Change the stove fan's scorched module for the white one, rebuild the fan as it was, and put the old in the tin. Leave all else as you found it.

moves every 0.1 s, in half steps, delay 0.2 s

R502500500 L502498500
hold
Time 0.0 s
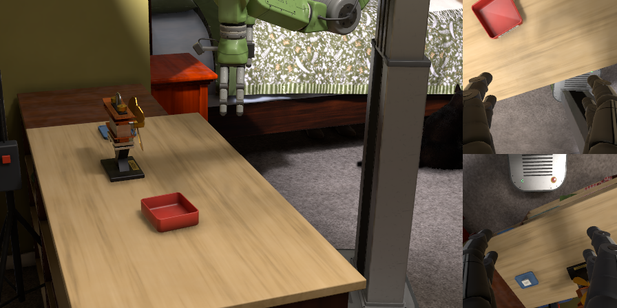C522 R509620734500600500498500400126t518426647i518574647m482574647r482426647e567574782 L502625644500600500503500600126t518574647i518426647m482426647r482574647e565580684

Re500498500 Le498514500
hold
R502498502 L502500502
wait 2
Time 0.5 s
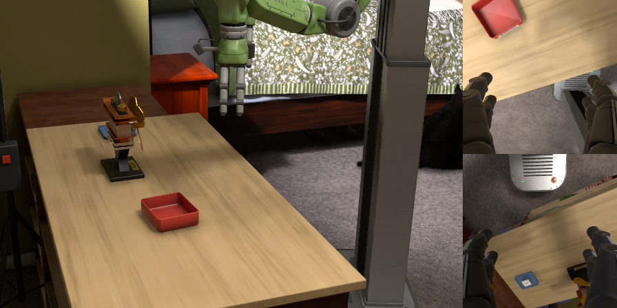C522 R509620734500600500498500400126t518426647i518574647m482574647r482426647e567574782 L502625644500600500503500600126t518574647i518426647m482426647r482574647e565582684

hold
B500500501
B500502507
B501504517
B502507529
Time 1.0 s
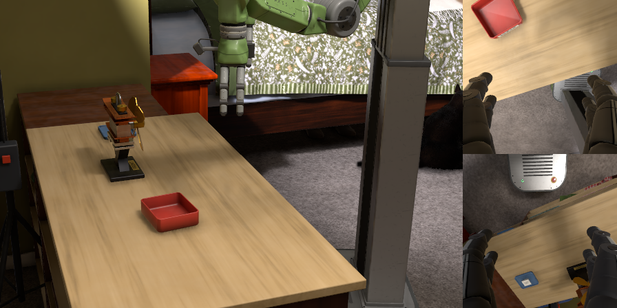C522 R509620734500600500498500400126t518426647i518574647m482574647r482426647e566574782 L503625643500600500502500600126t518574647i518426647m482426647r482574647e565582684

B502509539
B502511549
B502513557
B503516565
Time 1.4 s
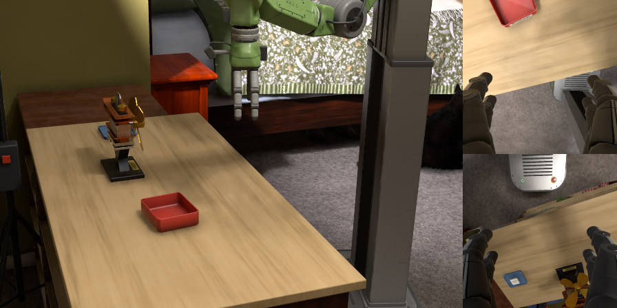C522 R509620721500600500509500400126t518426647i518574647m482574647r482426647e561574776 L512625631500600500491500600126t518574647i518426647m482426647r482574647e570582678

B503517571
B503518576
B503518578
B503519580
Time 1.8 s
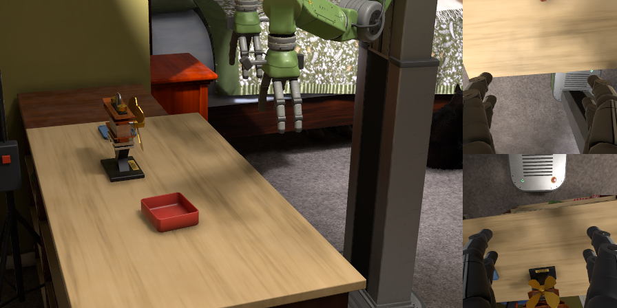C522 R512620698500600500529500404126t518426647i518574647m482574647r482426647e552574762 L534625610500600500471500596126t518574647i518426647m482426647r482574647e581582668

B503519581
B503519579
B503518576
B502517572
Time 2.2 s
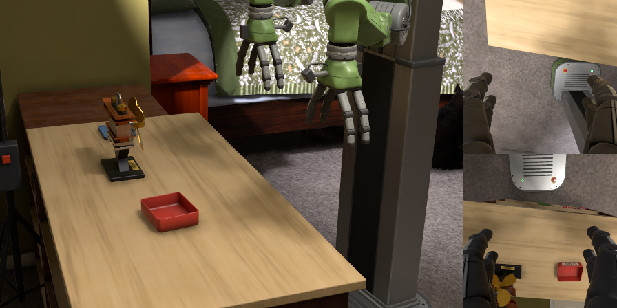C522 R522620673500600500551500414126t518426647i518574647m482574647r482426647e545574744 L564625593500600500449500586126t518574647i518426647m482426647r482574647e595582660

B502515566
B502514558
B502512550
B502509540
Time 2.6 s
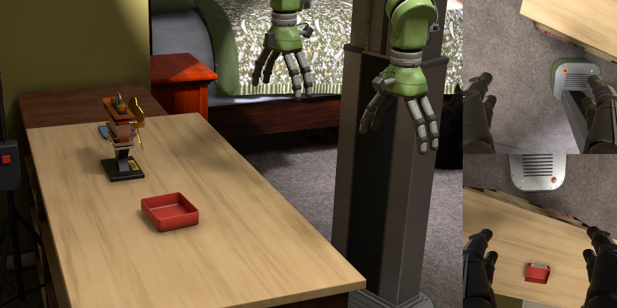C522 R534620654500600500567500426126t518426647i518574647m482574647r482426647e543574729 L592625584500600501433500575126t518574647i518426647m482426647r482574647e609582657

B502506531
B501504520
hold
hold
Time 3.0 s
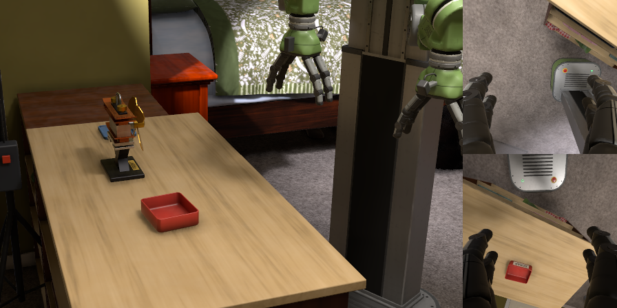C522 R542620646500600500574500433126t518426647i518574647m482574647r482426647e543574722 L605625582500600501426500568126t518574647i518426647m482426647r482574647e616582656

hold
hold
hold
hold
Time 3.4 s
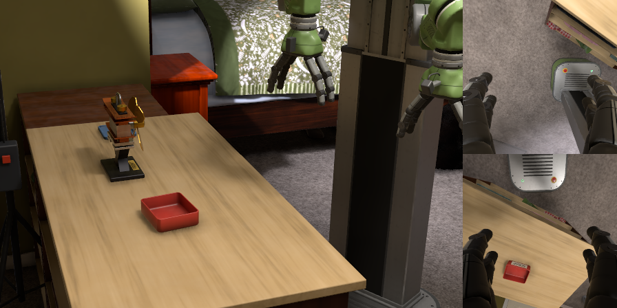C522 R541620647500600500574500433126t518426647i518574647m482574647r482426647e543574721 L605625582500600500426500568126t518574647i518426647m482426647r482574647e616582656

R471494504500492500500t500505500i500495500m500495500r500505500e498502501 L495502498498506510500t500495500i500505500m500505500r500495500
R438488508500484500500t500510500i500490500m500490500r500510500e497506499 L488506495497510520500e501504502
R411484511498478501500t500511500i500489500m500489500r500511500 L483508493496514527500t500495500i500505500m500505500r500495500
R397482514498474501500t500510500i500489500m500489500r500511500e494500492 L478510493495518530500t500497500i500504500m500504500r500496500e501500502
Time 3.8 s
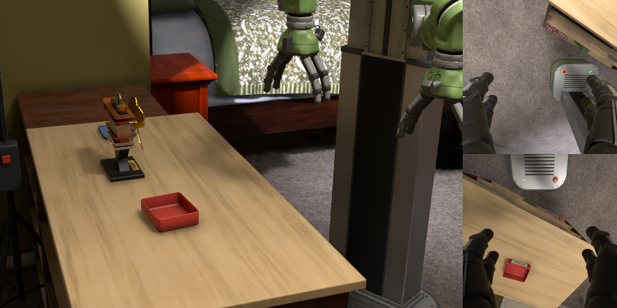C522 R535619647500600500578500437121t518431647i518568647m482568647r482432647e543575721 L604626581493600500429495570124t518570647i518430647m482430647r482570647e616583656

R391482522499472503500t500507500i500489500m500489500r500511500e491496491 L477512492495518532500t500497500i500504500m500504500r500496500
R390480527499472503500t500506500i500489500m500489500r500511500 L477514492495518534500t500499500i500501500m500501500r500499500
R393480537499472503500t500505500i500489500m500489500r500511500 L476512490495518534500t500491502i500514503m500514503r500486503
R397480546499472503500t500506500i500489500m500489500r500511500 L475514491495518534500t500499500i500501500m500501500r500500499
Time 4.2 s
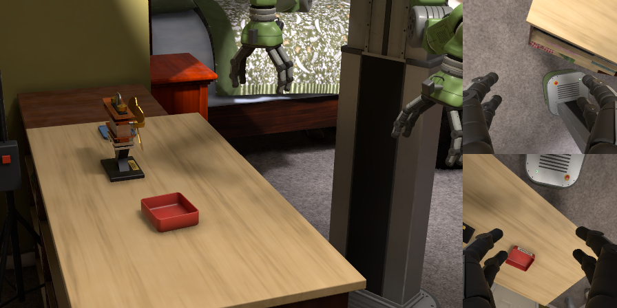C522 R513615651500600499589499454095t518443647i518554647m482554647r482446647e541573720 L599628579470595499442483579115t518566647i518435647m482435647r482565647e616584655

R402480554499472503500t500507500i500489500m500489500r500511500 L473512492494518535500t500495501i500509501m500509501r500491501
R402480559499470503500t500508500i500489500m500489500r500511500e496488500 L471512493494518535500t500503499i500494498m500494498r500506498e504526482
R401480557499470503500t500509500i500489500m500489500r500511500 L469514496495518534500
R400478551499470503500t500509500i500488500m500488500r500512500 L466514495495518534500t500503499
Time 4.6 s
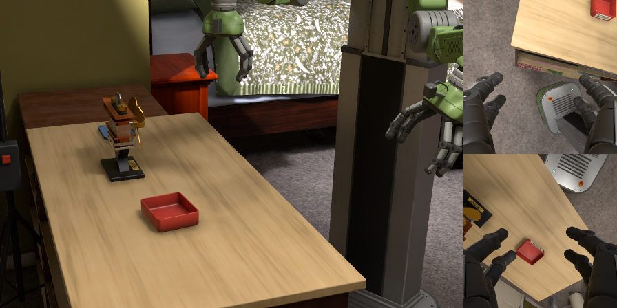C522 R491611661500600497596499473074t518451647i518541647m482541647r482459647e539569720 L592631577447585502459473587104t518562648i518441648m482441648r482559648e617587652

R398480547501472502500t500509500i500488500m500488500r500512500 L460514497494518535500
R395480545499472503500t500510500i500488500m500488500r500512500 L456512498494518535500
R394478543499470503500t500512499i500494499m500494499r500506499 L450512504494518535500
R394478543499470503500t500512499i500495499m500495499r500505499e428496479 L444512509493516533500e500504491
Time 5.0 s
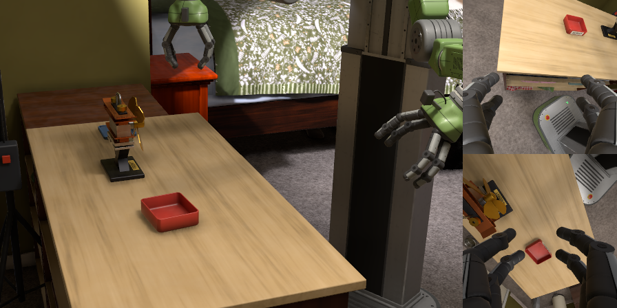C522 R470607671501600496600499494049t518463647i518528647m482528647r482472647e530567716 L583634576428569508479468592113t518565647i518435647m482435647r482565647e618590648

R395478542499472503500t500503499 L441512513491516534500
R395478540499472503500t500508498i500483495m500483495r500517495 L441510518491516534500
R395478542499470503500t500501500i500499500m500499500r500501500 L447508519491516534500
R399478540498472501500t500503501 L451508519489516535500
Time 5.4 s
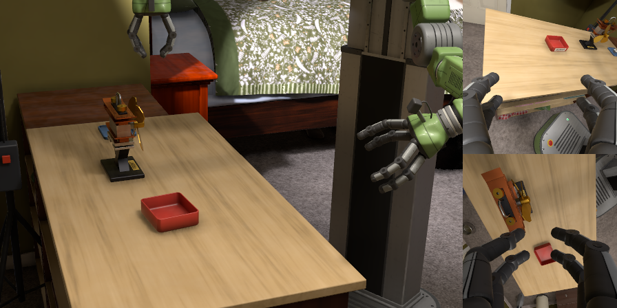C522 R447603680502600496599499516032t518472646i518520645m482520645r482480646e514563712 L570636579414550514499470596113t518565647i518435647m482435647r482565646e617592646

R418482533499478503500t500502501 L458506518488516533500
R440486523499484503500t500509498i500488496m500488496r500512496 L464506517488516533500
R468492512499490503500t500520492i500470487m500470487r500530487 L470506516488516533500
R491494505t500500501i500503501m500503501r500497501 L474506516488516533500
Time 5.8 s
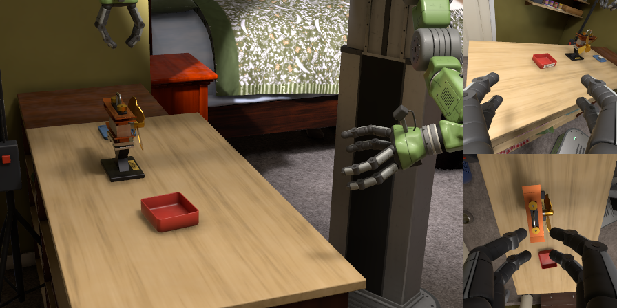C522 R429600687503600495595499532025t518478646i518519645m482519645r482481645e499557712 L560637583407529522517480597113t518565647i518435647m482435647r482565646e617594642

Rt500493503 L476506515488516533500
L480506513490516532500
L482506509492512527500
L486504508494508519500
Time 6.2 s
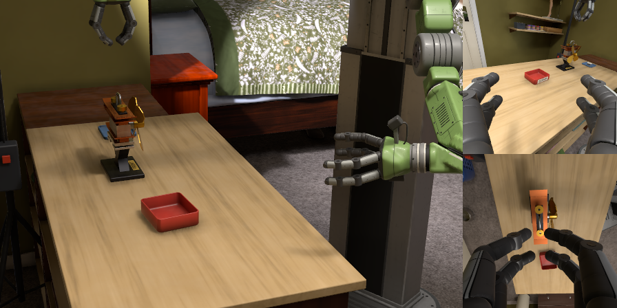C522 R428599687502600495594500534025t518479646i518519646m482520646r482480646e498556712 L554638586406507532531494595113t518565647i518435647m482435647r482565646e616595633

L494500506496506509500
L499498503
hold
hold
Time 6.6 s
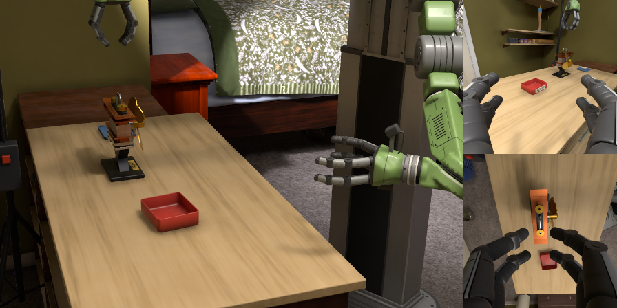C522 R428599687502600495594500534028t518478647i518522646m482522646r482478646e499556712 L552638587407500536536500593113t518565647i518435647m482435647r482565646e615594628

hold
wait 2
R503498501
L504498503
R504498503
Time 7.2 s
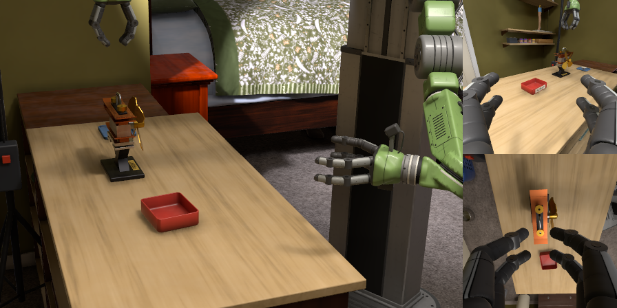C522 R428599687502600495594500534028t518478647i518522646m482522646r482478646e499556712 L552638587407500536536500593113t518565647i518435647m482435647r482565646e615594628

hold
hold
R501504502 L500504500
R501514502e499508498 L501514502e500518500
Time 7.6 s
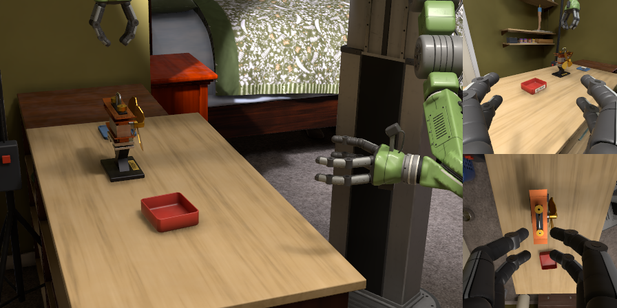C522 R428599687502600495594500534028t518478647i518522646m482522646r482478646e499556712 L552638587407500536536500593113t518565647i518435647m482435647r482565646e615594628

R503530501e499526498 L501530502e501536502
R503544501e499544498 L501546502e499552503
R503552501e499554498 L501554502e500552496
R501558502e499556498 L503558501e500548491
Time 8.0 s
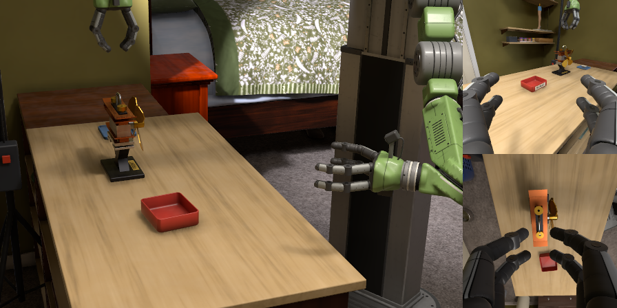C522 R428606687502600495594500534028t518478647i518522646m482522646r482478646e499562712 L552644587407500536536500593113t518565647i518435647m482435647r482565646e615601628

R501554502e499552498 L502552499e500546491
R501548502e499548498 L501548502e500546496
R503542501e499544498 L501542502e500544500
R503532501e497538499 L501532502e501544506
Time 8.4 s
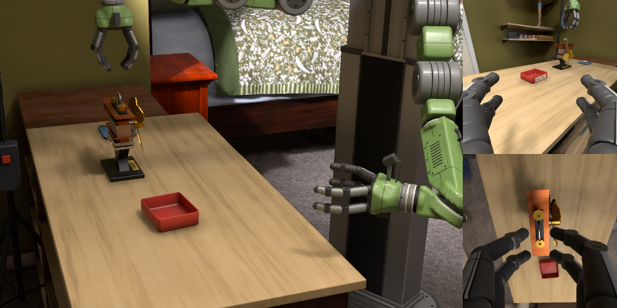C522 R428617687502600495594500534028t518478647i518522646m482522646r482478646e499573712 L552656587407500536536500593113t518565647i518435647m482435647r482565646e615611627

R503516501e496524497 L503516501e500534509
hold
L501500502
R501500502
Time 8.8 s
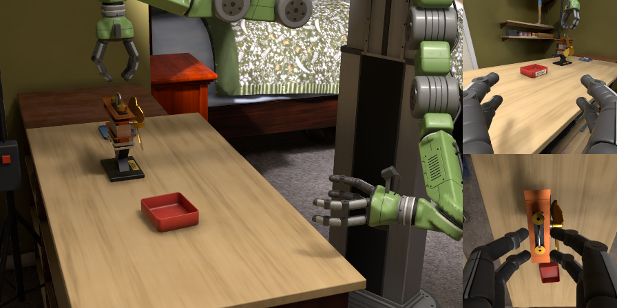C522 R428622687502600495594500534028t518478647i518522646m482522646r482478646e499578712 L552661587407500536536500593113t518565647i518435647m482435647r482565646e615618628

hold
hold
R507502487500498500500
R515508465
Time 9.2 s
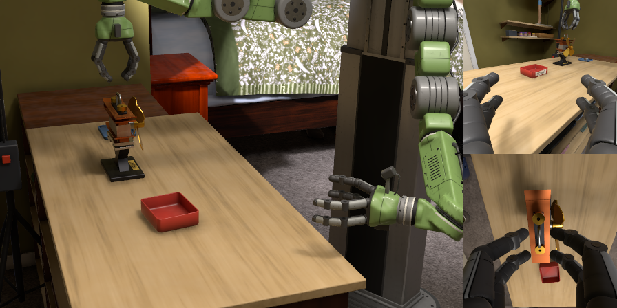C522 R428622687502600495594500534028t518478647i518522646m482522646r482478646e499578712 L552661587407500536536500593113t518565647i518435647m482435647r482565646e615617628

R518522457500498500500
R513536466500498500500
R508544480500498500500
R503542494
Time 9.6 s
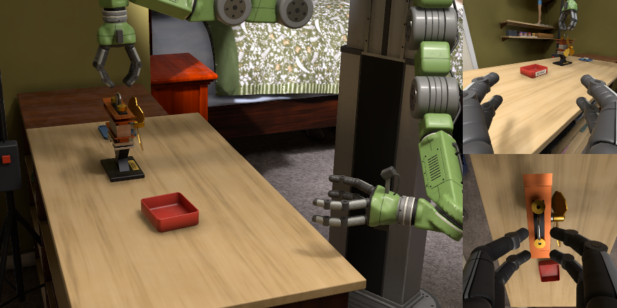C522 R431627680502600495594500535028t518478647i518522646m482522646r482478646e500582709 L552661587407500536536500593113t518565647i518435647m482435647r482565646e615617628

R503530501
hold
R501502502
hold
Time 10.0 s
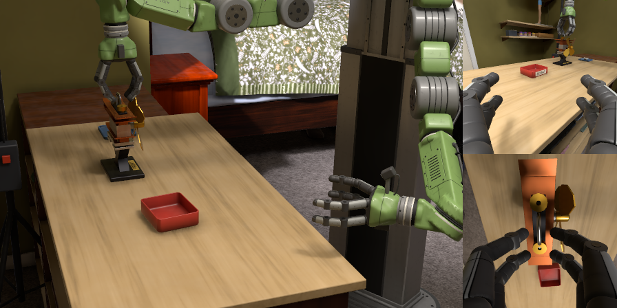C522 R431633679502600495593500536028t518478647i518522646m482522646r482478646e501585709 L552661587407500536536500593113t518565647i518435647m482435647r482565646e615617628

Rt500501500
Rt500505500i500496500m500496500r500505500
hold
Rt500505500i500495500m500495500
Rt500505500i500495500m500495500r500505500
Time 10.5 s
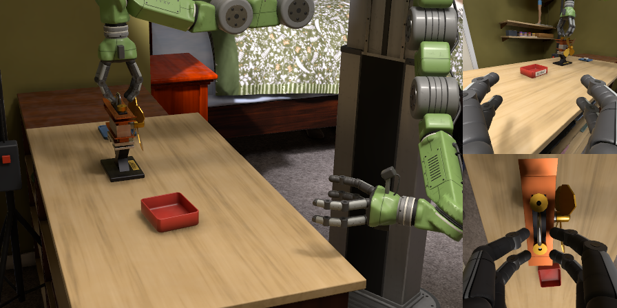C522 R431633678502600495593500536022t518481647i518520646m482520646r482481646e500586709 L552661587407500536536500593113t518565647i518435647m482435647r482565646e615617628

Rt500505500i500496500m500496500r500505500
Rt500505500i500495500m500495500
Rt500505500i500495500m500495500r500505500
Rt500505500i500495500m500495500r500505500
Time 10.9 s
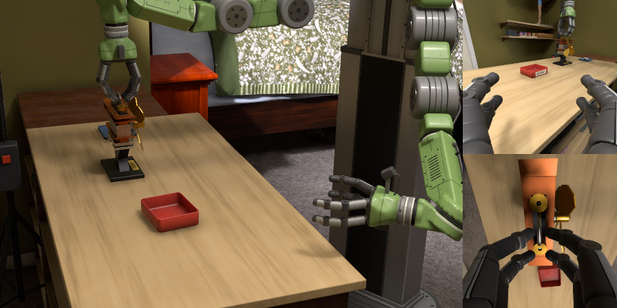C522 R431633679502600495593500536011t518487647i518514646m482515646r482486646e501586709 L552661587407500536536500593113t518565647i518435647m482435647r482565646e615617628

Rt500505500i500495500m500495500r500505500
Rt500505500i500495500m500495500r500505500
Rt500500499i500495500m500495500r500505500
Rt500502499i500499500m500497500r500502500
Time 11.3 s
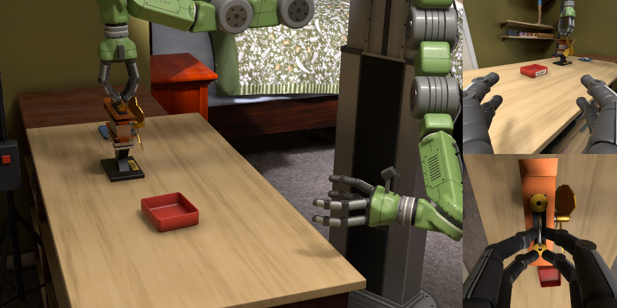C522 R431633678502600495593500536001t518492647i518509647m482509647r482492647e500586709 L552661587407500536536500593113t518565647i518435647m482435647r482565646e615617628

Rt500517491i500479488m500480488r500520488
Rt500530482i500462473m500463473r500537473
Rt500536474i500454460m500456460r500545460
Rt500532476m500457462
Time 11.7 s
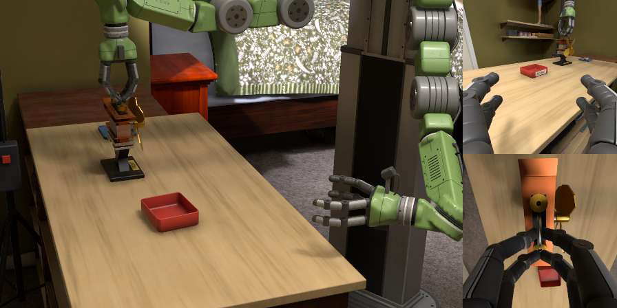C522 R431634678502600495593499536000t518496645i518506646m482505645r482495645e501586709 L552661587407500536536500593113t518565647i518435647m482435647r482565646e615617628

Rt500528478i500455459m500457462
hold
hold
hold
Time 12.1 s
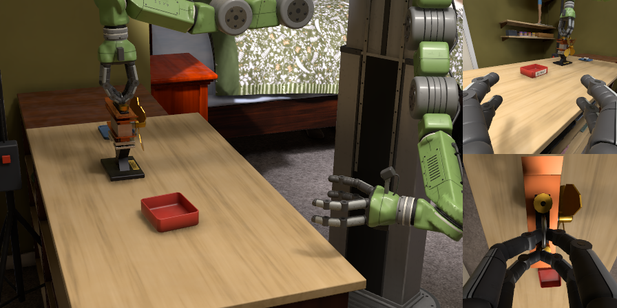C522 R431635679502600495593500536000t518501643i518507647m482505645r482496645e501586709 L552661587407500536536500593113t518565647i518435647m482435647r482565646e615618628

R503486501i500453458
R503472501
R503458501i500452457
R503446501
R505436502
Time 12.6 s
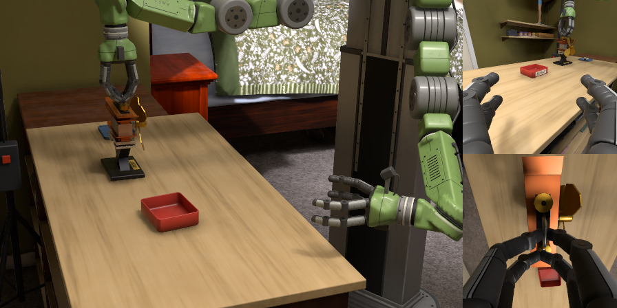C522 R431633679502600495593500536000t518501643i518508648m482505645r482496645e501585709 L552661587407500536536500593113t518565647i518435647m482435647r482565646e615618628

R505436502
R507442496503498501500
R520458487503488501500
R533468478503478501500
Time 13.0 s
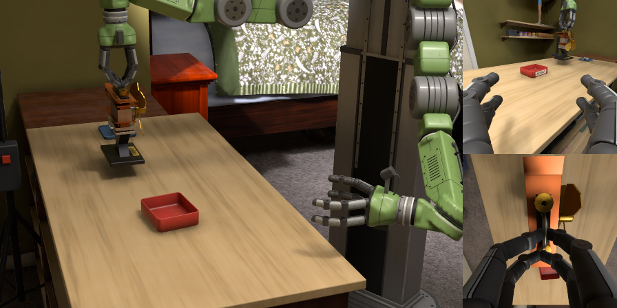C522 R431622679502600494593500536000t518501643i518508648m482505645r482496645e500579709 L552661587407500536536500593113t518565647i518435647m482435647r482565646e615617628

R547480468502470499500
R554486460502466499500
R557490458502462499500
R559490457503462501500e526504486
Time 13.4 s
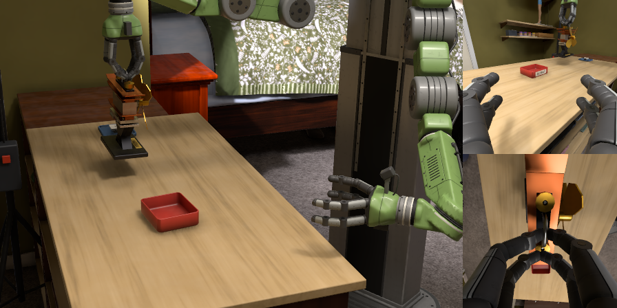C522 R438618673503600495586500551000t519501643i518508648m482505645r482496645e505576707 L552661587407500536536500593113t518565647i518435647m482435647r482565646e615617628

R557490458503462501500e525508487
R556488461500462500500e522514486 Le500496496
R555488462500462500500e520508487
R555490462502462499500e520500487
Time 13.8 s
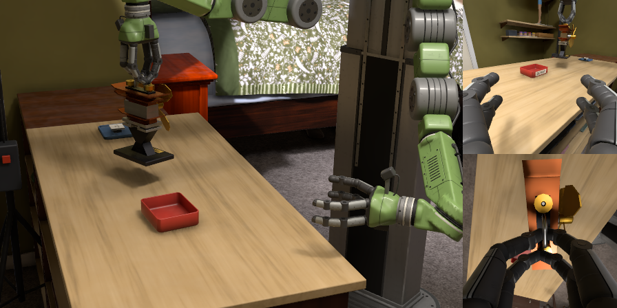C522 R450618664504600497568500573000t518501643i518508648m482505645r482496645e511579705 L552661587407500536536500593113t518565647i518435647m482435647r482565646e615618629

R555490462502462499500e520496487
R554488460501462502500e520496487
R555490459501462502500e520496487
R554490460500462500500
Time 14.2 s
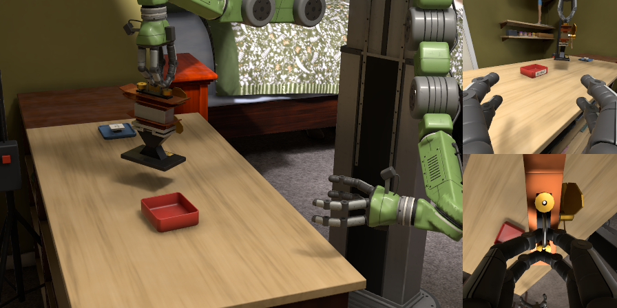C522 R461618655505600498545500589000t519501643i518508648m482505645r482496645e516580703 L552661587407500536536500593113t518565647i518435647m482435647r482565646e615618628

R553490463502462499500
R553490463501462502500
R553490463501464502500
R551490464501464502500e513506482 Le499498498
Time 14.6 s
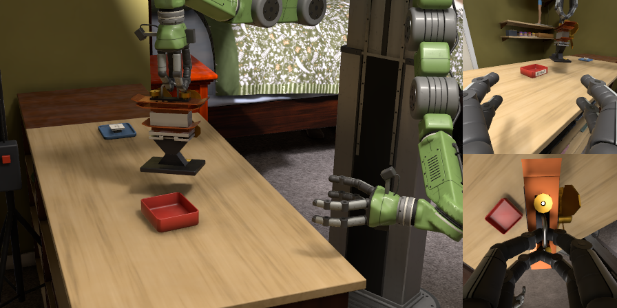C522 R472618646506600500518499598000t518501643i518508648m482505645r482496645e520579700 L552661587407500536536500593113t518565647i518435647m482435647r482565646e615618628

R550488462500462500500e512504480
R550490462498462501500e513496482
R550490462500462500500e514492484
R550490462499462503500e515492481
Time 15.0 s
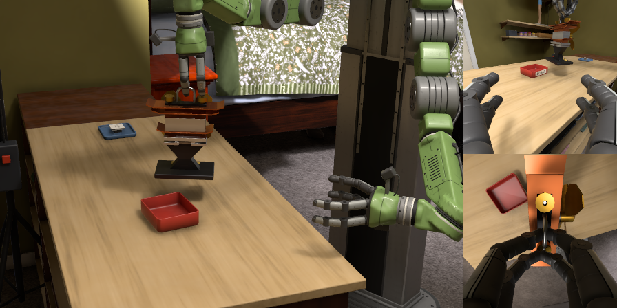C522 R483618638506600501490500599000t518501643i518508648m482505645r482496645e523580696 L552661587407500536536500593113t518565647i518435647m482435647r482565646e615617628

R550488462499462503500e514488479
R548490463499462503500e514490479
R547488461498462501500e512490476
R548490463500462500500e512490476
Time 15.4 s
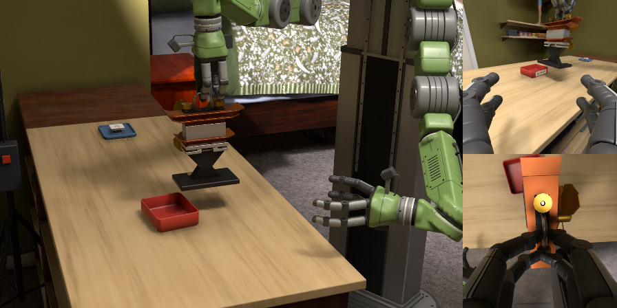C522 R493618629505600503463499593000t518501643i518508648m482505645r482496645e526579692 L552661587407500536536500593113t518565647i518435647m482435647r482565646e615617628

R548490463498462501500e512488476 Le501504502
R547488461499462503500e514488475
R547488461499464503500e512488471
R545488460498464501500e513484473
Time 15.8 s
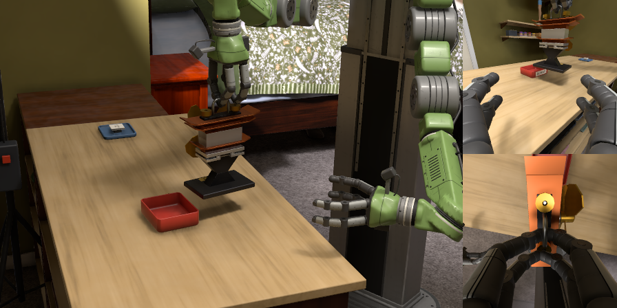C522 R503619621505600504438500578000t518501643i518508648m482505645r482496645e528577687 L552661587407500536536500593113t518565647i518435647m482435647r482565646e615617628

R546490462498462501500e513484473
R546488462498462501500e514486472
R544488463498464501500e514488470
R542492464496466502500e514490470
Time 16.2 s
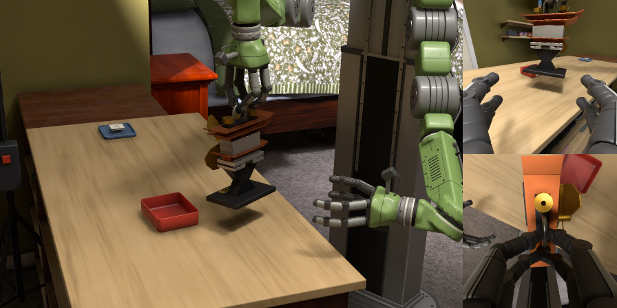C522 R513619612503600506419499558000t518501643i518508648m482505645r482496645e531574680 L552661586407500536536500593113t518565647i518435647m482435647r482565646e615617628

R532508471496472502500e511500478
R522524482498480501500e509512486
R510536493498490501500e503524496
R503540501e502532504 Le500502500
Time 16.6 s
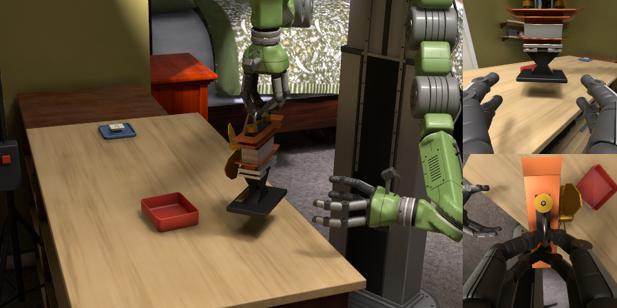C522 R520621604502600506408499538000t518501643i518508648m482505645r482496645e534575675 L552661586407500536536500593113t518565647i518435647m482435647r482565646e615617628

R500534504e499522507
R500526504
R500518504
R502514504
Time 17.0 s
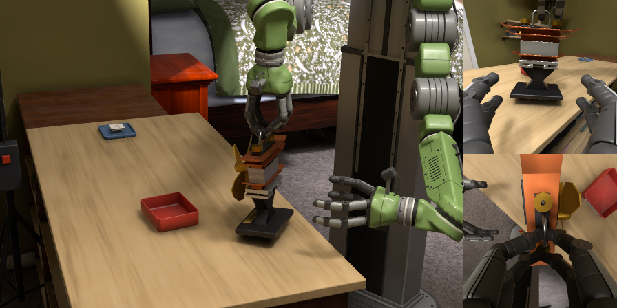C522 R521631603502600507407499536000t518501643i518508648m482505645r482496645e534580675 L552661586407500536536500593113t518565647i518435647m482435647r482565646e615618629

R501504502
Rt500527479
hold
hold
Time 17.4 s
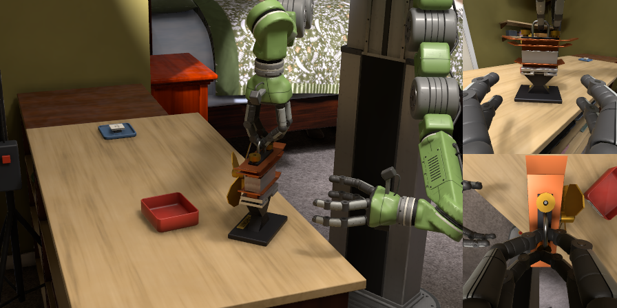C522 R521635603502600506407500536000t518501643i518508648m482505645r482496645e534582675 L552661587407500536536500593113t518565647i518435647m482435647r482565646e615618628

R499490503500500500500
hold
hold
hold
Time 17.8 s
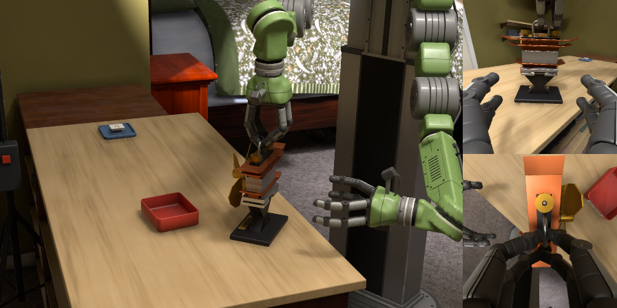C522 R521635603502600506407500536000t518501643i518508648m482505645r482496645e534581675 L552661587407500536536500593113t518565647i518435647m482435647r482565646e615618628

R500490504500500500500
hold
Ri500453457r500543462
Rt500526479m500458462r500542462
Rt500524481i500456461m500460465r500540465
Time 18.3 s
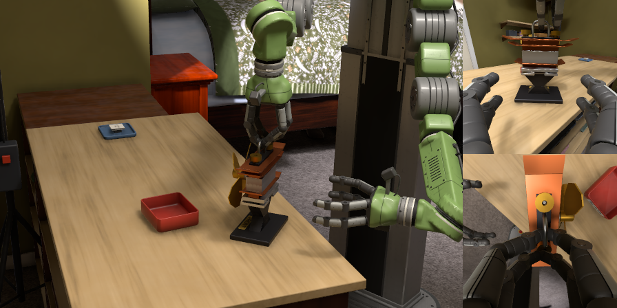C522 R521635603502600507407500536000t519501643i518508648m482505645r482496645e534581675 L552661586407500536536500593113t518565647i518435647m482435647r482565646e615618628

R501498502t500507494i500477485m500481488r500520488
Rt500490502i500503500m500506501r500494501
Rt500483503i500509501m500513502r500487502
R500498504t500478503i500515501m500518502r500482502
Rt500479501i500519499m500519501r500481501
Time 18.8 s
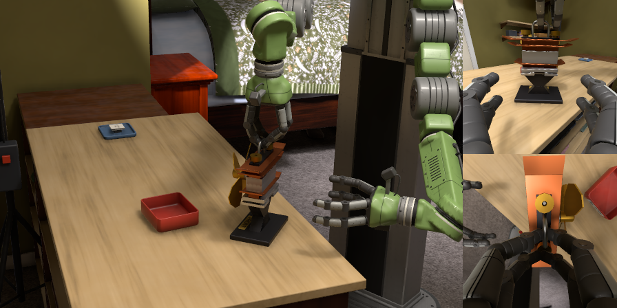C522 R521635603502600507407500536000t519496643i518509647m482507645r482493645e534581675 L552661587407500536536500593113t518565647i518435647m482435647r482565646e615618628

Rt500486501i500514499r500486500
Rt500494501i500507499r500492500
Rr500497500
Ri500499500
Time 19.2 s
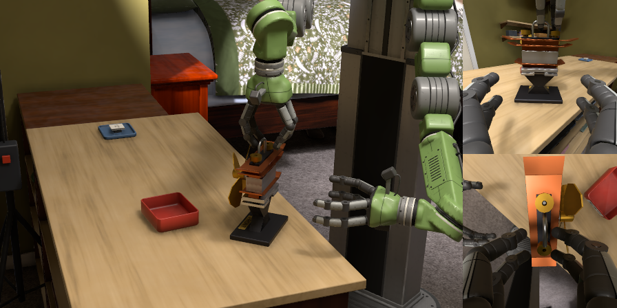C522 R521634603502600507407500536039t519472645i518528647m482526646r482474647e534581675 L553661587407500536536500593113t518565647i518435647m482435647r482565646e615618628

Rt500501500m500499500r500501500
hold
Ri500499500
hold
Rt500501500i500499499m500499500r500501500
hold
R498498505496500500500t500501501i500499500
hold
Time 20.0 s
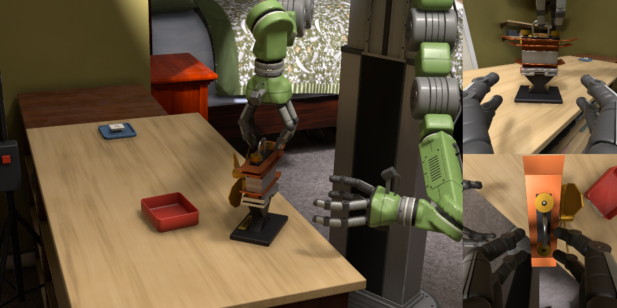C522 R521635603502600507407500536037t519473646i518526646m482527646r482473647e534581675 L552661587407500536536500593113t518565647i518435647m482435647r482565646e615618628

hold
R499496503
hold
R500498504500502500500t500503500i500497500m500497500r500503500 L496498505
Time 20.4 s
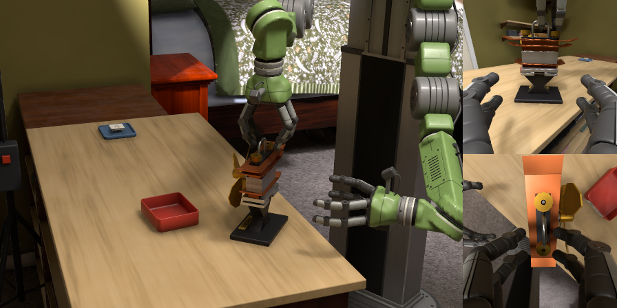C522 R521634604502600505407500536036t519474647i518526647m482526646r482474647e534582676 L552661587407500536536500593113t518565647i518435647m482435647r482565646e615618628

R500498513500508500500t500505499i500494499m500495499r500506499 L473494512
R502498524498516501500t500512496i500483495m500484496r500516495 L448492521
R505500531496524502500t500503499i500496499m500497499r500504499 L429490529
R511502533496530502500t500497501i500504501m500503501r500496501 L424490531
R514506531495532503500r500492503 L426490531
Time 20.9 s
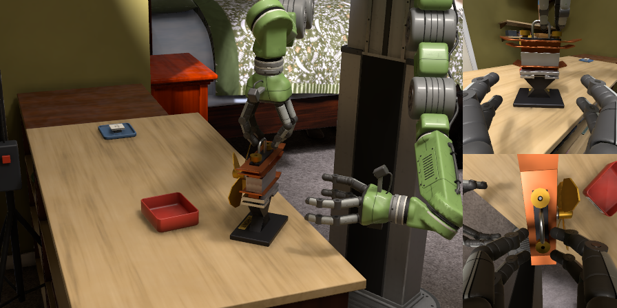C522 R521634606502600504410500543017t519482645i518516644m482517644r482483644e535584680 L545660589407500536536500593113t518565647i518435647m482435647r482565646e612619632

R513510525496528505500 L429494529
R510516515497522504500m500502501 L433496527500500500500
R506518506498516501500 L439498526
R501512502500510500500 L446498522
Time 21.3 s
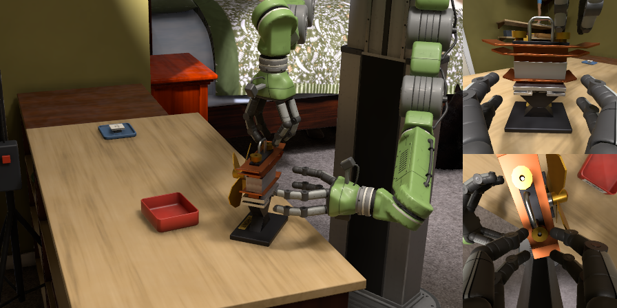C522 R524636612500600500421500562029t519477647i518523646m482523646r482477647e537589687 L529659595407500536536500593113t518565647i518435647m482435647r482565646e608619636

L456500519
L475498513
L492498506
hold
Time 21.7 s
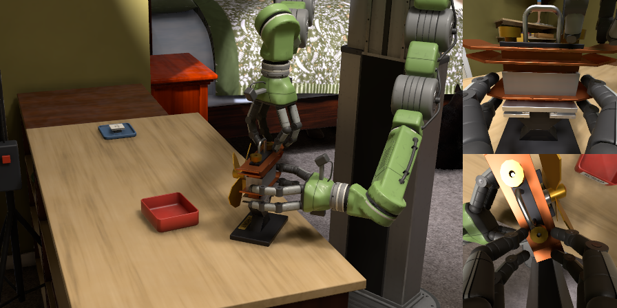C522 R524638612499600500425499566030t519477647i518523646m482524647r482477647e537590687 L519659599407500537537500593113t518565647i518435647m482435647r482565646e606620637

hold
hold
hold
L499498503
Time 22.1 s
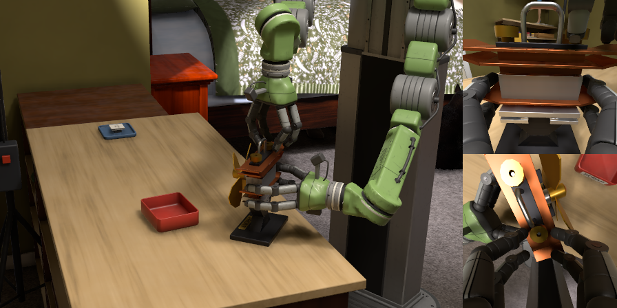C522 R524638612499600500425499566030t519477647i518523646m482524647r482477647e537590687 L518659599407500536536500593113t518565647i518435647m482435647r482565646e606620637

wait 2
Rt500501500m500499500r500501500 Lt500499500i500501500m500501500r500499500
Rt500505500i500496500m500495500r500505500 Lt500494500i500505500m500505500r500495500
Rm500495500 L501496502
R501498502t500505500i500495500m500495500r500505500 Li500505500m500505500r500495500
Rt500501500i500495500m500495500r500505500 Li500505500m500505500r500495500
Rt500499500i500496500m500495500r500505500 Lt500499500i500505500m500505500r500494500
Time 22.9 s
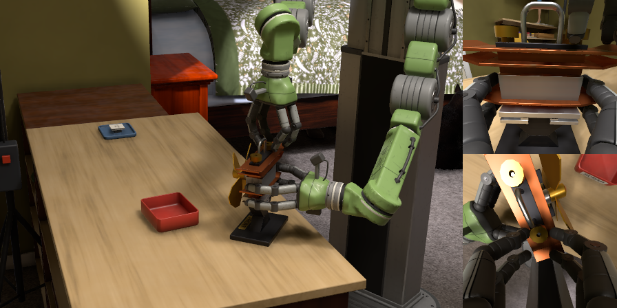C522 R524638612499600500425499566023t519481647i518520646m482520647r482481647e537590687 L518658599407500536536500593104t518559647i518440647m482440647r482561646e606620637

Rt500499500i500501500m500495500r500505500 Lt500498500i500505500m500505500r500494500
Ri500501500m500495500r500505500 Lt500497500i500505500m500501500r500499500
Rm500495500r500505500 Lt500497500i500505500
Rm500495500r500505500 Lt500497500i500505500
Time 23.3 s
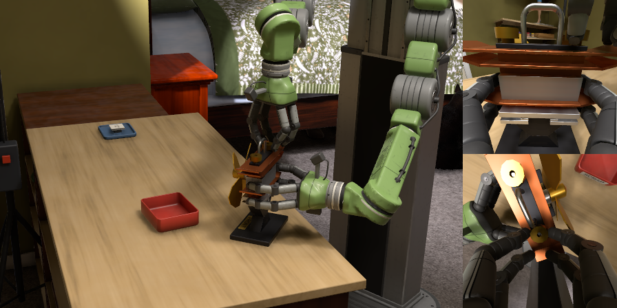C522 R524638612499600500425499566022t519480647i518519647m482514647r482486647e537590687 L518658600407500536536500593096t518557647i518445647m482443646r482557646e606620637

Rm500494500r500506500 Lt500497499i500500501
Rm500494500r500506500 Lt500496499
Rt500502499i500498499m500498499r500502499 Lt500494500i500513500m500513501r500486501
Rt500517494i500477491m500480489r500520489 Lt500477500i500539495m500538498r500462498
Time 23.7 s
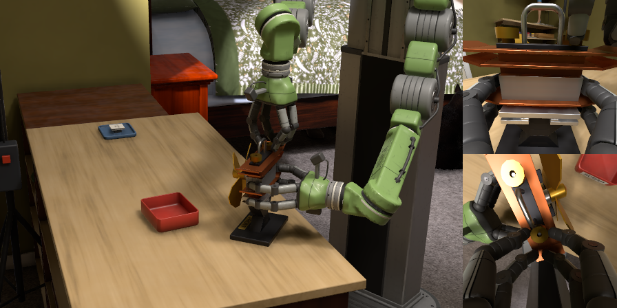C522 R524638612499600500425499566023t519480647i518519647m482508647r482492647e537590687 L518658600407500536536500593092t518554646i518446647m482443646r482557646e606620637

Rt500530485i500460477m500463473r500537473 Lt500461495i500559483m500559487r500442487
Rt500537477i500451464m500455460r500545460 Lt500457492i500562479m500563482r500436482
hold
Li500561480
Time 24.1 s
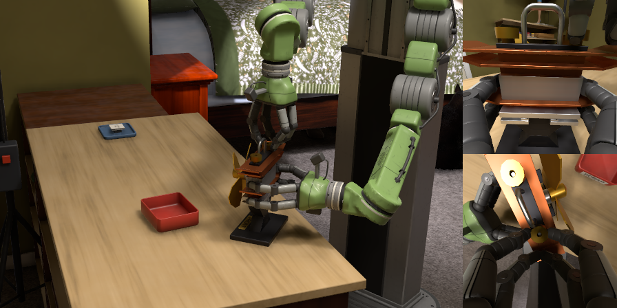C522 R524638612500600500425499566016t519484646i518516646m482505645r482496645e537590687 L518658599407500536536500593087t518552647i518449647m482446647r482555646e606620637

Rm500456462
Lr500437483
R500498504500496500500
R498498505500492500500
R498498505500488500500
R498498505500486500500
R498498505500486500500
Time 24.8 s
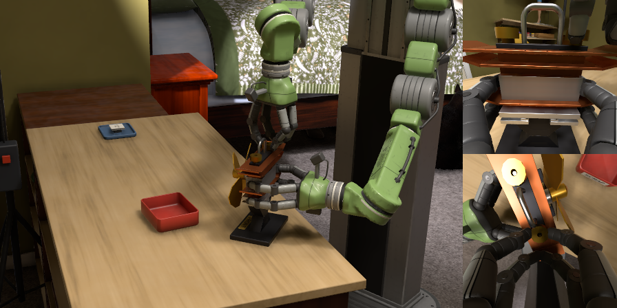C522 R524638612500600500423499563016t519484646i518516646m482505645r482496645e537590687 L518658599407500536536500593087t518552646i518449647m482446647r482555646e606620637

R497498504497486499500
R496498505497486499500
R496498505500484500500
R497498504501482502500
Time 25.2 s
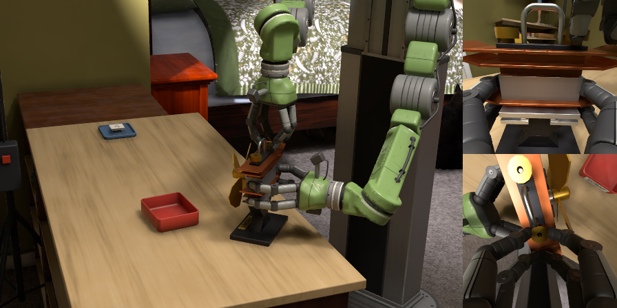C522 R524638612500600500417500555016t520484646i518516646m482505645r482496645e537590688 L518658600407500536536500593087t518552646i518449647m482446647r482555646e606620637

R497498504500480500500
R497498504500478500500
R496498505500476500500
R496498505498474501500
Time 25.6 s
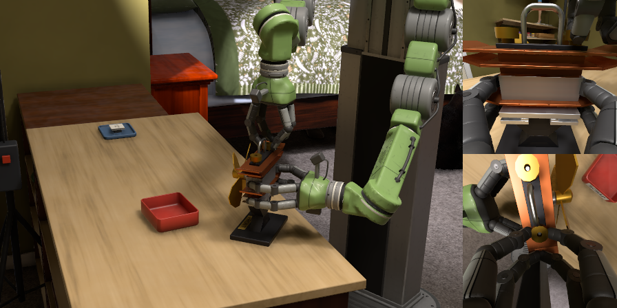C522 R523638613500600500411500545016t520484646i518516646m482505645r482496645e537589687 L518658600407500536536500593087t518552646i518449647m482446647r482555646e606620637

R496498505498472501500
R495498503500466500500
R495498503500462500500
R495498503500462500500t498535478i501452464
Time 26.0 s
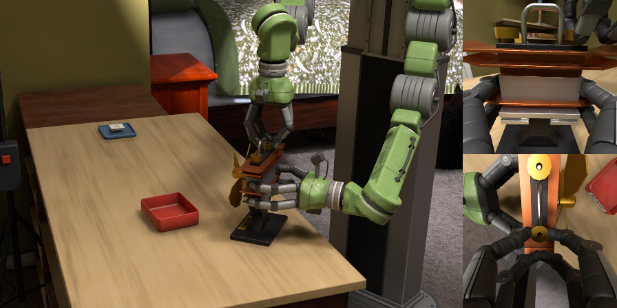C522 R523638613500600500404500528016t520484646i518516646m482505645r482496645e536588688 L518658600407500536536500593087t518552646i518449647m482446647r482555646e606620638

R495498503500464500500i502452464
R495498503500468500500i502452464
R495498503500474500500i502452464
Ri502452464
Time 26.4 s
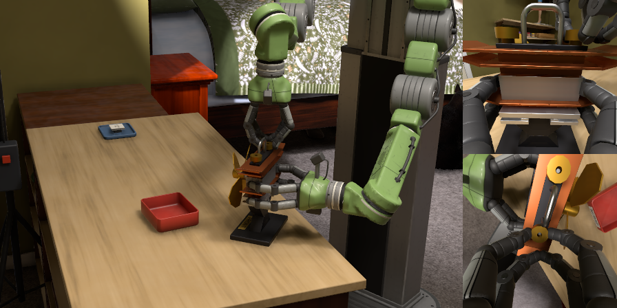C522 R521638613500600500400500501016t519484646i518516646m482505645r482496645e536587688 L518658600407500536536500593087t518552646i518449647m482446647r482555646e606620637

Ri502452464
Ri502452464
Ri502452464
Rt499528485i502461476m500464473r500536473
Rt500510496i501485494m500486493r500514493
Rt500499500i500500501m500500501r500500501
Rt500499500i500501500m500501500r500499500
Rt500499500i500502500m500501500r500499500
Rt500499500m500501499r500499499
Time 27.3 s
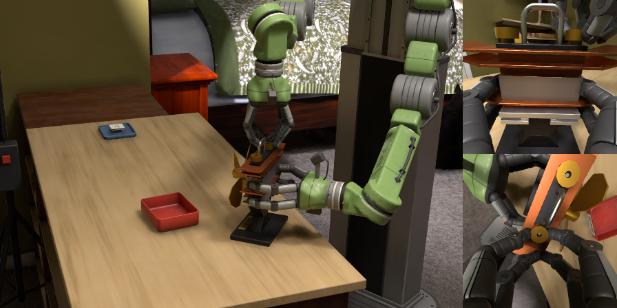C522 R521638613500600500400500493021t519481646i518518646m482507646r482493646e536586688 L518658599407500536536500593087t518552646i518449647m482446647r482555646e606620637

Rt500495500i500505500m500506500r500494500
Rt500492500i500507500m500515500r500485500
hold
Rt500498500i500502500r500489500
R502496504500504500500t500502500m500505500
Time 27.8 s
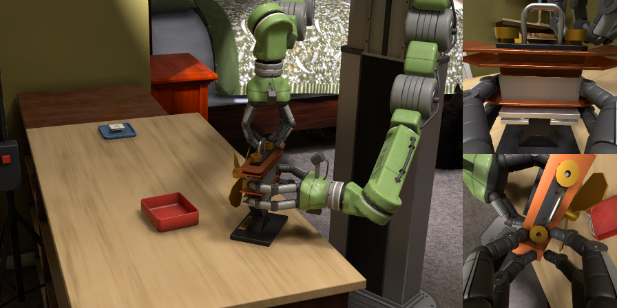C522 R521638613500600500400500493034t519474646i518524646m482518646r482482646e536586688 L518658599407500536536500593087t518552646i518449647m482446647r482555646e606620637

R504488503500526500500t500503500
R508480502498552501500
R512474501498576501500
R514468497500592500500
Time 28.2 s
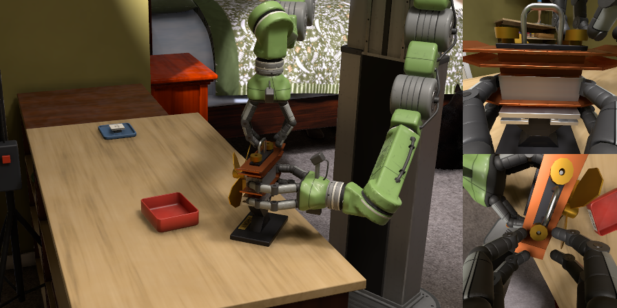C522 R522636613500600500401500512032t519476646i518524646m482523646r482477646e536586688 L518658599407500536536500593087t518552646i518449647m482446647r482555646e606620637

R515466494500598500500
R513466491500600500500
R508472485501600497500
R500476475500600496500e493490465
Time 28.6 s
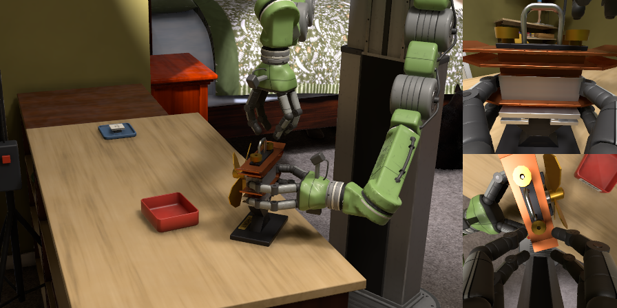C522 R525630612499600500432499573032t519476646i518524646m482523646r482477646e537586685 L518658600407500536536500593087t518552646i518449647m482446647r482555646e606620637

R495486464502600495500e488488461
R490492456501600493500
R484496452500600491500
R481496451497600490500
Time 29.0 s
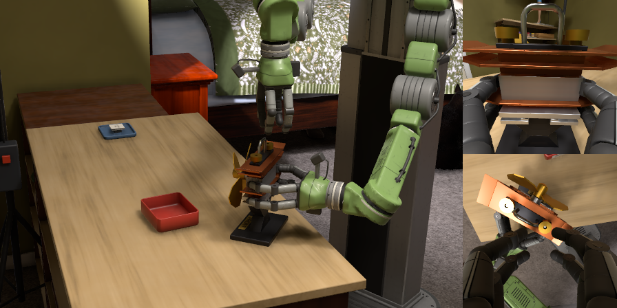C522 R524627604504600501498500600032t519476646i518524646m482523646r482477646e535585677 L518658600407500536536500593087t518552646i518449647m482446647r482555646e606620638

R477498453495600491500
R477498456494600492500
R477498460492600493500
R477500465491598496500
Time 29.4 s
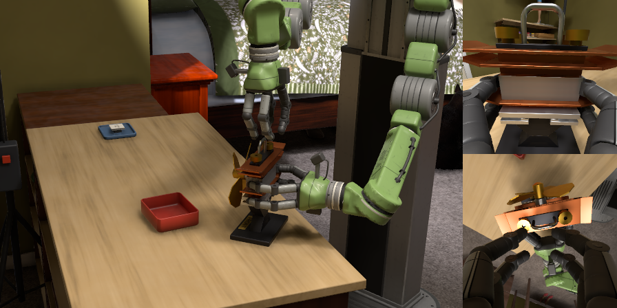C522 R519626593508599494566499575032t519476646i518524646m482523646r482477646e530588668 L518658600407500536536500593087t518552646i518449647m482446647r482555646e606620638

R481510476492594498500
R485518490496590500500
R488526499498586501500
R489528501498584501500
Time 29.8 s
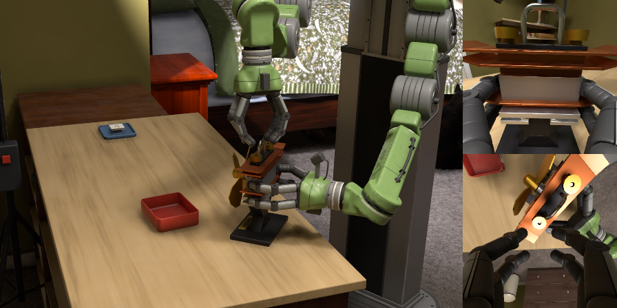C522 R515629587503599485599500516032t519476646i518524646m482523646r482477646e530594667 L518658600407500536536500593087t518552646i518449647m482446647r482555646e606620638

R491530505500584500500
R489526506500582500500
R492522506498570501500
R495518507498556501500
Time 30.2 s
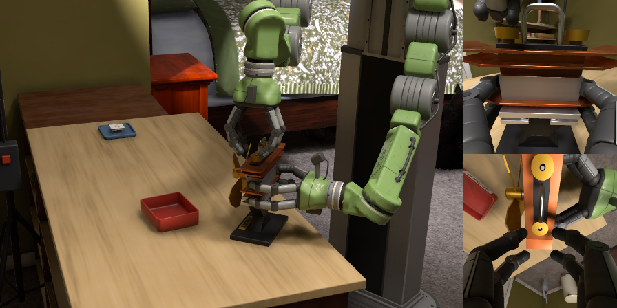C522 R512635587493599487590500456032t519476646i518524646m482523646r482477646e531598667 L518658600407500536536500593087t518552646i518449647m482446647r482555646e606620638

R497510506500532500500
hold
hold
hold
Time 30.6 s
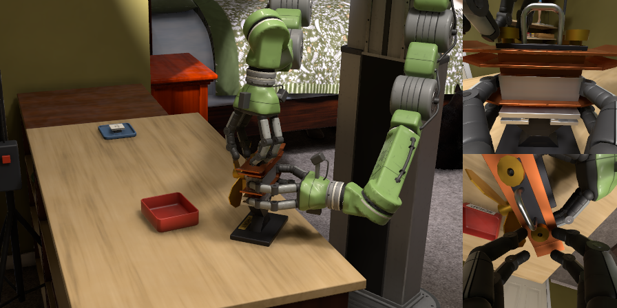C522 R512638588490599489575500434032t519476646i518524646m482523646r482477646e532599667 L518658599407500536536500593087t518552646i518449647m482446647r482555646e606620638

Rt499504500i500496500m500496500r500504500
R501498502
Rt500504500i500496500
Rt500504500i500496500m500496500r500504500
Rt500504500i500496500r500504500
Rt500504500i500496500m500496500r500504500
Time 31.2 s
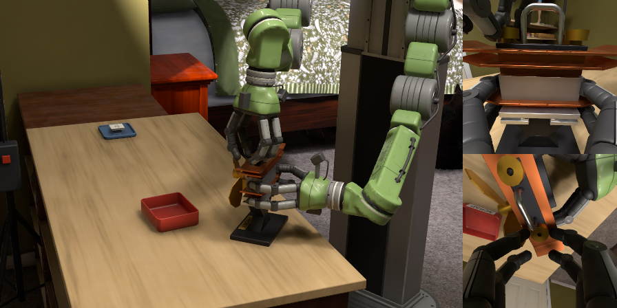C522 R512638587490599489575500434023t518480646i518520646m482520646r482480646e532599667 L518658599407500536536500593087t518552646i518449647m482446647r482555646e606620638

Rt500499500i500501500m500496500r500504500
Ri500501500m500496501r500504501
Rm500496501r500504501
Rm500496500r500505500
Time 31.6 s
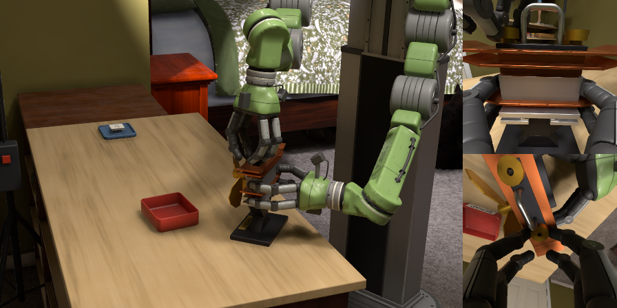C522 R512637587490599489575500434022t518481647i518519647m482515646r482485646e532599667 L518658599407500536536500593087t518552646i518449647m482446647r482555646e606620638

Rm500494500r500506500
Rm500494500r500506500
Rm500495500r500506500
Rt500501500i500498500m500498499r500502499
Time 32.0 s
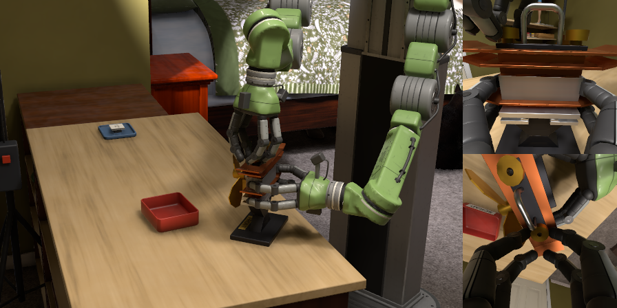C522 R512638587490599489575500434023t518481647i518520647m482510647r482491647e532599667 L518658599407500536536500593087t518552646i518449647m482446647r482555646e606620638

Rt500516494i500477491m500479488r500521488
Rt500502500i500498500m500497500r500503500
Rt500508497i500488495m500488494r500512494
Rt500522489i500469483m500470480r500531480
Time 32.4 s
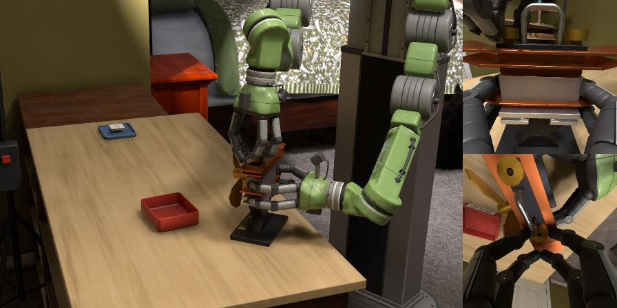C522 R512638587490599489575500434019t518482647i518518647m482507647r482494647e532599667 L518658599407500536536500593087t518552646i518449647m482446647r482555646e606620638

Rt500534479i500454467m500456462r500545461
Rt500535478i500452465m500455460r500546459
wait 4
R502496504
hold
hold
R502496504499496498500
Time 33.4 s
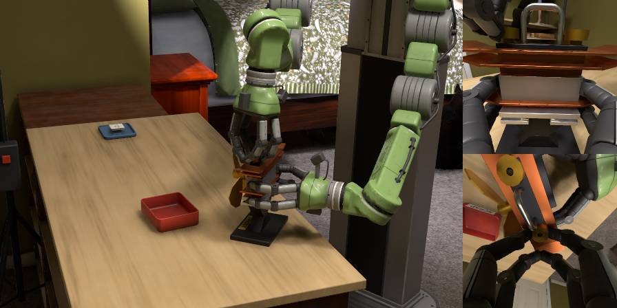C522 R512638587490599489575500434016t518485645i518516645m482505645r482496646e532599667 L518658599407500536536500593087t518552646i518449647m482446647r482555646e606620638

R504496503499492498500
R504496503500488500500
R504496503500486500500
R504496503500486500500
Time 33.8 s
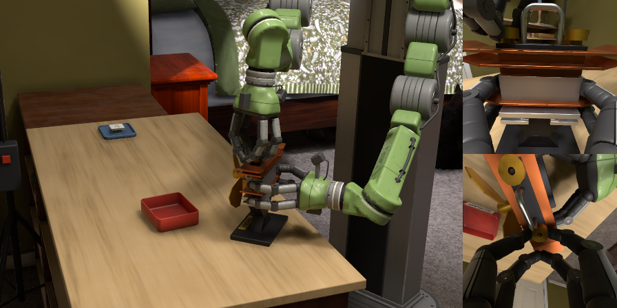C522 R512638587490599488578500438016t519484645i518516645m482505645r482496646e532599667 L518658599407500536536500593087t518552646i518449647m482446647r482555646e606620638

R504496503500486500500
R504496503500484500500
R504496503500484500500
R504496503500482500500
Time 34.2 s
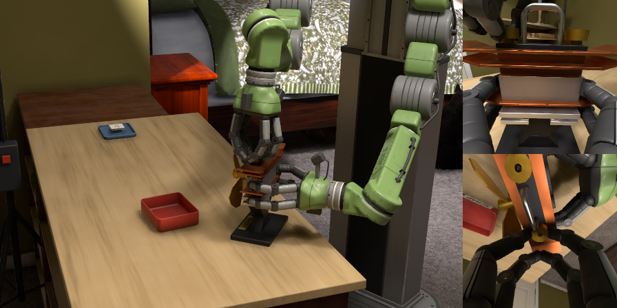C522 R512638587491599487584500446016t519484645i518517645m482505645r482496646e532599668 L518658599407500536536500593087t518552646i518449647m482446647r482555646e606620638

R504496503502480499500
R504496503502478499500
R504496503500474500500
R505496504499472498500
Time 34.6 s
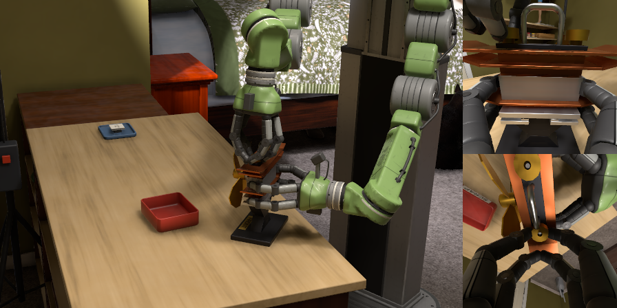C522 R513638587493599486590500457016t520484645i518517646m482505645r482496646e532599668 L518658599407500536536500593087t518552646i518449647m482446647r482555646e606620638

R505496504499468498500
R505496502500464500500
R506496503500460500500
R506496503500456500500
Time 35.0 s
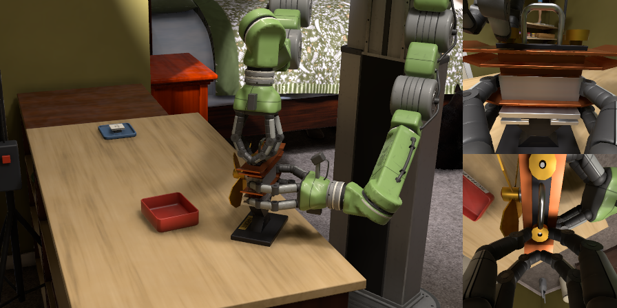C522 R514638586497599484597500477016t519485645i518517646m482505645r482496646e531599668 L518658599407500536536500593087t518552646i518449647m482446647r482555646e606620638

R506496503502456499500
R506496503502458499500
R506496503500460500500
R505496504500466500500 Lt500457492m500561483r500438483
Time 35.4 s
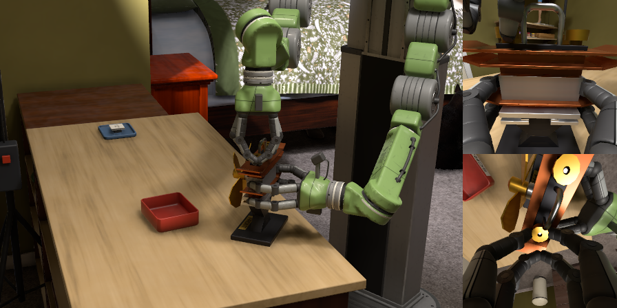C522 R515638586502599485600500508016t519484645i518516646m482505645r482496646e530598668 L518658599407500536536500593087t518552646i518449647m482446647r482555646e606620638

R505496504500474500500
R503496505500484500500
hold
hold
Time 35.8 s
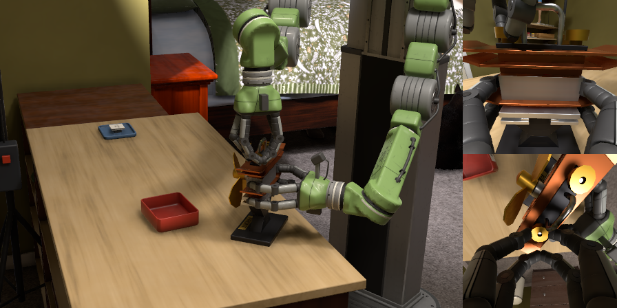C522 R516638586504599485596500527016t519484645i518516645m482505645r482496646e530598668 L518658599407500536536500593087t518552646i518449647m482446647r482555646e606620638

Rt500527486i501461477m500463473r500537472
Rt500510496i500485494m500486493r500514493
Rt500499500i500500501m500500501r500500501
Rt500499500i500501500m500501500r500499500
Rt500499499i500501499m500501499r500499499
Rt500499499i500502499m500501499r500499499
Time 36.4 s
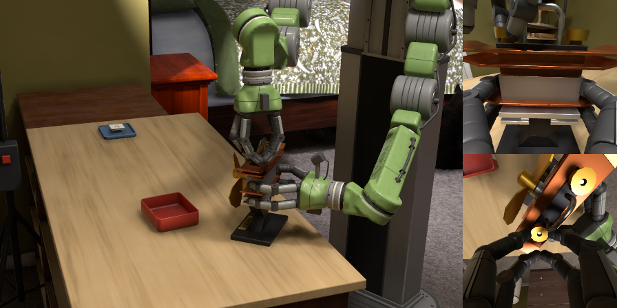C522 R516637587505599485596500528021t519481646i518518647m482507647r482494647e530598668 L518658599407500536536500593087t518552646i518449647m482446647r482555646e606620638

Rt500498499i500503499m500502499r500498499
Ri500502500
R498498501500502500500t500499500i500501500m500502500r500498500
R494496494503510501500t500500501i500499501m500508501r500492501
R490494485505522502500t500501501i500498501m500509501r500489501
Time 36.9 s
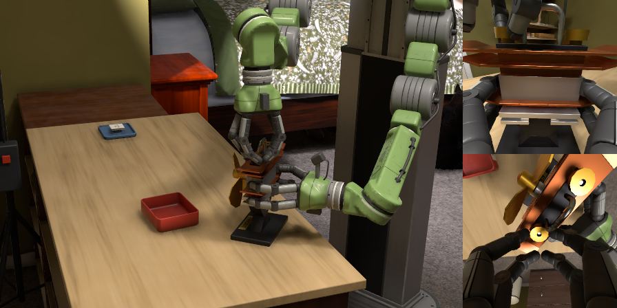C522 R516637587505599485596500527025t519479645i518521646m482509645r482492646e530597668 L518658599407500536536500593087t518552646i518449647m482446647r482555646e606620638

R488494482510540502500t500502501m500508501
R487498484513554502500
R486500491513562500500
R488502499513562500500
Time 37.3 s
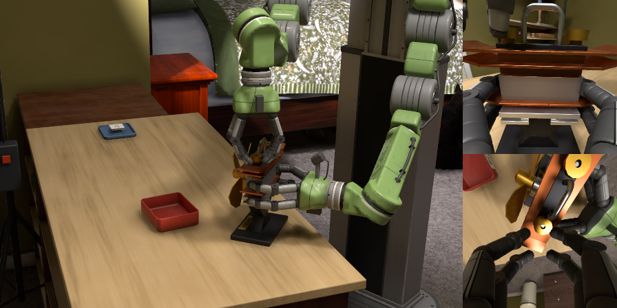C522 R514637583500600492600500501023t519481646i518520647m482518646r482482647e529592662 L518658599407500536536500593087t518552646i518449647m482446647r482555646e606620638

R483500507511548499500
R484498517506530499500
R503498553504514498500i500501500m500501500
R526498588
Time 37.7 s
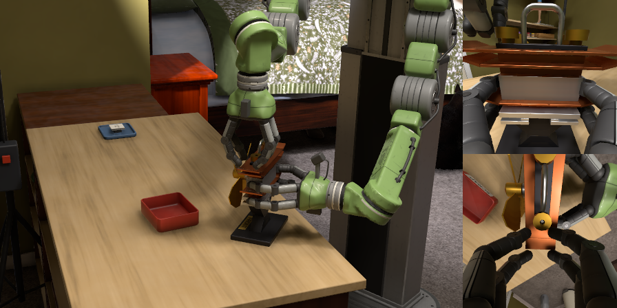C522 R510637584500600500594500466022t519481646i518519647m482519647r482481647e528588658 L518658599407500536536500593087t518552646i518449647m482446647r482555646e606620638

R540504613i500495498
R541498612i500496499e528534596 Le497502495
R541502612i500499500m500494499e528512603 Le498504496
R541500603i500497500m500498500 L500500500500500500500
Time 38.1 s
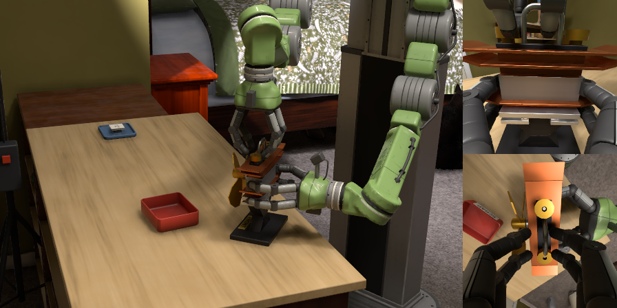C522 R517637603500600499593500464025t519481646i518522647m482521647r482481647e533599676 L518658600407500537537500593087t518552646i518449647m482446647r482555646e606621638

R542500562t500499500i500496499m500499500
R534502509
R508500451
R479500414
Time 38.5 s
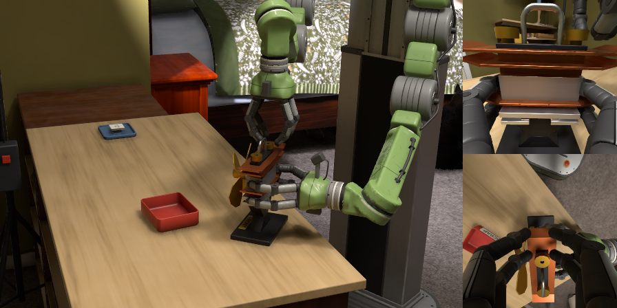C522 R525637616500600500593500464023t519480646i518519646m482520647r482481647e537600687 L518658600407500537537500593087t518552646i518449647m482446647r482555646e606621637

R464496394
R459498393r500504499e483482443 Le498492496
R458496391t498506499r500501500 L500500509
R460496403t499502500
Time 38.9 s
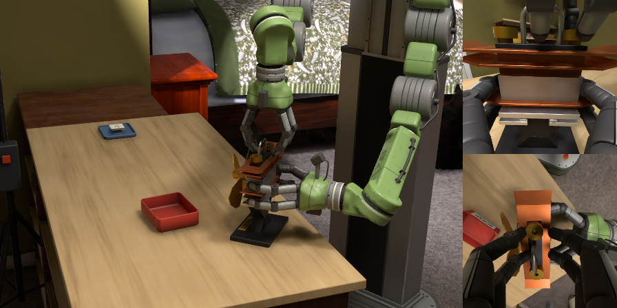C522 R519638596500600501593500464024t519479647i518519646m482520647r482479647e533595669 L518658599407500537537500593087t519552646i518449647m482446647r482554646e606620637

R459492445r500505499
R466494495r500502499
R492498554496500500500
R522498592
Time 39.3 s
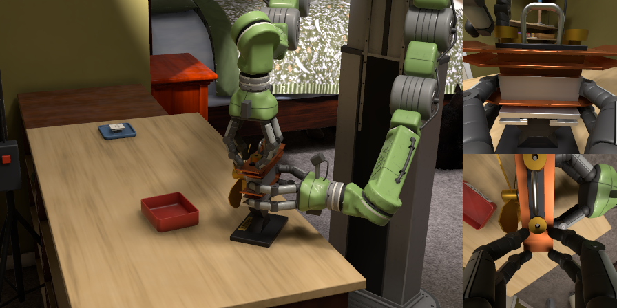C522 R511637583500600502593500464023t518480647i518519646m482520647r482481647e528585657 L518658599407500536536500593087t519552646i518449647m482446647r482554646e606620637

R537500612i500495499r500499500
R541498612
R541502612
R541502603
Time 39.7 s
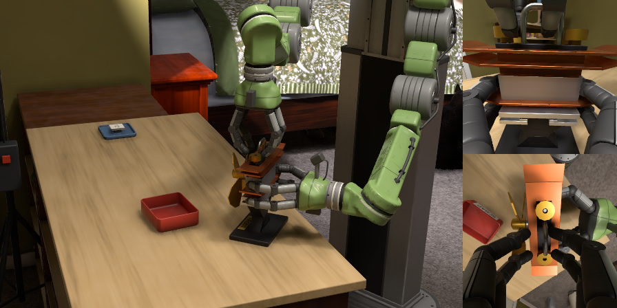C522 R517636603500600499593499464026t518480647i518522647m482521647r482481646e533599676 L518658600407500537537500593087t519552646i518449647m482446647r482555646e606620637

R541502560
R534502509i500499500
R508500451
R476500413
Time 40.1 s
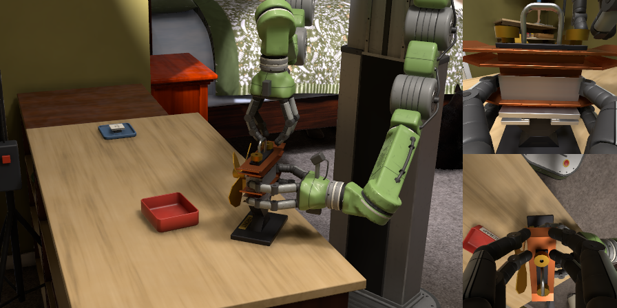C522 R526637616500600499593500464023t518480647i518519647m482520647r482480646e537602687 L518658600407500537537500593087t519552646i518449647m482446647r482554646e606620637

R462500395r500504500
R459498393
R461494394t500505499
R460494403r500503499
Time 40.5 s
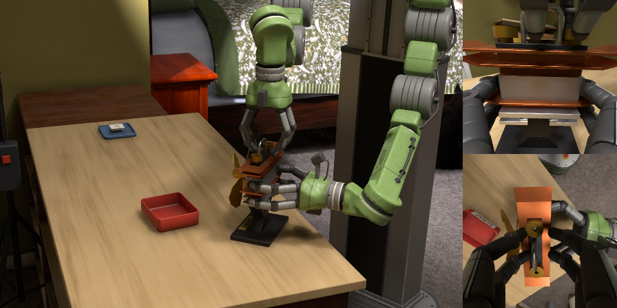C522 R519637596500600502593500464024t518479647i518519647m482520647r482478647e533596668 L518658599407500537537500593087t519552646i518449647m482446647r482554646e606620637

R460496446
R466494496
R491500552
R521498591
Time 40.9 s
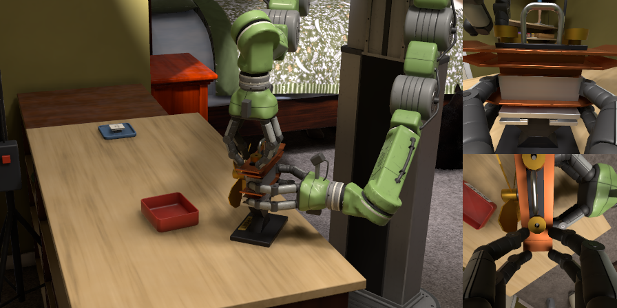C522 R511637583501600501593500464023t519481647i518519647m482520647r482480647e528587658 L518658599407500536536500593087t519552646i518449647m482446647r482554646e606620637

R537500612
R541498612
R541500612
R538502602
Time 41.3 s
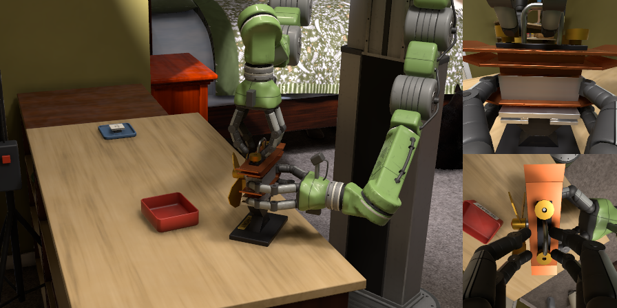C522 R517636603500600499593500464025t519481647i518522647m482521647r482480647e533600675 L518658600407500537537500593087t519552646i518449647m482446647r482555646e606620637

R524500566
hold
Rm500497499
Rm500499500
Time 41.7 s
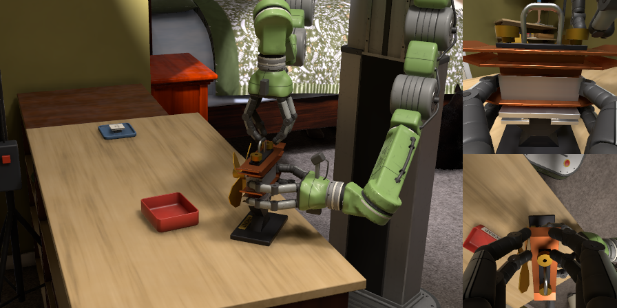C522 R523636617500600499593500464022t519481647i518520647m482520647r482480647e536602688 L518658600407500536536500593087t519552646i518449647m482446647r482554646e606620637

R501500502
hold
R509500500
R524500494e507496496
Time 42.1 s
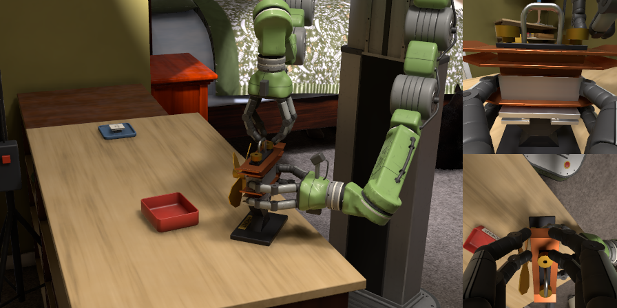C522 R523637617500600500593500464022t519481647i518520647m482520647r482480647e536602688 L518658600407500537537500593087t519552646i518449647m482446647r482555646e606620637

R520500469e504486473
R491500432e490470439
R467500404e480456416
R461498392t500499500r500506499
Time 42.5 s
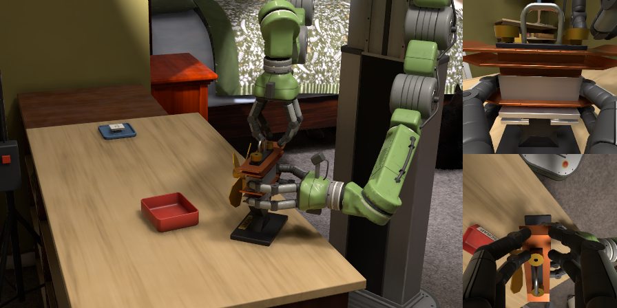C522 R524637610500600501593500464022t519481647i518520647m482519647r482476648e536599682 L518658600407500537537500593087t519552646i518449647m482446647r482554646e606619637

R461496392t499502499r500502500
R460496395t499503499
R460494421t500501500
R460496471 Lt500457492i500560480
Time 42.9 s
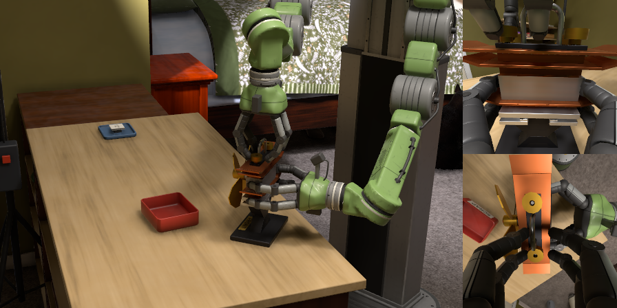C522 R516637587501600502593500464024t519479647i518520647m482519647r482478647e531587661 L518658599407500536536500593087t519552646i518449647m482446647r482554646e606620637

R477496526t500504499
R506498576
R530500604
R539500613
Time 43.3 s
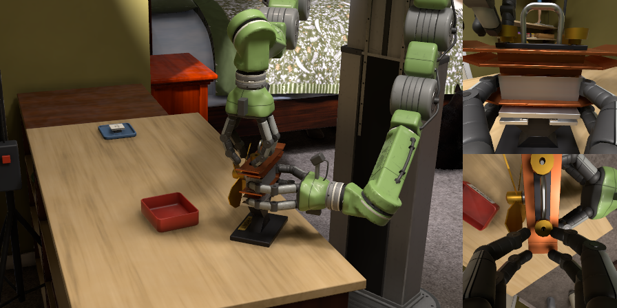C522 R512637589500600500593500464027t519481647i518524648m482519647r482481647e529589664 L518658599407500536536500593087t519552646i518449647m482446647r482554646e606620637

R540502614
R540500610m500497499e528512599 Le498502496
R541502585m500499499e523496578 Le498504496
R539500536m500497499e516494530
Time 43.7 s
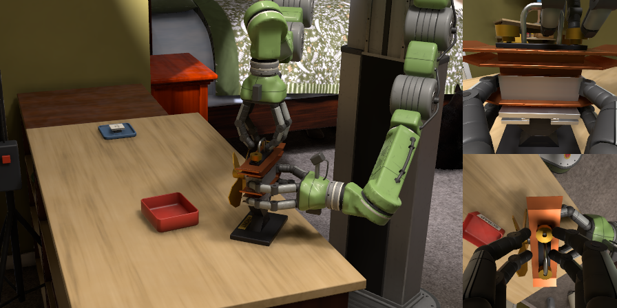C522 R520637612500600499593500464024t519481647i518521647m482522648r482481647e535598685 L518658600407500537537500593087t519552646i518449647m482446647r482555646e606620637

R523502479m500496499e506490477
R492500430m500499500 Le498496496
R468500402
R461498392
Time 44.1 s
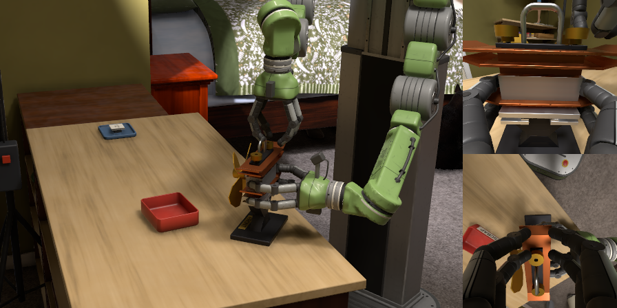C522 R524637610500600500593500464023t519481647i518520647m482519647r482476648e536595683 L518658600407500537537500593087t519552646i518449647m482446647r482554646e606620637

R459496393
R460496395
R460494421
R460496471
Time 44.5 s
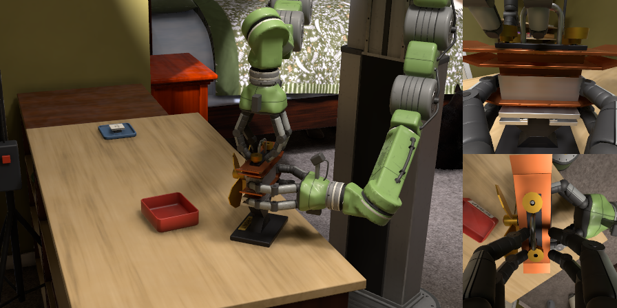C522 R516637587501600502593500464024t519479647i518520647m482519647r482479647e531585662 L518658599407500536536500593087t519552646i518449647m482446647r482554646e606620637

R477498526t499504499
R508498575
R531500606
R538500614
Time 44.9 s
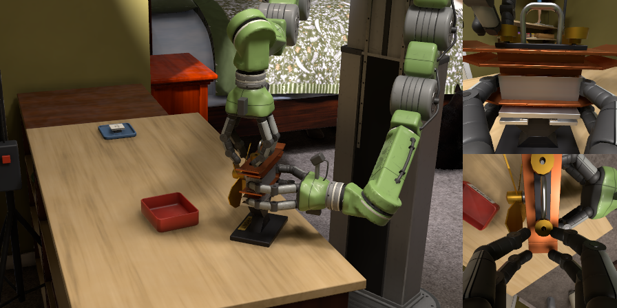C522 R512637589500600500593500464027t518481647i518524648m482519647r482481647e529586664 L518658599407500536536500593087t519552646i518449647m482446647r482554646e606620637

R540502613
R540500610
R541502585e523508574 Le498502496
R541500535e518492529
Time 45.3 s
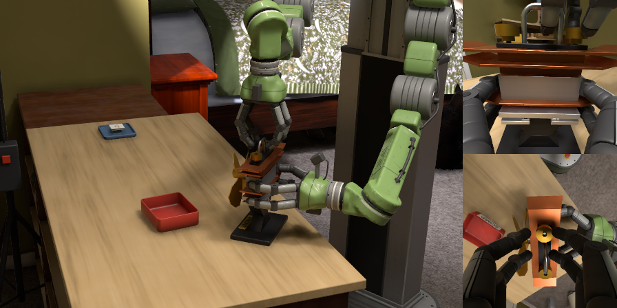C522 R520636612500600499593500464024t518481647i518521647m482522647r482481647e535597685 L518658600407500537537500593087t519552646i518449647m482446647r482555646e606620637

R523502479m500496499e505486475
R491502428e491476432
R468500402e477470406 Le498498496
R461496392
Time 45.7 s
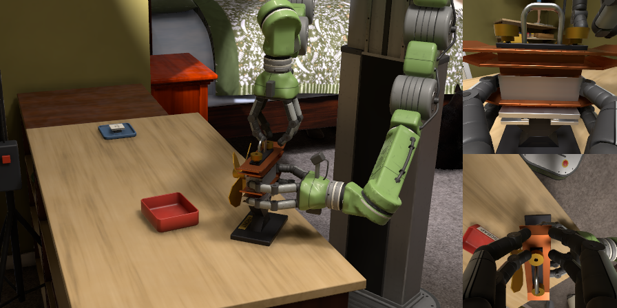C522 R524637610500600500593500464023t518481647i518520647m482520647r482476648e536594683 L518658600407500537537500593087t519552646i518449647m482446647r482554646e606621637

R459494393
R461498396
R460494421 Lt500456492i501561479m501561482r501439483
R459494470 Li501560480m501561483r501439483
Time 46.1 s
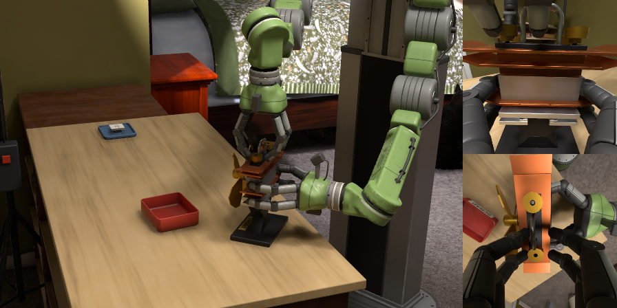C522 R516637588501600502593500464024t519479647i518520647m482519647r482479647e531584662 L518658599407500536536500593087t519551646i518449647m482446647r482554646e606620637

R477496526 Li501561479m501561482r501439483
R506500576
R531500606
R540500614 Li501560480m501561483r501439483
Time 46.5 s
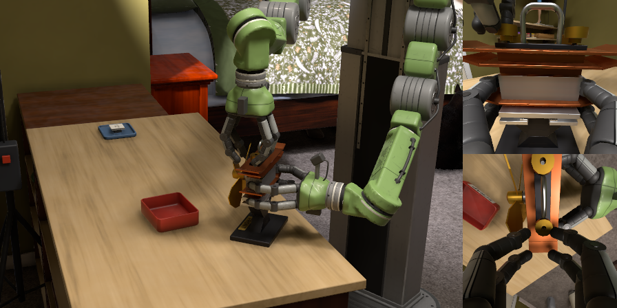C522 R512636589501600500593500464027t518481647i518524648m482519647r482481647e529585664 L518658599407500536536500593087t519552647i518449647m482446647r482554646e606620637

R540502614
R540500610
R531504588 Li501561479m501561482r501439483
R515502544
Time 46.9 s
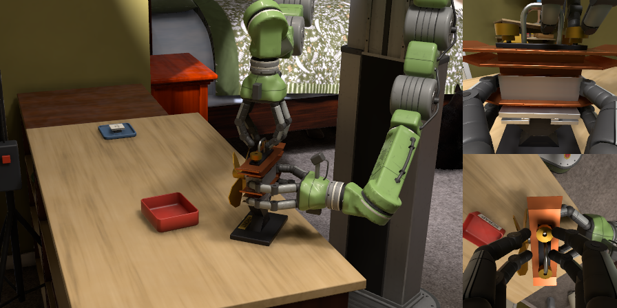C522 R520636612500600499593499464024t518481647i518521647m482521647r482481647e535595686 L518658600407500537537500593087t519552647i518449647m482446647r482555646e606620637

hold
Li501560480m501561483r501439483
R501500502 Li501561479m501561483r501439483
R509500500
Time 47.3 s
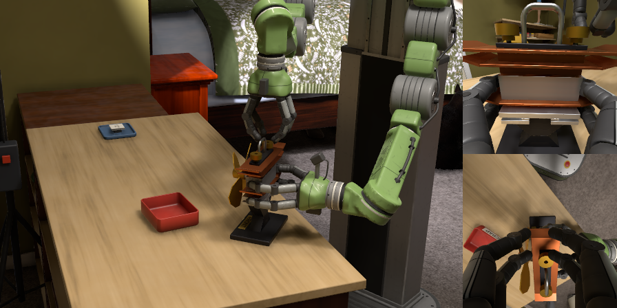C522 R522636618500600500593500464023t518481647i518520647m482520647r482481647e536596690 L518658600407500537537500593087t519552646i518449647m482446647r482555646e606620637

R526502493500498500500
R519500467
R492500430e490478435
R469498403 Li501560480m501561483r501439483
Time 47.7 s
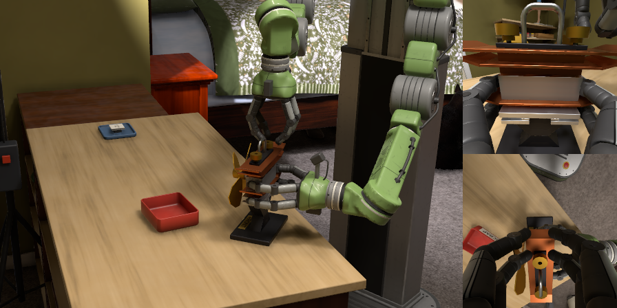C522 R525637615500600500594500465022t518481647i518520647m482519647r482479647e537596687 L518658600407500537537500593087t519552647i518449647m482446647r482554646e606620637

R461498394
R461496392
R460496395 Li501561479m501561482r501439483
R460494421
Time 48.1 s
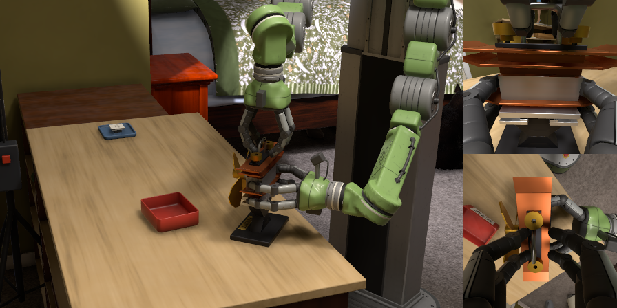C522 R518637593500600502593500465023t518480647i518520647m482519647r482475648e532588667 L518658599407500536536500593087t519551647i518449647m482446647r482554646e606620637

R459496470 Li501560480m501561483r501439483
R476496524
R508498575 Li501561480m501561483r501439483
R531500606 Li501561479m501561482r501439483
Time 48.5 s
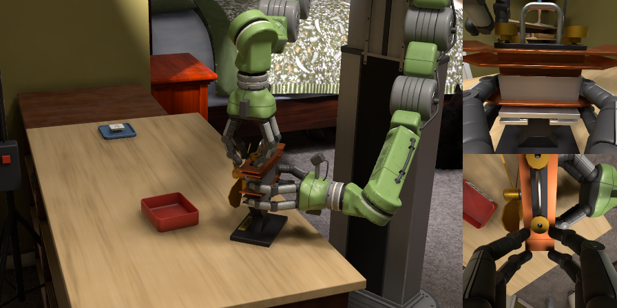C522 R511636585501600501594500465025t518481647i518522647m482519647r482480647e528582660 L518658599407500536536500593087t519551647i518449647m482446647r482554646e606620637

R538500614 Li501560480m501561483r501439483
R540500613 Li501561479m501561482r501439483
R540500610 Li501560480m501561482r501439483
R540502583 Li501561480m501561483r501439483
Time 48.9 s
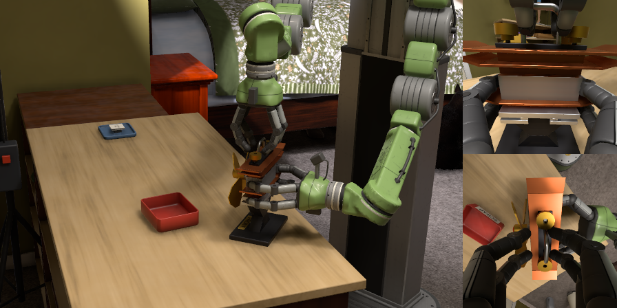C522 R518636606500600498594499465028t518481647i518525648m482520647r482481647e534594680 L518658600407500537537500593087t519551647i518449647m482446647r482554646e606620637

R539502536 Li501561479m501561483r501439483
R521502480 Li501561479m501561482r501439483
R492500430m500499500 Li501560480m501561483r501439483
R470498401e478464408 Li501560480m501561483r501439483
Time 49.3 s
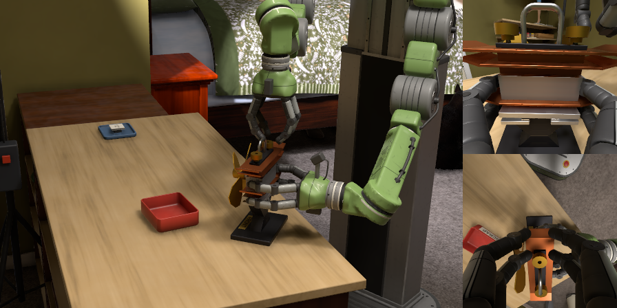C522 R525636615500600500594500465023t518481647i518520647m482520647r482479647e537596688 L518658600407500536536500593087t519551647i518449647m482446647r482554646e606620637

R461498392 Li501561479m501561482r501439483
R460496395 Li501560480m501561482r501439483
R460498395 Li501561479m501561483r501439483
R460496421 Li501560480m501561483r501439483
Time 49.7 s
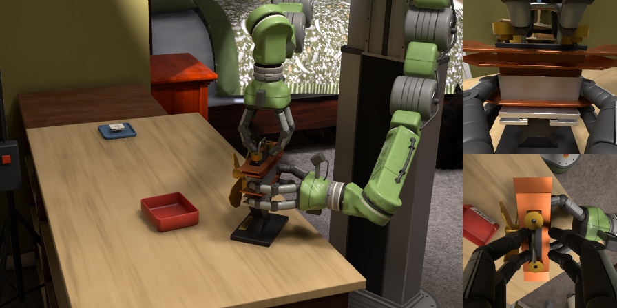C522 R518637593500600502593500465023t518480647i518520647m482519647r482476648e532588667 L518658599407500536536500593087t519551647i518449647m482446647r482554646e606620637

R459494470 Li501560480m501561483r501439483
R477496526 Li501561479m501561482r501439483
R508498575 Li501561479m501561483r501439483
R531500606 Li501561479m501561483r501439483
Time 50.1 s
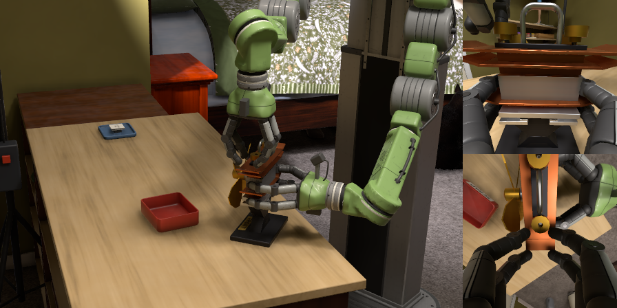C522 R511636585501600501594500465025t518481647i518522647m482519647r482480647e528582660 L518658599407500536536500593087t519551647i518449647m482446647r482554646e606620638

R538500614 Li501560480m502561483r502439483
R540502613 Li501561480m502561483r502439483
R539500608 Lt499457492i501560480m502561483r502439483
R540504583 Li501561479m502561483r502439483
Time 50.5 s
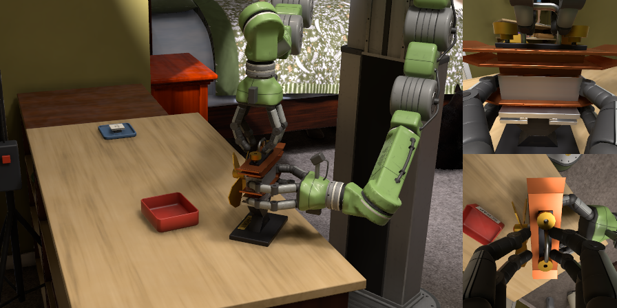C522 R518636606500600498594499465028t518481647i518525648m482520647r482481647e534594680 L518658600407500537537500593087t519551647i518449647m482446647r482554646e606620638

R541502535 Li502561479m502561483r502439483
R523504479m500496499 Li502561479m502561483r502439483
R492500430m500499500 Li501561479m502561482r502439483
R468498402e479462409 Li501560480m502561483r502439483
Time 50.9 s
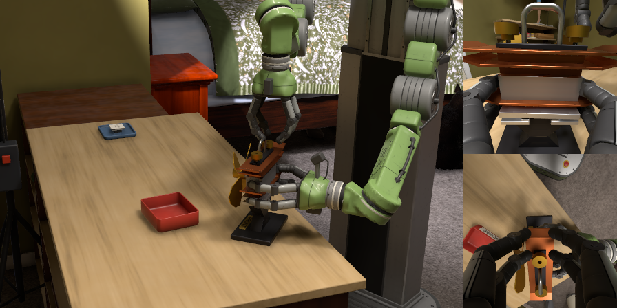C522 R526636615500600500594500465023t518481647i518520647m482520647r482479647e537596687 L518658600407500537537500593087t518551647i518449647m482446647r482554646e606620637

R461498392e474456400 Li501561479m502561483r502439483e500498500
R461496394e473454403 Li501561480m501561483r501439483e500496500
R460498395e472444404 Li501561479m501561483r501439483e499496498
R460496421 Li501561479m501561482r501439483
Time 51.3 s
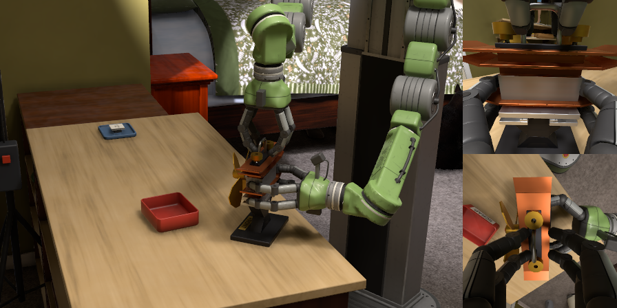C522 R518637593500600502594500465023t518480647i518520647m482520647r482475648e532587667 L518658599407500536536500593087t518551647i518449647m482446647r482554646e606620637

R460496471 Li501560480m501561483r501439483
R477498526 Li501561479m501561483r501439483
R506498576 Li501561479m501561483r501439483
R529500605 Li501561479m501561483r501439483
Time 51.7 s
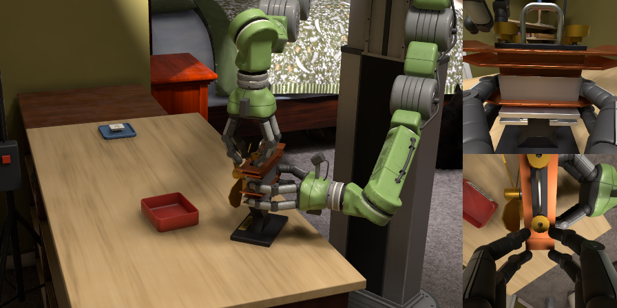C522 R511636585501600501594500465025t518481647i518522647m482520647r482480647e528582660 L518658599407500536536500593087t518551647i518449647m482446647r482554646e606620637

R540500613 Li501561480m501561483r501439483
R540502613m500496499 Li501560480m501561483r501439483
R539500608 Li501560480m501561483r501439483
R529504589 Li501561479m501561483r501439483
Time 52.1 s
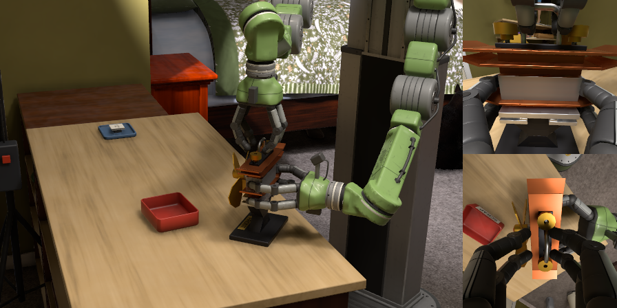C522 R518635606500600498594499465027t518481647i518524648m482520647r482481647e534594680 L518658600407500537537500593087t518551647i518449647m482446647r482554646e606620637

R515502544 Li501561479m501561483r501439483
Rm500495499 Li501561479m501561483r501439483
R498502501m500498499 Li501561480m501561483r501439483
Li501561479m501561483r501439483
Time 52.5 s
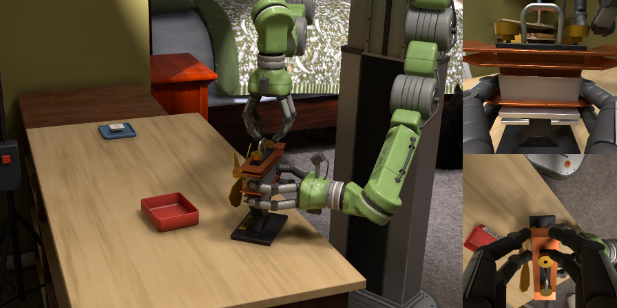C522 R522636618500600499594500465023t518481647i518520647m482520647r482481647e536596690 L518658600407500537537500593087t518552647i518449647m482446647r482554646e606620637

R509500500 Li501561479m501560483r501439483
R526500493 Li501561479m501561483r501439483
R521500466
R492500430
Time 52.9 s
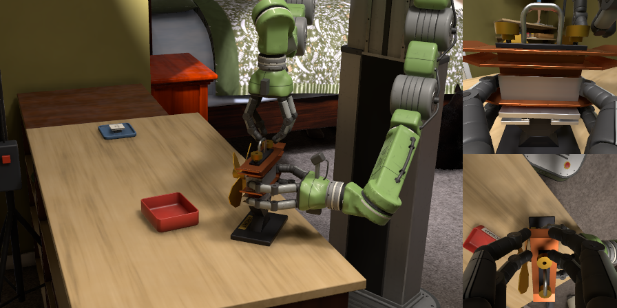C522 R524636617500600500594500465022t518481647i518520647m482519646r482481647e537596689 L518658600407500537537500593087t518552647i518449647m482446647r482554646e606620637

R469498403 Li501560480m501561483r501439483
R461500394 Li501561479m501561482r501439483
R461498392 Li501561479m501561482r501439483
R460498395 Li501561479m501560483r501439483
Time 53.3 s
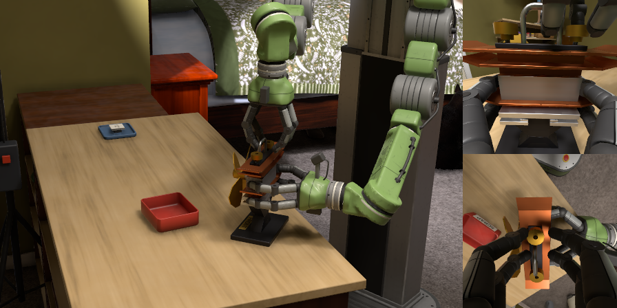C522 R520637599500600501594500465024t518479647i518520647m482519646r482480647e533591672 L518658599407500537537500593087t518552647i518449647m482446647r482555646e606620637

R461496423
R459496470 Li501560480m501561483r501439483
R477500526 Li501561479m501561483r501439483
R506498576e511544567 Le498502496
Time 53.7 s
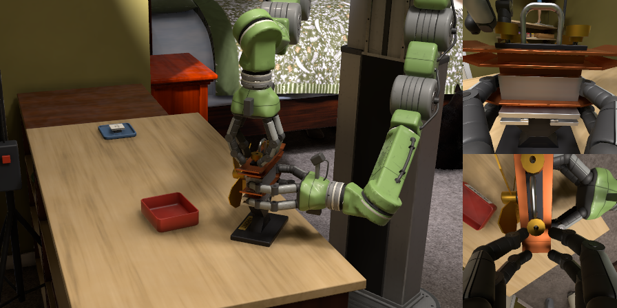C522 R512636583500600502594500465023t518480647i518519647m482519646r482480647e528581658 L518658599407500536536500593087t518551647i518449647m482446647r482554646e606620637

R529500605
R538500614i500495499
R540502613m500498500
R540500610 Li501560480m501561483r501439483
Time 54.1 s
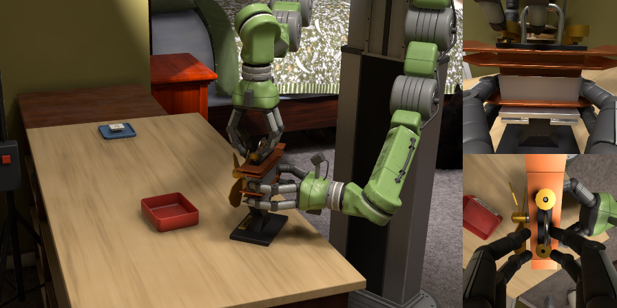C522 R516636601500600499594500465023t518481647i518520647m482521647r482481647e532592675 L518658600407500537537500593087t518551647i518449647m482446647r482554646e606620637

R531504588
R513502545i500498499
Rm500494499 Li501561479m501561483r501439483
Rm500498500
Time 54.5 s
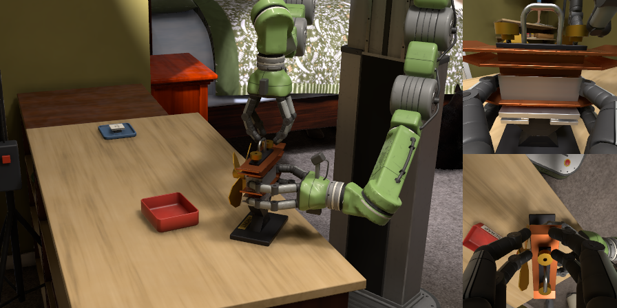C522 R522636618500600499594500465022t518481647i518519647m482521647r482481647e536597690 L518658600407500537537500593087t518551647i518449647m482446647r482554646e606620637

R501500502i500501500
R503500505t500498500i500502500m500501500r500498500
R511498526t500493500i500508500m500507499r500493499e507494521 Le499502498
R525494550t500487500i500513500m500513499r500487499e513492550 Le499504498
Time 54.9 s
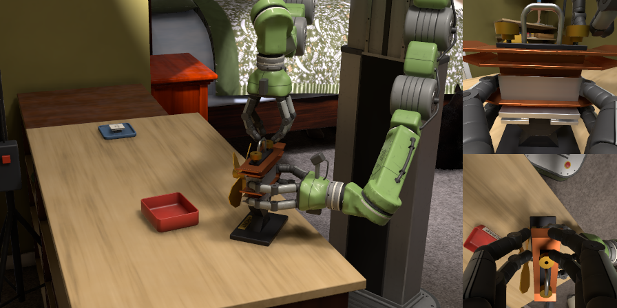C522 R522636618500600500594500465023t518480647i518520646m482520647r482480647e536596690 L518658600407500537537500593087t518551647i518449647m482446647r482554646e606620637

R536490576t500489500i500512500m500512500r500488500e519492574 Le499504498
R544488592t500493500e511498546 L501498502e497494495
R541490585 L501490502
R533494566m500501500r500499500 L499478503i501560480m501561483r501439483
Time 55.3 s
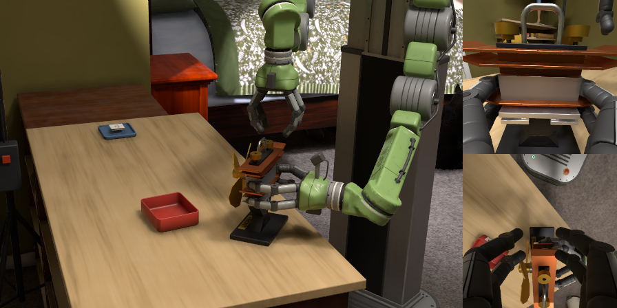C522 R529634632500600500594500465048t518468647i518532646m482532647r482468647e540596704 L518658600407500537537500593087t518551647i518449647m482446647r482554646e606620637

R520496542 L498460501
L500446500
L500438500
L500438500
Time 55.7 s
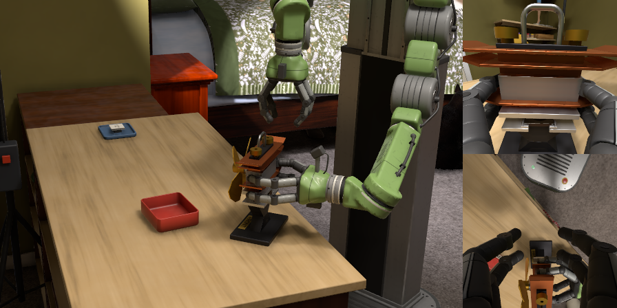C522 R533633641500600500594500465050t518467647i518533646m482533647r482467647e542597713 L518652600407501537537500593087t518551647i518449647m482446647r482554646e607620640

L501438502
L501440502
L501440502
L501440502
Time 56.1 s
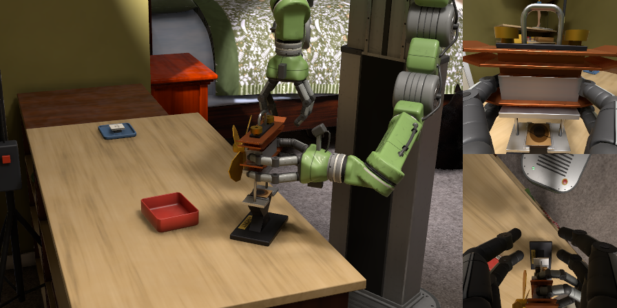C522 R533634641500600500594500465050t518467647i518533646m482533647r482467647e542597713 L518640600407501537537500593087t518551647i518449647m482446647r482554646e609619644

L501440502
L501440502
L514446497
L531454490
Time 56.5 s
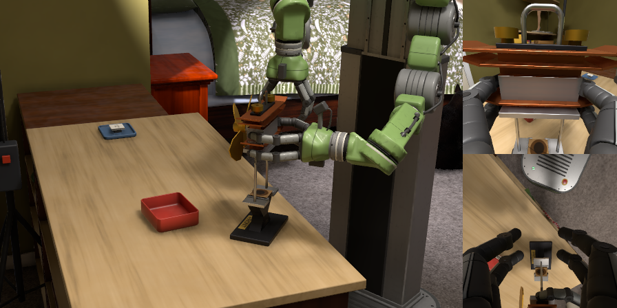C522 R533634641500600500594500465050t518467647i518533646m482533647r482467647e542597713 L518628599407501536536500593087t518551647i518449647m482446647r482554646e610618646

L550468483
L565484477
L573496475
L574496472
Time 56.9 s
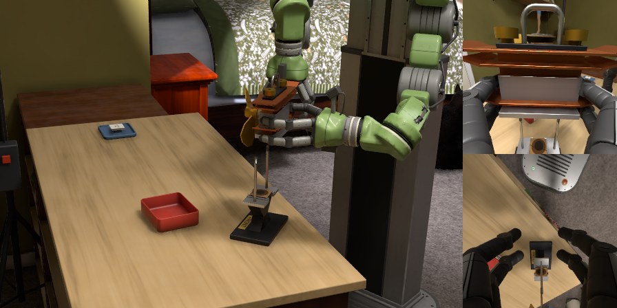C522 R533634641500600500594500465050t518467647i518533646m482533647r482467647e542597713 L528622596407501536536500593087t518551647i518449647m482446647r482554646e612617646

L574496472
L572498473
R495498487502500499500 L572498473
R486498465506500499500 L570496474
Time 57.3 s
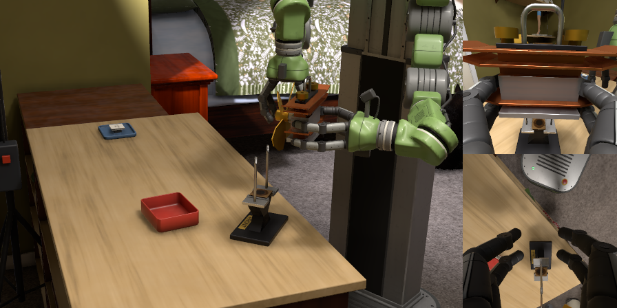C522 R533634641500600500594500465050t518467647i518533646m482533647r482467647e542597713 L544622589407500536536500593087t518551647i518449647m482446647r482554646e614617643

R477496440510500497500 L561496479
R470494423513500495500 L547498482
R467494416513500495500 L527498490
R467494416513500495500 L510496497
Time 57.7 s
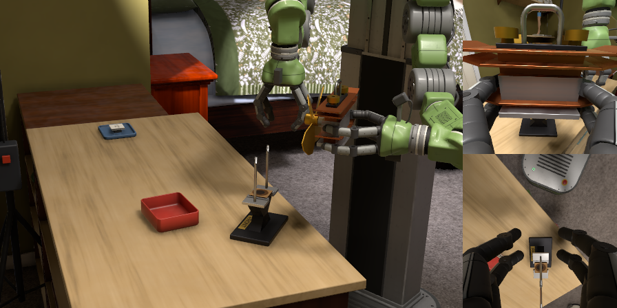C522 R529633629503600508594500465050t518467647i518533646m482533647r482467647e539592697 L556622584407500536536500593087t518551647i518449647m482446647r482554646e616615639

R466494419511500494500
R468492422509500495500
R475494436507500496500
R481494451505500497500
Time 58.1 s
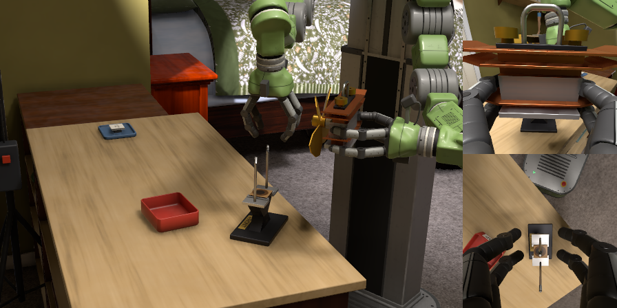C522 R522632611507598518594500465050t518467647i518533646m482533647r482467647e533583675 L558622584407500537537500593087t518551647i518449647m482446647r482554646e616615638

R489496474502500499500
hold
hold
hold
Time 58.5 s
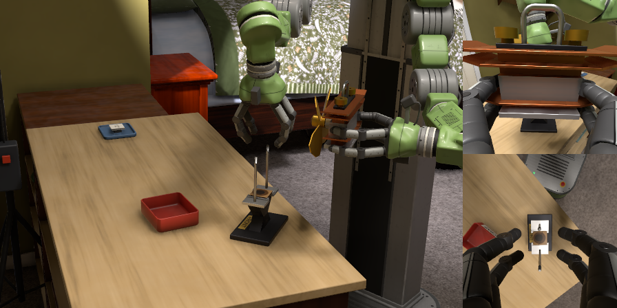C522 R520632604508597522594500465050t518467647i518533646m482533647r482467647e531579666 L558622583407500537537500593087t518551647i518449647m482446647r482554646e616615638

L500496504
hold
hold
R499500503
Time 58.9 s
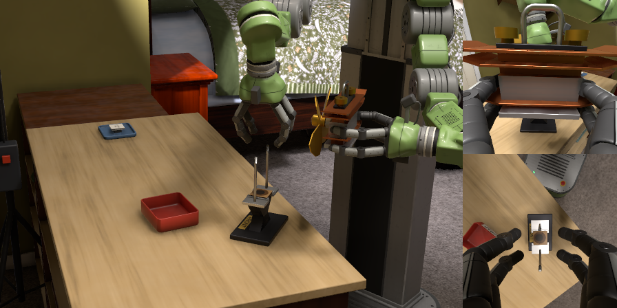C522 R520632604508597521594500465050t518467647i518533646m482533647r482467647e531580666 L558622584407500537537500593087t518551647i518449647m482446647r482554646e616615638

R500500504
hold
hold
hold
R500522504500502500500
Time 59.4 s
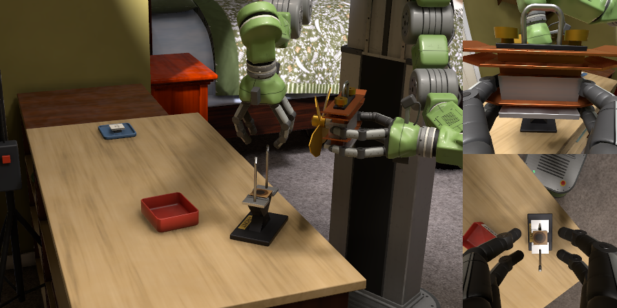C522 R520632604508597521594500465050t518467647i518533646m482533647r482467647e531580666 L558622584407500537537500593087t518551647i518449647m482446647r482554646e616615638

R500548504e500526500
R500566504500502500500
R502572504
R500574504
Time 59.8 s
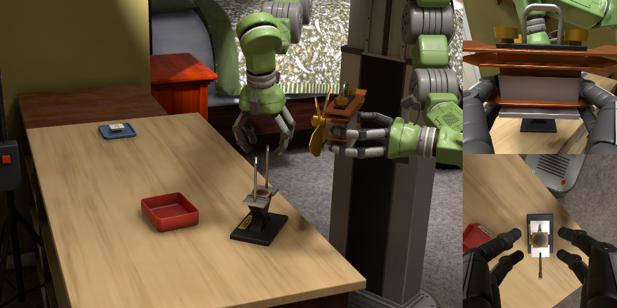C522 R520641604508597522593500464050t518467647i518533646m482533647r482467647e531585666 L558622584407500537537500593087t518551647i518449647m482446647r482554646e616615638

R500570504
R500556504
R500544504 Lt501456492i499561479m499560483r499439483
R499534503
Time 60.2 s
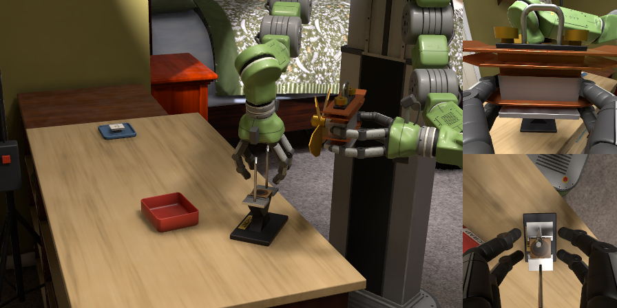C522 R520656604509597522593500464050t518467647i518533646m482533647r482467647e531593667 L558622584407500537537500593087t518551647i518449647m482446647r482554646e616615638

R501528502 Li499561480m499560483r499439483
R502516504 Li499560480m499560483r499439483
hold
hold
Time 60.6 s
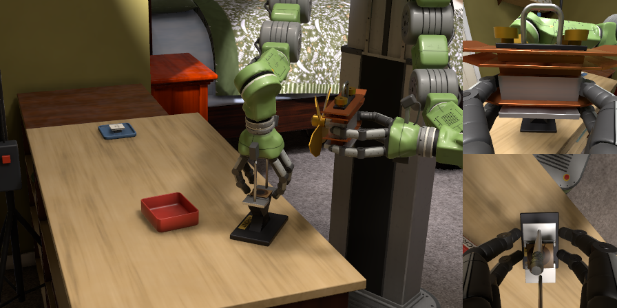C522 R520662604508597521593500463050t518467647i518533646m482533647r482467647e531595666 L558622584407500537537500593087t518551647i518449647m482446647r482554646e616615638

hold
Rt500505500i500495500m500495500r500505500
hold
Rt500505500m500495500r500505500
Rt500504500i500495500m500495500r500505500
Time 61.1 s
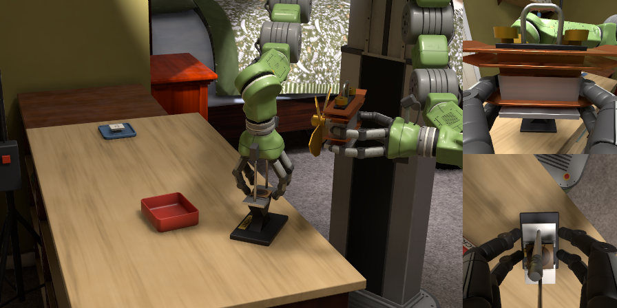C522 R520662604508597521593500464043t518471647i518530646m482530647r482470647e531595667 L558622584407500537537500593087t518551647i518449647m482446647r482554646e616615638

Rt500505499i500494499m500494499r500506499
Rt500514496i500480494m500480494r500520494
Rt500521492i500470488m500469487r500531487
Rt500497501i500504501m500499500r500501500
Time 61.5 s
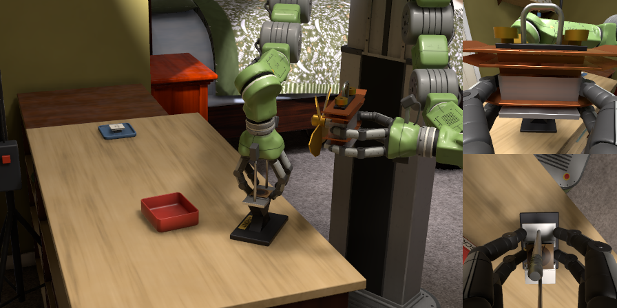C522 R520662604508597521593500464027t518478645i518521645m482526646r482474646e531595667 L558622584407500537537500593087t518551647i518449647m482446647r482554646e616615638

hold
Rt500486505i500520507
Ri500508502m500498500r500502500
Rt500499500
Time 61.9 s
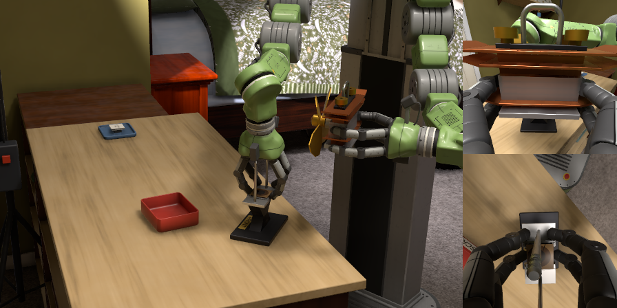C522 R520662604508597521593500464031t518476646i518523646m482527647r482473647e531595667 L558622584407500537537500593087t518551647i518449647m482446647r482554646e616615638

Ri500499500m500497500r500503500
R499490503
R499474503m500496500
R500452504r500504499
R500432504m500496499
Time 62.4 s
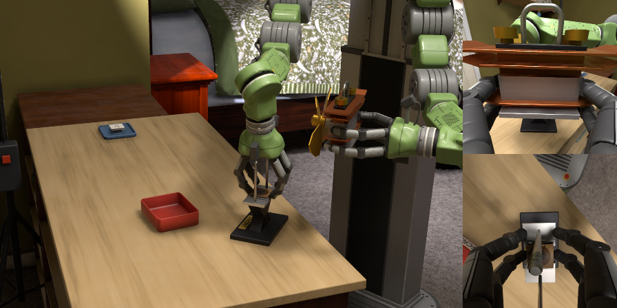C522 R520660604508597521593500464034t518475646i518525647m482527647r482473647e531594667 L558622584407500537537500593087t518551647i518449647m482446647r482554646e616615638

R500416504
R500408504m500496498r500504499
R496406505500502500500m500495498r500505499e495432496 Le501502497
R485412506500506500500
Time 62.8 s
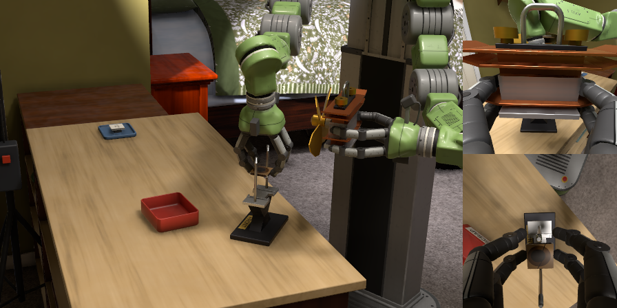C522 R520644604508598520593500464034t518475646i518525647m482526647r482473647e531588667 L558622584407500537537500593087t518551647i518449647m482446647r482554646e616615638

R464434510496514502500m500495499
R438474515493524504500r500506499
R421500517491532505500
R415512518489534506500m500494499
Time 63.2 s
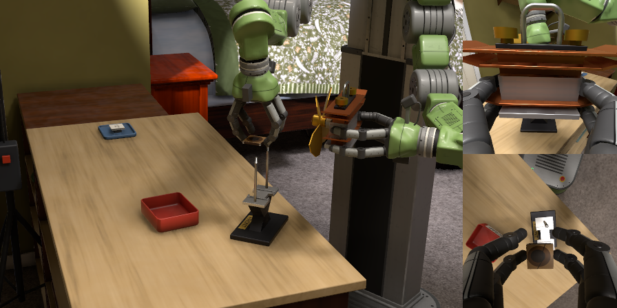C522 R512631605509598516589500454034t518475646i518525647m482526647r482474647e527580669 L558622584407500537537500593087t518551647i518449647m482446647r482554646e616616638

R415520518489534508500r500506498
R416528517490534510500
R416536517491534509500
R416544517491534509500m500493499r500506498
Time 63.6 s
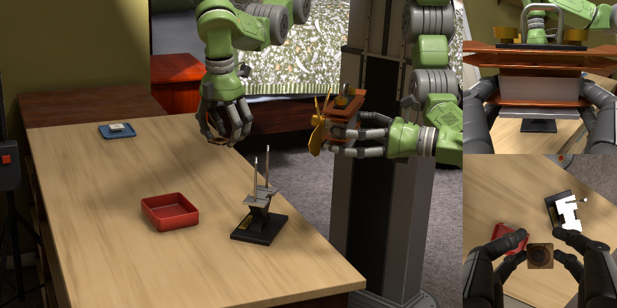C522 R494636608507600507575500433034t518475646i518525647m482526647r482474647e520588673 L558622584407500537537500593087t518551647i518449647m482446647r482554646e616616638

R418550516490534512500
R418552516490534512500r500507499
R426546514492530511500
R443536512495522507500m500492498
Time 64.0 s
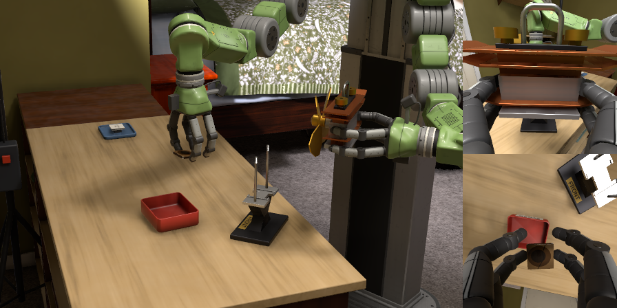C522 R476646611501600500555500417034t518475646i518525647m482526647r482474646e515595676 L558622584407500537537500593087t518551647i518449647m482446647r482554646e616616638

R466522509497514506500
R485508506
Rr500508498
hold
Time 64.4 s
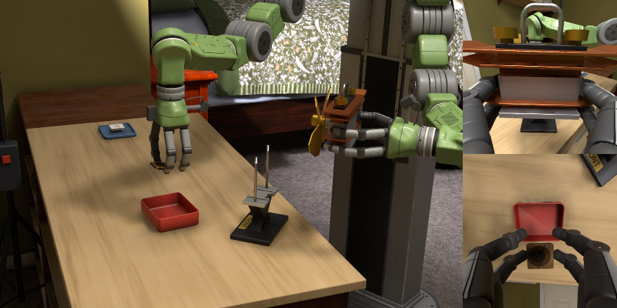C522 R467652612497600498545500411034t518475646i518525647m482526647r482474647e512597678 L558622584407500537537500593087t518551647i518449647m482446647r482554646e616616638

Rm500492498
hold
Rr500509498
R502508504m500491497e499510498 L500506504e499510498
R502524504e499526498 L502522504e499526498
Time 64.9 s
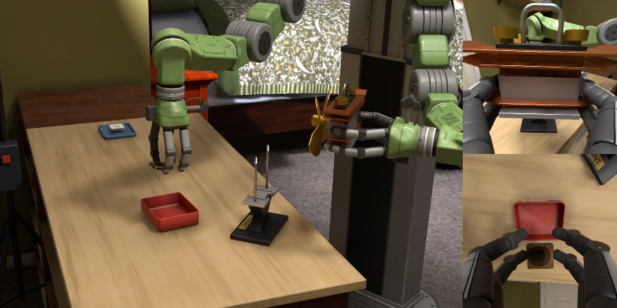C522 R467652612496600498545500411034t518475646i518525647m482526647r482474647e512597678 L558622584407500537537500593087t518551647i518449647m482446647r482554646e616616638

R502540504r500509497e499538498 L502536504e499540498
R499546503e499542498 L499542503e500544496
R499544503e499542498 L499540503e499544498
R499532503e499538498 L499530503e499540498
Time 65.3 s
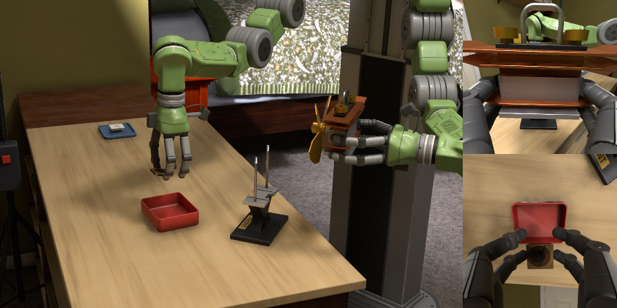C522 R468658612496600498545500411034t518475646i518525647m482526646r482474647e512604678 L558629584407500537537500593087t518551647i518449647m482446647r482554646e616623638

R499514503r500510498e499522498 L502512504e499522498
Rm500490498
hold
hold
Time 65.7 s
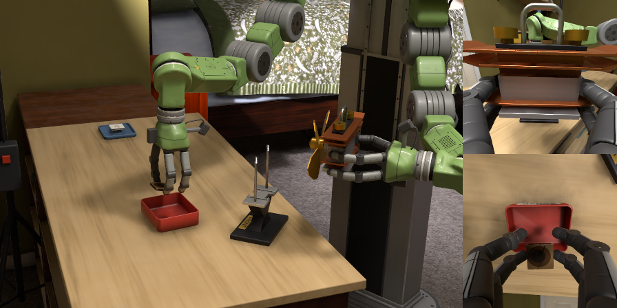C522 R467664612496600498546500411034t518475646i518525647m482526646r482474646e512609677 L558635584407500537537500593087t518551647i518449647m482446647r482554646e616628638

L499496503
R502500504
R503514505
R506534506498502501500
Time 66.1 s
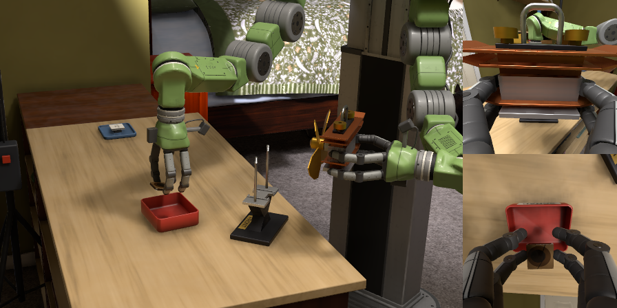C522 R467664612496600498546500411034t518475646i518525647m482526647r482474647e512609678 L558635584407500537537500593087t518551647i518449647m482446647r482554646e616628638

R506548506m500489497r500511497
R503554505
R500548504
R500538504
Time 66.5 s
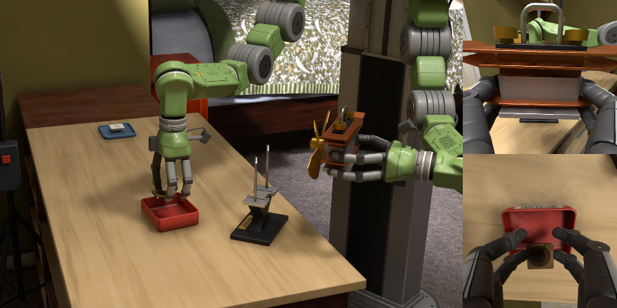C522 R468672612496600498545500411034t518475646i518525647m482526647r482474647e513612679 L558635584407500537537500593087t518551647i518449647m482446647r482554646e616628638

R500530504
R500524504
R502514504
hold
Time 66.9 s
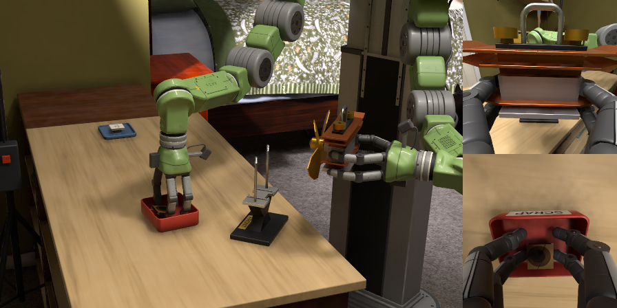C522 R468681613496600498545500411034t518475646i518525647m482526647r482474647e513614679 L558635584407500537537500593087t518551647i518449647m482446647r482554646e616628638

Rm500488497r500512497
hold
Rt500498500i500503500m500490497r500510497
Rt500492500i500510500m500497498r500504498
Rt500492500i500512500m500498498r500502498
Rt500492500i500512500m500499498r500500498
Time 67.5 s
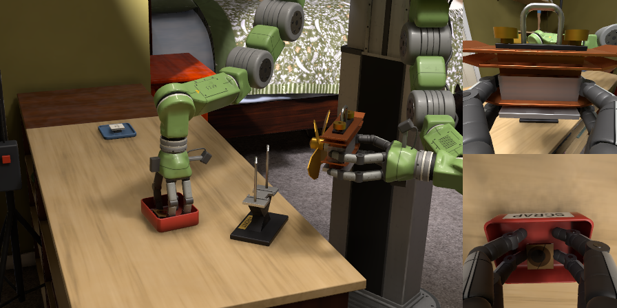C522 R468682612496600498545500411034t518474646i518525646m482526647r482474647e513614679 L558635584407500537537500593087t518551647i518449647m482446647r482554646e616628638

Rt500495500i500509500m500500499r500499499
Rm500501500r500499500
Ri500505501m500502501r500498501
Rt500499501i500503501m500503501r500497501
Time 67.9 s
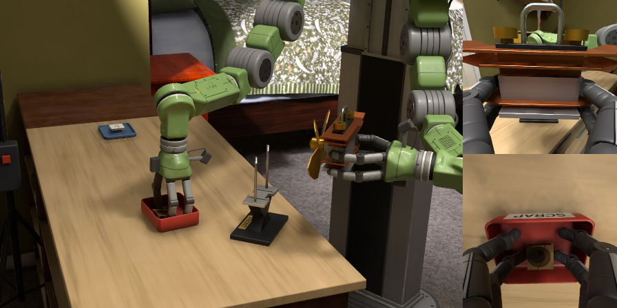C522 R468682613496600498545500411053t518466646i518535646m482527645r482472645e513614679 L558635584407500537537500593087t518551647i518449647m482446647r482554646e616628638

R501498502m500504501r500496501
R501476502t500501500i500502501m500504500
R499450503t500502500i500501501m500503501r500497501
R497426511i500497500r500498500
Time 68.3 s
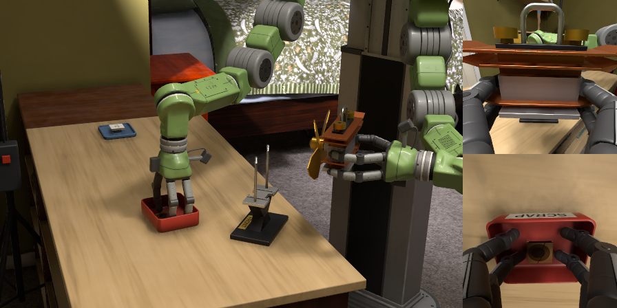C522 R468681613496600498545500411056t518465647i518537647m482530646r482469646e513614679 L558635584407500537537500593087t518551647i518449647m482446647r482554646e616628638

R494420523i500496500m500501500
R484438551501502497500
R473466582i500498500
R467488604503502496500
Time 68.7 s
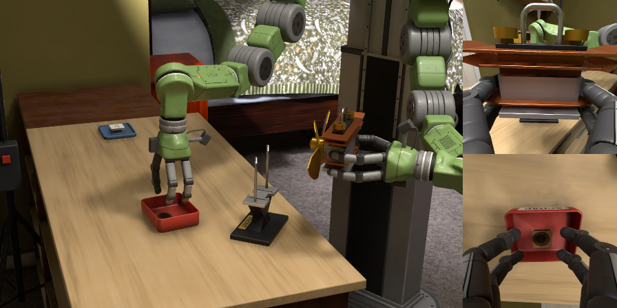C522 R467667615496600497545499411052t518467647i518535647m482533647r482467646e513613682 L558635584407500537537500593087t518551647i518449647m482446647r482554646e616628638

R464496607
R464498607504502498500
R465498609504504498500
R465500609
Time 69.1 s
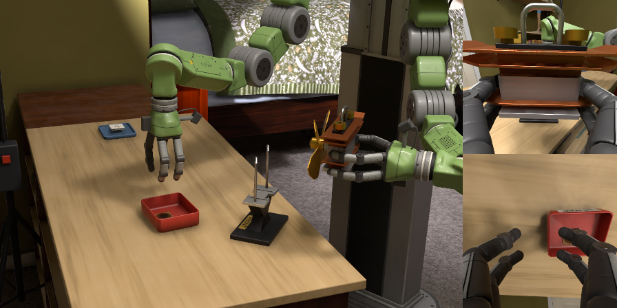C522 R460664636498600498544499410051t518467647i518534647m482533646r482467646e514617694 L558635584407500537537500593087t518551647i518449647m482446647r482554646e616628638

R465500609501502497500
R464500607503502496500
R466500606
R466500606504502498500
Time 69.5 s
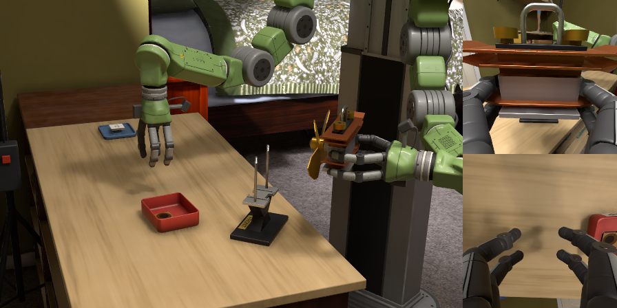C522 R453664658499600498542499409051t518467647i518534647m482533646r482467646e514619705 L558635584407500537537500593087t518551647i518449647m482446647r482554646e616628638

R466498606
R466498606502502499500
R468498606501504497500
R468498606503504496500
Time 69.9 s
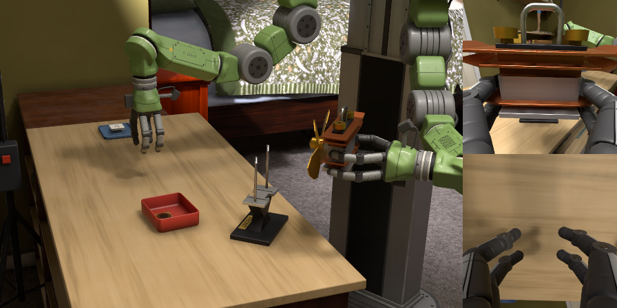C522 R446664681501600500541499409051t518467647i518534647m482533646r482467646e514619713 L558635584407500537537500593087t518551647i518449647m482446647r482554646e616628638

R467500604
R465498605502502499500
R466498606502502499500e477482528 Le499502498
R468498606504502498500
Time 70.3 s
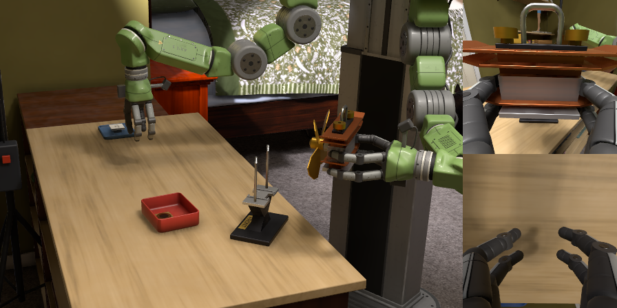C522 R439664703503600500539499408051t518467647i518534647m482533646r482467646e510617719 L558635584407500537537500593087t518551647i518449647m482446647r482554646e616628638

R468498606504502498500
R467498604502502499500
R467498604502502499500
R467498604502502499500
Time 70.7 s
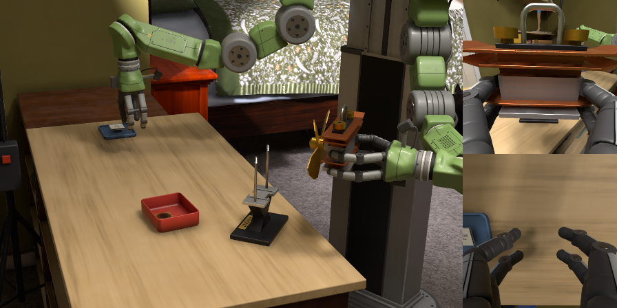C522 R431664725505600501537499407051t518467647i518534647m482533646r482467646e503613726 L558635584407500537537500593087t518551647i518449647m482446647r482554646e616628638

R467498604502502499500
R468498606502504499500
R469498603
R474496584502502499500
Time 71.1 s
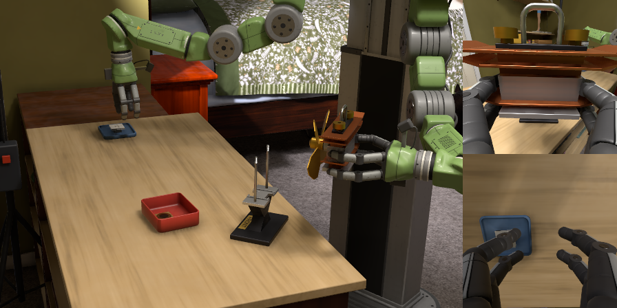C522 R424664747506600501536499407051t518467647i518534647m482533646r482467646e494609735 L558635584407500537537500593087t518551647i518449647m482446647r482554646e616628638

R482496564
R490498537
R498498513
hold
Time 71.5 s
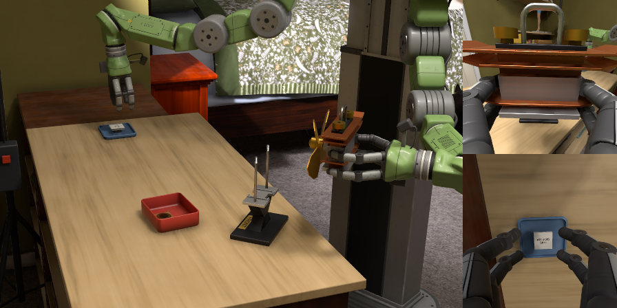C522 R419664764508600501534499406051t518467647i518534647m482533646r482467646e488604742 L557635584407500537537500593087t518551647i518449647m482446647r482554646e616628638

hold
R503498501
hold
hold
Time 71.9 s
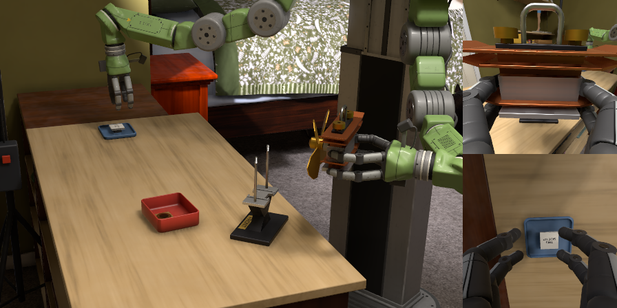C522 R418664764507600502534499406051t518467647i518534647m482533646r482467646e488604742 L557635584407500537537500593087t518551647i518449647m482446647r482554646e616628638

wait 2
R507508483
R508522468500498500500
R508542473
R504552486500498500500
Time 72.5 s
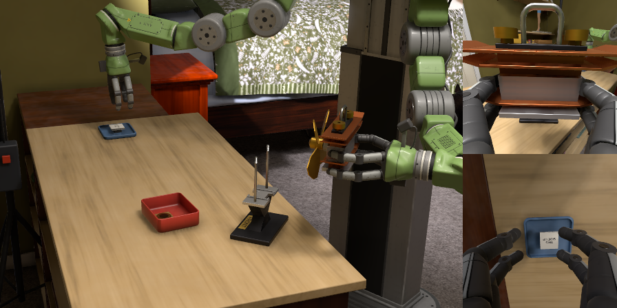C522 R419665762507600502534499406051t518467647i518534647m482533646r482467646e489606740 L557635584407500537537500593087t518551647i518449647m482446647r482554646e616628638

R503548496
R501536502
R504530503
R503526501501500502500
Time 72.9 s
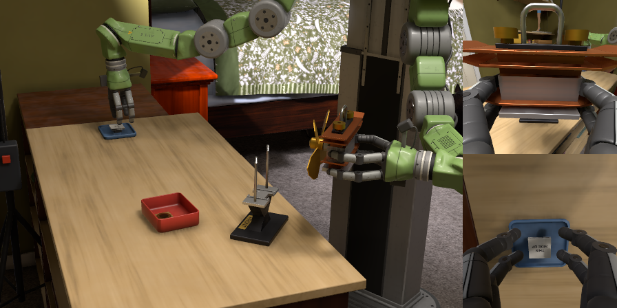C522 R419675759508600502536499407051t518467647i518534647m482533646r482467646e489609739 L557635584407500537537500593087t518551647i518449647m482446647r482554646e616628638

R503514501
hold
hold
hold
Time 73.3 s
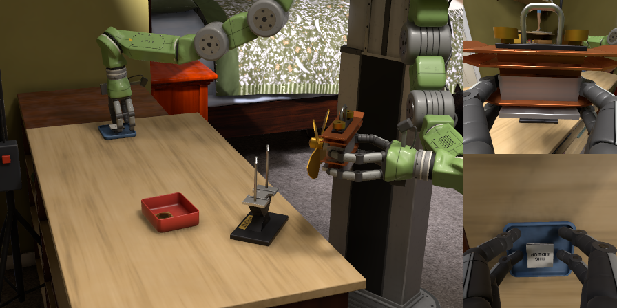C522 R419680759507600502536500407051t518467647i518534647m482533646r482467646e490611739 L557635584407500537537500593087t518551647i518449647m482446647r482554646e616628638

Rt500505500i500494500m500495500r500505500
hold
Rt500505500i500494500r500505500
Rt500505500i500495500m500495500r500505500
Rt500505499i500493498m500494499r500506499
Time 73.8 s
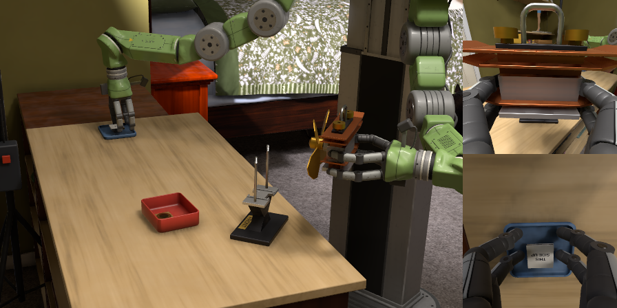C522 R419680759507600502536500407042t518471647i518529647m482529646r482471646e490611739 L557635584407500537537500593087t518551647i518449647m482446647r482554646e616628638

Rt500514495i500479493m500480494r500520494
Rt500521492i500470487m500470488r500530488
Rt500497502i500505502m500499501r500501501
Rt500489504
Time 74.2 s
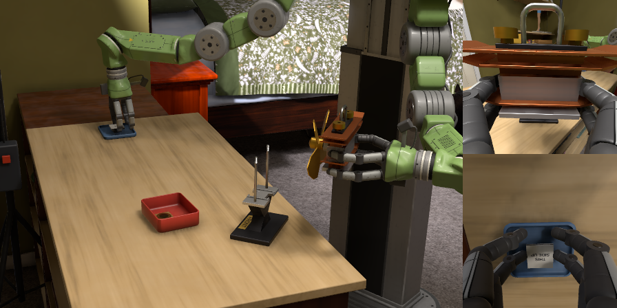C522 R419680759507600502536500407017t518482644i518515643m482525646r482475646e490611739 L557635584407500537537500593087t518551647i518449647m482446647r482554646e616628638

hold
Rr500502500
R503494501 L503490501
R503482501m500497499r500503499e497480499 L503478501e499480498
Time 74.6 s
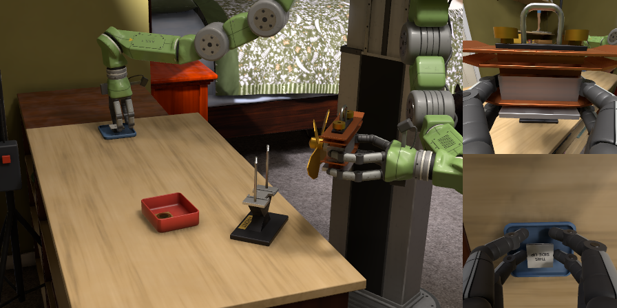C522 R419680759507600502536500407031t518476646i518523647m482527647r482473647e490611739 L557635584407500537537500593087t518551647i518449647m482446647r482554646e616628638

R501464502e497460499 L503462501e499460498
R501450502m500496499r500504499e497448499 L503450501e499448498
R503452501e500450500 L503450501e499450498
R503458501m500496499r500504499e499458498 L503456501e499458498
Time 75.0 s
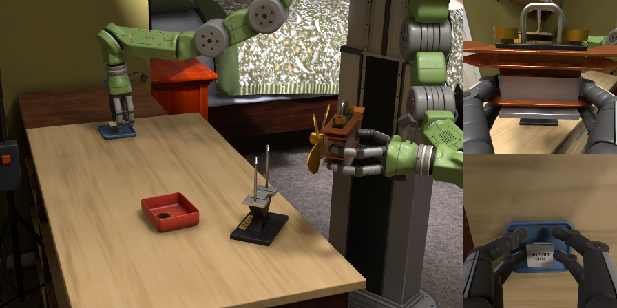C522 R419674759507600503536500407033t518475646i518525647m482527647r482473647e490604739 L557629584407500537537500593087t518551647i518449647m482446647r482554646e616622638

R502472499r500505499e499472498 L503470501e499472498
Rm500495499
hold
hold
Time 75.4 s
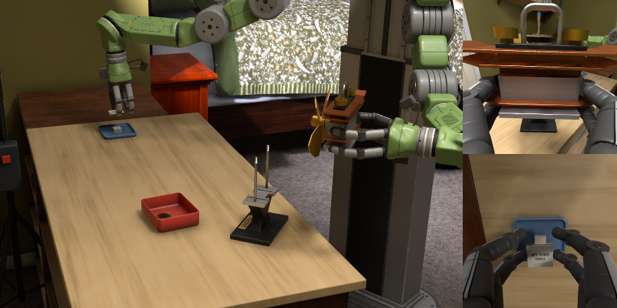C522 R419667759507600503536500407033t518475646i518525647m482526647r482474647e489598739 L558622584407500537537500593087t518551647i518449647m482446647r482554646e616615638

Rr500505499
Rm500494498r500506498
R508494494500498500500
R523488472500496500500
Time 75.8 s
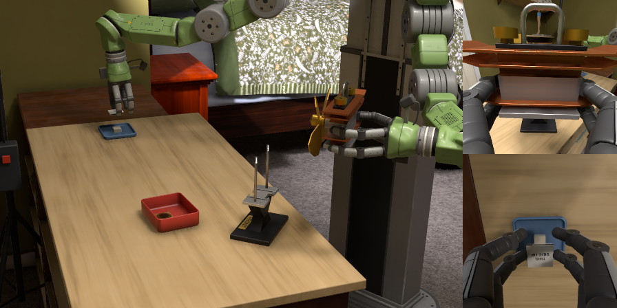C522 R419667759507600503536500407033t518475646i518525647m482526647r482474647e490598739 L557622584407500537537500593087t518551647i518449647m482446647r482554646e616615638

R538484448502492499500
R551478425501488497500m500494499r500506499
R559474414501486497500r500507499
R561474411501486497500m500493499
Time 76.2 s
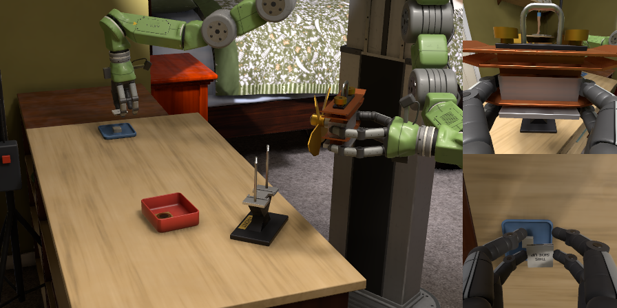C522 R426664749507600504541500409033t518475646i518525647m482526646r482474647e497602733 L557622584407500537537500593087t518551647i518449647m482446647r482554646e616615638

R561476411500486496500
R559476412500486496500
R559476412500486496500r500507498
R559476412500486496500m500492498
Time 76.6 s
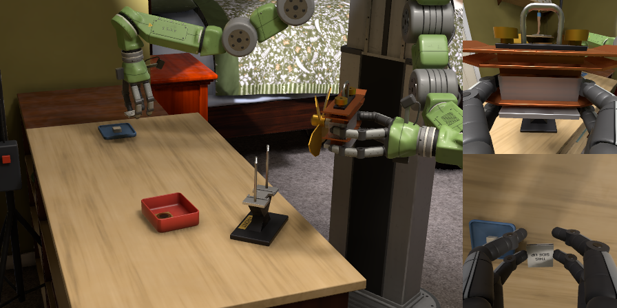C522 R439659730508599506550501413033t518475646i518525647m482526647r482474647e510605726 L558622584407500537537500593087t518551647i518449647m482446647r482554646e616615638

R559476412500486496500r500508498
R559476410501486497500
R559476410501486497500
R559476412500486496500e530482484 Le499502498
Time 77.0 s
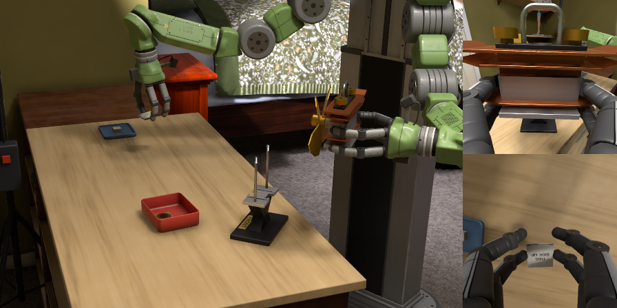C522 R451654711509599508559501419033t518475646i518525647m482526647r482474647e520605721 L558622584407500537537500593087t518551647i518449647m482446647r482554646e616615638

R559476412500486496500m500491498r500508498e526470486 Le499504498
R559476412500486496500
R559476412500486496500
R559476410499486498500r500509498
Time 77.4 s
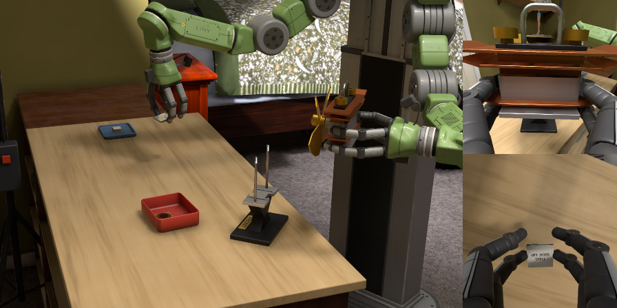C522 R463649692510599510567501426033t518475646i518525647m482526647r482474647e526600717 L558622584407500537537500593087t518551647i518449647m482446647r482554646e616616638

R559476410499486498500
R559476412501486497500
R559474412501488497500m500490498
R558474413500488496500
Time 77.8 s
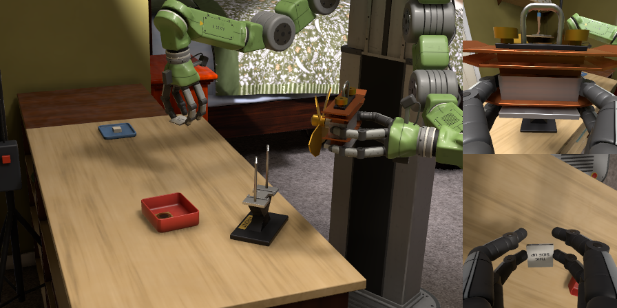C522 R476644672510599512574501433033t518475646i518525647m482526647r482474647e528597713 L558622584407500537537500593087t518551647i518449647m482446647r482554646e616616638

R558474413500486496500m500490497
R558476413501486497500
R557474411501486497500r500510497
R558474413499486498500
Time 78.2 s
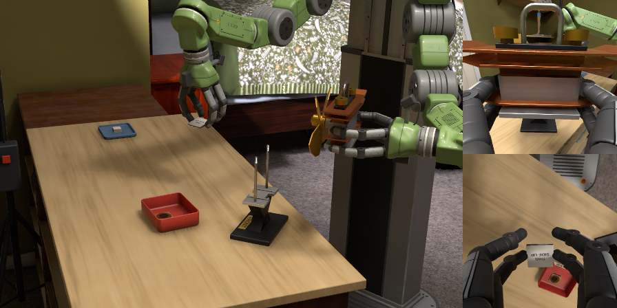C522 R488639653510598515580501441033t518475646i518525647m482525647r482474647e527592704 L558622584407500537537500593087t518551647i518449647m482446647r482554646e616616638

R558474413499486498500
R559476412501486497500
R559476412501486497500
R558480413499486498500r500511497
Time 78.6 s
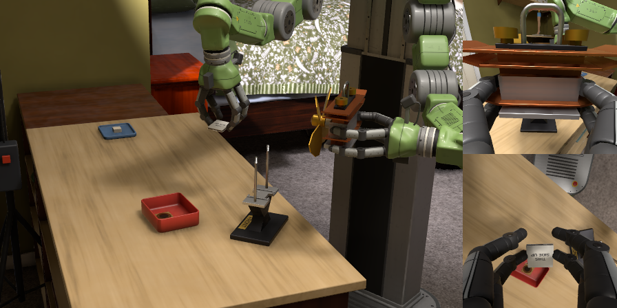C522 R501634634510598518586501449033t518475646i518525647m482526647r482474647e527586692 L558622584407500537537500593087t518551647i518449647m482446647r482554646e616616638

R559486414499486498500m500490497
R561494415499486498500
R556496423499488498500m500489497 L500494504
R544498438500490500500
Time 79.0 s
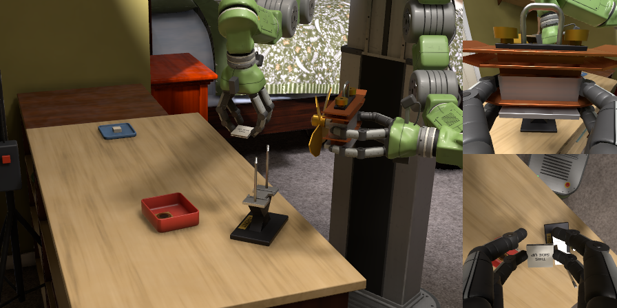C522 R513632615509598520591500459033t518475646i518525647m482526646r482474647e529582676 L558622584407500537537500593087t518551647i518449647m482446647r482554646e616616638

R530498459499494498500
R513498482497496499500
hold
hold
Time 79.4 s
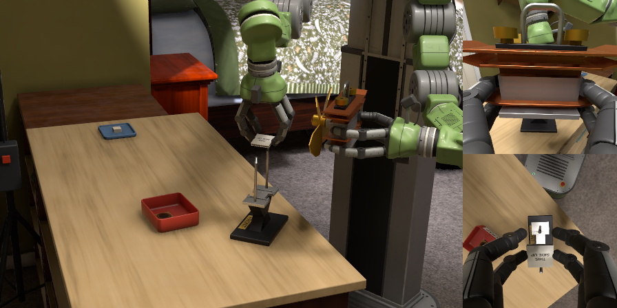C522 R520632604508597522593500464033t518475646i518525647m482526646r482474647e531580667 L558622584407500537537500593087t518551647i518449647m482446647r482554646e616616638

Rr500512497
hold
Rm500488497
R498498505
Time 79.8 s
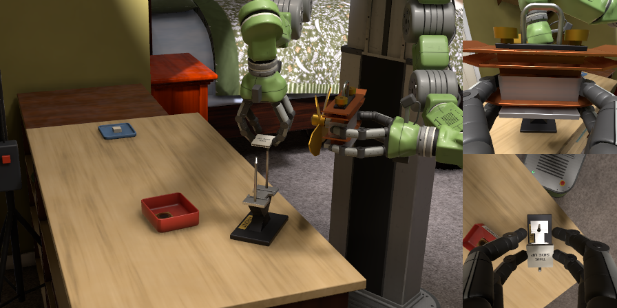C522 R520631605508597521593500464033t518475646i518525647m482526646r482474647e531581667 L558622584407500537537500593087t518551647i518449647m482446647r482554646e616616638

hold
R498498505
hold
hold
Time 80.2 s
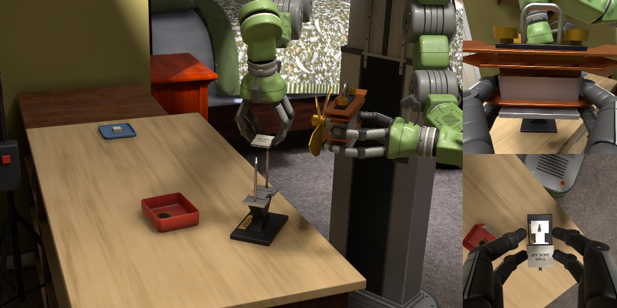C522 R520632605508597521593500464033t518475646i518525647m482526646r482474647e531581667 L558622584407500537537500593087t518551647i518449647m482446647r482554646e616616638

R500520504
R498546505r500513497e500524500
R498562505e500524504
R500564504
R502568504m500487497
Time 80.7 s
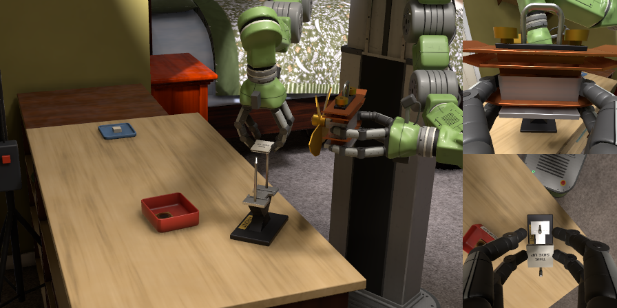C522 R520638605508597521593500464033t518475646i518525647m482526646r482474647e531585667 L558622584407500537537500593087t518551647i518449647m482446647r482554646e616616638

R501564502
R499554503
R500542504m500487497
R500532504
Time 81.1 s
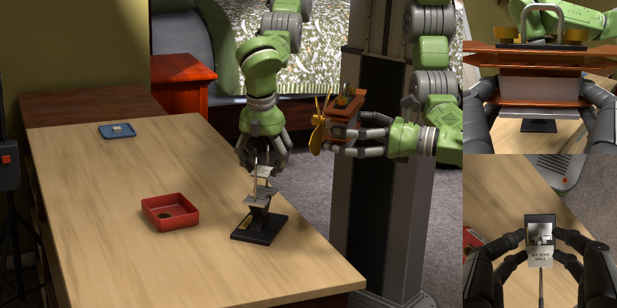C522 R520652605508597521593500464033t518475646i518525647m482526647r482475647e531591667 L558622584407500537537500593087t518551647i518449647m482446647r482554646e616616638

R500524504
R499514503
Rm500486497r500513497
hold
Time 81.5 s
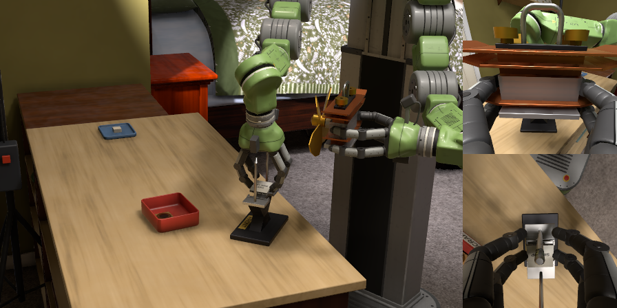C522 R520659605508597521593500464033t518475646i518525647m482526647r482475647e531594668 L558622584407500537537500593087t518551647i518449647m482446647r482554646e616616638

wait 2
R500496504r500514496
Rm500487496
R500496504
hold
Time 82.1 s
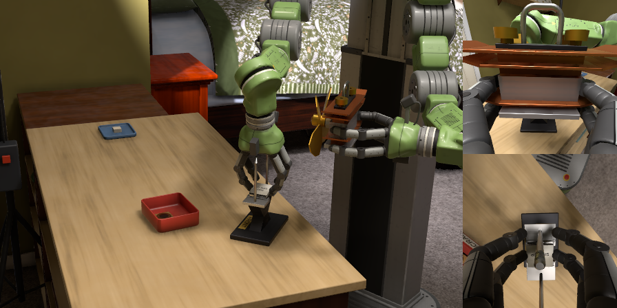C522 R520660605508597521593500464033t518475646i518525647m482525647r482474647e531594668 L558622584407500537537500593087t518551647i518449647m482446647r482554646e616616638

hold
Rr500515496
hold
R502502504m500487495
R502504504r500515495
R501504502
R501504502
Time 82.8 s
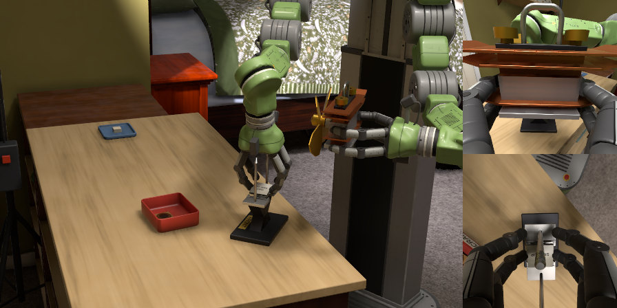C522 R520660605508597521593500464033t518475646i518525647m482525647r482474647e531594668 L558622584407500537537500593087t518551647i518449647m482446647r482554646e616616638

R500502500m500486496
R499500498
R498500501
R499502503m500485496
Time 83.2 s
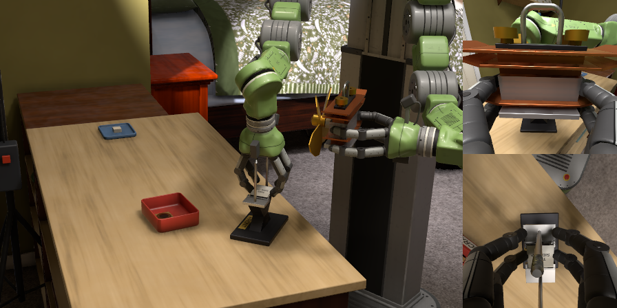C522 R520661604508597521593500464033t518475646i518525647m482526646r482475646e531594667 L558622584407500537537500593087t518551647i518449647m482446647r482554646e616616638

R500502504
hold
R499500503r500514496
hold
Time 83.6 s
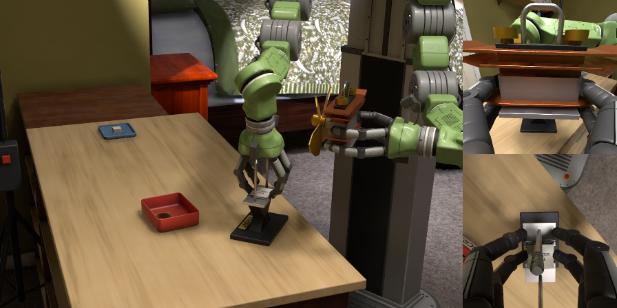C522 R520662604508597521593500464033t518475646i518525647m482526646r482475646e531594667 L558622584407500537537500593087t518551647i518449647m482446647r482554646e616616638

Rm500484496
hold
Rt500497500i500503499m500487496r500511496
Rt500492500i500508500m500493497r500505497
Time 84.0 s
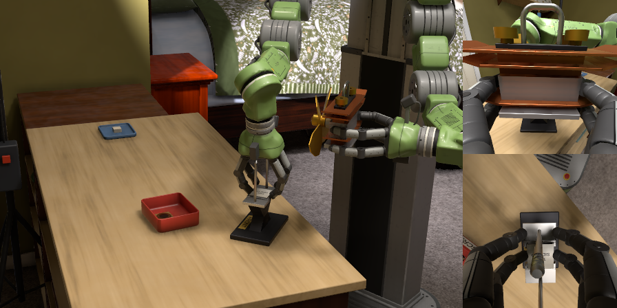C522 R520662604508597521593500464033t518475646i518525647m482526646r482475646e531594667 L558622584407500537537500593087t518551647i518449647m482446647r482554646e616616638

Ri500508500m500494497r500504497
Rm500496498r500503498
Rm500497499r500502499
Rm500498499r500501500
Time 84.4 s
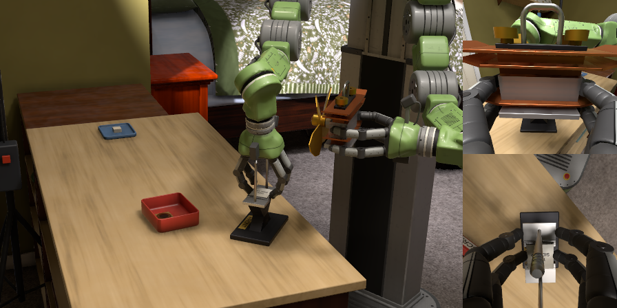C522 R520662604508597521593500464047t518468646i518531647m482526645r482474645e531594667 L558622584407500537537500593087t518551647i518449647m482446647r482554646e616616638

Rm500499500r500499500
Rm500501500r500498500
R500494504m500501500r500497500
R502472504m500502501r500497501
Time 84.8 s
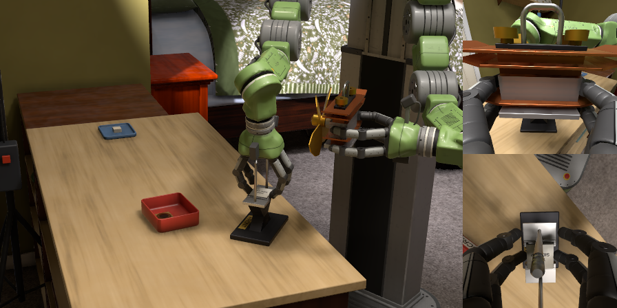C522 R520662604508597521593500464049t518467646i518533647m482527645r482472645e531594667 L558622584407500537537500593087t518551647i518449647m482446647r482554646e616616638

R503446505m500504501r500496501
R506428515498500501500m500505501
R510424531496500502500
R521436557492500502500
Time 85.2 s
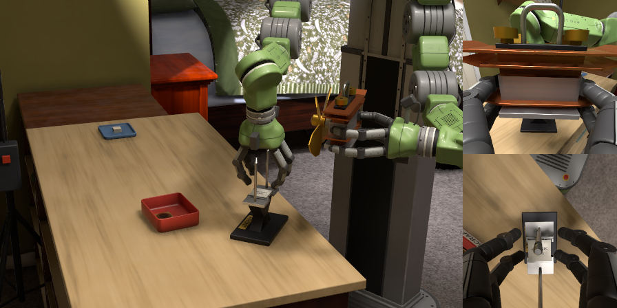C522 R520652605508598520593500464049t518467646i518533647m482530646r482468646e531592669 L558622584407500537537500593087t518551647i518449647m482446647r482554646e616616638

R531452583488500504500e525504593 L497494506e501502497
R537464598487500505500e517500561 L480494513e496500505
R537466600488500507500 L458494523
R537468598485500506500 L438498528
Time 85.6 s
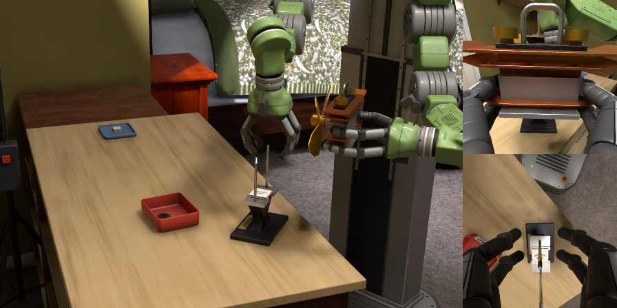C522 R526641619505599512593500464049t518467646i518533647m482532646r482468646e536594687 L556622584407500537537500593087t518551647i518449647m482446647r482554646e616617639

R534470593487500505500 L428498531
R527474576490500503500 L423496534
R521482557495500503500 L423494534
R512492532 L425496533
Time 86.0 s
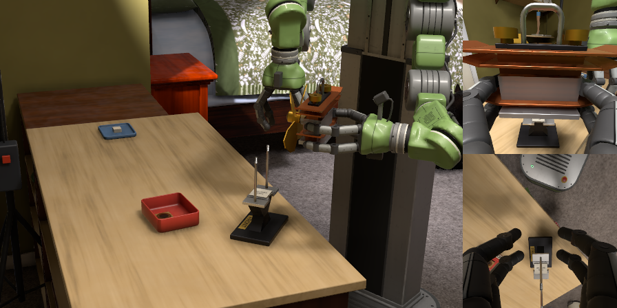C522 R532635637501600500593500464049t518467646i518533647m482532646r482468646e541597709 L541622590407500537537500593087t518551647i518449647m482446647r482554646e613617643

R505498513 L425496533
L427500532
L432504529498502501500
L453518523
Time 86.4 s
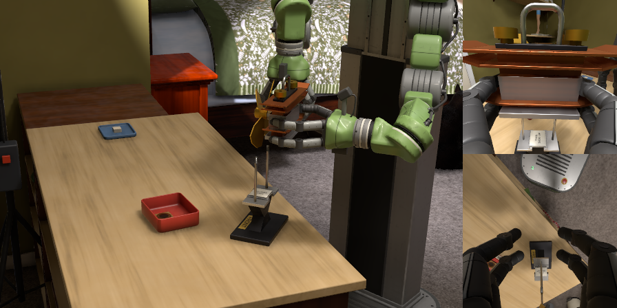C522 R534634641500600500593500464049t518467646i518533647m482532646r482468646e542597713 L525623597407500537537500593087t518551647i518449647m482446647r482554646e611618646

L475532513
L495538507
L500532504
L501518502
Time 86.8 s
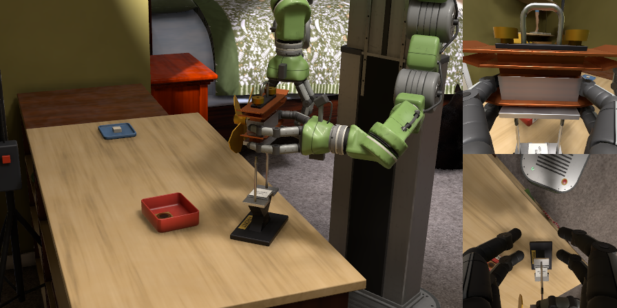C522 R534634641500600500593500464049t518467646i518533647m482532646r482468646e542597713 L518629600408500538538500592087t518551647i518449647m482446647r482554646e610618645

hold
hold
hold
hold
hold
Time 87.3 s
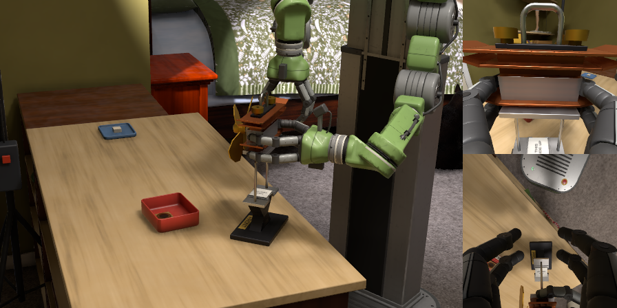C522 R534634641500600500593500464049t518467646i518533647m482532646r482468646e542597713 L518632600407500538538500593087t518551647i518449647m482446647r482554646e610619645

R503502501 L502494504
hold
hold
hold
L501498502
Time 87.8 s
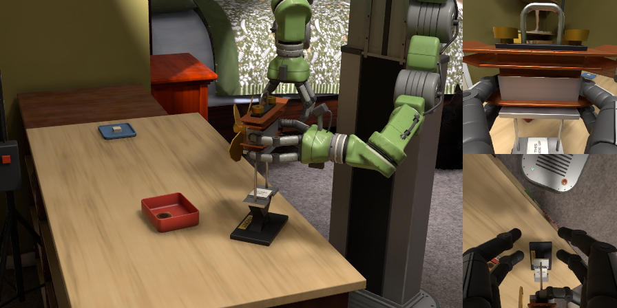C522 R534634641500600500593500464049t518467646i518533647m482532646r482468646e542597713 L518632600407501538538500593087t518551647i518449647m482446647r482554646e610619645

L501502502501498502500
L501506502
L501508502
L499506503
L500506504
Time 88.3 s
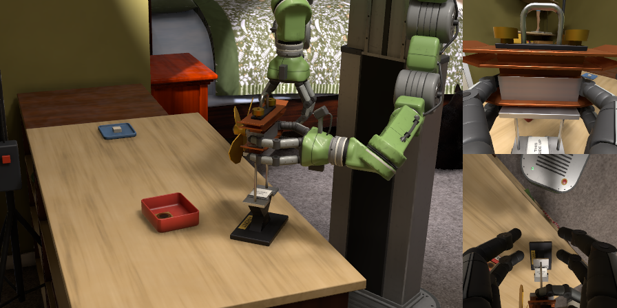C522 R534634641500600500593500464049t518467646i518533647m482532646r482468646e542597713 L518634600407500537537500593087t518551647i518449647m482446647r482554646e610619645

L502506504
L501508502
L501508502
L501506502
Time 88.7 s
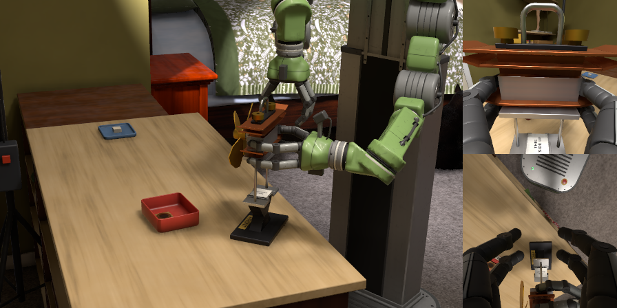C522 R534634641500600500593500464049t518467646i518533647m482532646r482468646e542597713 L518636600407500537537500593087t518551647i518449647m482446647r482554646e609619645

L501506502
L501506502
L500506504
hold
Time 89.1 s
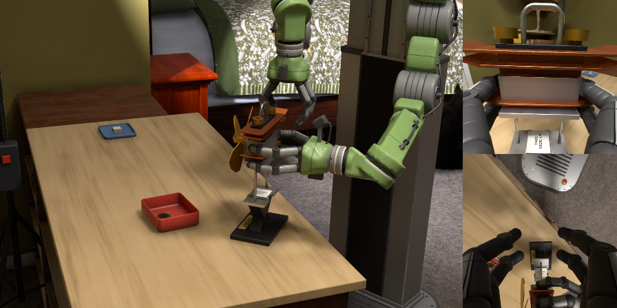C522 R534634641500600500593500464049t518467646i518533647m482532646r482468646e542597713 L518639600407500537537500593087t519551647i518449647m482446647r482554646e609619644

hold
L501494502
hold
Rt500505500i500494500m500495500r500505500 L501502502e500514500
Rt500511500i500489500m500489500r500511500 L501516502
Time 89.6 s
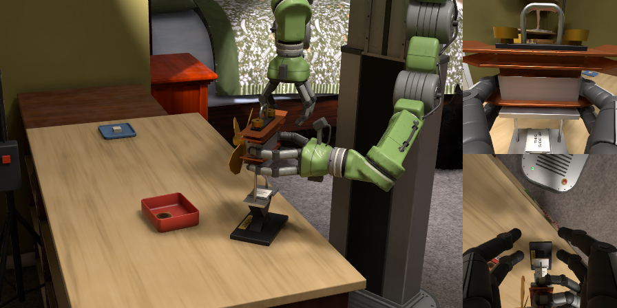C522 R534634641500600500593500464049t518467646i518533647m482532646r482468646e542597713 L518639600407500537537500593087t519551647i518449647m482446647r482554646e609619644

Rt500512500i500488500m500488500r500511500 L501526502
Rt500504499i500494499m500494499r500506499 L501526502
Rt500516494i500476491m500477491r500523492 L502528504
Rt500502500i500498500m500498500r500503500 L502526504
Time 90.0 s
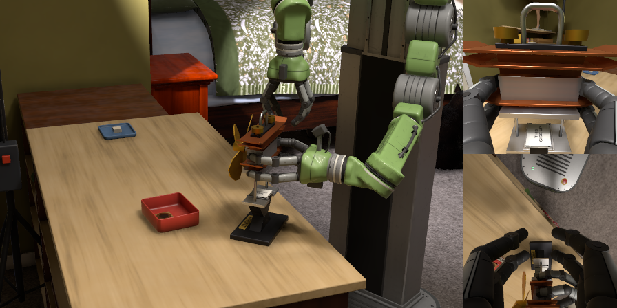C522 R534634641500600500593500464027t518478646i518522647m482522646r482478646e542598713 L518645600407500537537500593087t519551647i518449647m482446647r482554646e609621643

Rt500510497i500486495m500486495r500514495 L501524502
Rt500494503i500509504m500509504r500492504 L501522502
Rm500507503r500493503 L501520502
L501518502
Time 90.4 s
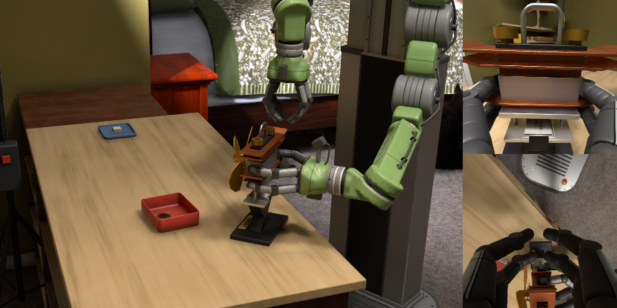C522 R534634641500600500593500464008t518486644i518510643m482510643r482490643e542598713 L518651600407500537537500593087t519551647i518449647m482446647r482554646e608621641

R496500493t500498501 L502514504
R490504478 L500512504
R487506462e494494463 L499510503
R483508455e491490457 L500510500
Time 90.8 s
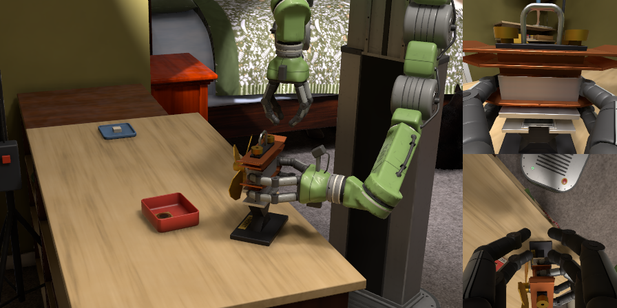C522 R533635638500600500593500464023t518480647i518519646m482519647r482481646e541598710 L518655600407500537537500593087t519551647i518449647m482446647r482554646e607621639

R483506455e493490461 L501510502
R485506463 L502510504
R490502473 L501506502
hold
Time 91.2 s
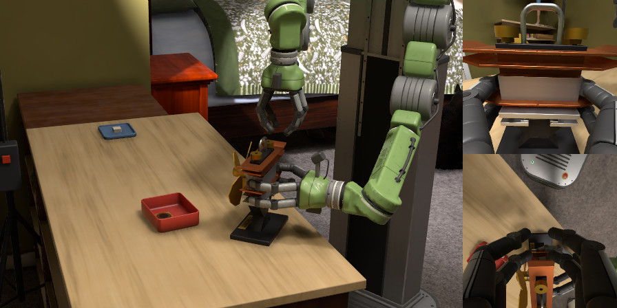C522 R529636629500600501593500464023t518480647i518519646m482519647r482481646e540596702 L518658600407500537537500593087t519551647i518449647m482446647r482554646e606620638

hold
R499500503
hold
R488500482
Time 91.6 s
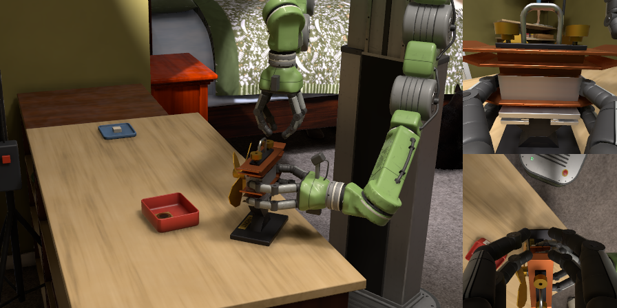C522 R529637627500600500593500464023t518480647i518519646m482519647r482481646e540596700 L518658600407500537537500593087t519551647i518449647m482446647r482555646e606620637

R466500445
R452498414
R452498401
R457496398
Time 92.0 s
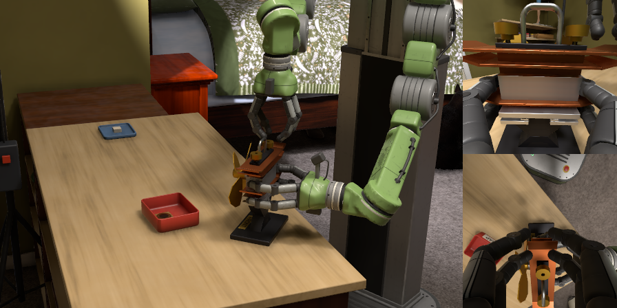C522 R523637617500600501593500464023t518480647i518519647m482519647r482481646e536594690 L518658600407500537537500593087t519551647i518449647m482446647r482555646e606620637

R456496396m500496499
R456496396
R458498395
R473496415
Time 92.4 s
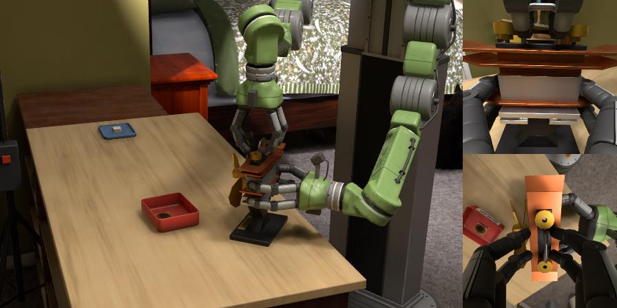C522 R514637595501600502593500464024t518480647i518521647m482523647r482481646e531586668 L518658600407500537537500593087t519551647i518449647m482446647r482554646e606620637

R509496452
R532496505i500496499
R542498562i500499500
R546500600 L501500506
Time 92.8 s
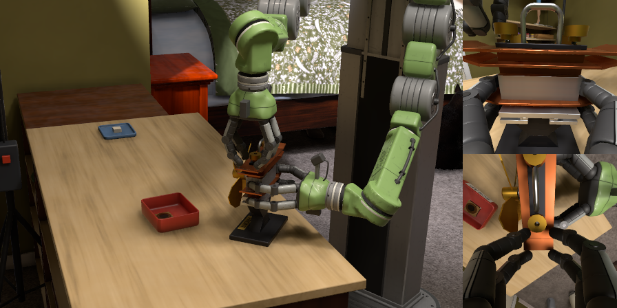C522 R514637584500600501593500464025t518479647i518520647m482520647r482481646e530580659 L518658600407499537537500593087t519551647i518449647m482446647r482554646e606620637

R547500613t501506498e529550600 Le498502496
R547500613t500502500
R544500608r500504499
R527502590t501505499
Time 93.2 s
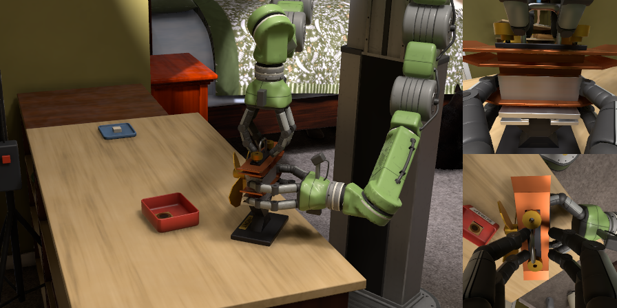C522 R522636605499600499593500464028t518476648i518520647m482520647r482479647e535592680 L518658600407499537537500593087t519551647i518449647m482446647r482554646e606621638

R495502555
R469500501
R458500443
R456500405
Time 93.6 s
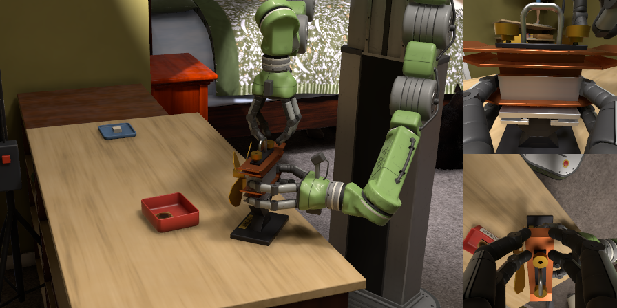C522 R523637616500600499593499464023t519481647i518520647m482521647r482480647e536594689 L518658600407500537537500593087t519551647i518449647m482446646r482554646e606621637

R457500394m500495499
R455496395
R458496395i500497499
R473496415
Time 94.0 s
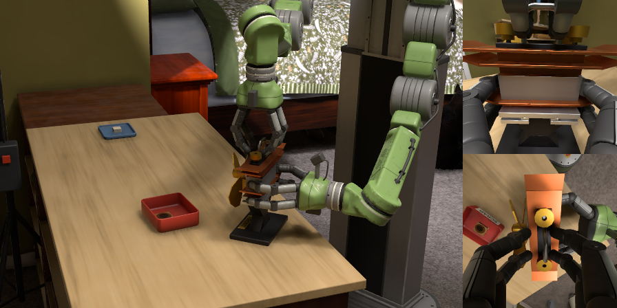C522 R514637595501600502593500464023t519481647i518521647m482523647r482481646e531587668 L518658600407500537537500593087t519551647i518449647m482446647r482554646e606621637

R508496451m500499500
R534498505
R542498562
R545500601
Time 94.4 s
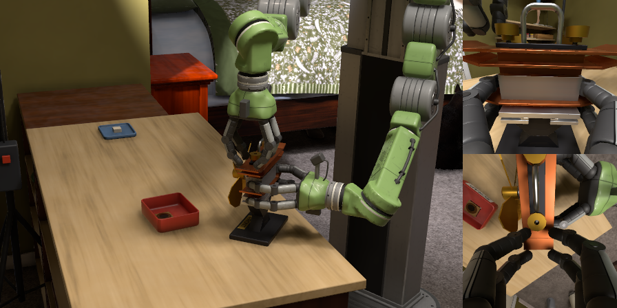C522 R514637584500600501593500464024t518479647i518519646m482519647r482481646e530580659 L518658600407499537537500593087t519551647i518449647m482446647r482555646e606621638

R547500613e529550600 Le499500498
R549502612e528536599
R544500608e526528595 Le496494493
R527504590r500501500
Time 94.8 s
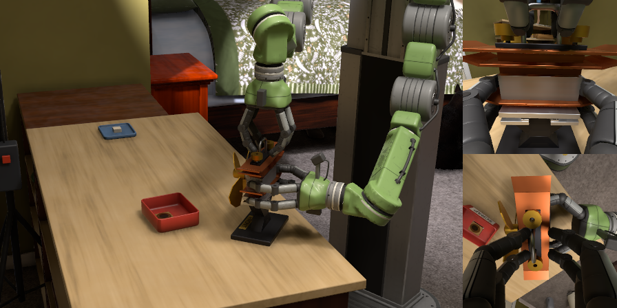C522 R522636605499600499593500464027t518476648i518519646m482519647r482480647e535592680 L518658600407499537537500593087t519551647i518449647m482446646r482555646e606620637

R495502555
R469500501r500505499
R458502443
R456500405
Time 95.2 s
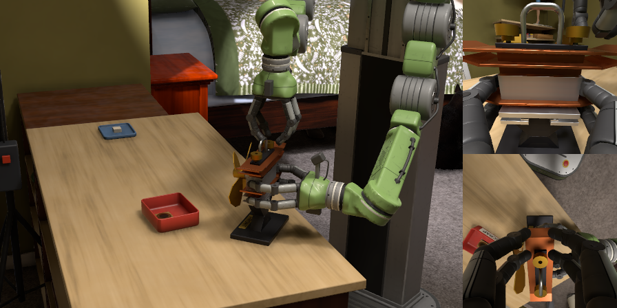C522 R523637616500600499593499464022t519481647i518519646m482521647r482480647e536594689 L518658600407500537537500593087t519551647i518449647m482446646r482554646e606620637

R457500394m500495498
R454496393m500498499
R458498395
R473496415
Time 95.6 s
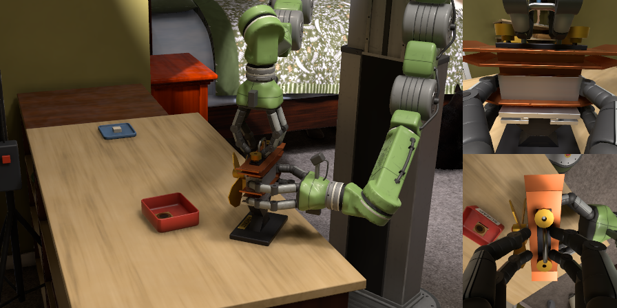C522 R514638595501600502593500464023t519481647i518520647m482523647r482481647e531586668 L518658600407500537537500593087t519551647i518449647m482446647r482554646e606620637

R508496451i500499500m500499500
R533498503i500497499
R542498562i500499500
R546500600
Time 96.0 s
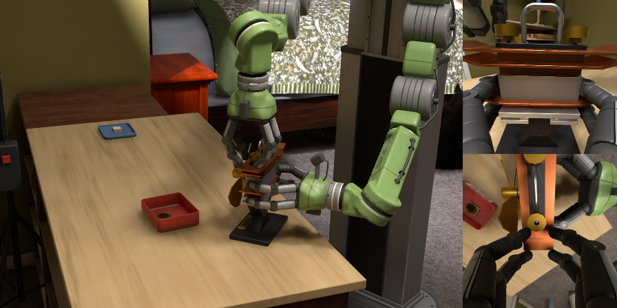C522 R514637583500600501593500464024t518479647i518520647m482520646r482481647e530580659 L518658600407499537537500593087t519551647i518449647m482446647r482555646e606620637

R547500613 L500500504499500498500
R547502613e528538599 Le498500496
R544500608
R539502586r500501500
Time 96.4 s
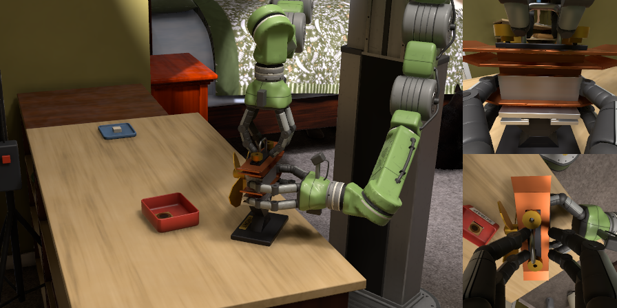C522 R522637605499600499593500464027t518476648i518519647m482520647r482480647e535592680 L519658600407500537537500593087t519551647i518449647m482446647r482555646e606620637

R521502543
Rr500507498
R501500502r500505498
Rr500505498
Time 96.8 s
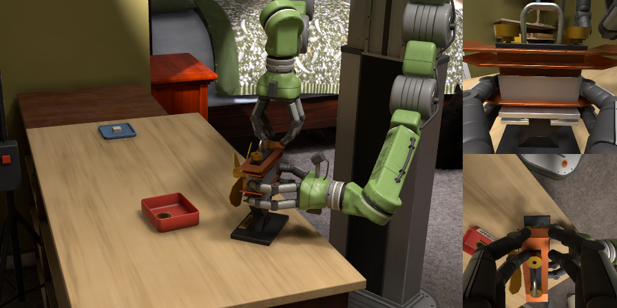C522 R527637616500600499593500464022t519481647i518519647m482520647r482478647e538595690 L518658600407500537537500593087t519551647i518449647m482446647r482555646e606620637

R501500502500500500500
Rr500504499
Rr500504499
R491498505
R477500512
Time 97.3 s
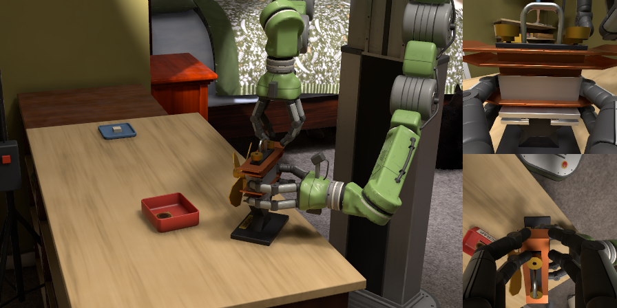C522 R527637616500600500593500464022t519481647i518519647m482520647r482480646e538595690 L518658600407500537537500593087t519551647i518449647m482446647r482555646e606620637

R464500492500502500500
R457500446r500499501
R456500408r500498501
R454500393m500495499
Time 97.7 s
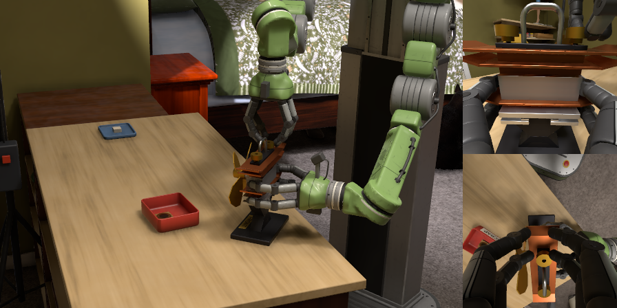C522 R521637612500600500593500463022t519481647i518519647m482524648r482483646e535593685 L518658600407500537537500593087t519551647i518449647m482446646r482554646e606620637

R454496393r500498500 L501500502
R458496395
R474496417r500499500
R508496451
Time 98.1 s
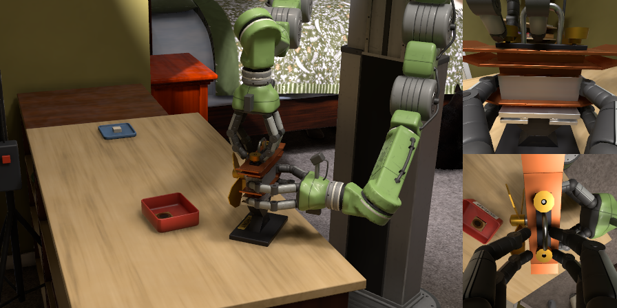C522 R512638589501600502593500463023t519481647i518520647m482521647r482481646e529583664 L518658600407500537537500593087t519551647i518449647m482446646r482554646e606620637

R531498504
R542498562
R547500602
R549500612
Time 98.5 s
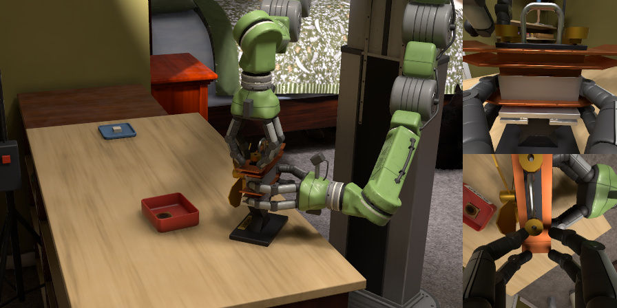C522 R516637588500600500593500463027t518476648i518520647m482519647r482481646e531584664 L518658599407500537537500593087t519551647i518449647m482446646r482555646e606620638

R549502612r500504499e527536597 Le498500496
R544500608
R528504591
R495502555 Li501560480m501560483r501439483
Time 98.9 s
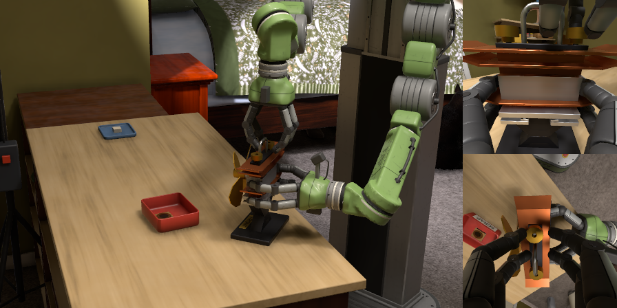C522 R525637611499600499593500463024t519479647i518519647m482519647r482478647e537594685 L518658600407500537537500593087t519551647i518449647m482446647r482555646e606620637

R469500501r500505499 Li501560480m501560483r501439483
R457500444r500501500 Li501560480m501560483r501439483
R455500406 Li501560480m501560483r501439483
R454500393 Li501560480m501560483r501439483
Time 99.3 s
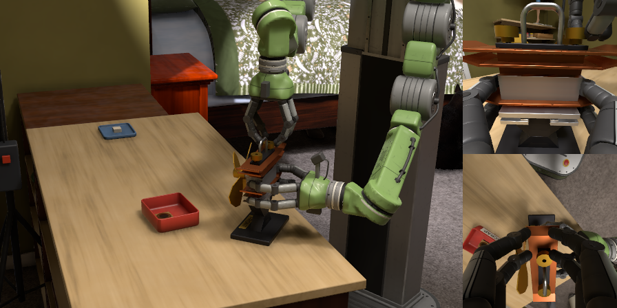C522 R521637612500600500593500463022t519481647i518519647m482524648r482481647e535594685 L518658600407500537537500593087t519551647i518449647m482446646r482555646e606620637

R455498395 Li501560480m501560483r501439483
R458498395 Li501560480m501560483r501439483
R473496415 Li501560480m501560483r501439483
R508496451 Li501560480m501560483r501439483
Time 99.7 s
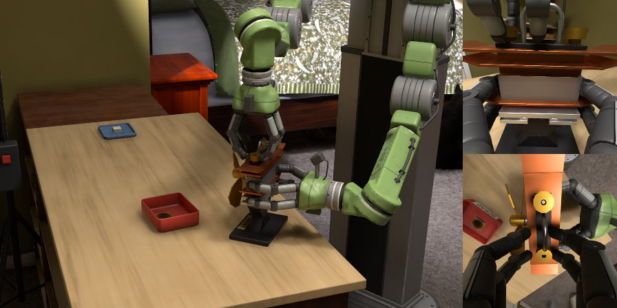C522 R512638590501600502593500463023t519481647i518520647m482521647r482481647e529584664 L518658600407500537537500593087t519551647i518448647m482446646r482554646e606620637

R532498505 Li501560480m501560483r501439483
R543498563 Li501560480m501560483r501439483
R546500600 Li501560480m502560483r502439483
R548500611 Li501560480m502560483r502439483
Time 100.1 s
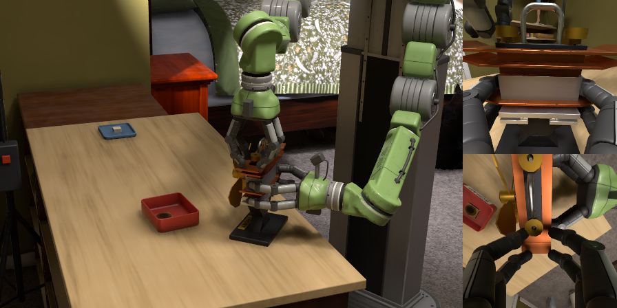C522 R516638588500600500593500463027t518476648i518520647m482519647r482481647e531584664 L518658600407500537537500593087t519551647i518449647m482446646r482555646e606621638

R549502612r500504499e527536597 Li501560480m502560483r502439483e498500496
R544500608 Li502560480m502560483r502439483
R527502590 Li502560480m502560483r502439483
R495502555 Lt499456492i502560480m502560483r502439483
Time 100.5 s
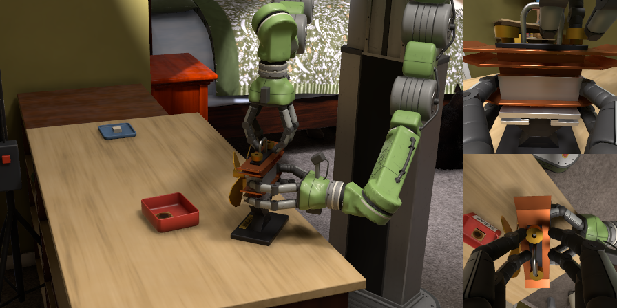C522 R525637611499600498593500463024t519479647i518519647m482519647r482477648e537594685 L518658600407500537537500593087t519551647i518449647m482446647r482555646e606621638

R469502501r500505499 Li502560480m502560483r502439483
R458502443 Li502560480m502560483r502439483
R456500405r500501500 Li502560480m502560483r502439483
R455500395 Li502560480m502560483r502439483
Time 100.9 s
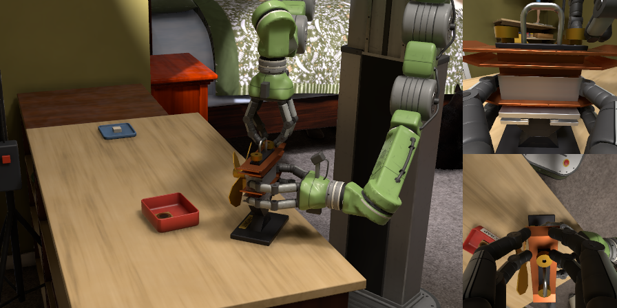C522 R521638612500600500593500463022t519481647i518519647m482523648r482481647e535594685 L518658600407500537537500593087t518551647i518449647m482446646r482554646e606621637

R455498395 Li502560480m502560483r502439483
R456498396 Li501560480m502560483r502439483
R473494415 Li501560480m502560483r502439483
R508496451 Li501560480m502560483r502439483
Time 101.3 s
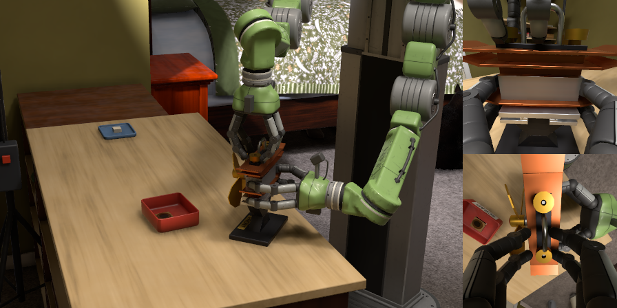C522 R512638590501600502593500463023t519481647i518520647m482521647r482481647e529584664 L518658600407500537537500593087t518551647i518449647m482446646r482554646e606621638

R533498503 Li501560480m502560483r502439483
R542498562 Li501560480m502560483r502439483
R546500600 Li501560480m502560483r501439483
R549500612 Li501560480m501560483r501439483
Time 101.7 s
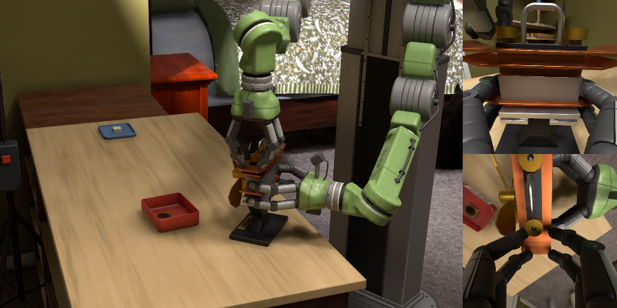C522 R516638588500600500593500463027t518476648i518520647m482519647r482481647e531584664 L518658599407500537537500593087t518551647i518449647m482446646r482554646e606621638

R549502612e527536597 Li501560480m501560483r501439483e498500496
R544500608 Li501560480m501560483r501439483
R537502587 Li501560480m501560483r501439483
R521500543 Li501560480m501560483r501439483
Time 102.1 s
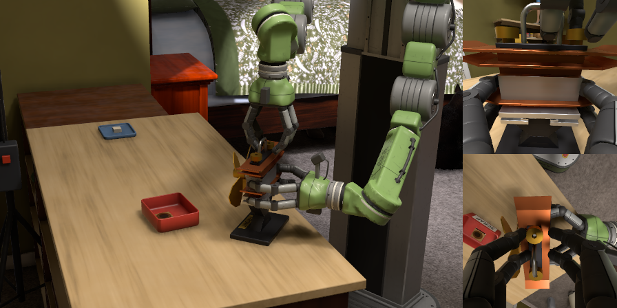C522 R525638611499600499593500463024t519479647i518519647m482519647r482478648e537594685 L518658600407500537537500593087t518551647i518449647m482446647r482555646e606621638

R508500511r500506498 Li501560480m501560483r501439483
Rr500502499 Li501560480m501560483r501439483
Li501560480m501560483r501439483
Li501560480m501560483r501439483
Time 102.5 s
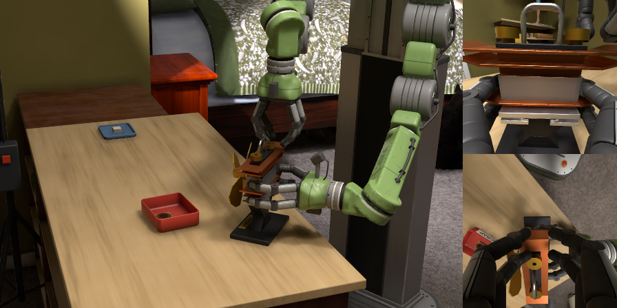C522 R527638616500600500593500463022t519481647i518519647m482519647r482480647e538595690 L518658600407500537537500593087t518551647i518449647m482446647r482555646e606621637

R497498504 Li501560480m501560483r501439483
R482498509 Li501560480m501560483r501439483
R467500506 Li501560480m501560483r501439483
R460500467 Li501560480m501560483r501439483
R457498423 Li501560480m501560483r501439483
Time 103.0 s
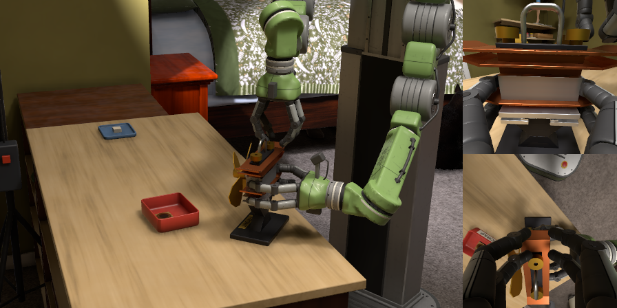C522 R525638617500600500593500463022t519481647i518519647m482519647r482481646e537595690 L518658600407500537537500593087t518551647i518449647m482446647r482555646e606621637

R452496397 Li501560480m501560483r501439483
R457498394 Li501560480m501560483r501439483
R455498395 Li501560480m501560483r501439483
R462498403 Li501560480m501560483r501439483
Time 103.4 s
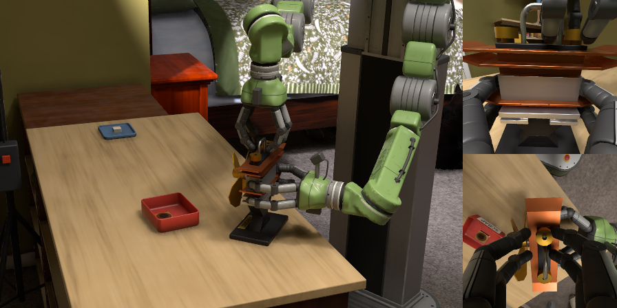C522 R516638601500600501593500463025t519481647i518522647m482520647r482481646e531588671 L518658600407500537537500593087t518551647i518449647m482446646r482555646e606621638

R491496432 Li501560480m501560483r501439483
R519494472
R540498533 Li501560480m501560483r501439483
R544498583
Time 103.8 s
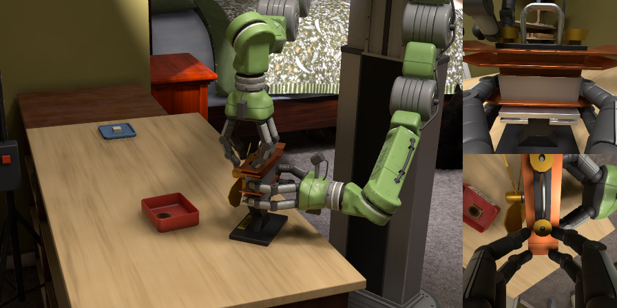C522 R512638583500600501593500463023t519481647i518520647m482520647r482481646e529580658 L518658600407500537537500593087t518551647i518449647m482446647r482555646e606621638

R550502611
R546498612t500503499
R549502610
R543502602e523520590 Le498500496
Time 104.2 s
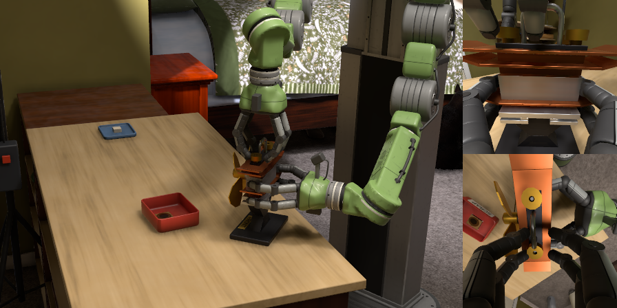C522 R520638599500600499593500463023t519480647i518519647m482519647r482478647e535592677 L518658600407500537537500593087t518551647i518448646m482446646r482554646e606621638

R511500571
R482502534
R462500471
R457502423
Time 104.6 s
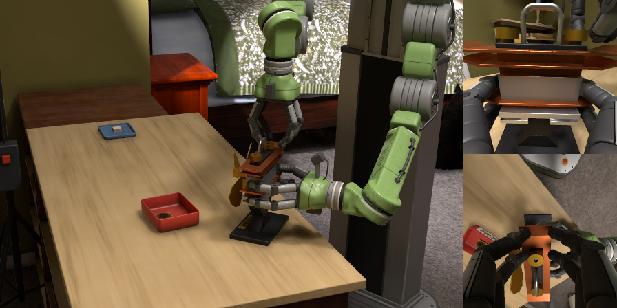C522 R525638617500600499593500463022t518481646i518519647m482519647r482479647e537595690 L518658600407500537537500593087t518551647i518449647m482446647r482554646e606621637

R454498396
R457498394
R455496395
R462496403
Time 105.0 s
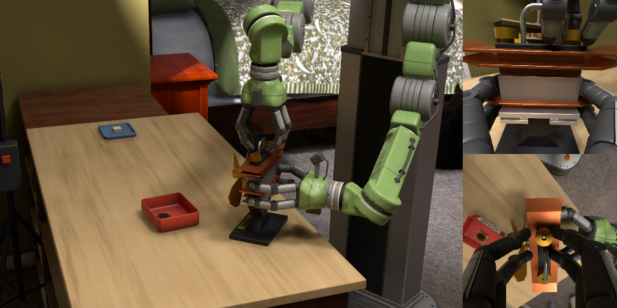C522 R516638601500600501593500463025t518481646i518522647m482520647r482481646e531588671 L518658600407500537537500593087t518551647i518449647m482446646r482554646e606621638

R491496432
R519494472
R540498533
R544496583
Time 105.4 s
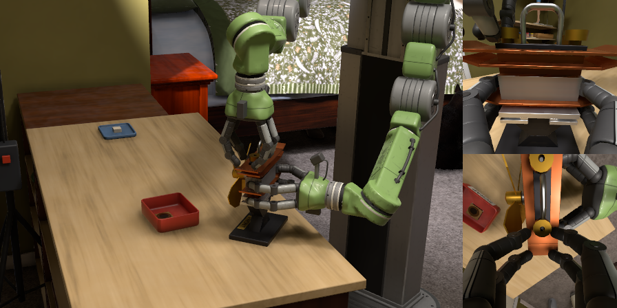C522 R512638583500600501593500463023t518481646i518520647m482520647r482481646e529580658 L518658600407500537537500593087t518551647i518448647m482446646r482554646e606621638

R551502613
R546498612
R549506614 Lt500458492i500562481m500562483r500437483
R542502605
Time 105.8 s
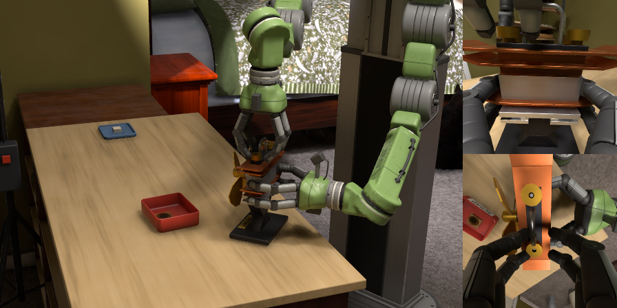C522 R520638599500600499593500463023t518481646i518519647m482519647r482477647e535592677 L519658600407500537537500593087t518551647i518449646m482446646r482555646e606621638

R512500573e510510561
R485504535e493496522
R462500471e481482465 Le499502498
R456502421r500501500e475472423
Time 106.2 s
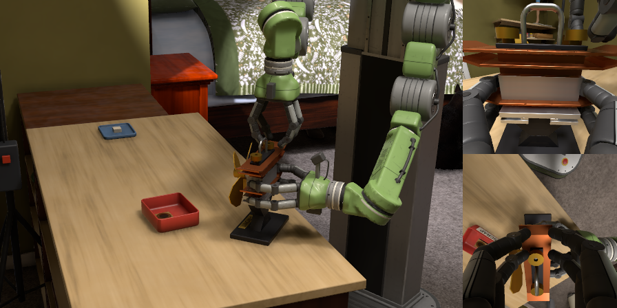C522 R525637617500600499593500463022t518481646i518519647m482519647r482479647e537595690 L519658600407500538538500593087t518552647i518449647m482446647r482555646e606620637

R454498396
R457498394
R455494395
R460496403
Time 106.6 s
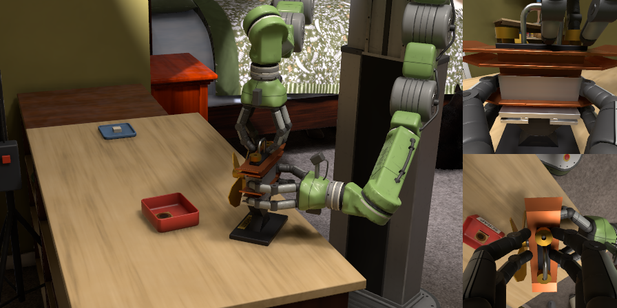C522 R516638601500600501593500463025t518481646i518522647m482520647r482481647e531588671 L518658600407500537537500593087t518552647i518449647m482446647r482555646e606621638

R490496435
R520494474
R540498533
R546496582
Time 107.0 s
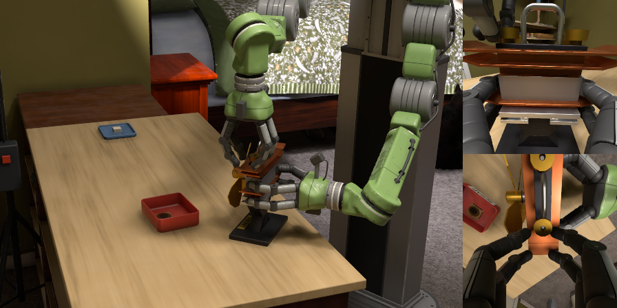C522 R512638583501600501593500463023t518481646i518520647m482520647r482481647e529580659 L518658600407500537537500593087t518552647i518449647m482446647r482555646e606621638

R552502611
R546498612
R548502611r500507498
R545502601
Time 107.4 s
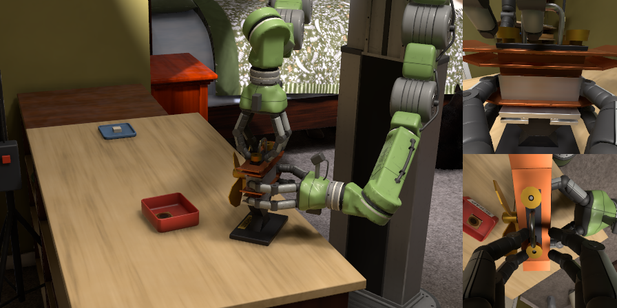C522 R520638599500600499593500463023t518480647i518519647m482519647r482477648e535592677 L518658600407500537537500593087t518552647i518449647m482446647r482555646e606621638

R528500565
R515502528
R505500504r500506499
hold
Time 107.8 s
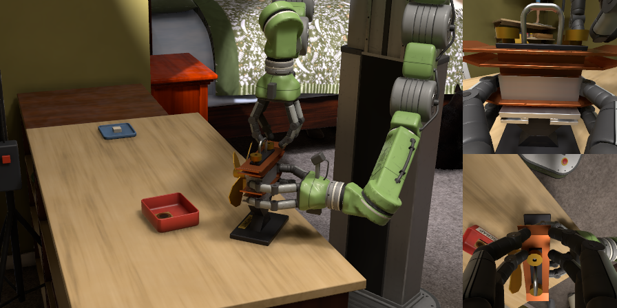C522 R527638616500600499593500463022t518481646i518519647m482519647r482478647e538596690 L518658600407500537537500593087t518552647i518449647m482446647r482555646e606621638

Rt500497500i500503500m500503500r500500499
Rt500496500i500504500m500504500r500499499
Rt500496500r500498499
hold
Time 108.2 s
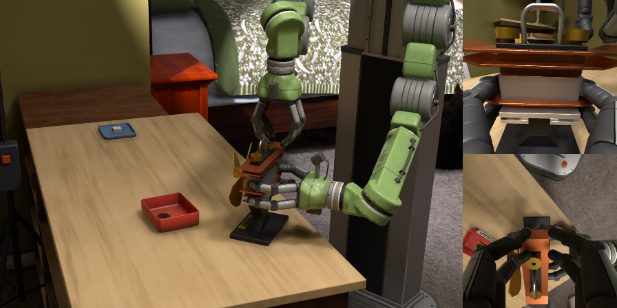C522 R527638616500600500593500463025t518479646i518521647m482521647r482479647e538596690 L518658600407500537537500593087t518552647i518449647m482446647r482555646e606621638

R497498499r500499500
R484498486
R470500469
R463500443
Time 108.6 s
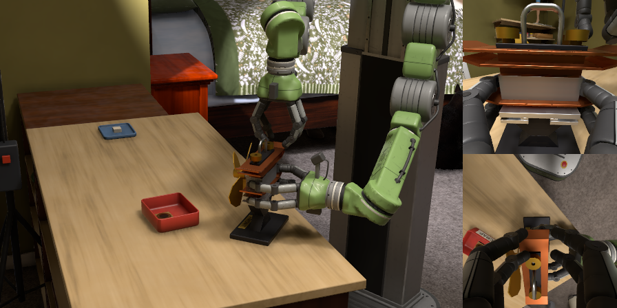C522 R527638615500600500593500463031t518476646i518523647m482523647r482477646e538595688 L518658600407500537537500593087t518552647i518449647m482446647r482555646e606621638

R461500423r500501500
R462498411
R466498414496496502500e477456424
R477496435492476502500e487468455
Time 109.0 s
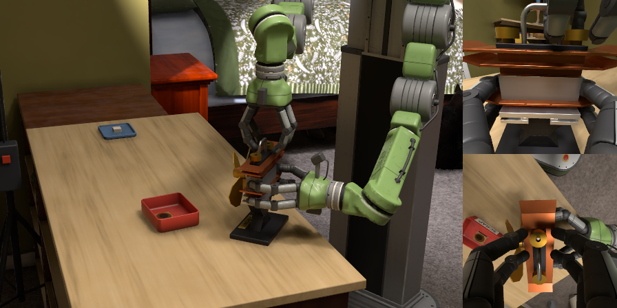C522 R519638602500600501593500463031t518476646i518523647m482523647r482476646e533590673 L518658600407500537537500593087t518552647i518449647m482446647r482555646e606621638

R490498460486454503500
R499500480481440503500
R503498489480438501500
R503500494484446500500
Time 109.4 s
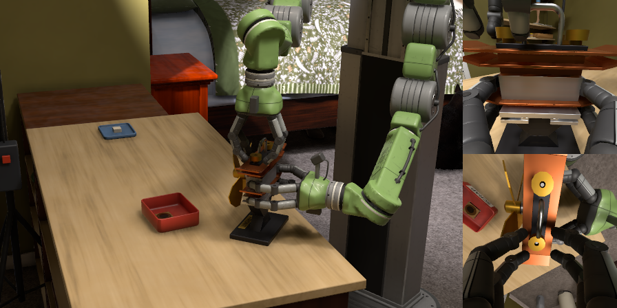C522 R515638589500600495599500485031t518476646i518523647m482523647r482476646e531587668 L518658600407500537537500593087t518552647i518449647m482446647r482555646e606621638

R503500496488458499500
R500498500493476499500
hold
hold
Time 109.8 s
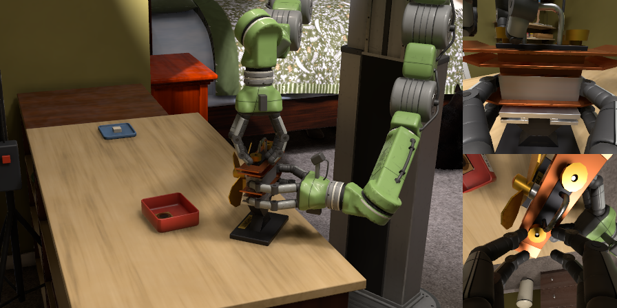C522 R516638587503599485598500521031t518476646i518523647m482523647r482476646e531589671 L518658600407500537537500593087t518552647i518449647m482446647r482555646e606621638

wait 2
R499498503t500502500i500497500m500497500r500502500
R497498504t500505500i500494500m500495500r500504500
Rm500495500r500504500
Rt500505500i500494500m500495500r500504500
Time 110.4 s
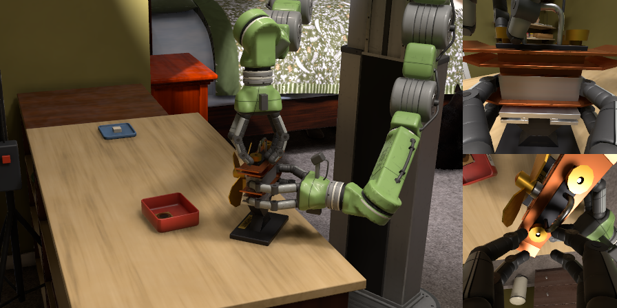C522 R516638587504599485598500522029t518477646i518522647m482522647r482477646e531589671 L518658600407500537537500593087t518552647i518449647m482446647r482555646e606621638

Rt500505500i500494500m500495500r500504500
Rt500499500i500499500m500495500r500504501
Rt500499500m500495500r500504501
Rm500495500r500505500
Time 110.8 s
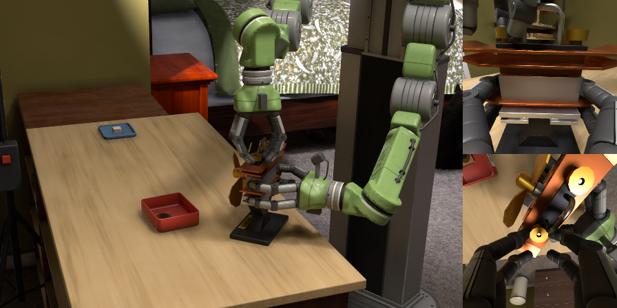C522 R516638587504599485598500522020t518481647i518517648m482516647r482482646e531589671 L518658600407500537537500593087t518552647i518449647m482446647r482555646e606621638

Rm500494500r500506500
Rm500494500r500506500
Rm500494500r500506500
Rm500495500r500506500
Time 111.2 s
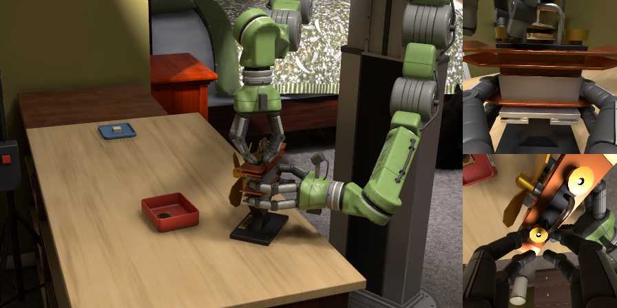C522 R516638587504599485598500522022t518480647i518518647m482510647r482488647e531589671 L518658600407500537537500593087t518552647i518449647m482446647r482555646e606621638

Rt500502499i500497499m500498499r500502499
Rt500516494i500477490m500480489r500520489
Rt500529485i500460475m500463472r500537473
Rt500537477i500451462m500455459r500545460
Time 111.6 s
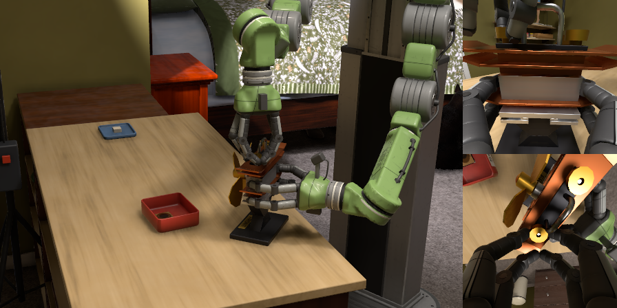C522 R516638587504599485598500522018t518482646i518516647m482505646r482493646e531589671 L518658600407500537537500593087t518552647i518449647m482446647r482555646e606621638

Ri500452463r500544461
Rt500535478m500457461
Rt500535479
Rr500544462
R499496503
R499494503
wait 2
R498494501500512500500
R496494502500524500500
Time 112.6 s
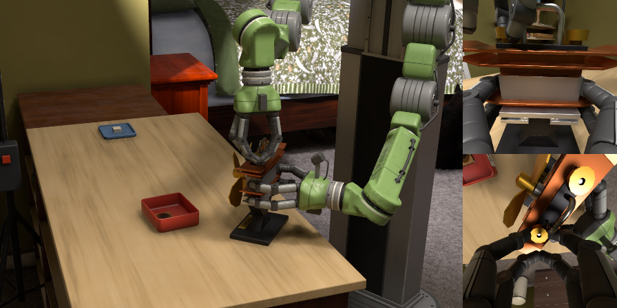C522 R515638587504599485598500522016t518483645i518515646m482503645r482495645e531589671 L518658600407500537537500593087t518552647i518449647m482446647r482555646e606621638

R495494503500534500500
R494496501500540500500
R494494501500544500500
R495494503501544502500
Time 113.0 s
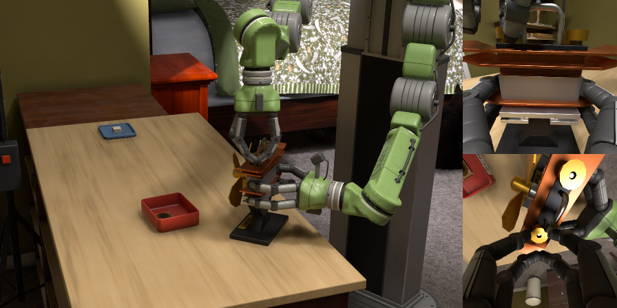C522 R514638587501599484600499499016t517483645i518515646m482503645r482495645e531590671 L518658600407500537537500593087t518552647i518449647m482446647r482555646e606621638

R495496503501544502500
R494494506500544500500
R494494506500544500500
R494496506500544500500
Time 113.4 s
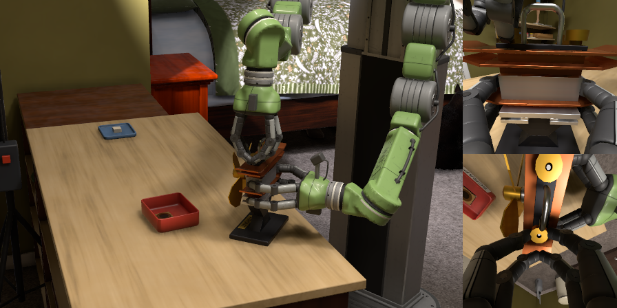C522 R513638587495599485595500468016t517483645i518515646m482503645r482495645e532591671 L518658600407500538538500593087t518552647i518449647m482446647r482555646e606621638

R495494507500544500500
R495494507500544500500
R497494506500538500500
R497494506500530500500
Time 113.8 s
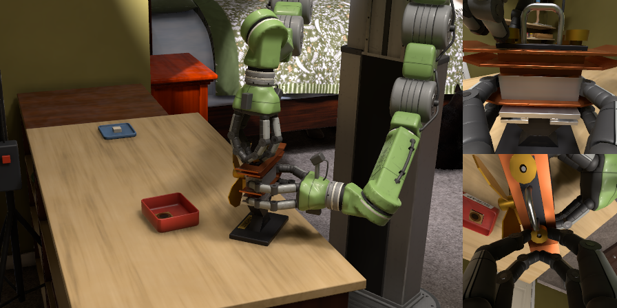C522 R512638588491599487580500440016t517483645i518515646m482503645r482495645e532592671 L518658600407500538538500593087t518552647i518449647m482446647r482555646e606621638

hold
R499494503500506500500
hold
Rt502535479i499452463
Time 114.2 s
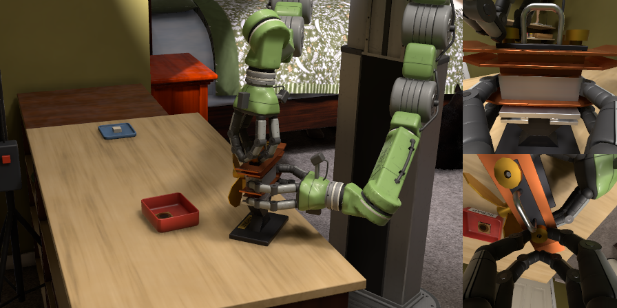C522 R511638588489599488572499430016t517483645i518515646m482503645r482495645e533592670 L518658600407500538538500593087t518552647i518449647m482446647r482555646e606621638

R499498503500500500500i499452463
Ri498452463
Ri498452464
Ri498452463
Rt501530483i498457471m500461469r500539470
Rt501514495i499479491m500481490r500519490
Rt500499500i500500501m500501500r500499500
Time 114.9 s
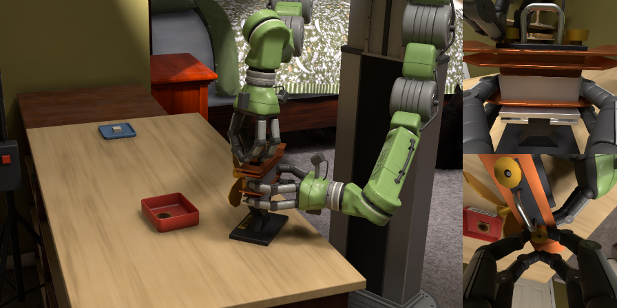C522 R511638588489599488572499431016t517483646i518516646m482504645r482494645e533592670 L518658600407500538538500593087t518552647i518449647m482446647r482555646e606621638

Rt500499500i500501500m500502500r500498500
Rt500499500i500501500m500503500r500497500
Rt500499499i500501499m500503499r500498499
Rt500496500i500503500m500505500r500495500
Rt501492500i500507500m500514501r500486501
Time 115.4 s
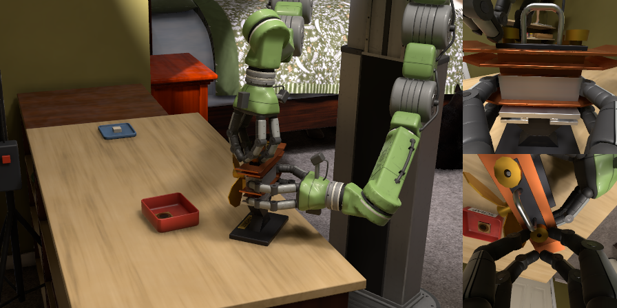C522 R511638588489599488572499431022t517481646i518519647m482507645r482491645e533592670 L518658600407500538538500593087t518552647i518449647m482446647r482555646e606621638

Rm500515501
Rt501497501i500503500m500512501r500490501
R502498504500498500500t501502501
R504490503500480500500t500503500i500499500
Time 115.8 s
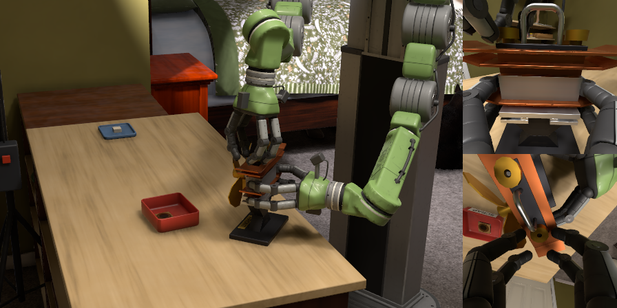C522 R511638588489599488572500430035t518473646i518525647m482521646r482478646e533592670 L518658600407500538538500593087t518552647i518449647m482446647r482555646e606621638

R504478500500454500500
R508470498500426500500t500501500
R511466499500408500500
R512464501500400500500
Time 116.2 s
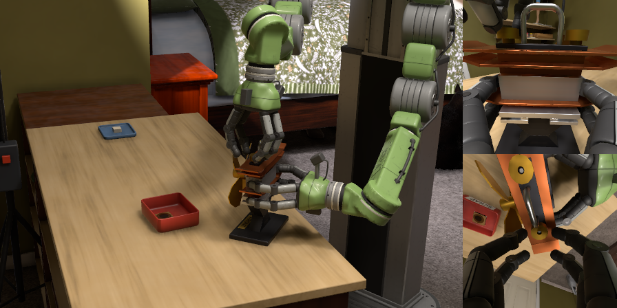C522 R513634588493599486590500456032t518476646i518524647m482523647r482477647e532590670 L518658600407500538538500593087t518552647i518449647m482446647r482555646e606621638

R513464502500398500500
R517470511503398501500
R519478524505398502500
R523490535506398503500
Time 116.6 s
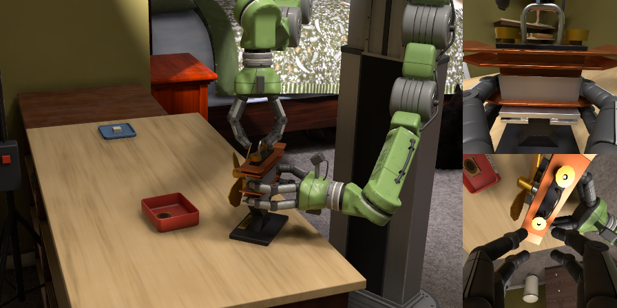C522 R516627588504599485596500528031t518476647i518524647m482523647r482477647e530585670 L518658600407500538538500593087t518552647i518449647m482446647r482555646e606621638

R525496543506398506500
R526500549506398508500e514476522 Le502500504
R524500553505398509500e517474527 Le502500504
R522500554505396509500
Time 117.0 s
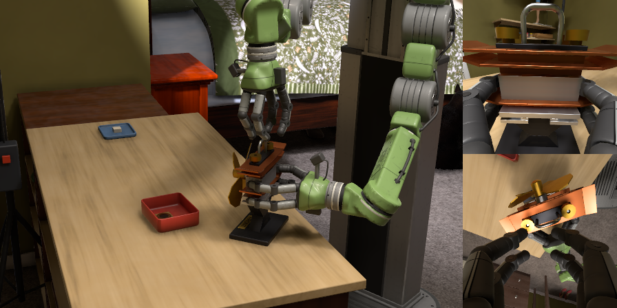C522 R521626596508600495551501586031t518476647i518524647m482523647r482477647e532580674 L518658600407500538538500593087t518552647i518449647m482446647r482555646e606621638

R519500553503398510500
R514504552500400509500
R509508547499400507500e514506543
R503518535500406504500e507520530
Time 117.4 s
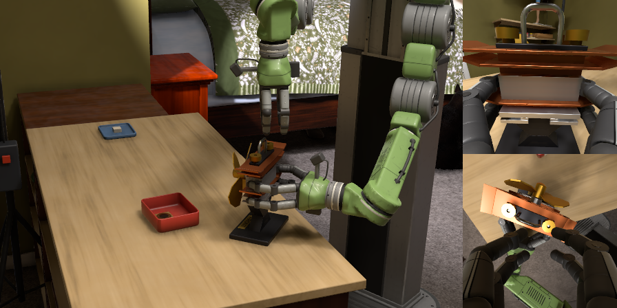C522 R525627607502600500479500598031t518476647i518524647m482523647r482477647e536577683 L518658600407500538538500593087t518552647i518449647m482446647r482555646e606621638

R496528522499412503500e502522517 Le500500500
R491536514500414500500
R490536510500414500500e498514508
R491534509500424500500e497516504
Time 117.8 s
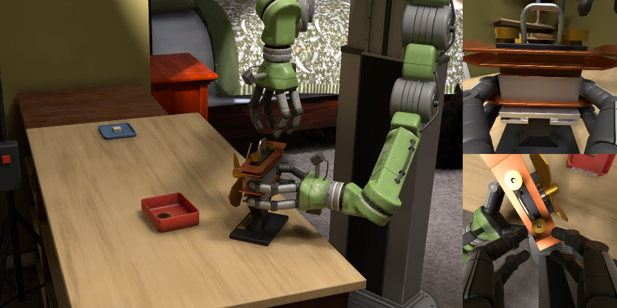C522 R525632613500600500423500564031t518476647i518524647m482523647r482477647e537581688 L518658600407500538538500593087t518552647i518449647m482446647r482555646e606621638

R492526506500438500500e497512504
R495514503500462500500
hold
hold
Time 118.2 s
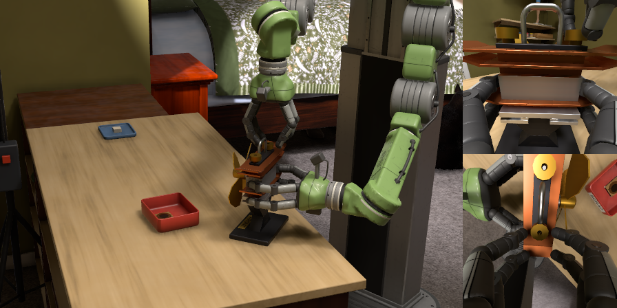C522 R523638614500600500403500524031t518476647i518524647m482523647r482477647e537583689 L518658600407500537537500593087t518552647i518449647m482446647r482555646e606622638

R499498503500500500500t500502500i500498500m500499500r500502500
Rt500505500i500495500m500495500r500505500
Rt500505500i500495500
Rt500505500i500495500m500495500r500505500
Rt500501500i500495500m500495500r500505500
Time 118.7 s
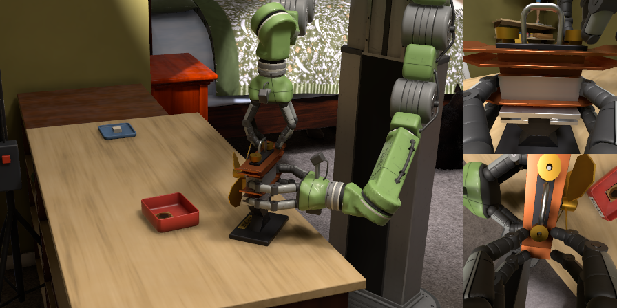C522 R523638613500600501403500523025t518479647i518521647m482521647r482479647e537583689 L518658600407500537537500593087t518552647i518449647m482446647r482555646e606622638

Ri500499500m500495500r500505500
Rm500495500r500505500
R501500502m500495500r500505500
Rm500495500r500505500
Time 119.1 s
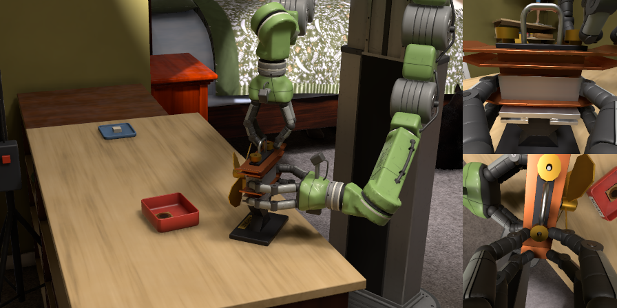C522 R523638613500600501403500523022t518480647i518519647m482515647r482485647e537583689 L518658600407500537537500593087t518552647i518449647m482446647r482555646e606622638

Rm500495500r500505500
Rm500495500r500505500
Rm500495500r500505500
Rt500502499i500497499m500499499r500501499
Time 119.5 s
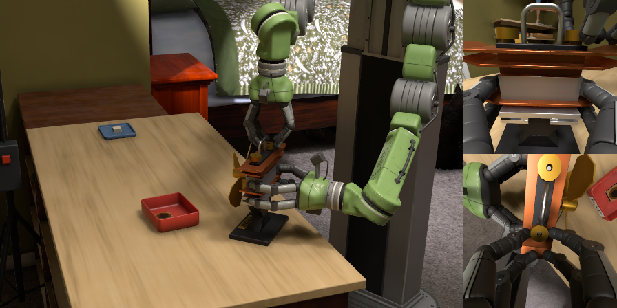C522 R523638613500600501403500523023t518480647i518519647m482510647r482491647e537583689 L518658600407500537537500593087t518552647i518449647m482446647r482555646e606622638

Rt500516493i500477490m500481489r500519489
Rt500529485i500460476m500464474r500536474
Rt500537477i500450463m500456461r500544461
Rt500536478i500452464m500457462r500543462
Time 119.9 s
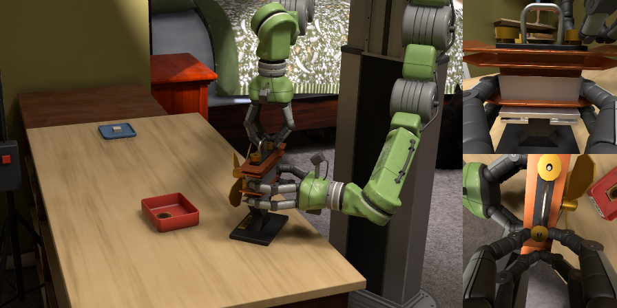C522 R523638613500600501403500523018t518483646i518517646m482505645r482495645e537583689 L518658600407500537537500593087t518552647i518449647m482446647r482555646e606622638

R501496502498498501500i500452465m500458463r500542463
Rt500534479
hold
R500496500500502500500
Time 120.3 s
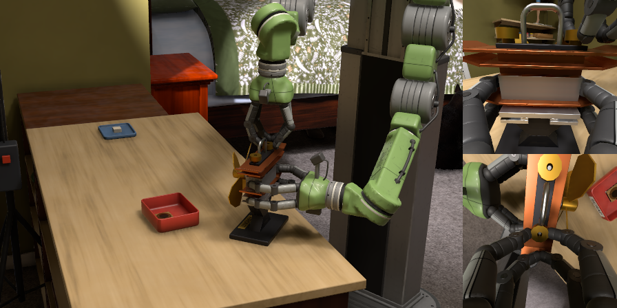C522 R523638613500600500403500523016t519484645i518517646m482505644r482496644e537583689 L518658600407500537537500593087t518552647i518449647m482446647r482555646e606622638

R501496502500512500500
R503496501500522500500
R504496500498532501500
R506496499498538501500
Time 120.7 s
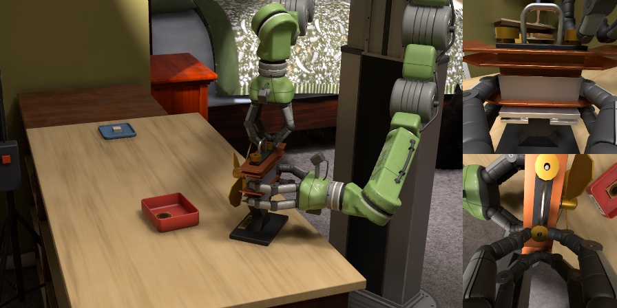C522 R523638613500600501405500531016t519484645i518516646m482505644r482496644e537584688 L518658600407500537537500593087t518552647i518449647m482446647r482555646e606622638

R506496499498540501500
R506496499499542498500
R506496499499542498500
R506496499500542500500
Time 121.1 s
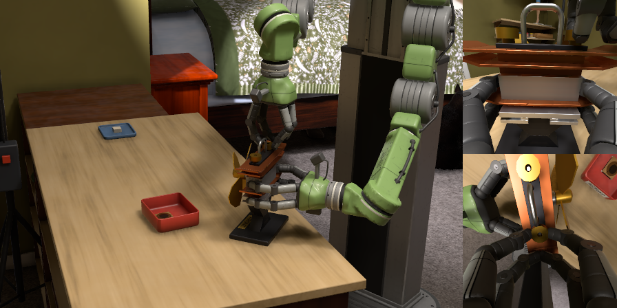C522 R524638613500600501417500556016t518484645i518516646m482505644r482496644e537585688 L518658600407500538538500593087t518552647i518449647m482446647r482555646e606622638

R504496498498542501500
R504496498498540501500
R504496498500530500500
R502496499500520500500
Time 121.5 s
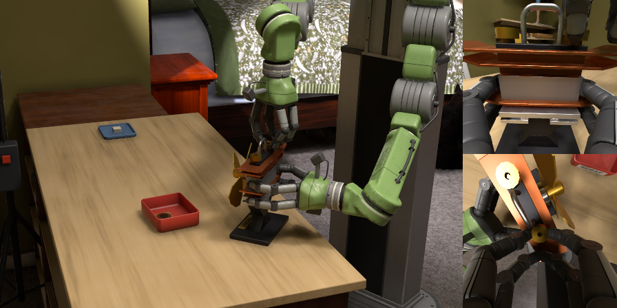C522 R525638612500600500438500578016t518484645i518516646m482505644r482496644e537587687 L518658600407500538538500593087t518552647i518449647m482446647r482555646e606622638

R500496500498516501500
R501496502498514501500
R501496502500514500500
R502496499500514500500
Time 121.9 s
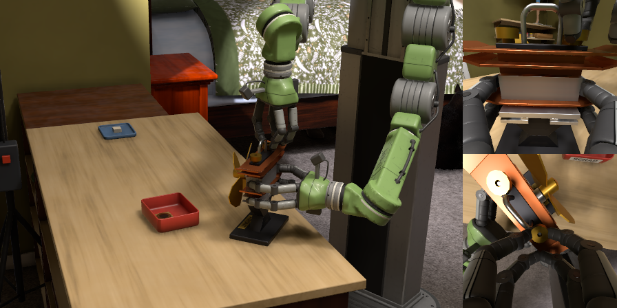C522 R526638611500600500448500585016t518484645i518516646m482505644r482496644e537587687 L518658600407500538538500593087t518552647i518449647m482446647r482555646e606622638

R500496500500514500500
R501496502498512501500
R501496502498510501500
R501496502500508500500
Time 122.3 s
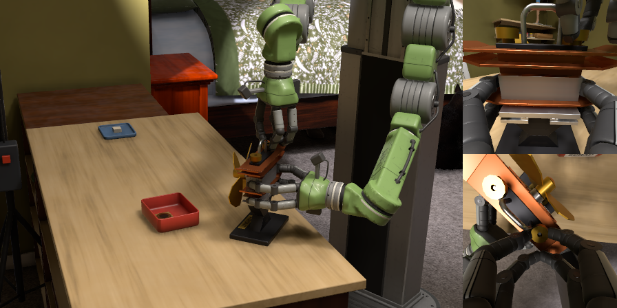C522 R526638611500600500456500590016t518484645i518516646m482505644r482496644e537588686 L518658600407500538538500593087t518552647i518449647m482446647r482555646e606622638

R501496502500510500500
R501496502500510500500
hold
hold
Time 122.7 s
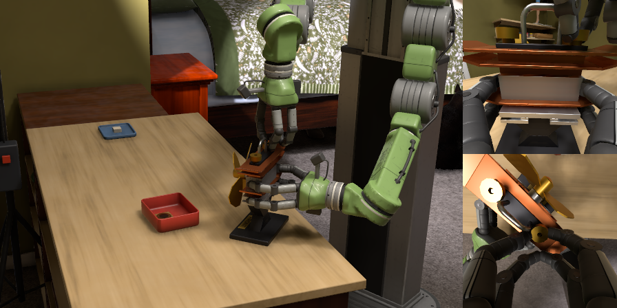C522 R526638611500600501461499592016t518484645i518516646m482505644r482496644e537588686 L518658600407500538538500593087t518552647i518449647m482446647r482555646e606622638

L499496503500500500500
hold
hold
hold
L499496503500500500500
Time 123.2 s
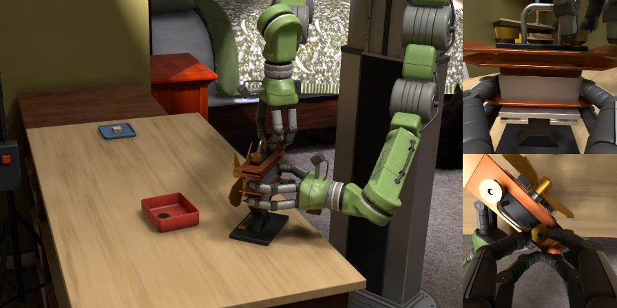C522 R526638611500600501461499592016t518484645i518516646m482505644r482496644e537588686 L518658600408500538538499592087t518552647i518449647m482446647r482555646e606622638

hold
Rm500459463r500541463
Rm500459464
Rm500460464r500540464 L499496503500500500500
Ri500452464m500461464r500539464
hold
Rm500462464r500538464
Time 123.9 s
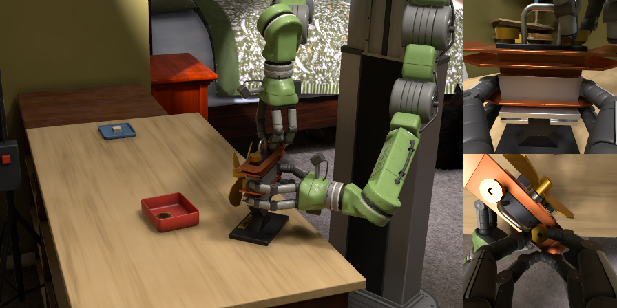C522 R526638611500600501461499592016t518484645i518516646m482505644r482496644e537588686 L518658600408500539539499592087t518552647i518449647m482446647r482555646e606622637

Rm500463465r500537465
Rt501520491i500469484m500479484r500521484 L502498504t500476498i500537494m500538496r500463496
Rt500502499i500497499m500503500r500497500 Lt500498500i500504500m500504500r500496500
Rt500499500i500501500m500507502r500493502 Lt500501500i500499500m500499500r500501500
Rt500499500i500501500m500508502r500492502 Lt500501500i500499500m500499500r500501500
Rt500499499i500501499m500507501r500493501 Lt500501500i500499500m500499500r500501500
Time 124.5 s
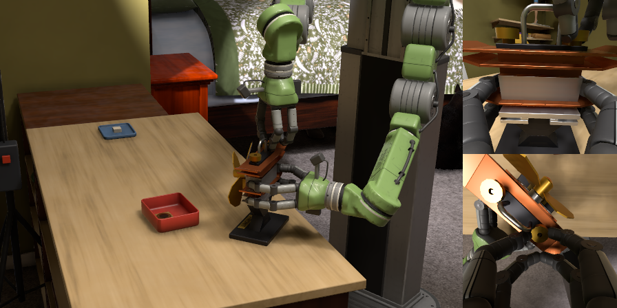C522 R526638611500600501462499592020t517483646i518518646m482507643r482493643e537588686 L518658600408500539539499592091t518554647i518447646m482444646r482557646e606622637

Rt500498499i500501499 Lt500502500i500499500m500499500r500502500
Rt501494500i500504499m500509501r500491501 Lt500509500i500493501m500493501r500507501
Rt501494501i500504500m500511502r500489502 Lt500512499i500488500m500488500r500511500
Rt501496501i500503501m500509502r500491502 Lt500509500i500491500m500492500r500507500
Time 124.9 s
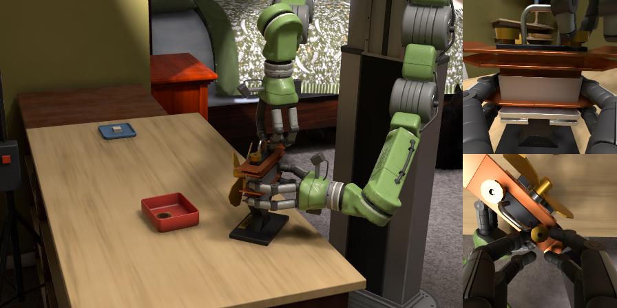C522 R526638611500600501462500592025t518479645i518520646m482515644r482485644e537588686 L518658600408500539539499592097t518557647i518444647m482441647r482560646e606622637

Rt500500501i500500501m500505502 Lt500503500m500498500r500502500
Rt500502501r500498501 Lm500502500r500498500
Ri500499500
hold
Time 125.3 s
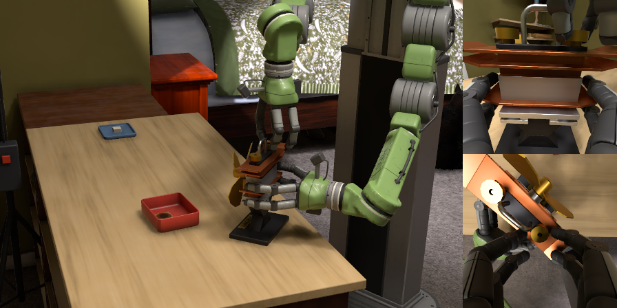C522 R526638611500600501462499593030t518477646i518523647m482524646r482476646e537588686 L518658600408500539539499592114t518565646i518435647m482434647r482566646e606622637

Rm500499500r500501500
R499496503500496500500 L512500496498498501500
R500488504500488500500 L536502487498496501500
R497482504500478500500m500499500r500501500 L564502475
R496484500499470498500 L585500468
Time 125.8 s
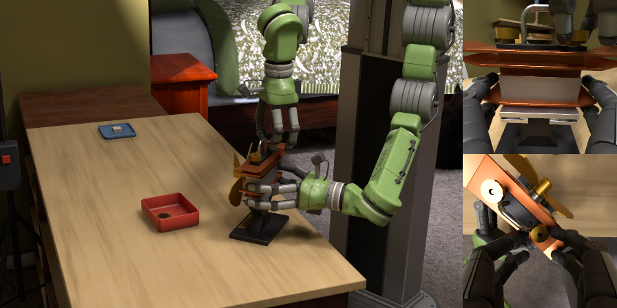C522 R526638611500600501460499592028t518478647i518522646m482524646r482476646e537587686 L520659599408500538538500592114t518565646i518435647m482435647r482565647e607622638

R494486497501466497500 L596498463
R492490493503464496500 L600498463
R489492492503464496500 L590498465
R489494492501464497500 L572500473
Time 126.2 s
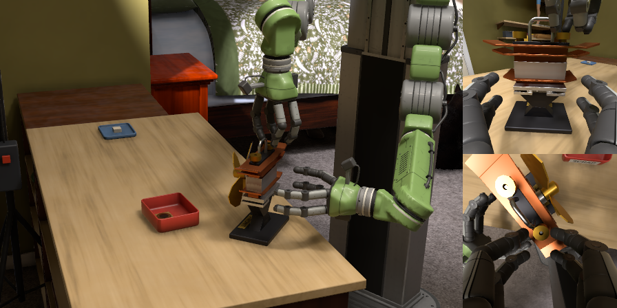C522 R525635610501600501441500580028t518478647i518522646m482523646r482477646e536584684 L539659592407500537537500593114t518565646i518435647m482435647r482565646e612622634

R489494492501464497500 L548498484
R489494492502464499500 L522498495
R488494490502466499500
R489496488502468499500
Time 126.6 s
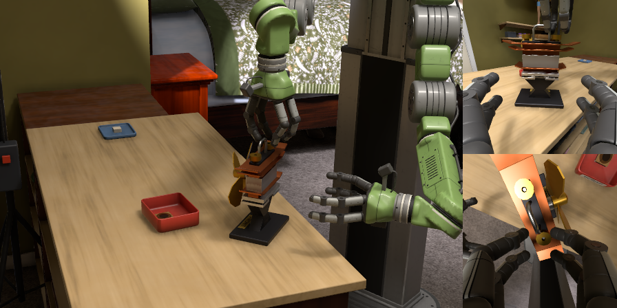C522 R523634608503600504421500562028t518478647i518522646m482523646r482477646e535580681 L552659587407500537537500593114t518565646i518435647m482435647r482565646e615620630

R490498490500472500500
R491498491498476501500
R494498494498484501500
R497498499500492500500
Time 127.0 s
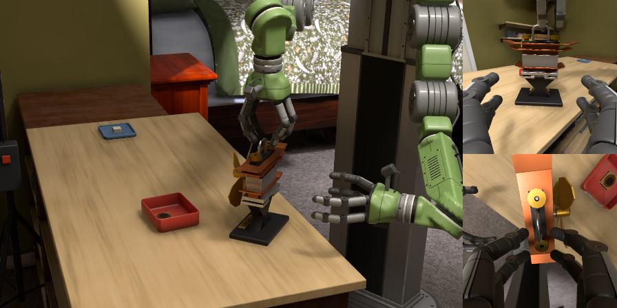C522 R520633605502600505409500542028t518478647i518522646m482523646r482477646e534578677 L552659587407500537537500593114t518565646i518435647m482435647r482565646e615620630

hold
hold
hold
hold
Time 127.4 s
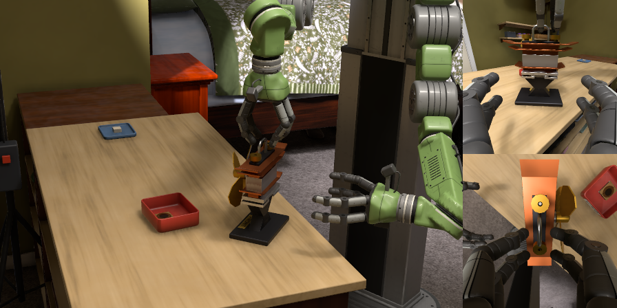C522 R520633604502600505407500537028t518478647i518522646m482523646r482477646e534577677 L552659587407500537537500593114t518565646i518435647m482435647r482565646e615620630

hold
hold
L498498501
R500500504
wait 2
Rt500502500i500498500m500498500r500501500
Rt500505500i500495500m500495500r500504500
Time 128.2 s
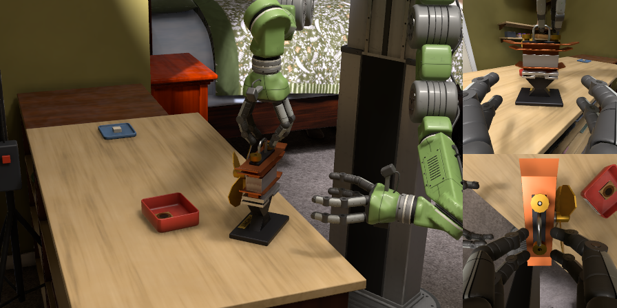C522 R520633604502600505407500537028t518478647i518522646m482523646r482477646e534577677 L552659586407500537537500593114t518565646i518435647m482435647r482565646e614620630

Rt500505500
Rt500505500i500495500m500495500r500504500
Rt500505500i500495500m500495500r500504500
Rt500505500i500495500m500495500r500504500
Rt500505500i500495500m500495500r500504500
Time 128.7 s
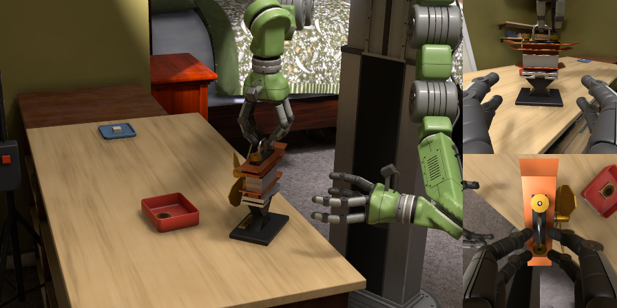C522 R520633604502600505407500537015t518485647i518516647m482517646r482482646e534577677 L552659586407500537537500593114t518565646i518435647m482435647r482565646e614620630

Rt500505500i500495500m500495500r500504500
Rt500505500i500495500m500495500r500504500
Rt500505500i500495500m500495500r500504500
Rt500501500i500495500m500495500r500504500
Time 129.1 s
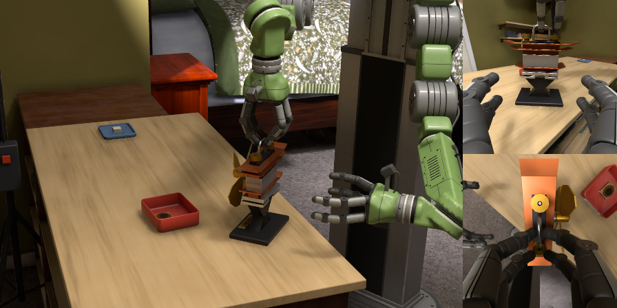C522 R520633604502600505407500537003t518491647i518510647m482511647r482486646e534577677 L552659586407500537537500593114t518565646i518435647m482435647r482565646e614620630

Ri500495500m500495500r500504500
Ri500500499m500496500r500504500
Rr500504500
R501498502i500501499r500505500
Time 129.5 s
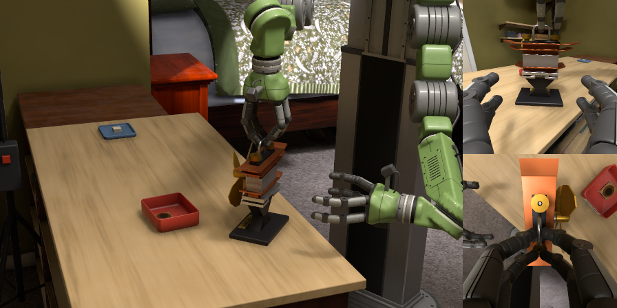C522 R520633604502600505407500537001t518491647i518508647m482506647r482491647e534578677 L552659586407500537537500593114t518565646i518435647m482435647r482565646e614620630

Rt500507497i500491497m500492496r500507497
Rt500521489i500471484m500472483r500526484
Rt500531479i500457467m500457465r500541467
Rt500534474i500454459m500454458r500545460
Rt500530477i500457461
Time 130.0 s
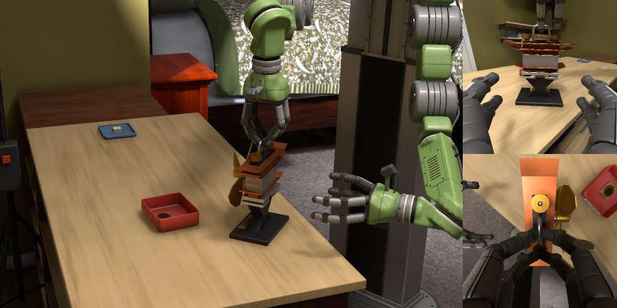C522 R520634604502600506407500537000t518495646i518505646m482504646r482494646e534578677 L552659586407500537537500593114t518565646i518435647m482435647r482565646e614620630

Ri500454459
Ri500454458
Rr500544462
R499488503
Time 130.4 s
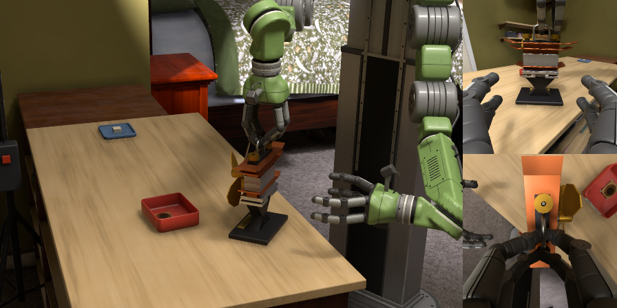C522 R520635604502600506407500537000t518500643i518506647m482503646r482494645e534578677 L552659586407500537537500593114t518565646i518435647m482435647r482565646e614620630

R499474503i500453457
R499460503
R501448502i500452456m500455459
R502446504
R501436502
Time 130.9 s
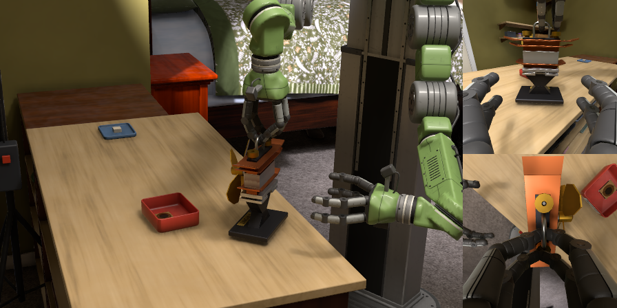C522 R520631604502600506407500537000t518500643i518507648m482503646r482494645e534575677 L552659586407500537537500593114t518565646i518435647m482435647r482565646e614620630

R498438505498502501500e497480495
R488450516498510501500e495492503
R477470526498520501500e491498514 L500498504
R466478534498528501500e487498523
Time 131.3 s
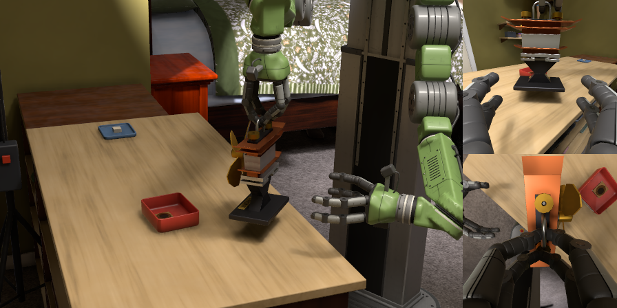C522 R519620605502600506408500539000t518500643i518507648m482503646r482494645e533572677 L552659586407500537537500593114t518565646i518435647m482435647r482565646e614621630

R460486544498534501500e487504527
R456488546499538503500e486506530
R455492547501538502500e486506528
R455490544501538502500e486508525
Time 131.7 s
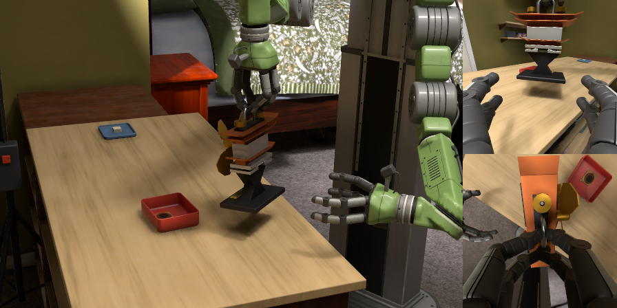C522 R512618612504600504418500558000t518500643i518507648m482503646r482494645e530573683 L552659586407500537537500593114t518565646i518435647m482435647r482565646e614621631

R455490544499538503500 Le500494496
R456490541498538501500
R455490542498538501500
R455492544501538502500
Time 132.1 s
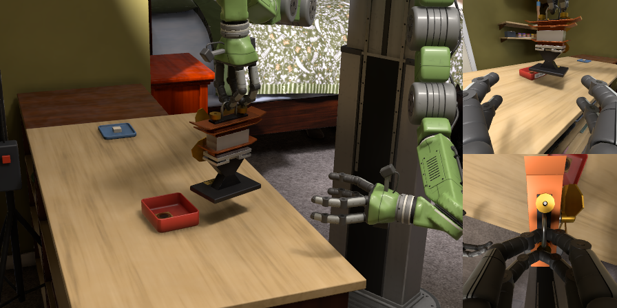C522 R502618621505600504438500578000t518500643i518507648m482503646r482494645e527575689 L552659586407500537537500593114t518565646i518435647m482435647r482565646e614620630

R454490545502538504500
R453488543499538503500
R453490543499536503500
R453490543501536502500
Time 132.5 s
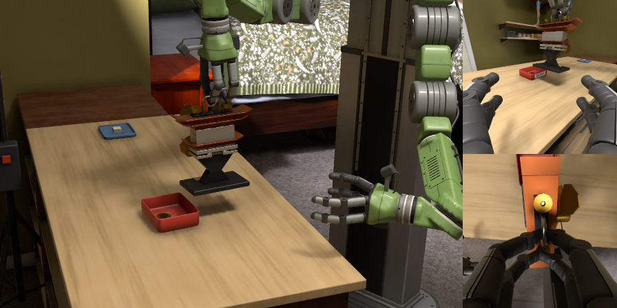C522 R492618629506600502462500593000t518500643i518507648m482503646r482494645e525577694 L552659586407500537537500593114t518565646i518435647m482435647r482565646e614620630

R455490542501538502500
R454488541499538503500
R454490541500538504500
R453490543502538504500
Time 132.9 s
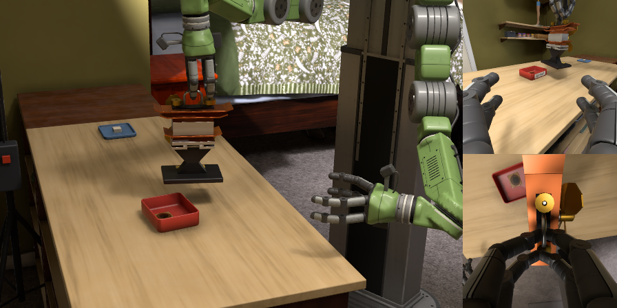C522 R482618638507600500489500599000t518500643i518507648m482503646r482494645e522578698 L552659587407500537537500593114t518565646i518435647m482435647r482565646e614620630

R453490543501538502500
R450490542501538502500
R450490542502536504500
R452490541502536504500
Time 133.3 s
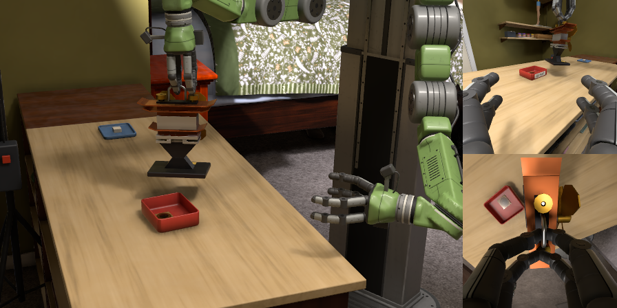C522 R471618646507600499518500598000t518500643i518507648m482503646r482494645e518579700 L552659586407500537537500593114t518565646i518435647m482435647r482565646e614620630

R452488541502538504500
R452488541502538504500
R452488541502538504500
R450490542501538502500
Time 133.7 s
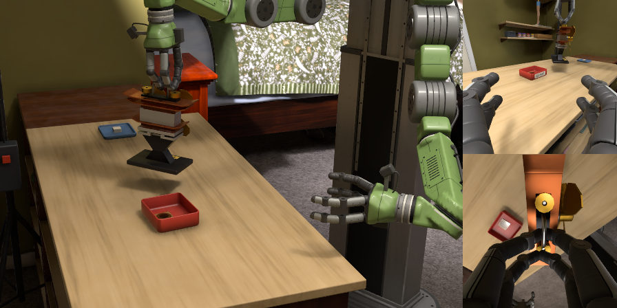C522 R460618655506600498544500590000t518500643i518507648m482503646r482494645e514580702 L552659587407500537537500593114t518565646i518435647m482435647r482565646e614620630

R450490542501538502500e472496508
R450490542502538504500e473492510
R448488543502538504500e473486510
R450488542501536502500e473482510
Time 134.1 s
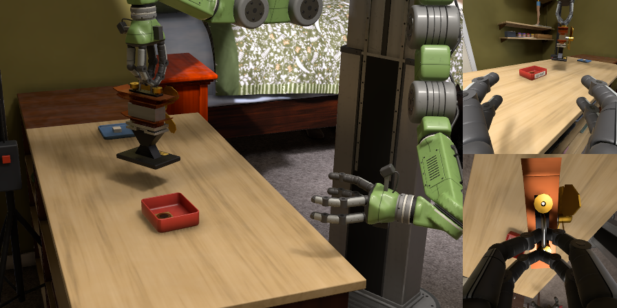C522 R449619663505600496567500574000t518500643i518507648m482503646r482494645e508581704 L552659587407500537537500593114t518565646i518435647m482435647r482565646e614620630

R450488542501536502500e471484509
R452490541502536504500e471484509
R454490541502536504500e471486509
R463504533502528504500e476498506
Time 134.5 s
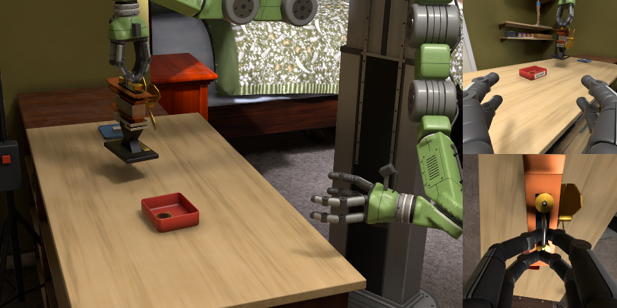C522 R437619672504600495585499553000t518500643i518507648m482503646r482494645e502578707 L551659587407500537537500593114t518565646i518435647m482435647r482565646e614620630

R476524524501520502500e484514504
R490538512e492526502 Le500504500
R498538505e499524498
R504534500
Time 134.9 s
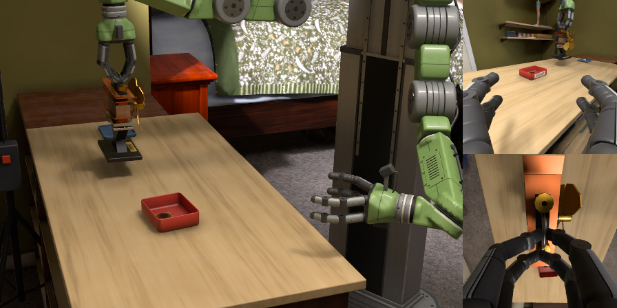C522 R430624679502600494593500536000t518500643i518507648m482503646r482494645e499581709 L551659587407500537537500593114t518565646i518435647m482435647r482565646e615621630

R506526499
R506518499
R505514502
R504504503
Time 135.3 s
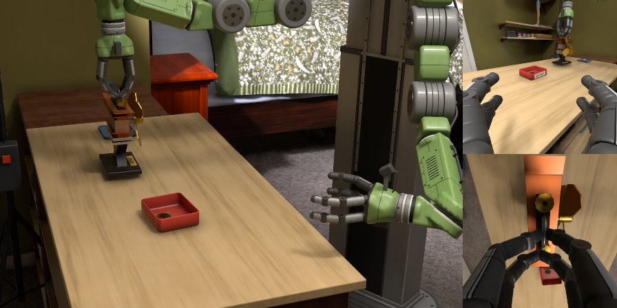C522 R429633678502600494593500536000t518500643i518507648m482503646r482494645e500586709 L551659587407500537537500593114t518565646i518435647m482435647r482565646e615621631

Rt500527480
hold
R503496501
R503490501501500502500
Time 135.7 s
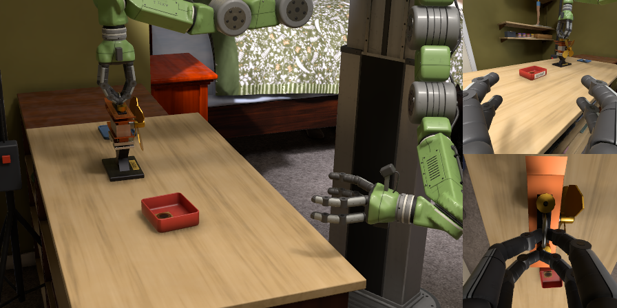C522 R430635679502600494593501536000t518500642i518507648m482503646r482494645e500587709 L552659587407500537537500593114t518565646i518435647m482435647r482565646e614621630

hold
hold
hold
R504488503501500502500
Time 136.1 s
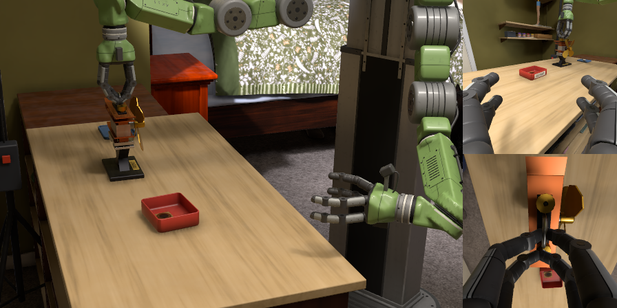C522 R430635679501600494593501536000t518500643i518507648m482503646r482494645e500587709 L551659587407500537537500593114t518565646i518435647m482435647r482565646e614621630

hold
R503490501i500453456
Rt500526479m500456458r500543461
Rt500525479i500454457m500457459r500542462
R504488503501500502500i500455457m500458459
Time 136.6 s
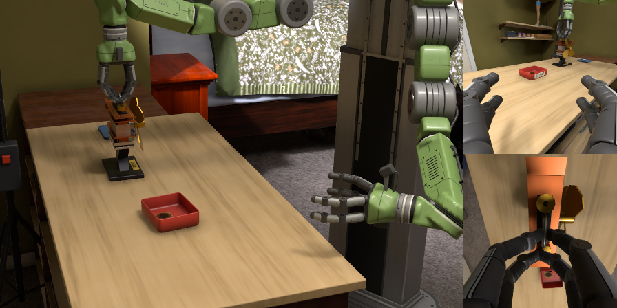C522 R430635679501600494593501536000t518500642i518507648m482503645r482494645e500587709 L551659587407500537537500593114t518565646i518435647m482435647r482565646e615621630

Rt500524479r500541462
R503488501t500523479i500456457m500459459r500540462
Ri500457458m500460460r500539462
R504496500500500500500t500519483i500462465m500465467r500535469
R503498501502500499500t500501496i500486490m500489491r500513491
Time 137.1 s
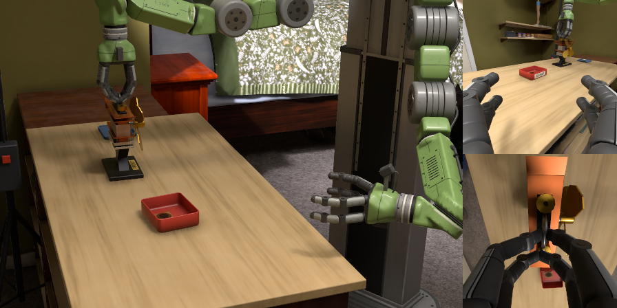C522 R430635679500600494593502536000t518499641i518506646m482503644r482494644e501587709 L551659587407500537537500593114t518565646i518435647m482435647r482565646e614621630

R503502501503500496500t500485503i500511503m500514503r500489503
Rt500479504i500518504m500520504r500482504
R505500502t500474504i500526505m500524504r500477504
R505504502502500499500t500478502i500522501m500521502r500479502
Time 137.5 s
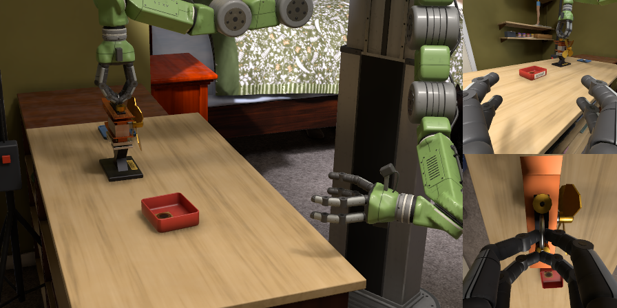C522 R429635678502600494593501536001t518490641i518508645m482508644r482491643e499587709 L552659587407500537537500593114t518565646i518435647m482435647r482565646e614621630

Rt500483501i500518499m500518500r500482500
R501500502t500486501i500515499m500516500r500484500
Rt500486501i500515499m500516500r500484500
Rt500487501i500514499m500514500r500486500
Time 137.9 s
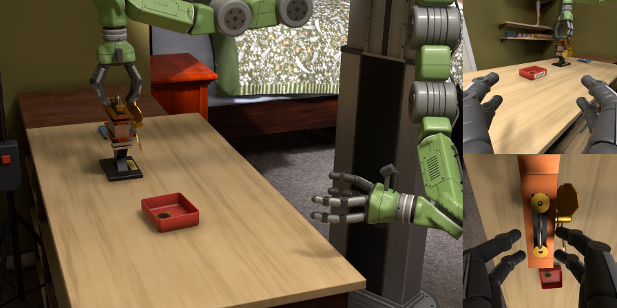C522 R430636678502600495593500536055t518463645i518534648m482534647r482465646e500587709 L552659587407500537537500593114t518565646i518435647m482435647r482565646e614621630

Rt500493501i500509499r500492500
Rt500498500
Rt500501500m500501500
hold
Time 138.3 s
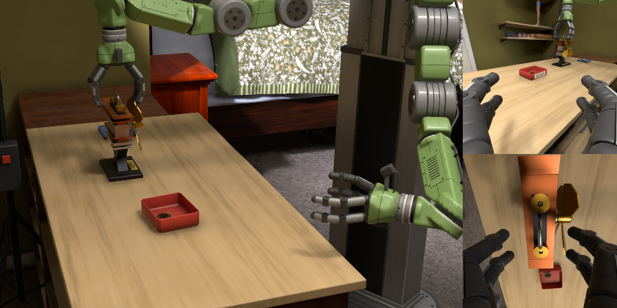C522 R430635679502600495593500536083t518449646i518549647m482549647r482451646e500587709 L552659587407500537537500593114t518565646i518435647m482435647r482565646e614621630

Rt500501501i500499500r500501500
Rm500499500
R501500502
Rt501501500
Rm500499500
R503478501t500501500
R503448501
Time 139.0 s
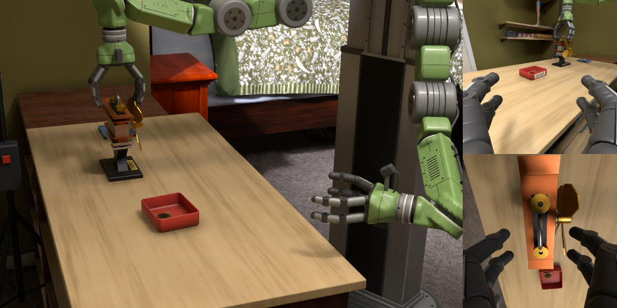C522 R430636679502600495593500536081t519451647i518549647m482549647r482451646e499587709 L552659587407500537537500593114t518565646i518435647m482435647r482565646e614621630

R506426506
R511416512502500499500
R525422534504500500500
R543436559505500502500
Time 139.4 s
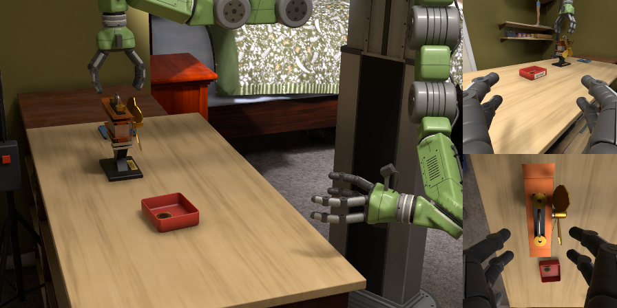C522 R431622680502600495593500536081t518452647i518549647m482548647r482451646e499580709 L552659587407500537537500593114t518565646i518435647m482435647r482565646e614621630

R547454563505500502500e545482526
R540468554505500502500e533498519
R521484532504500500500e514504509
R507496512e501502502
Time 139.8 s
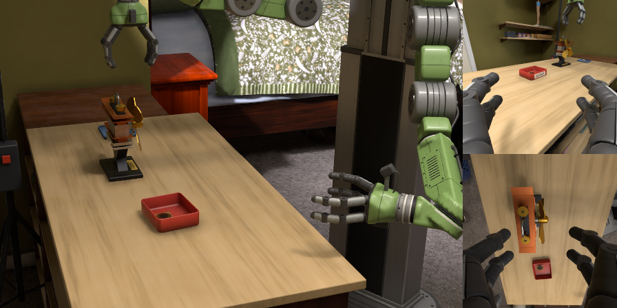C522 R439611691499600498593501536081t518452647i518549647m482548647r482451646e508576714 L552659587407500537537500593114t518565646i518435647m482435647r482565646e614621630

Re496498497
hold
hold
hold
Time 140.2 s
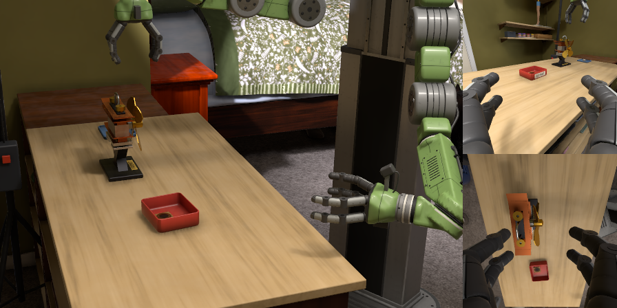C522 R439611692500600500593500536081t518452647i518549647m482548647r482451646e508576714 L552659586407500537537500593114t518565646i518435647m482435647r482565646e614622631

hold
hold
hold
hold
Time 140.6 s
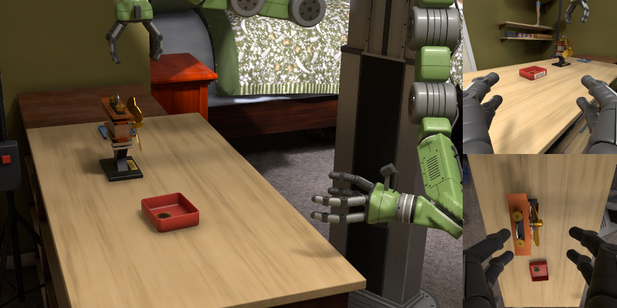C522 R440611693500600500593500536081t518452647i518549647m482548647r482451646e508576714 L552659587407500537537500593114t518565646i518435647m482435647r482565646e614622631

hold
hold
hold
hold
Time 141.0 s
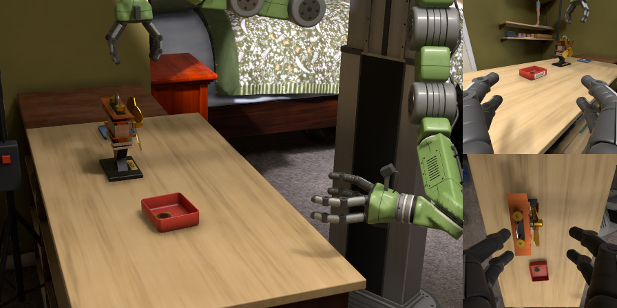C522 R440611692500600500593500536081t518452647i518549647m482548647r482451646e508576714 L552659587407500537537500593114t518565646i518435647m482435647r482565646e614622631

hold
hold
hold
hold
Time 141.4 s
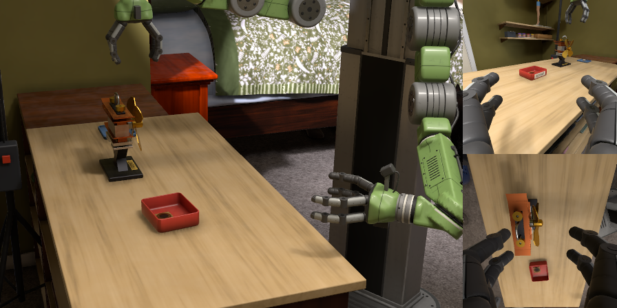C522 R440611692500600500593500536081t518452647i518549647m482548647r482451646e508576714 L552659587407500537537500593114t518565646i518435647m482435647r482565646e614622631

done
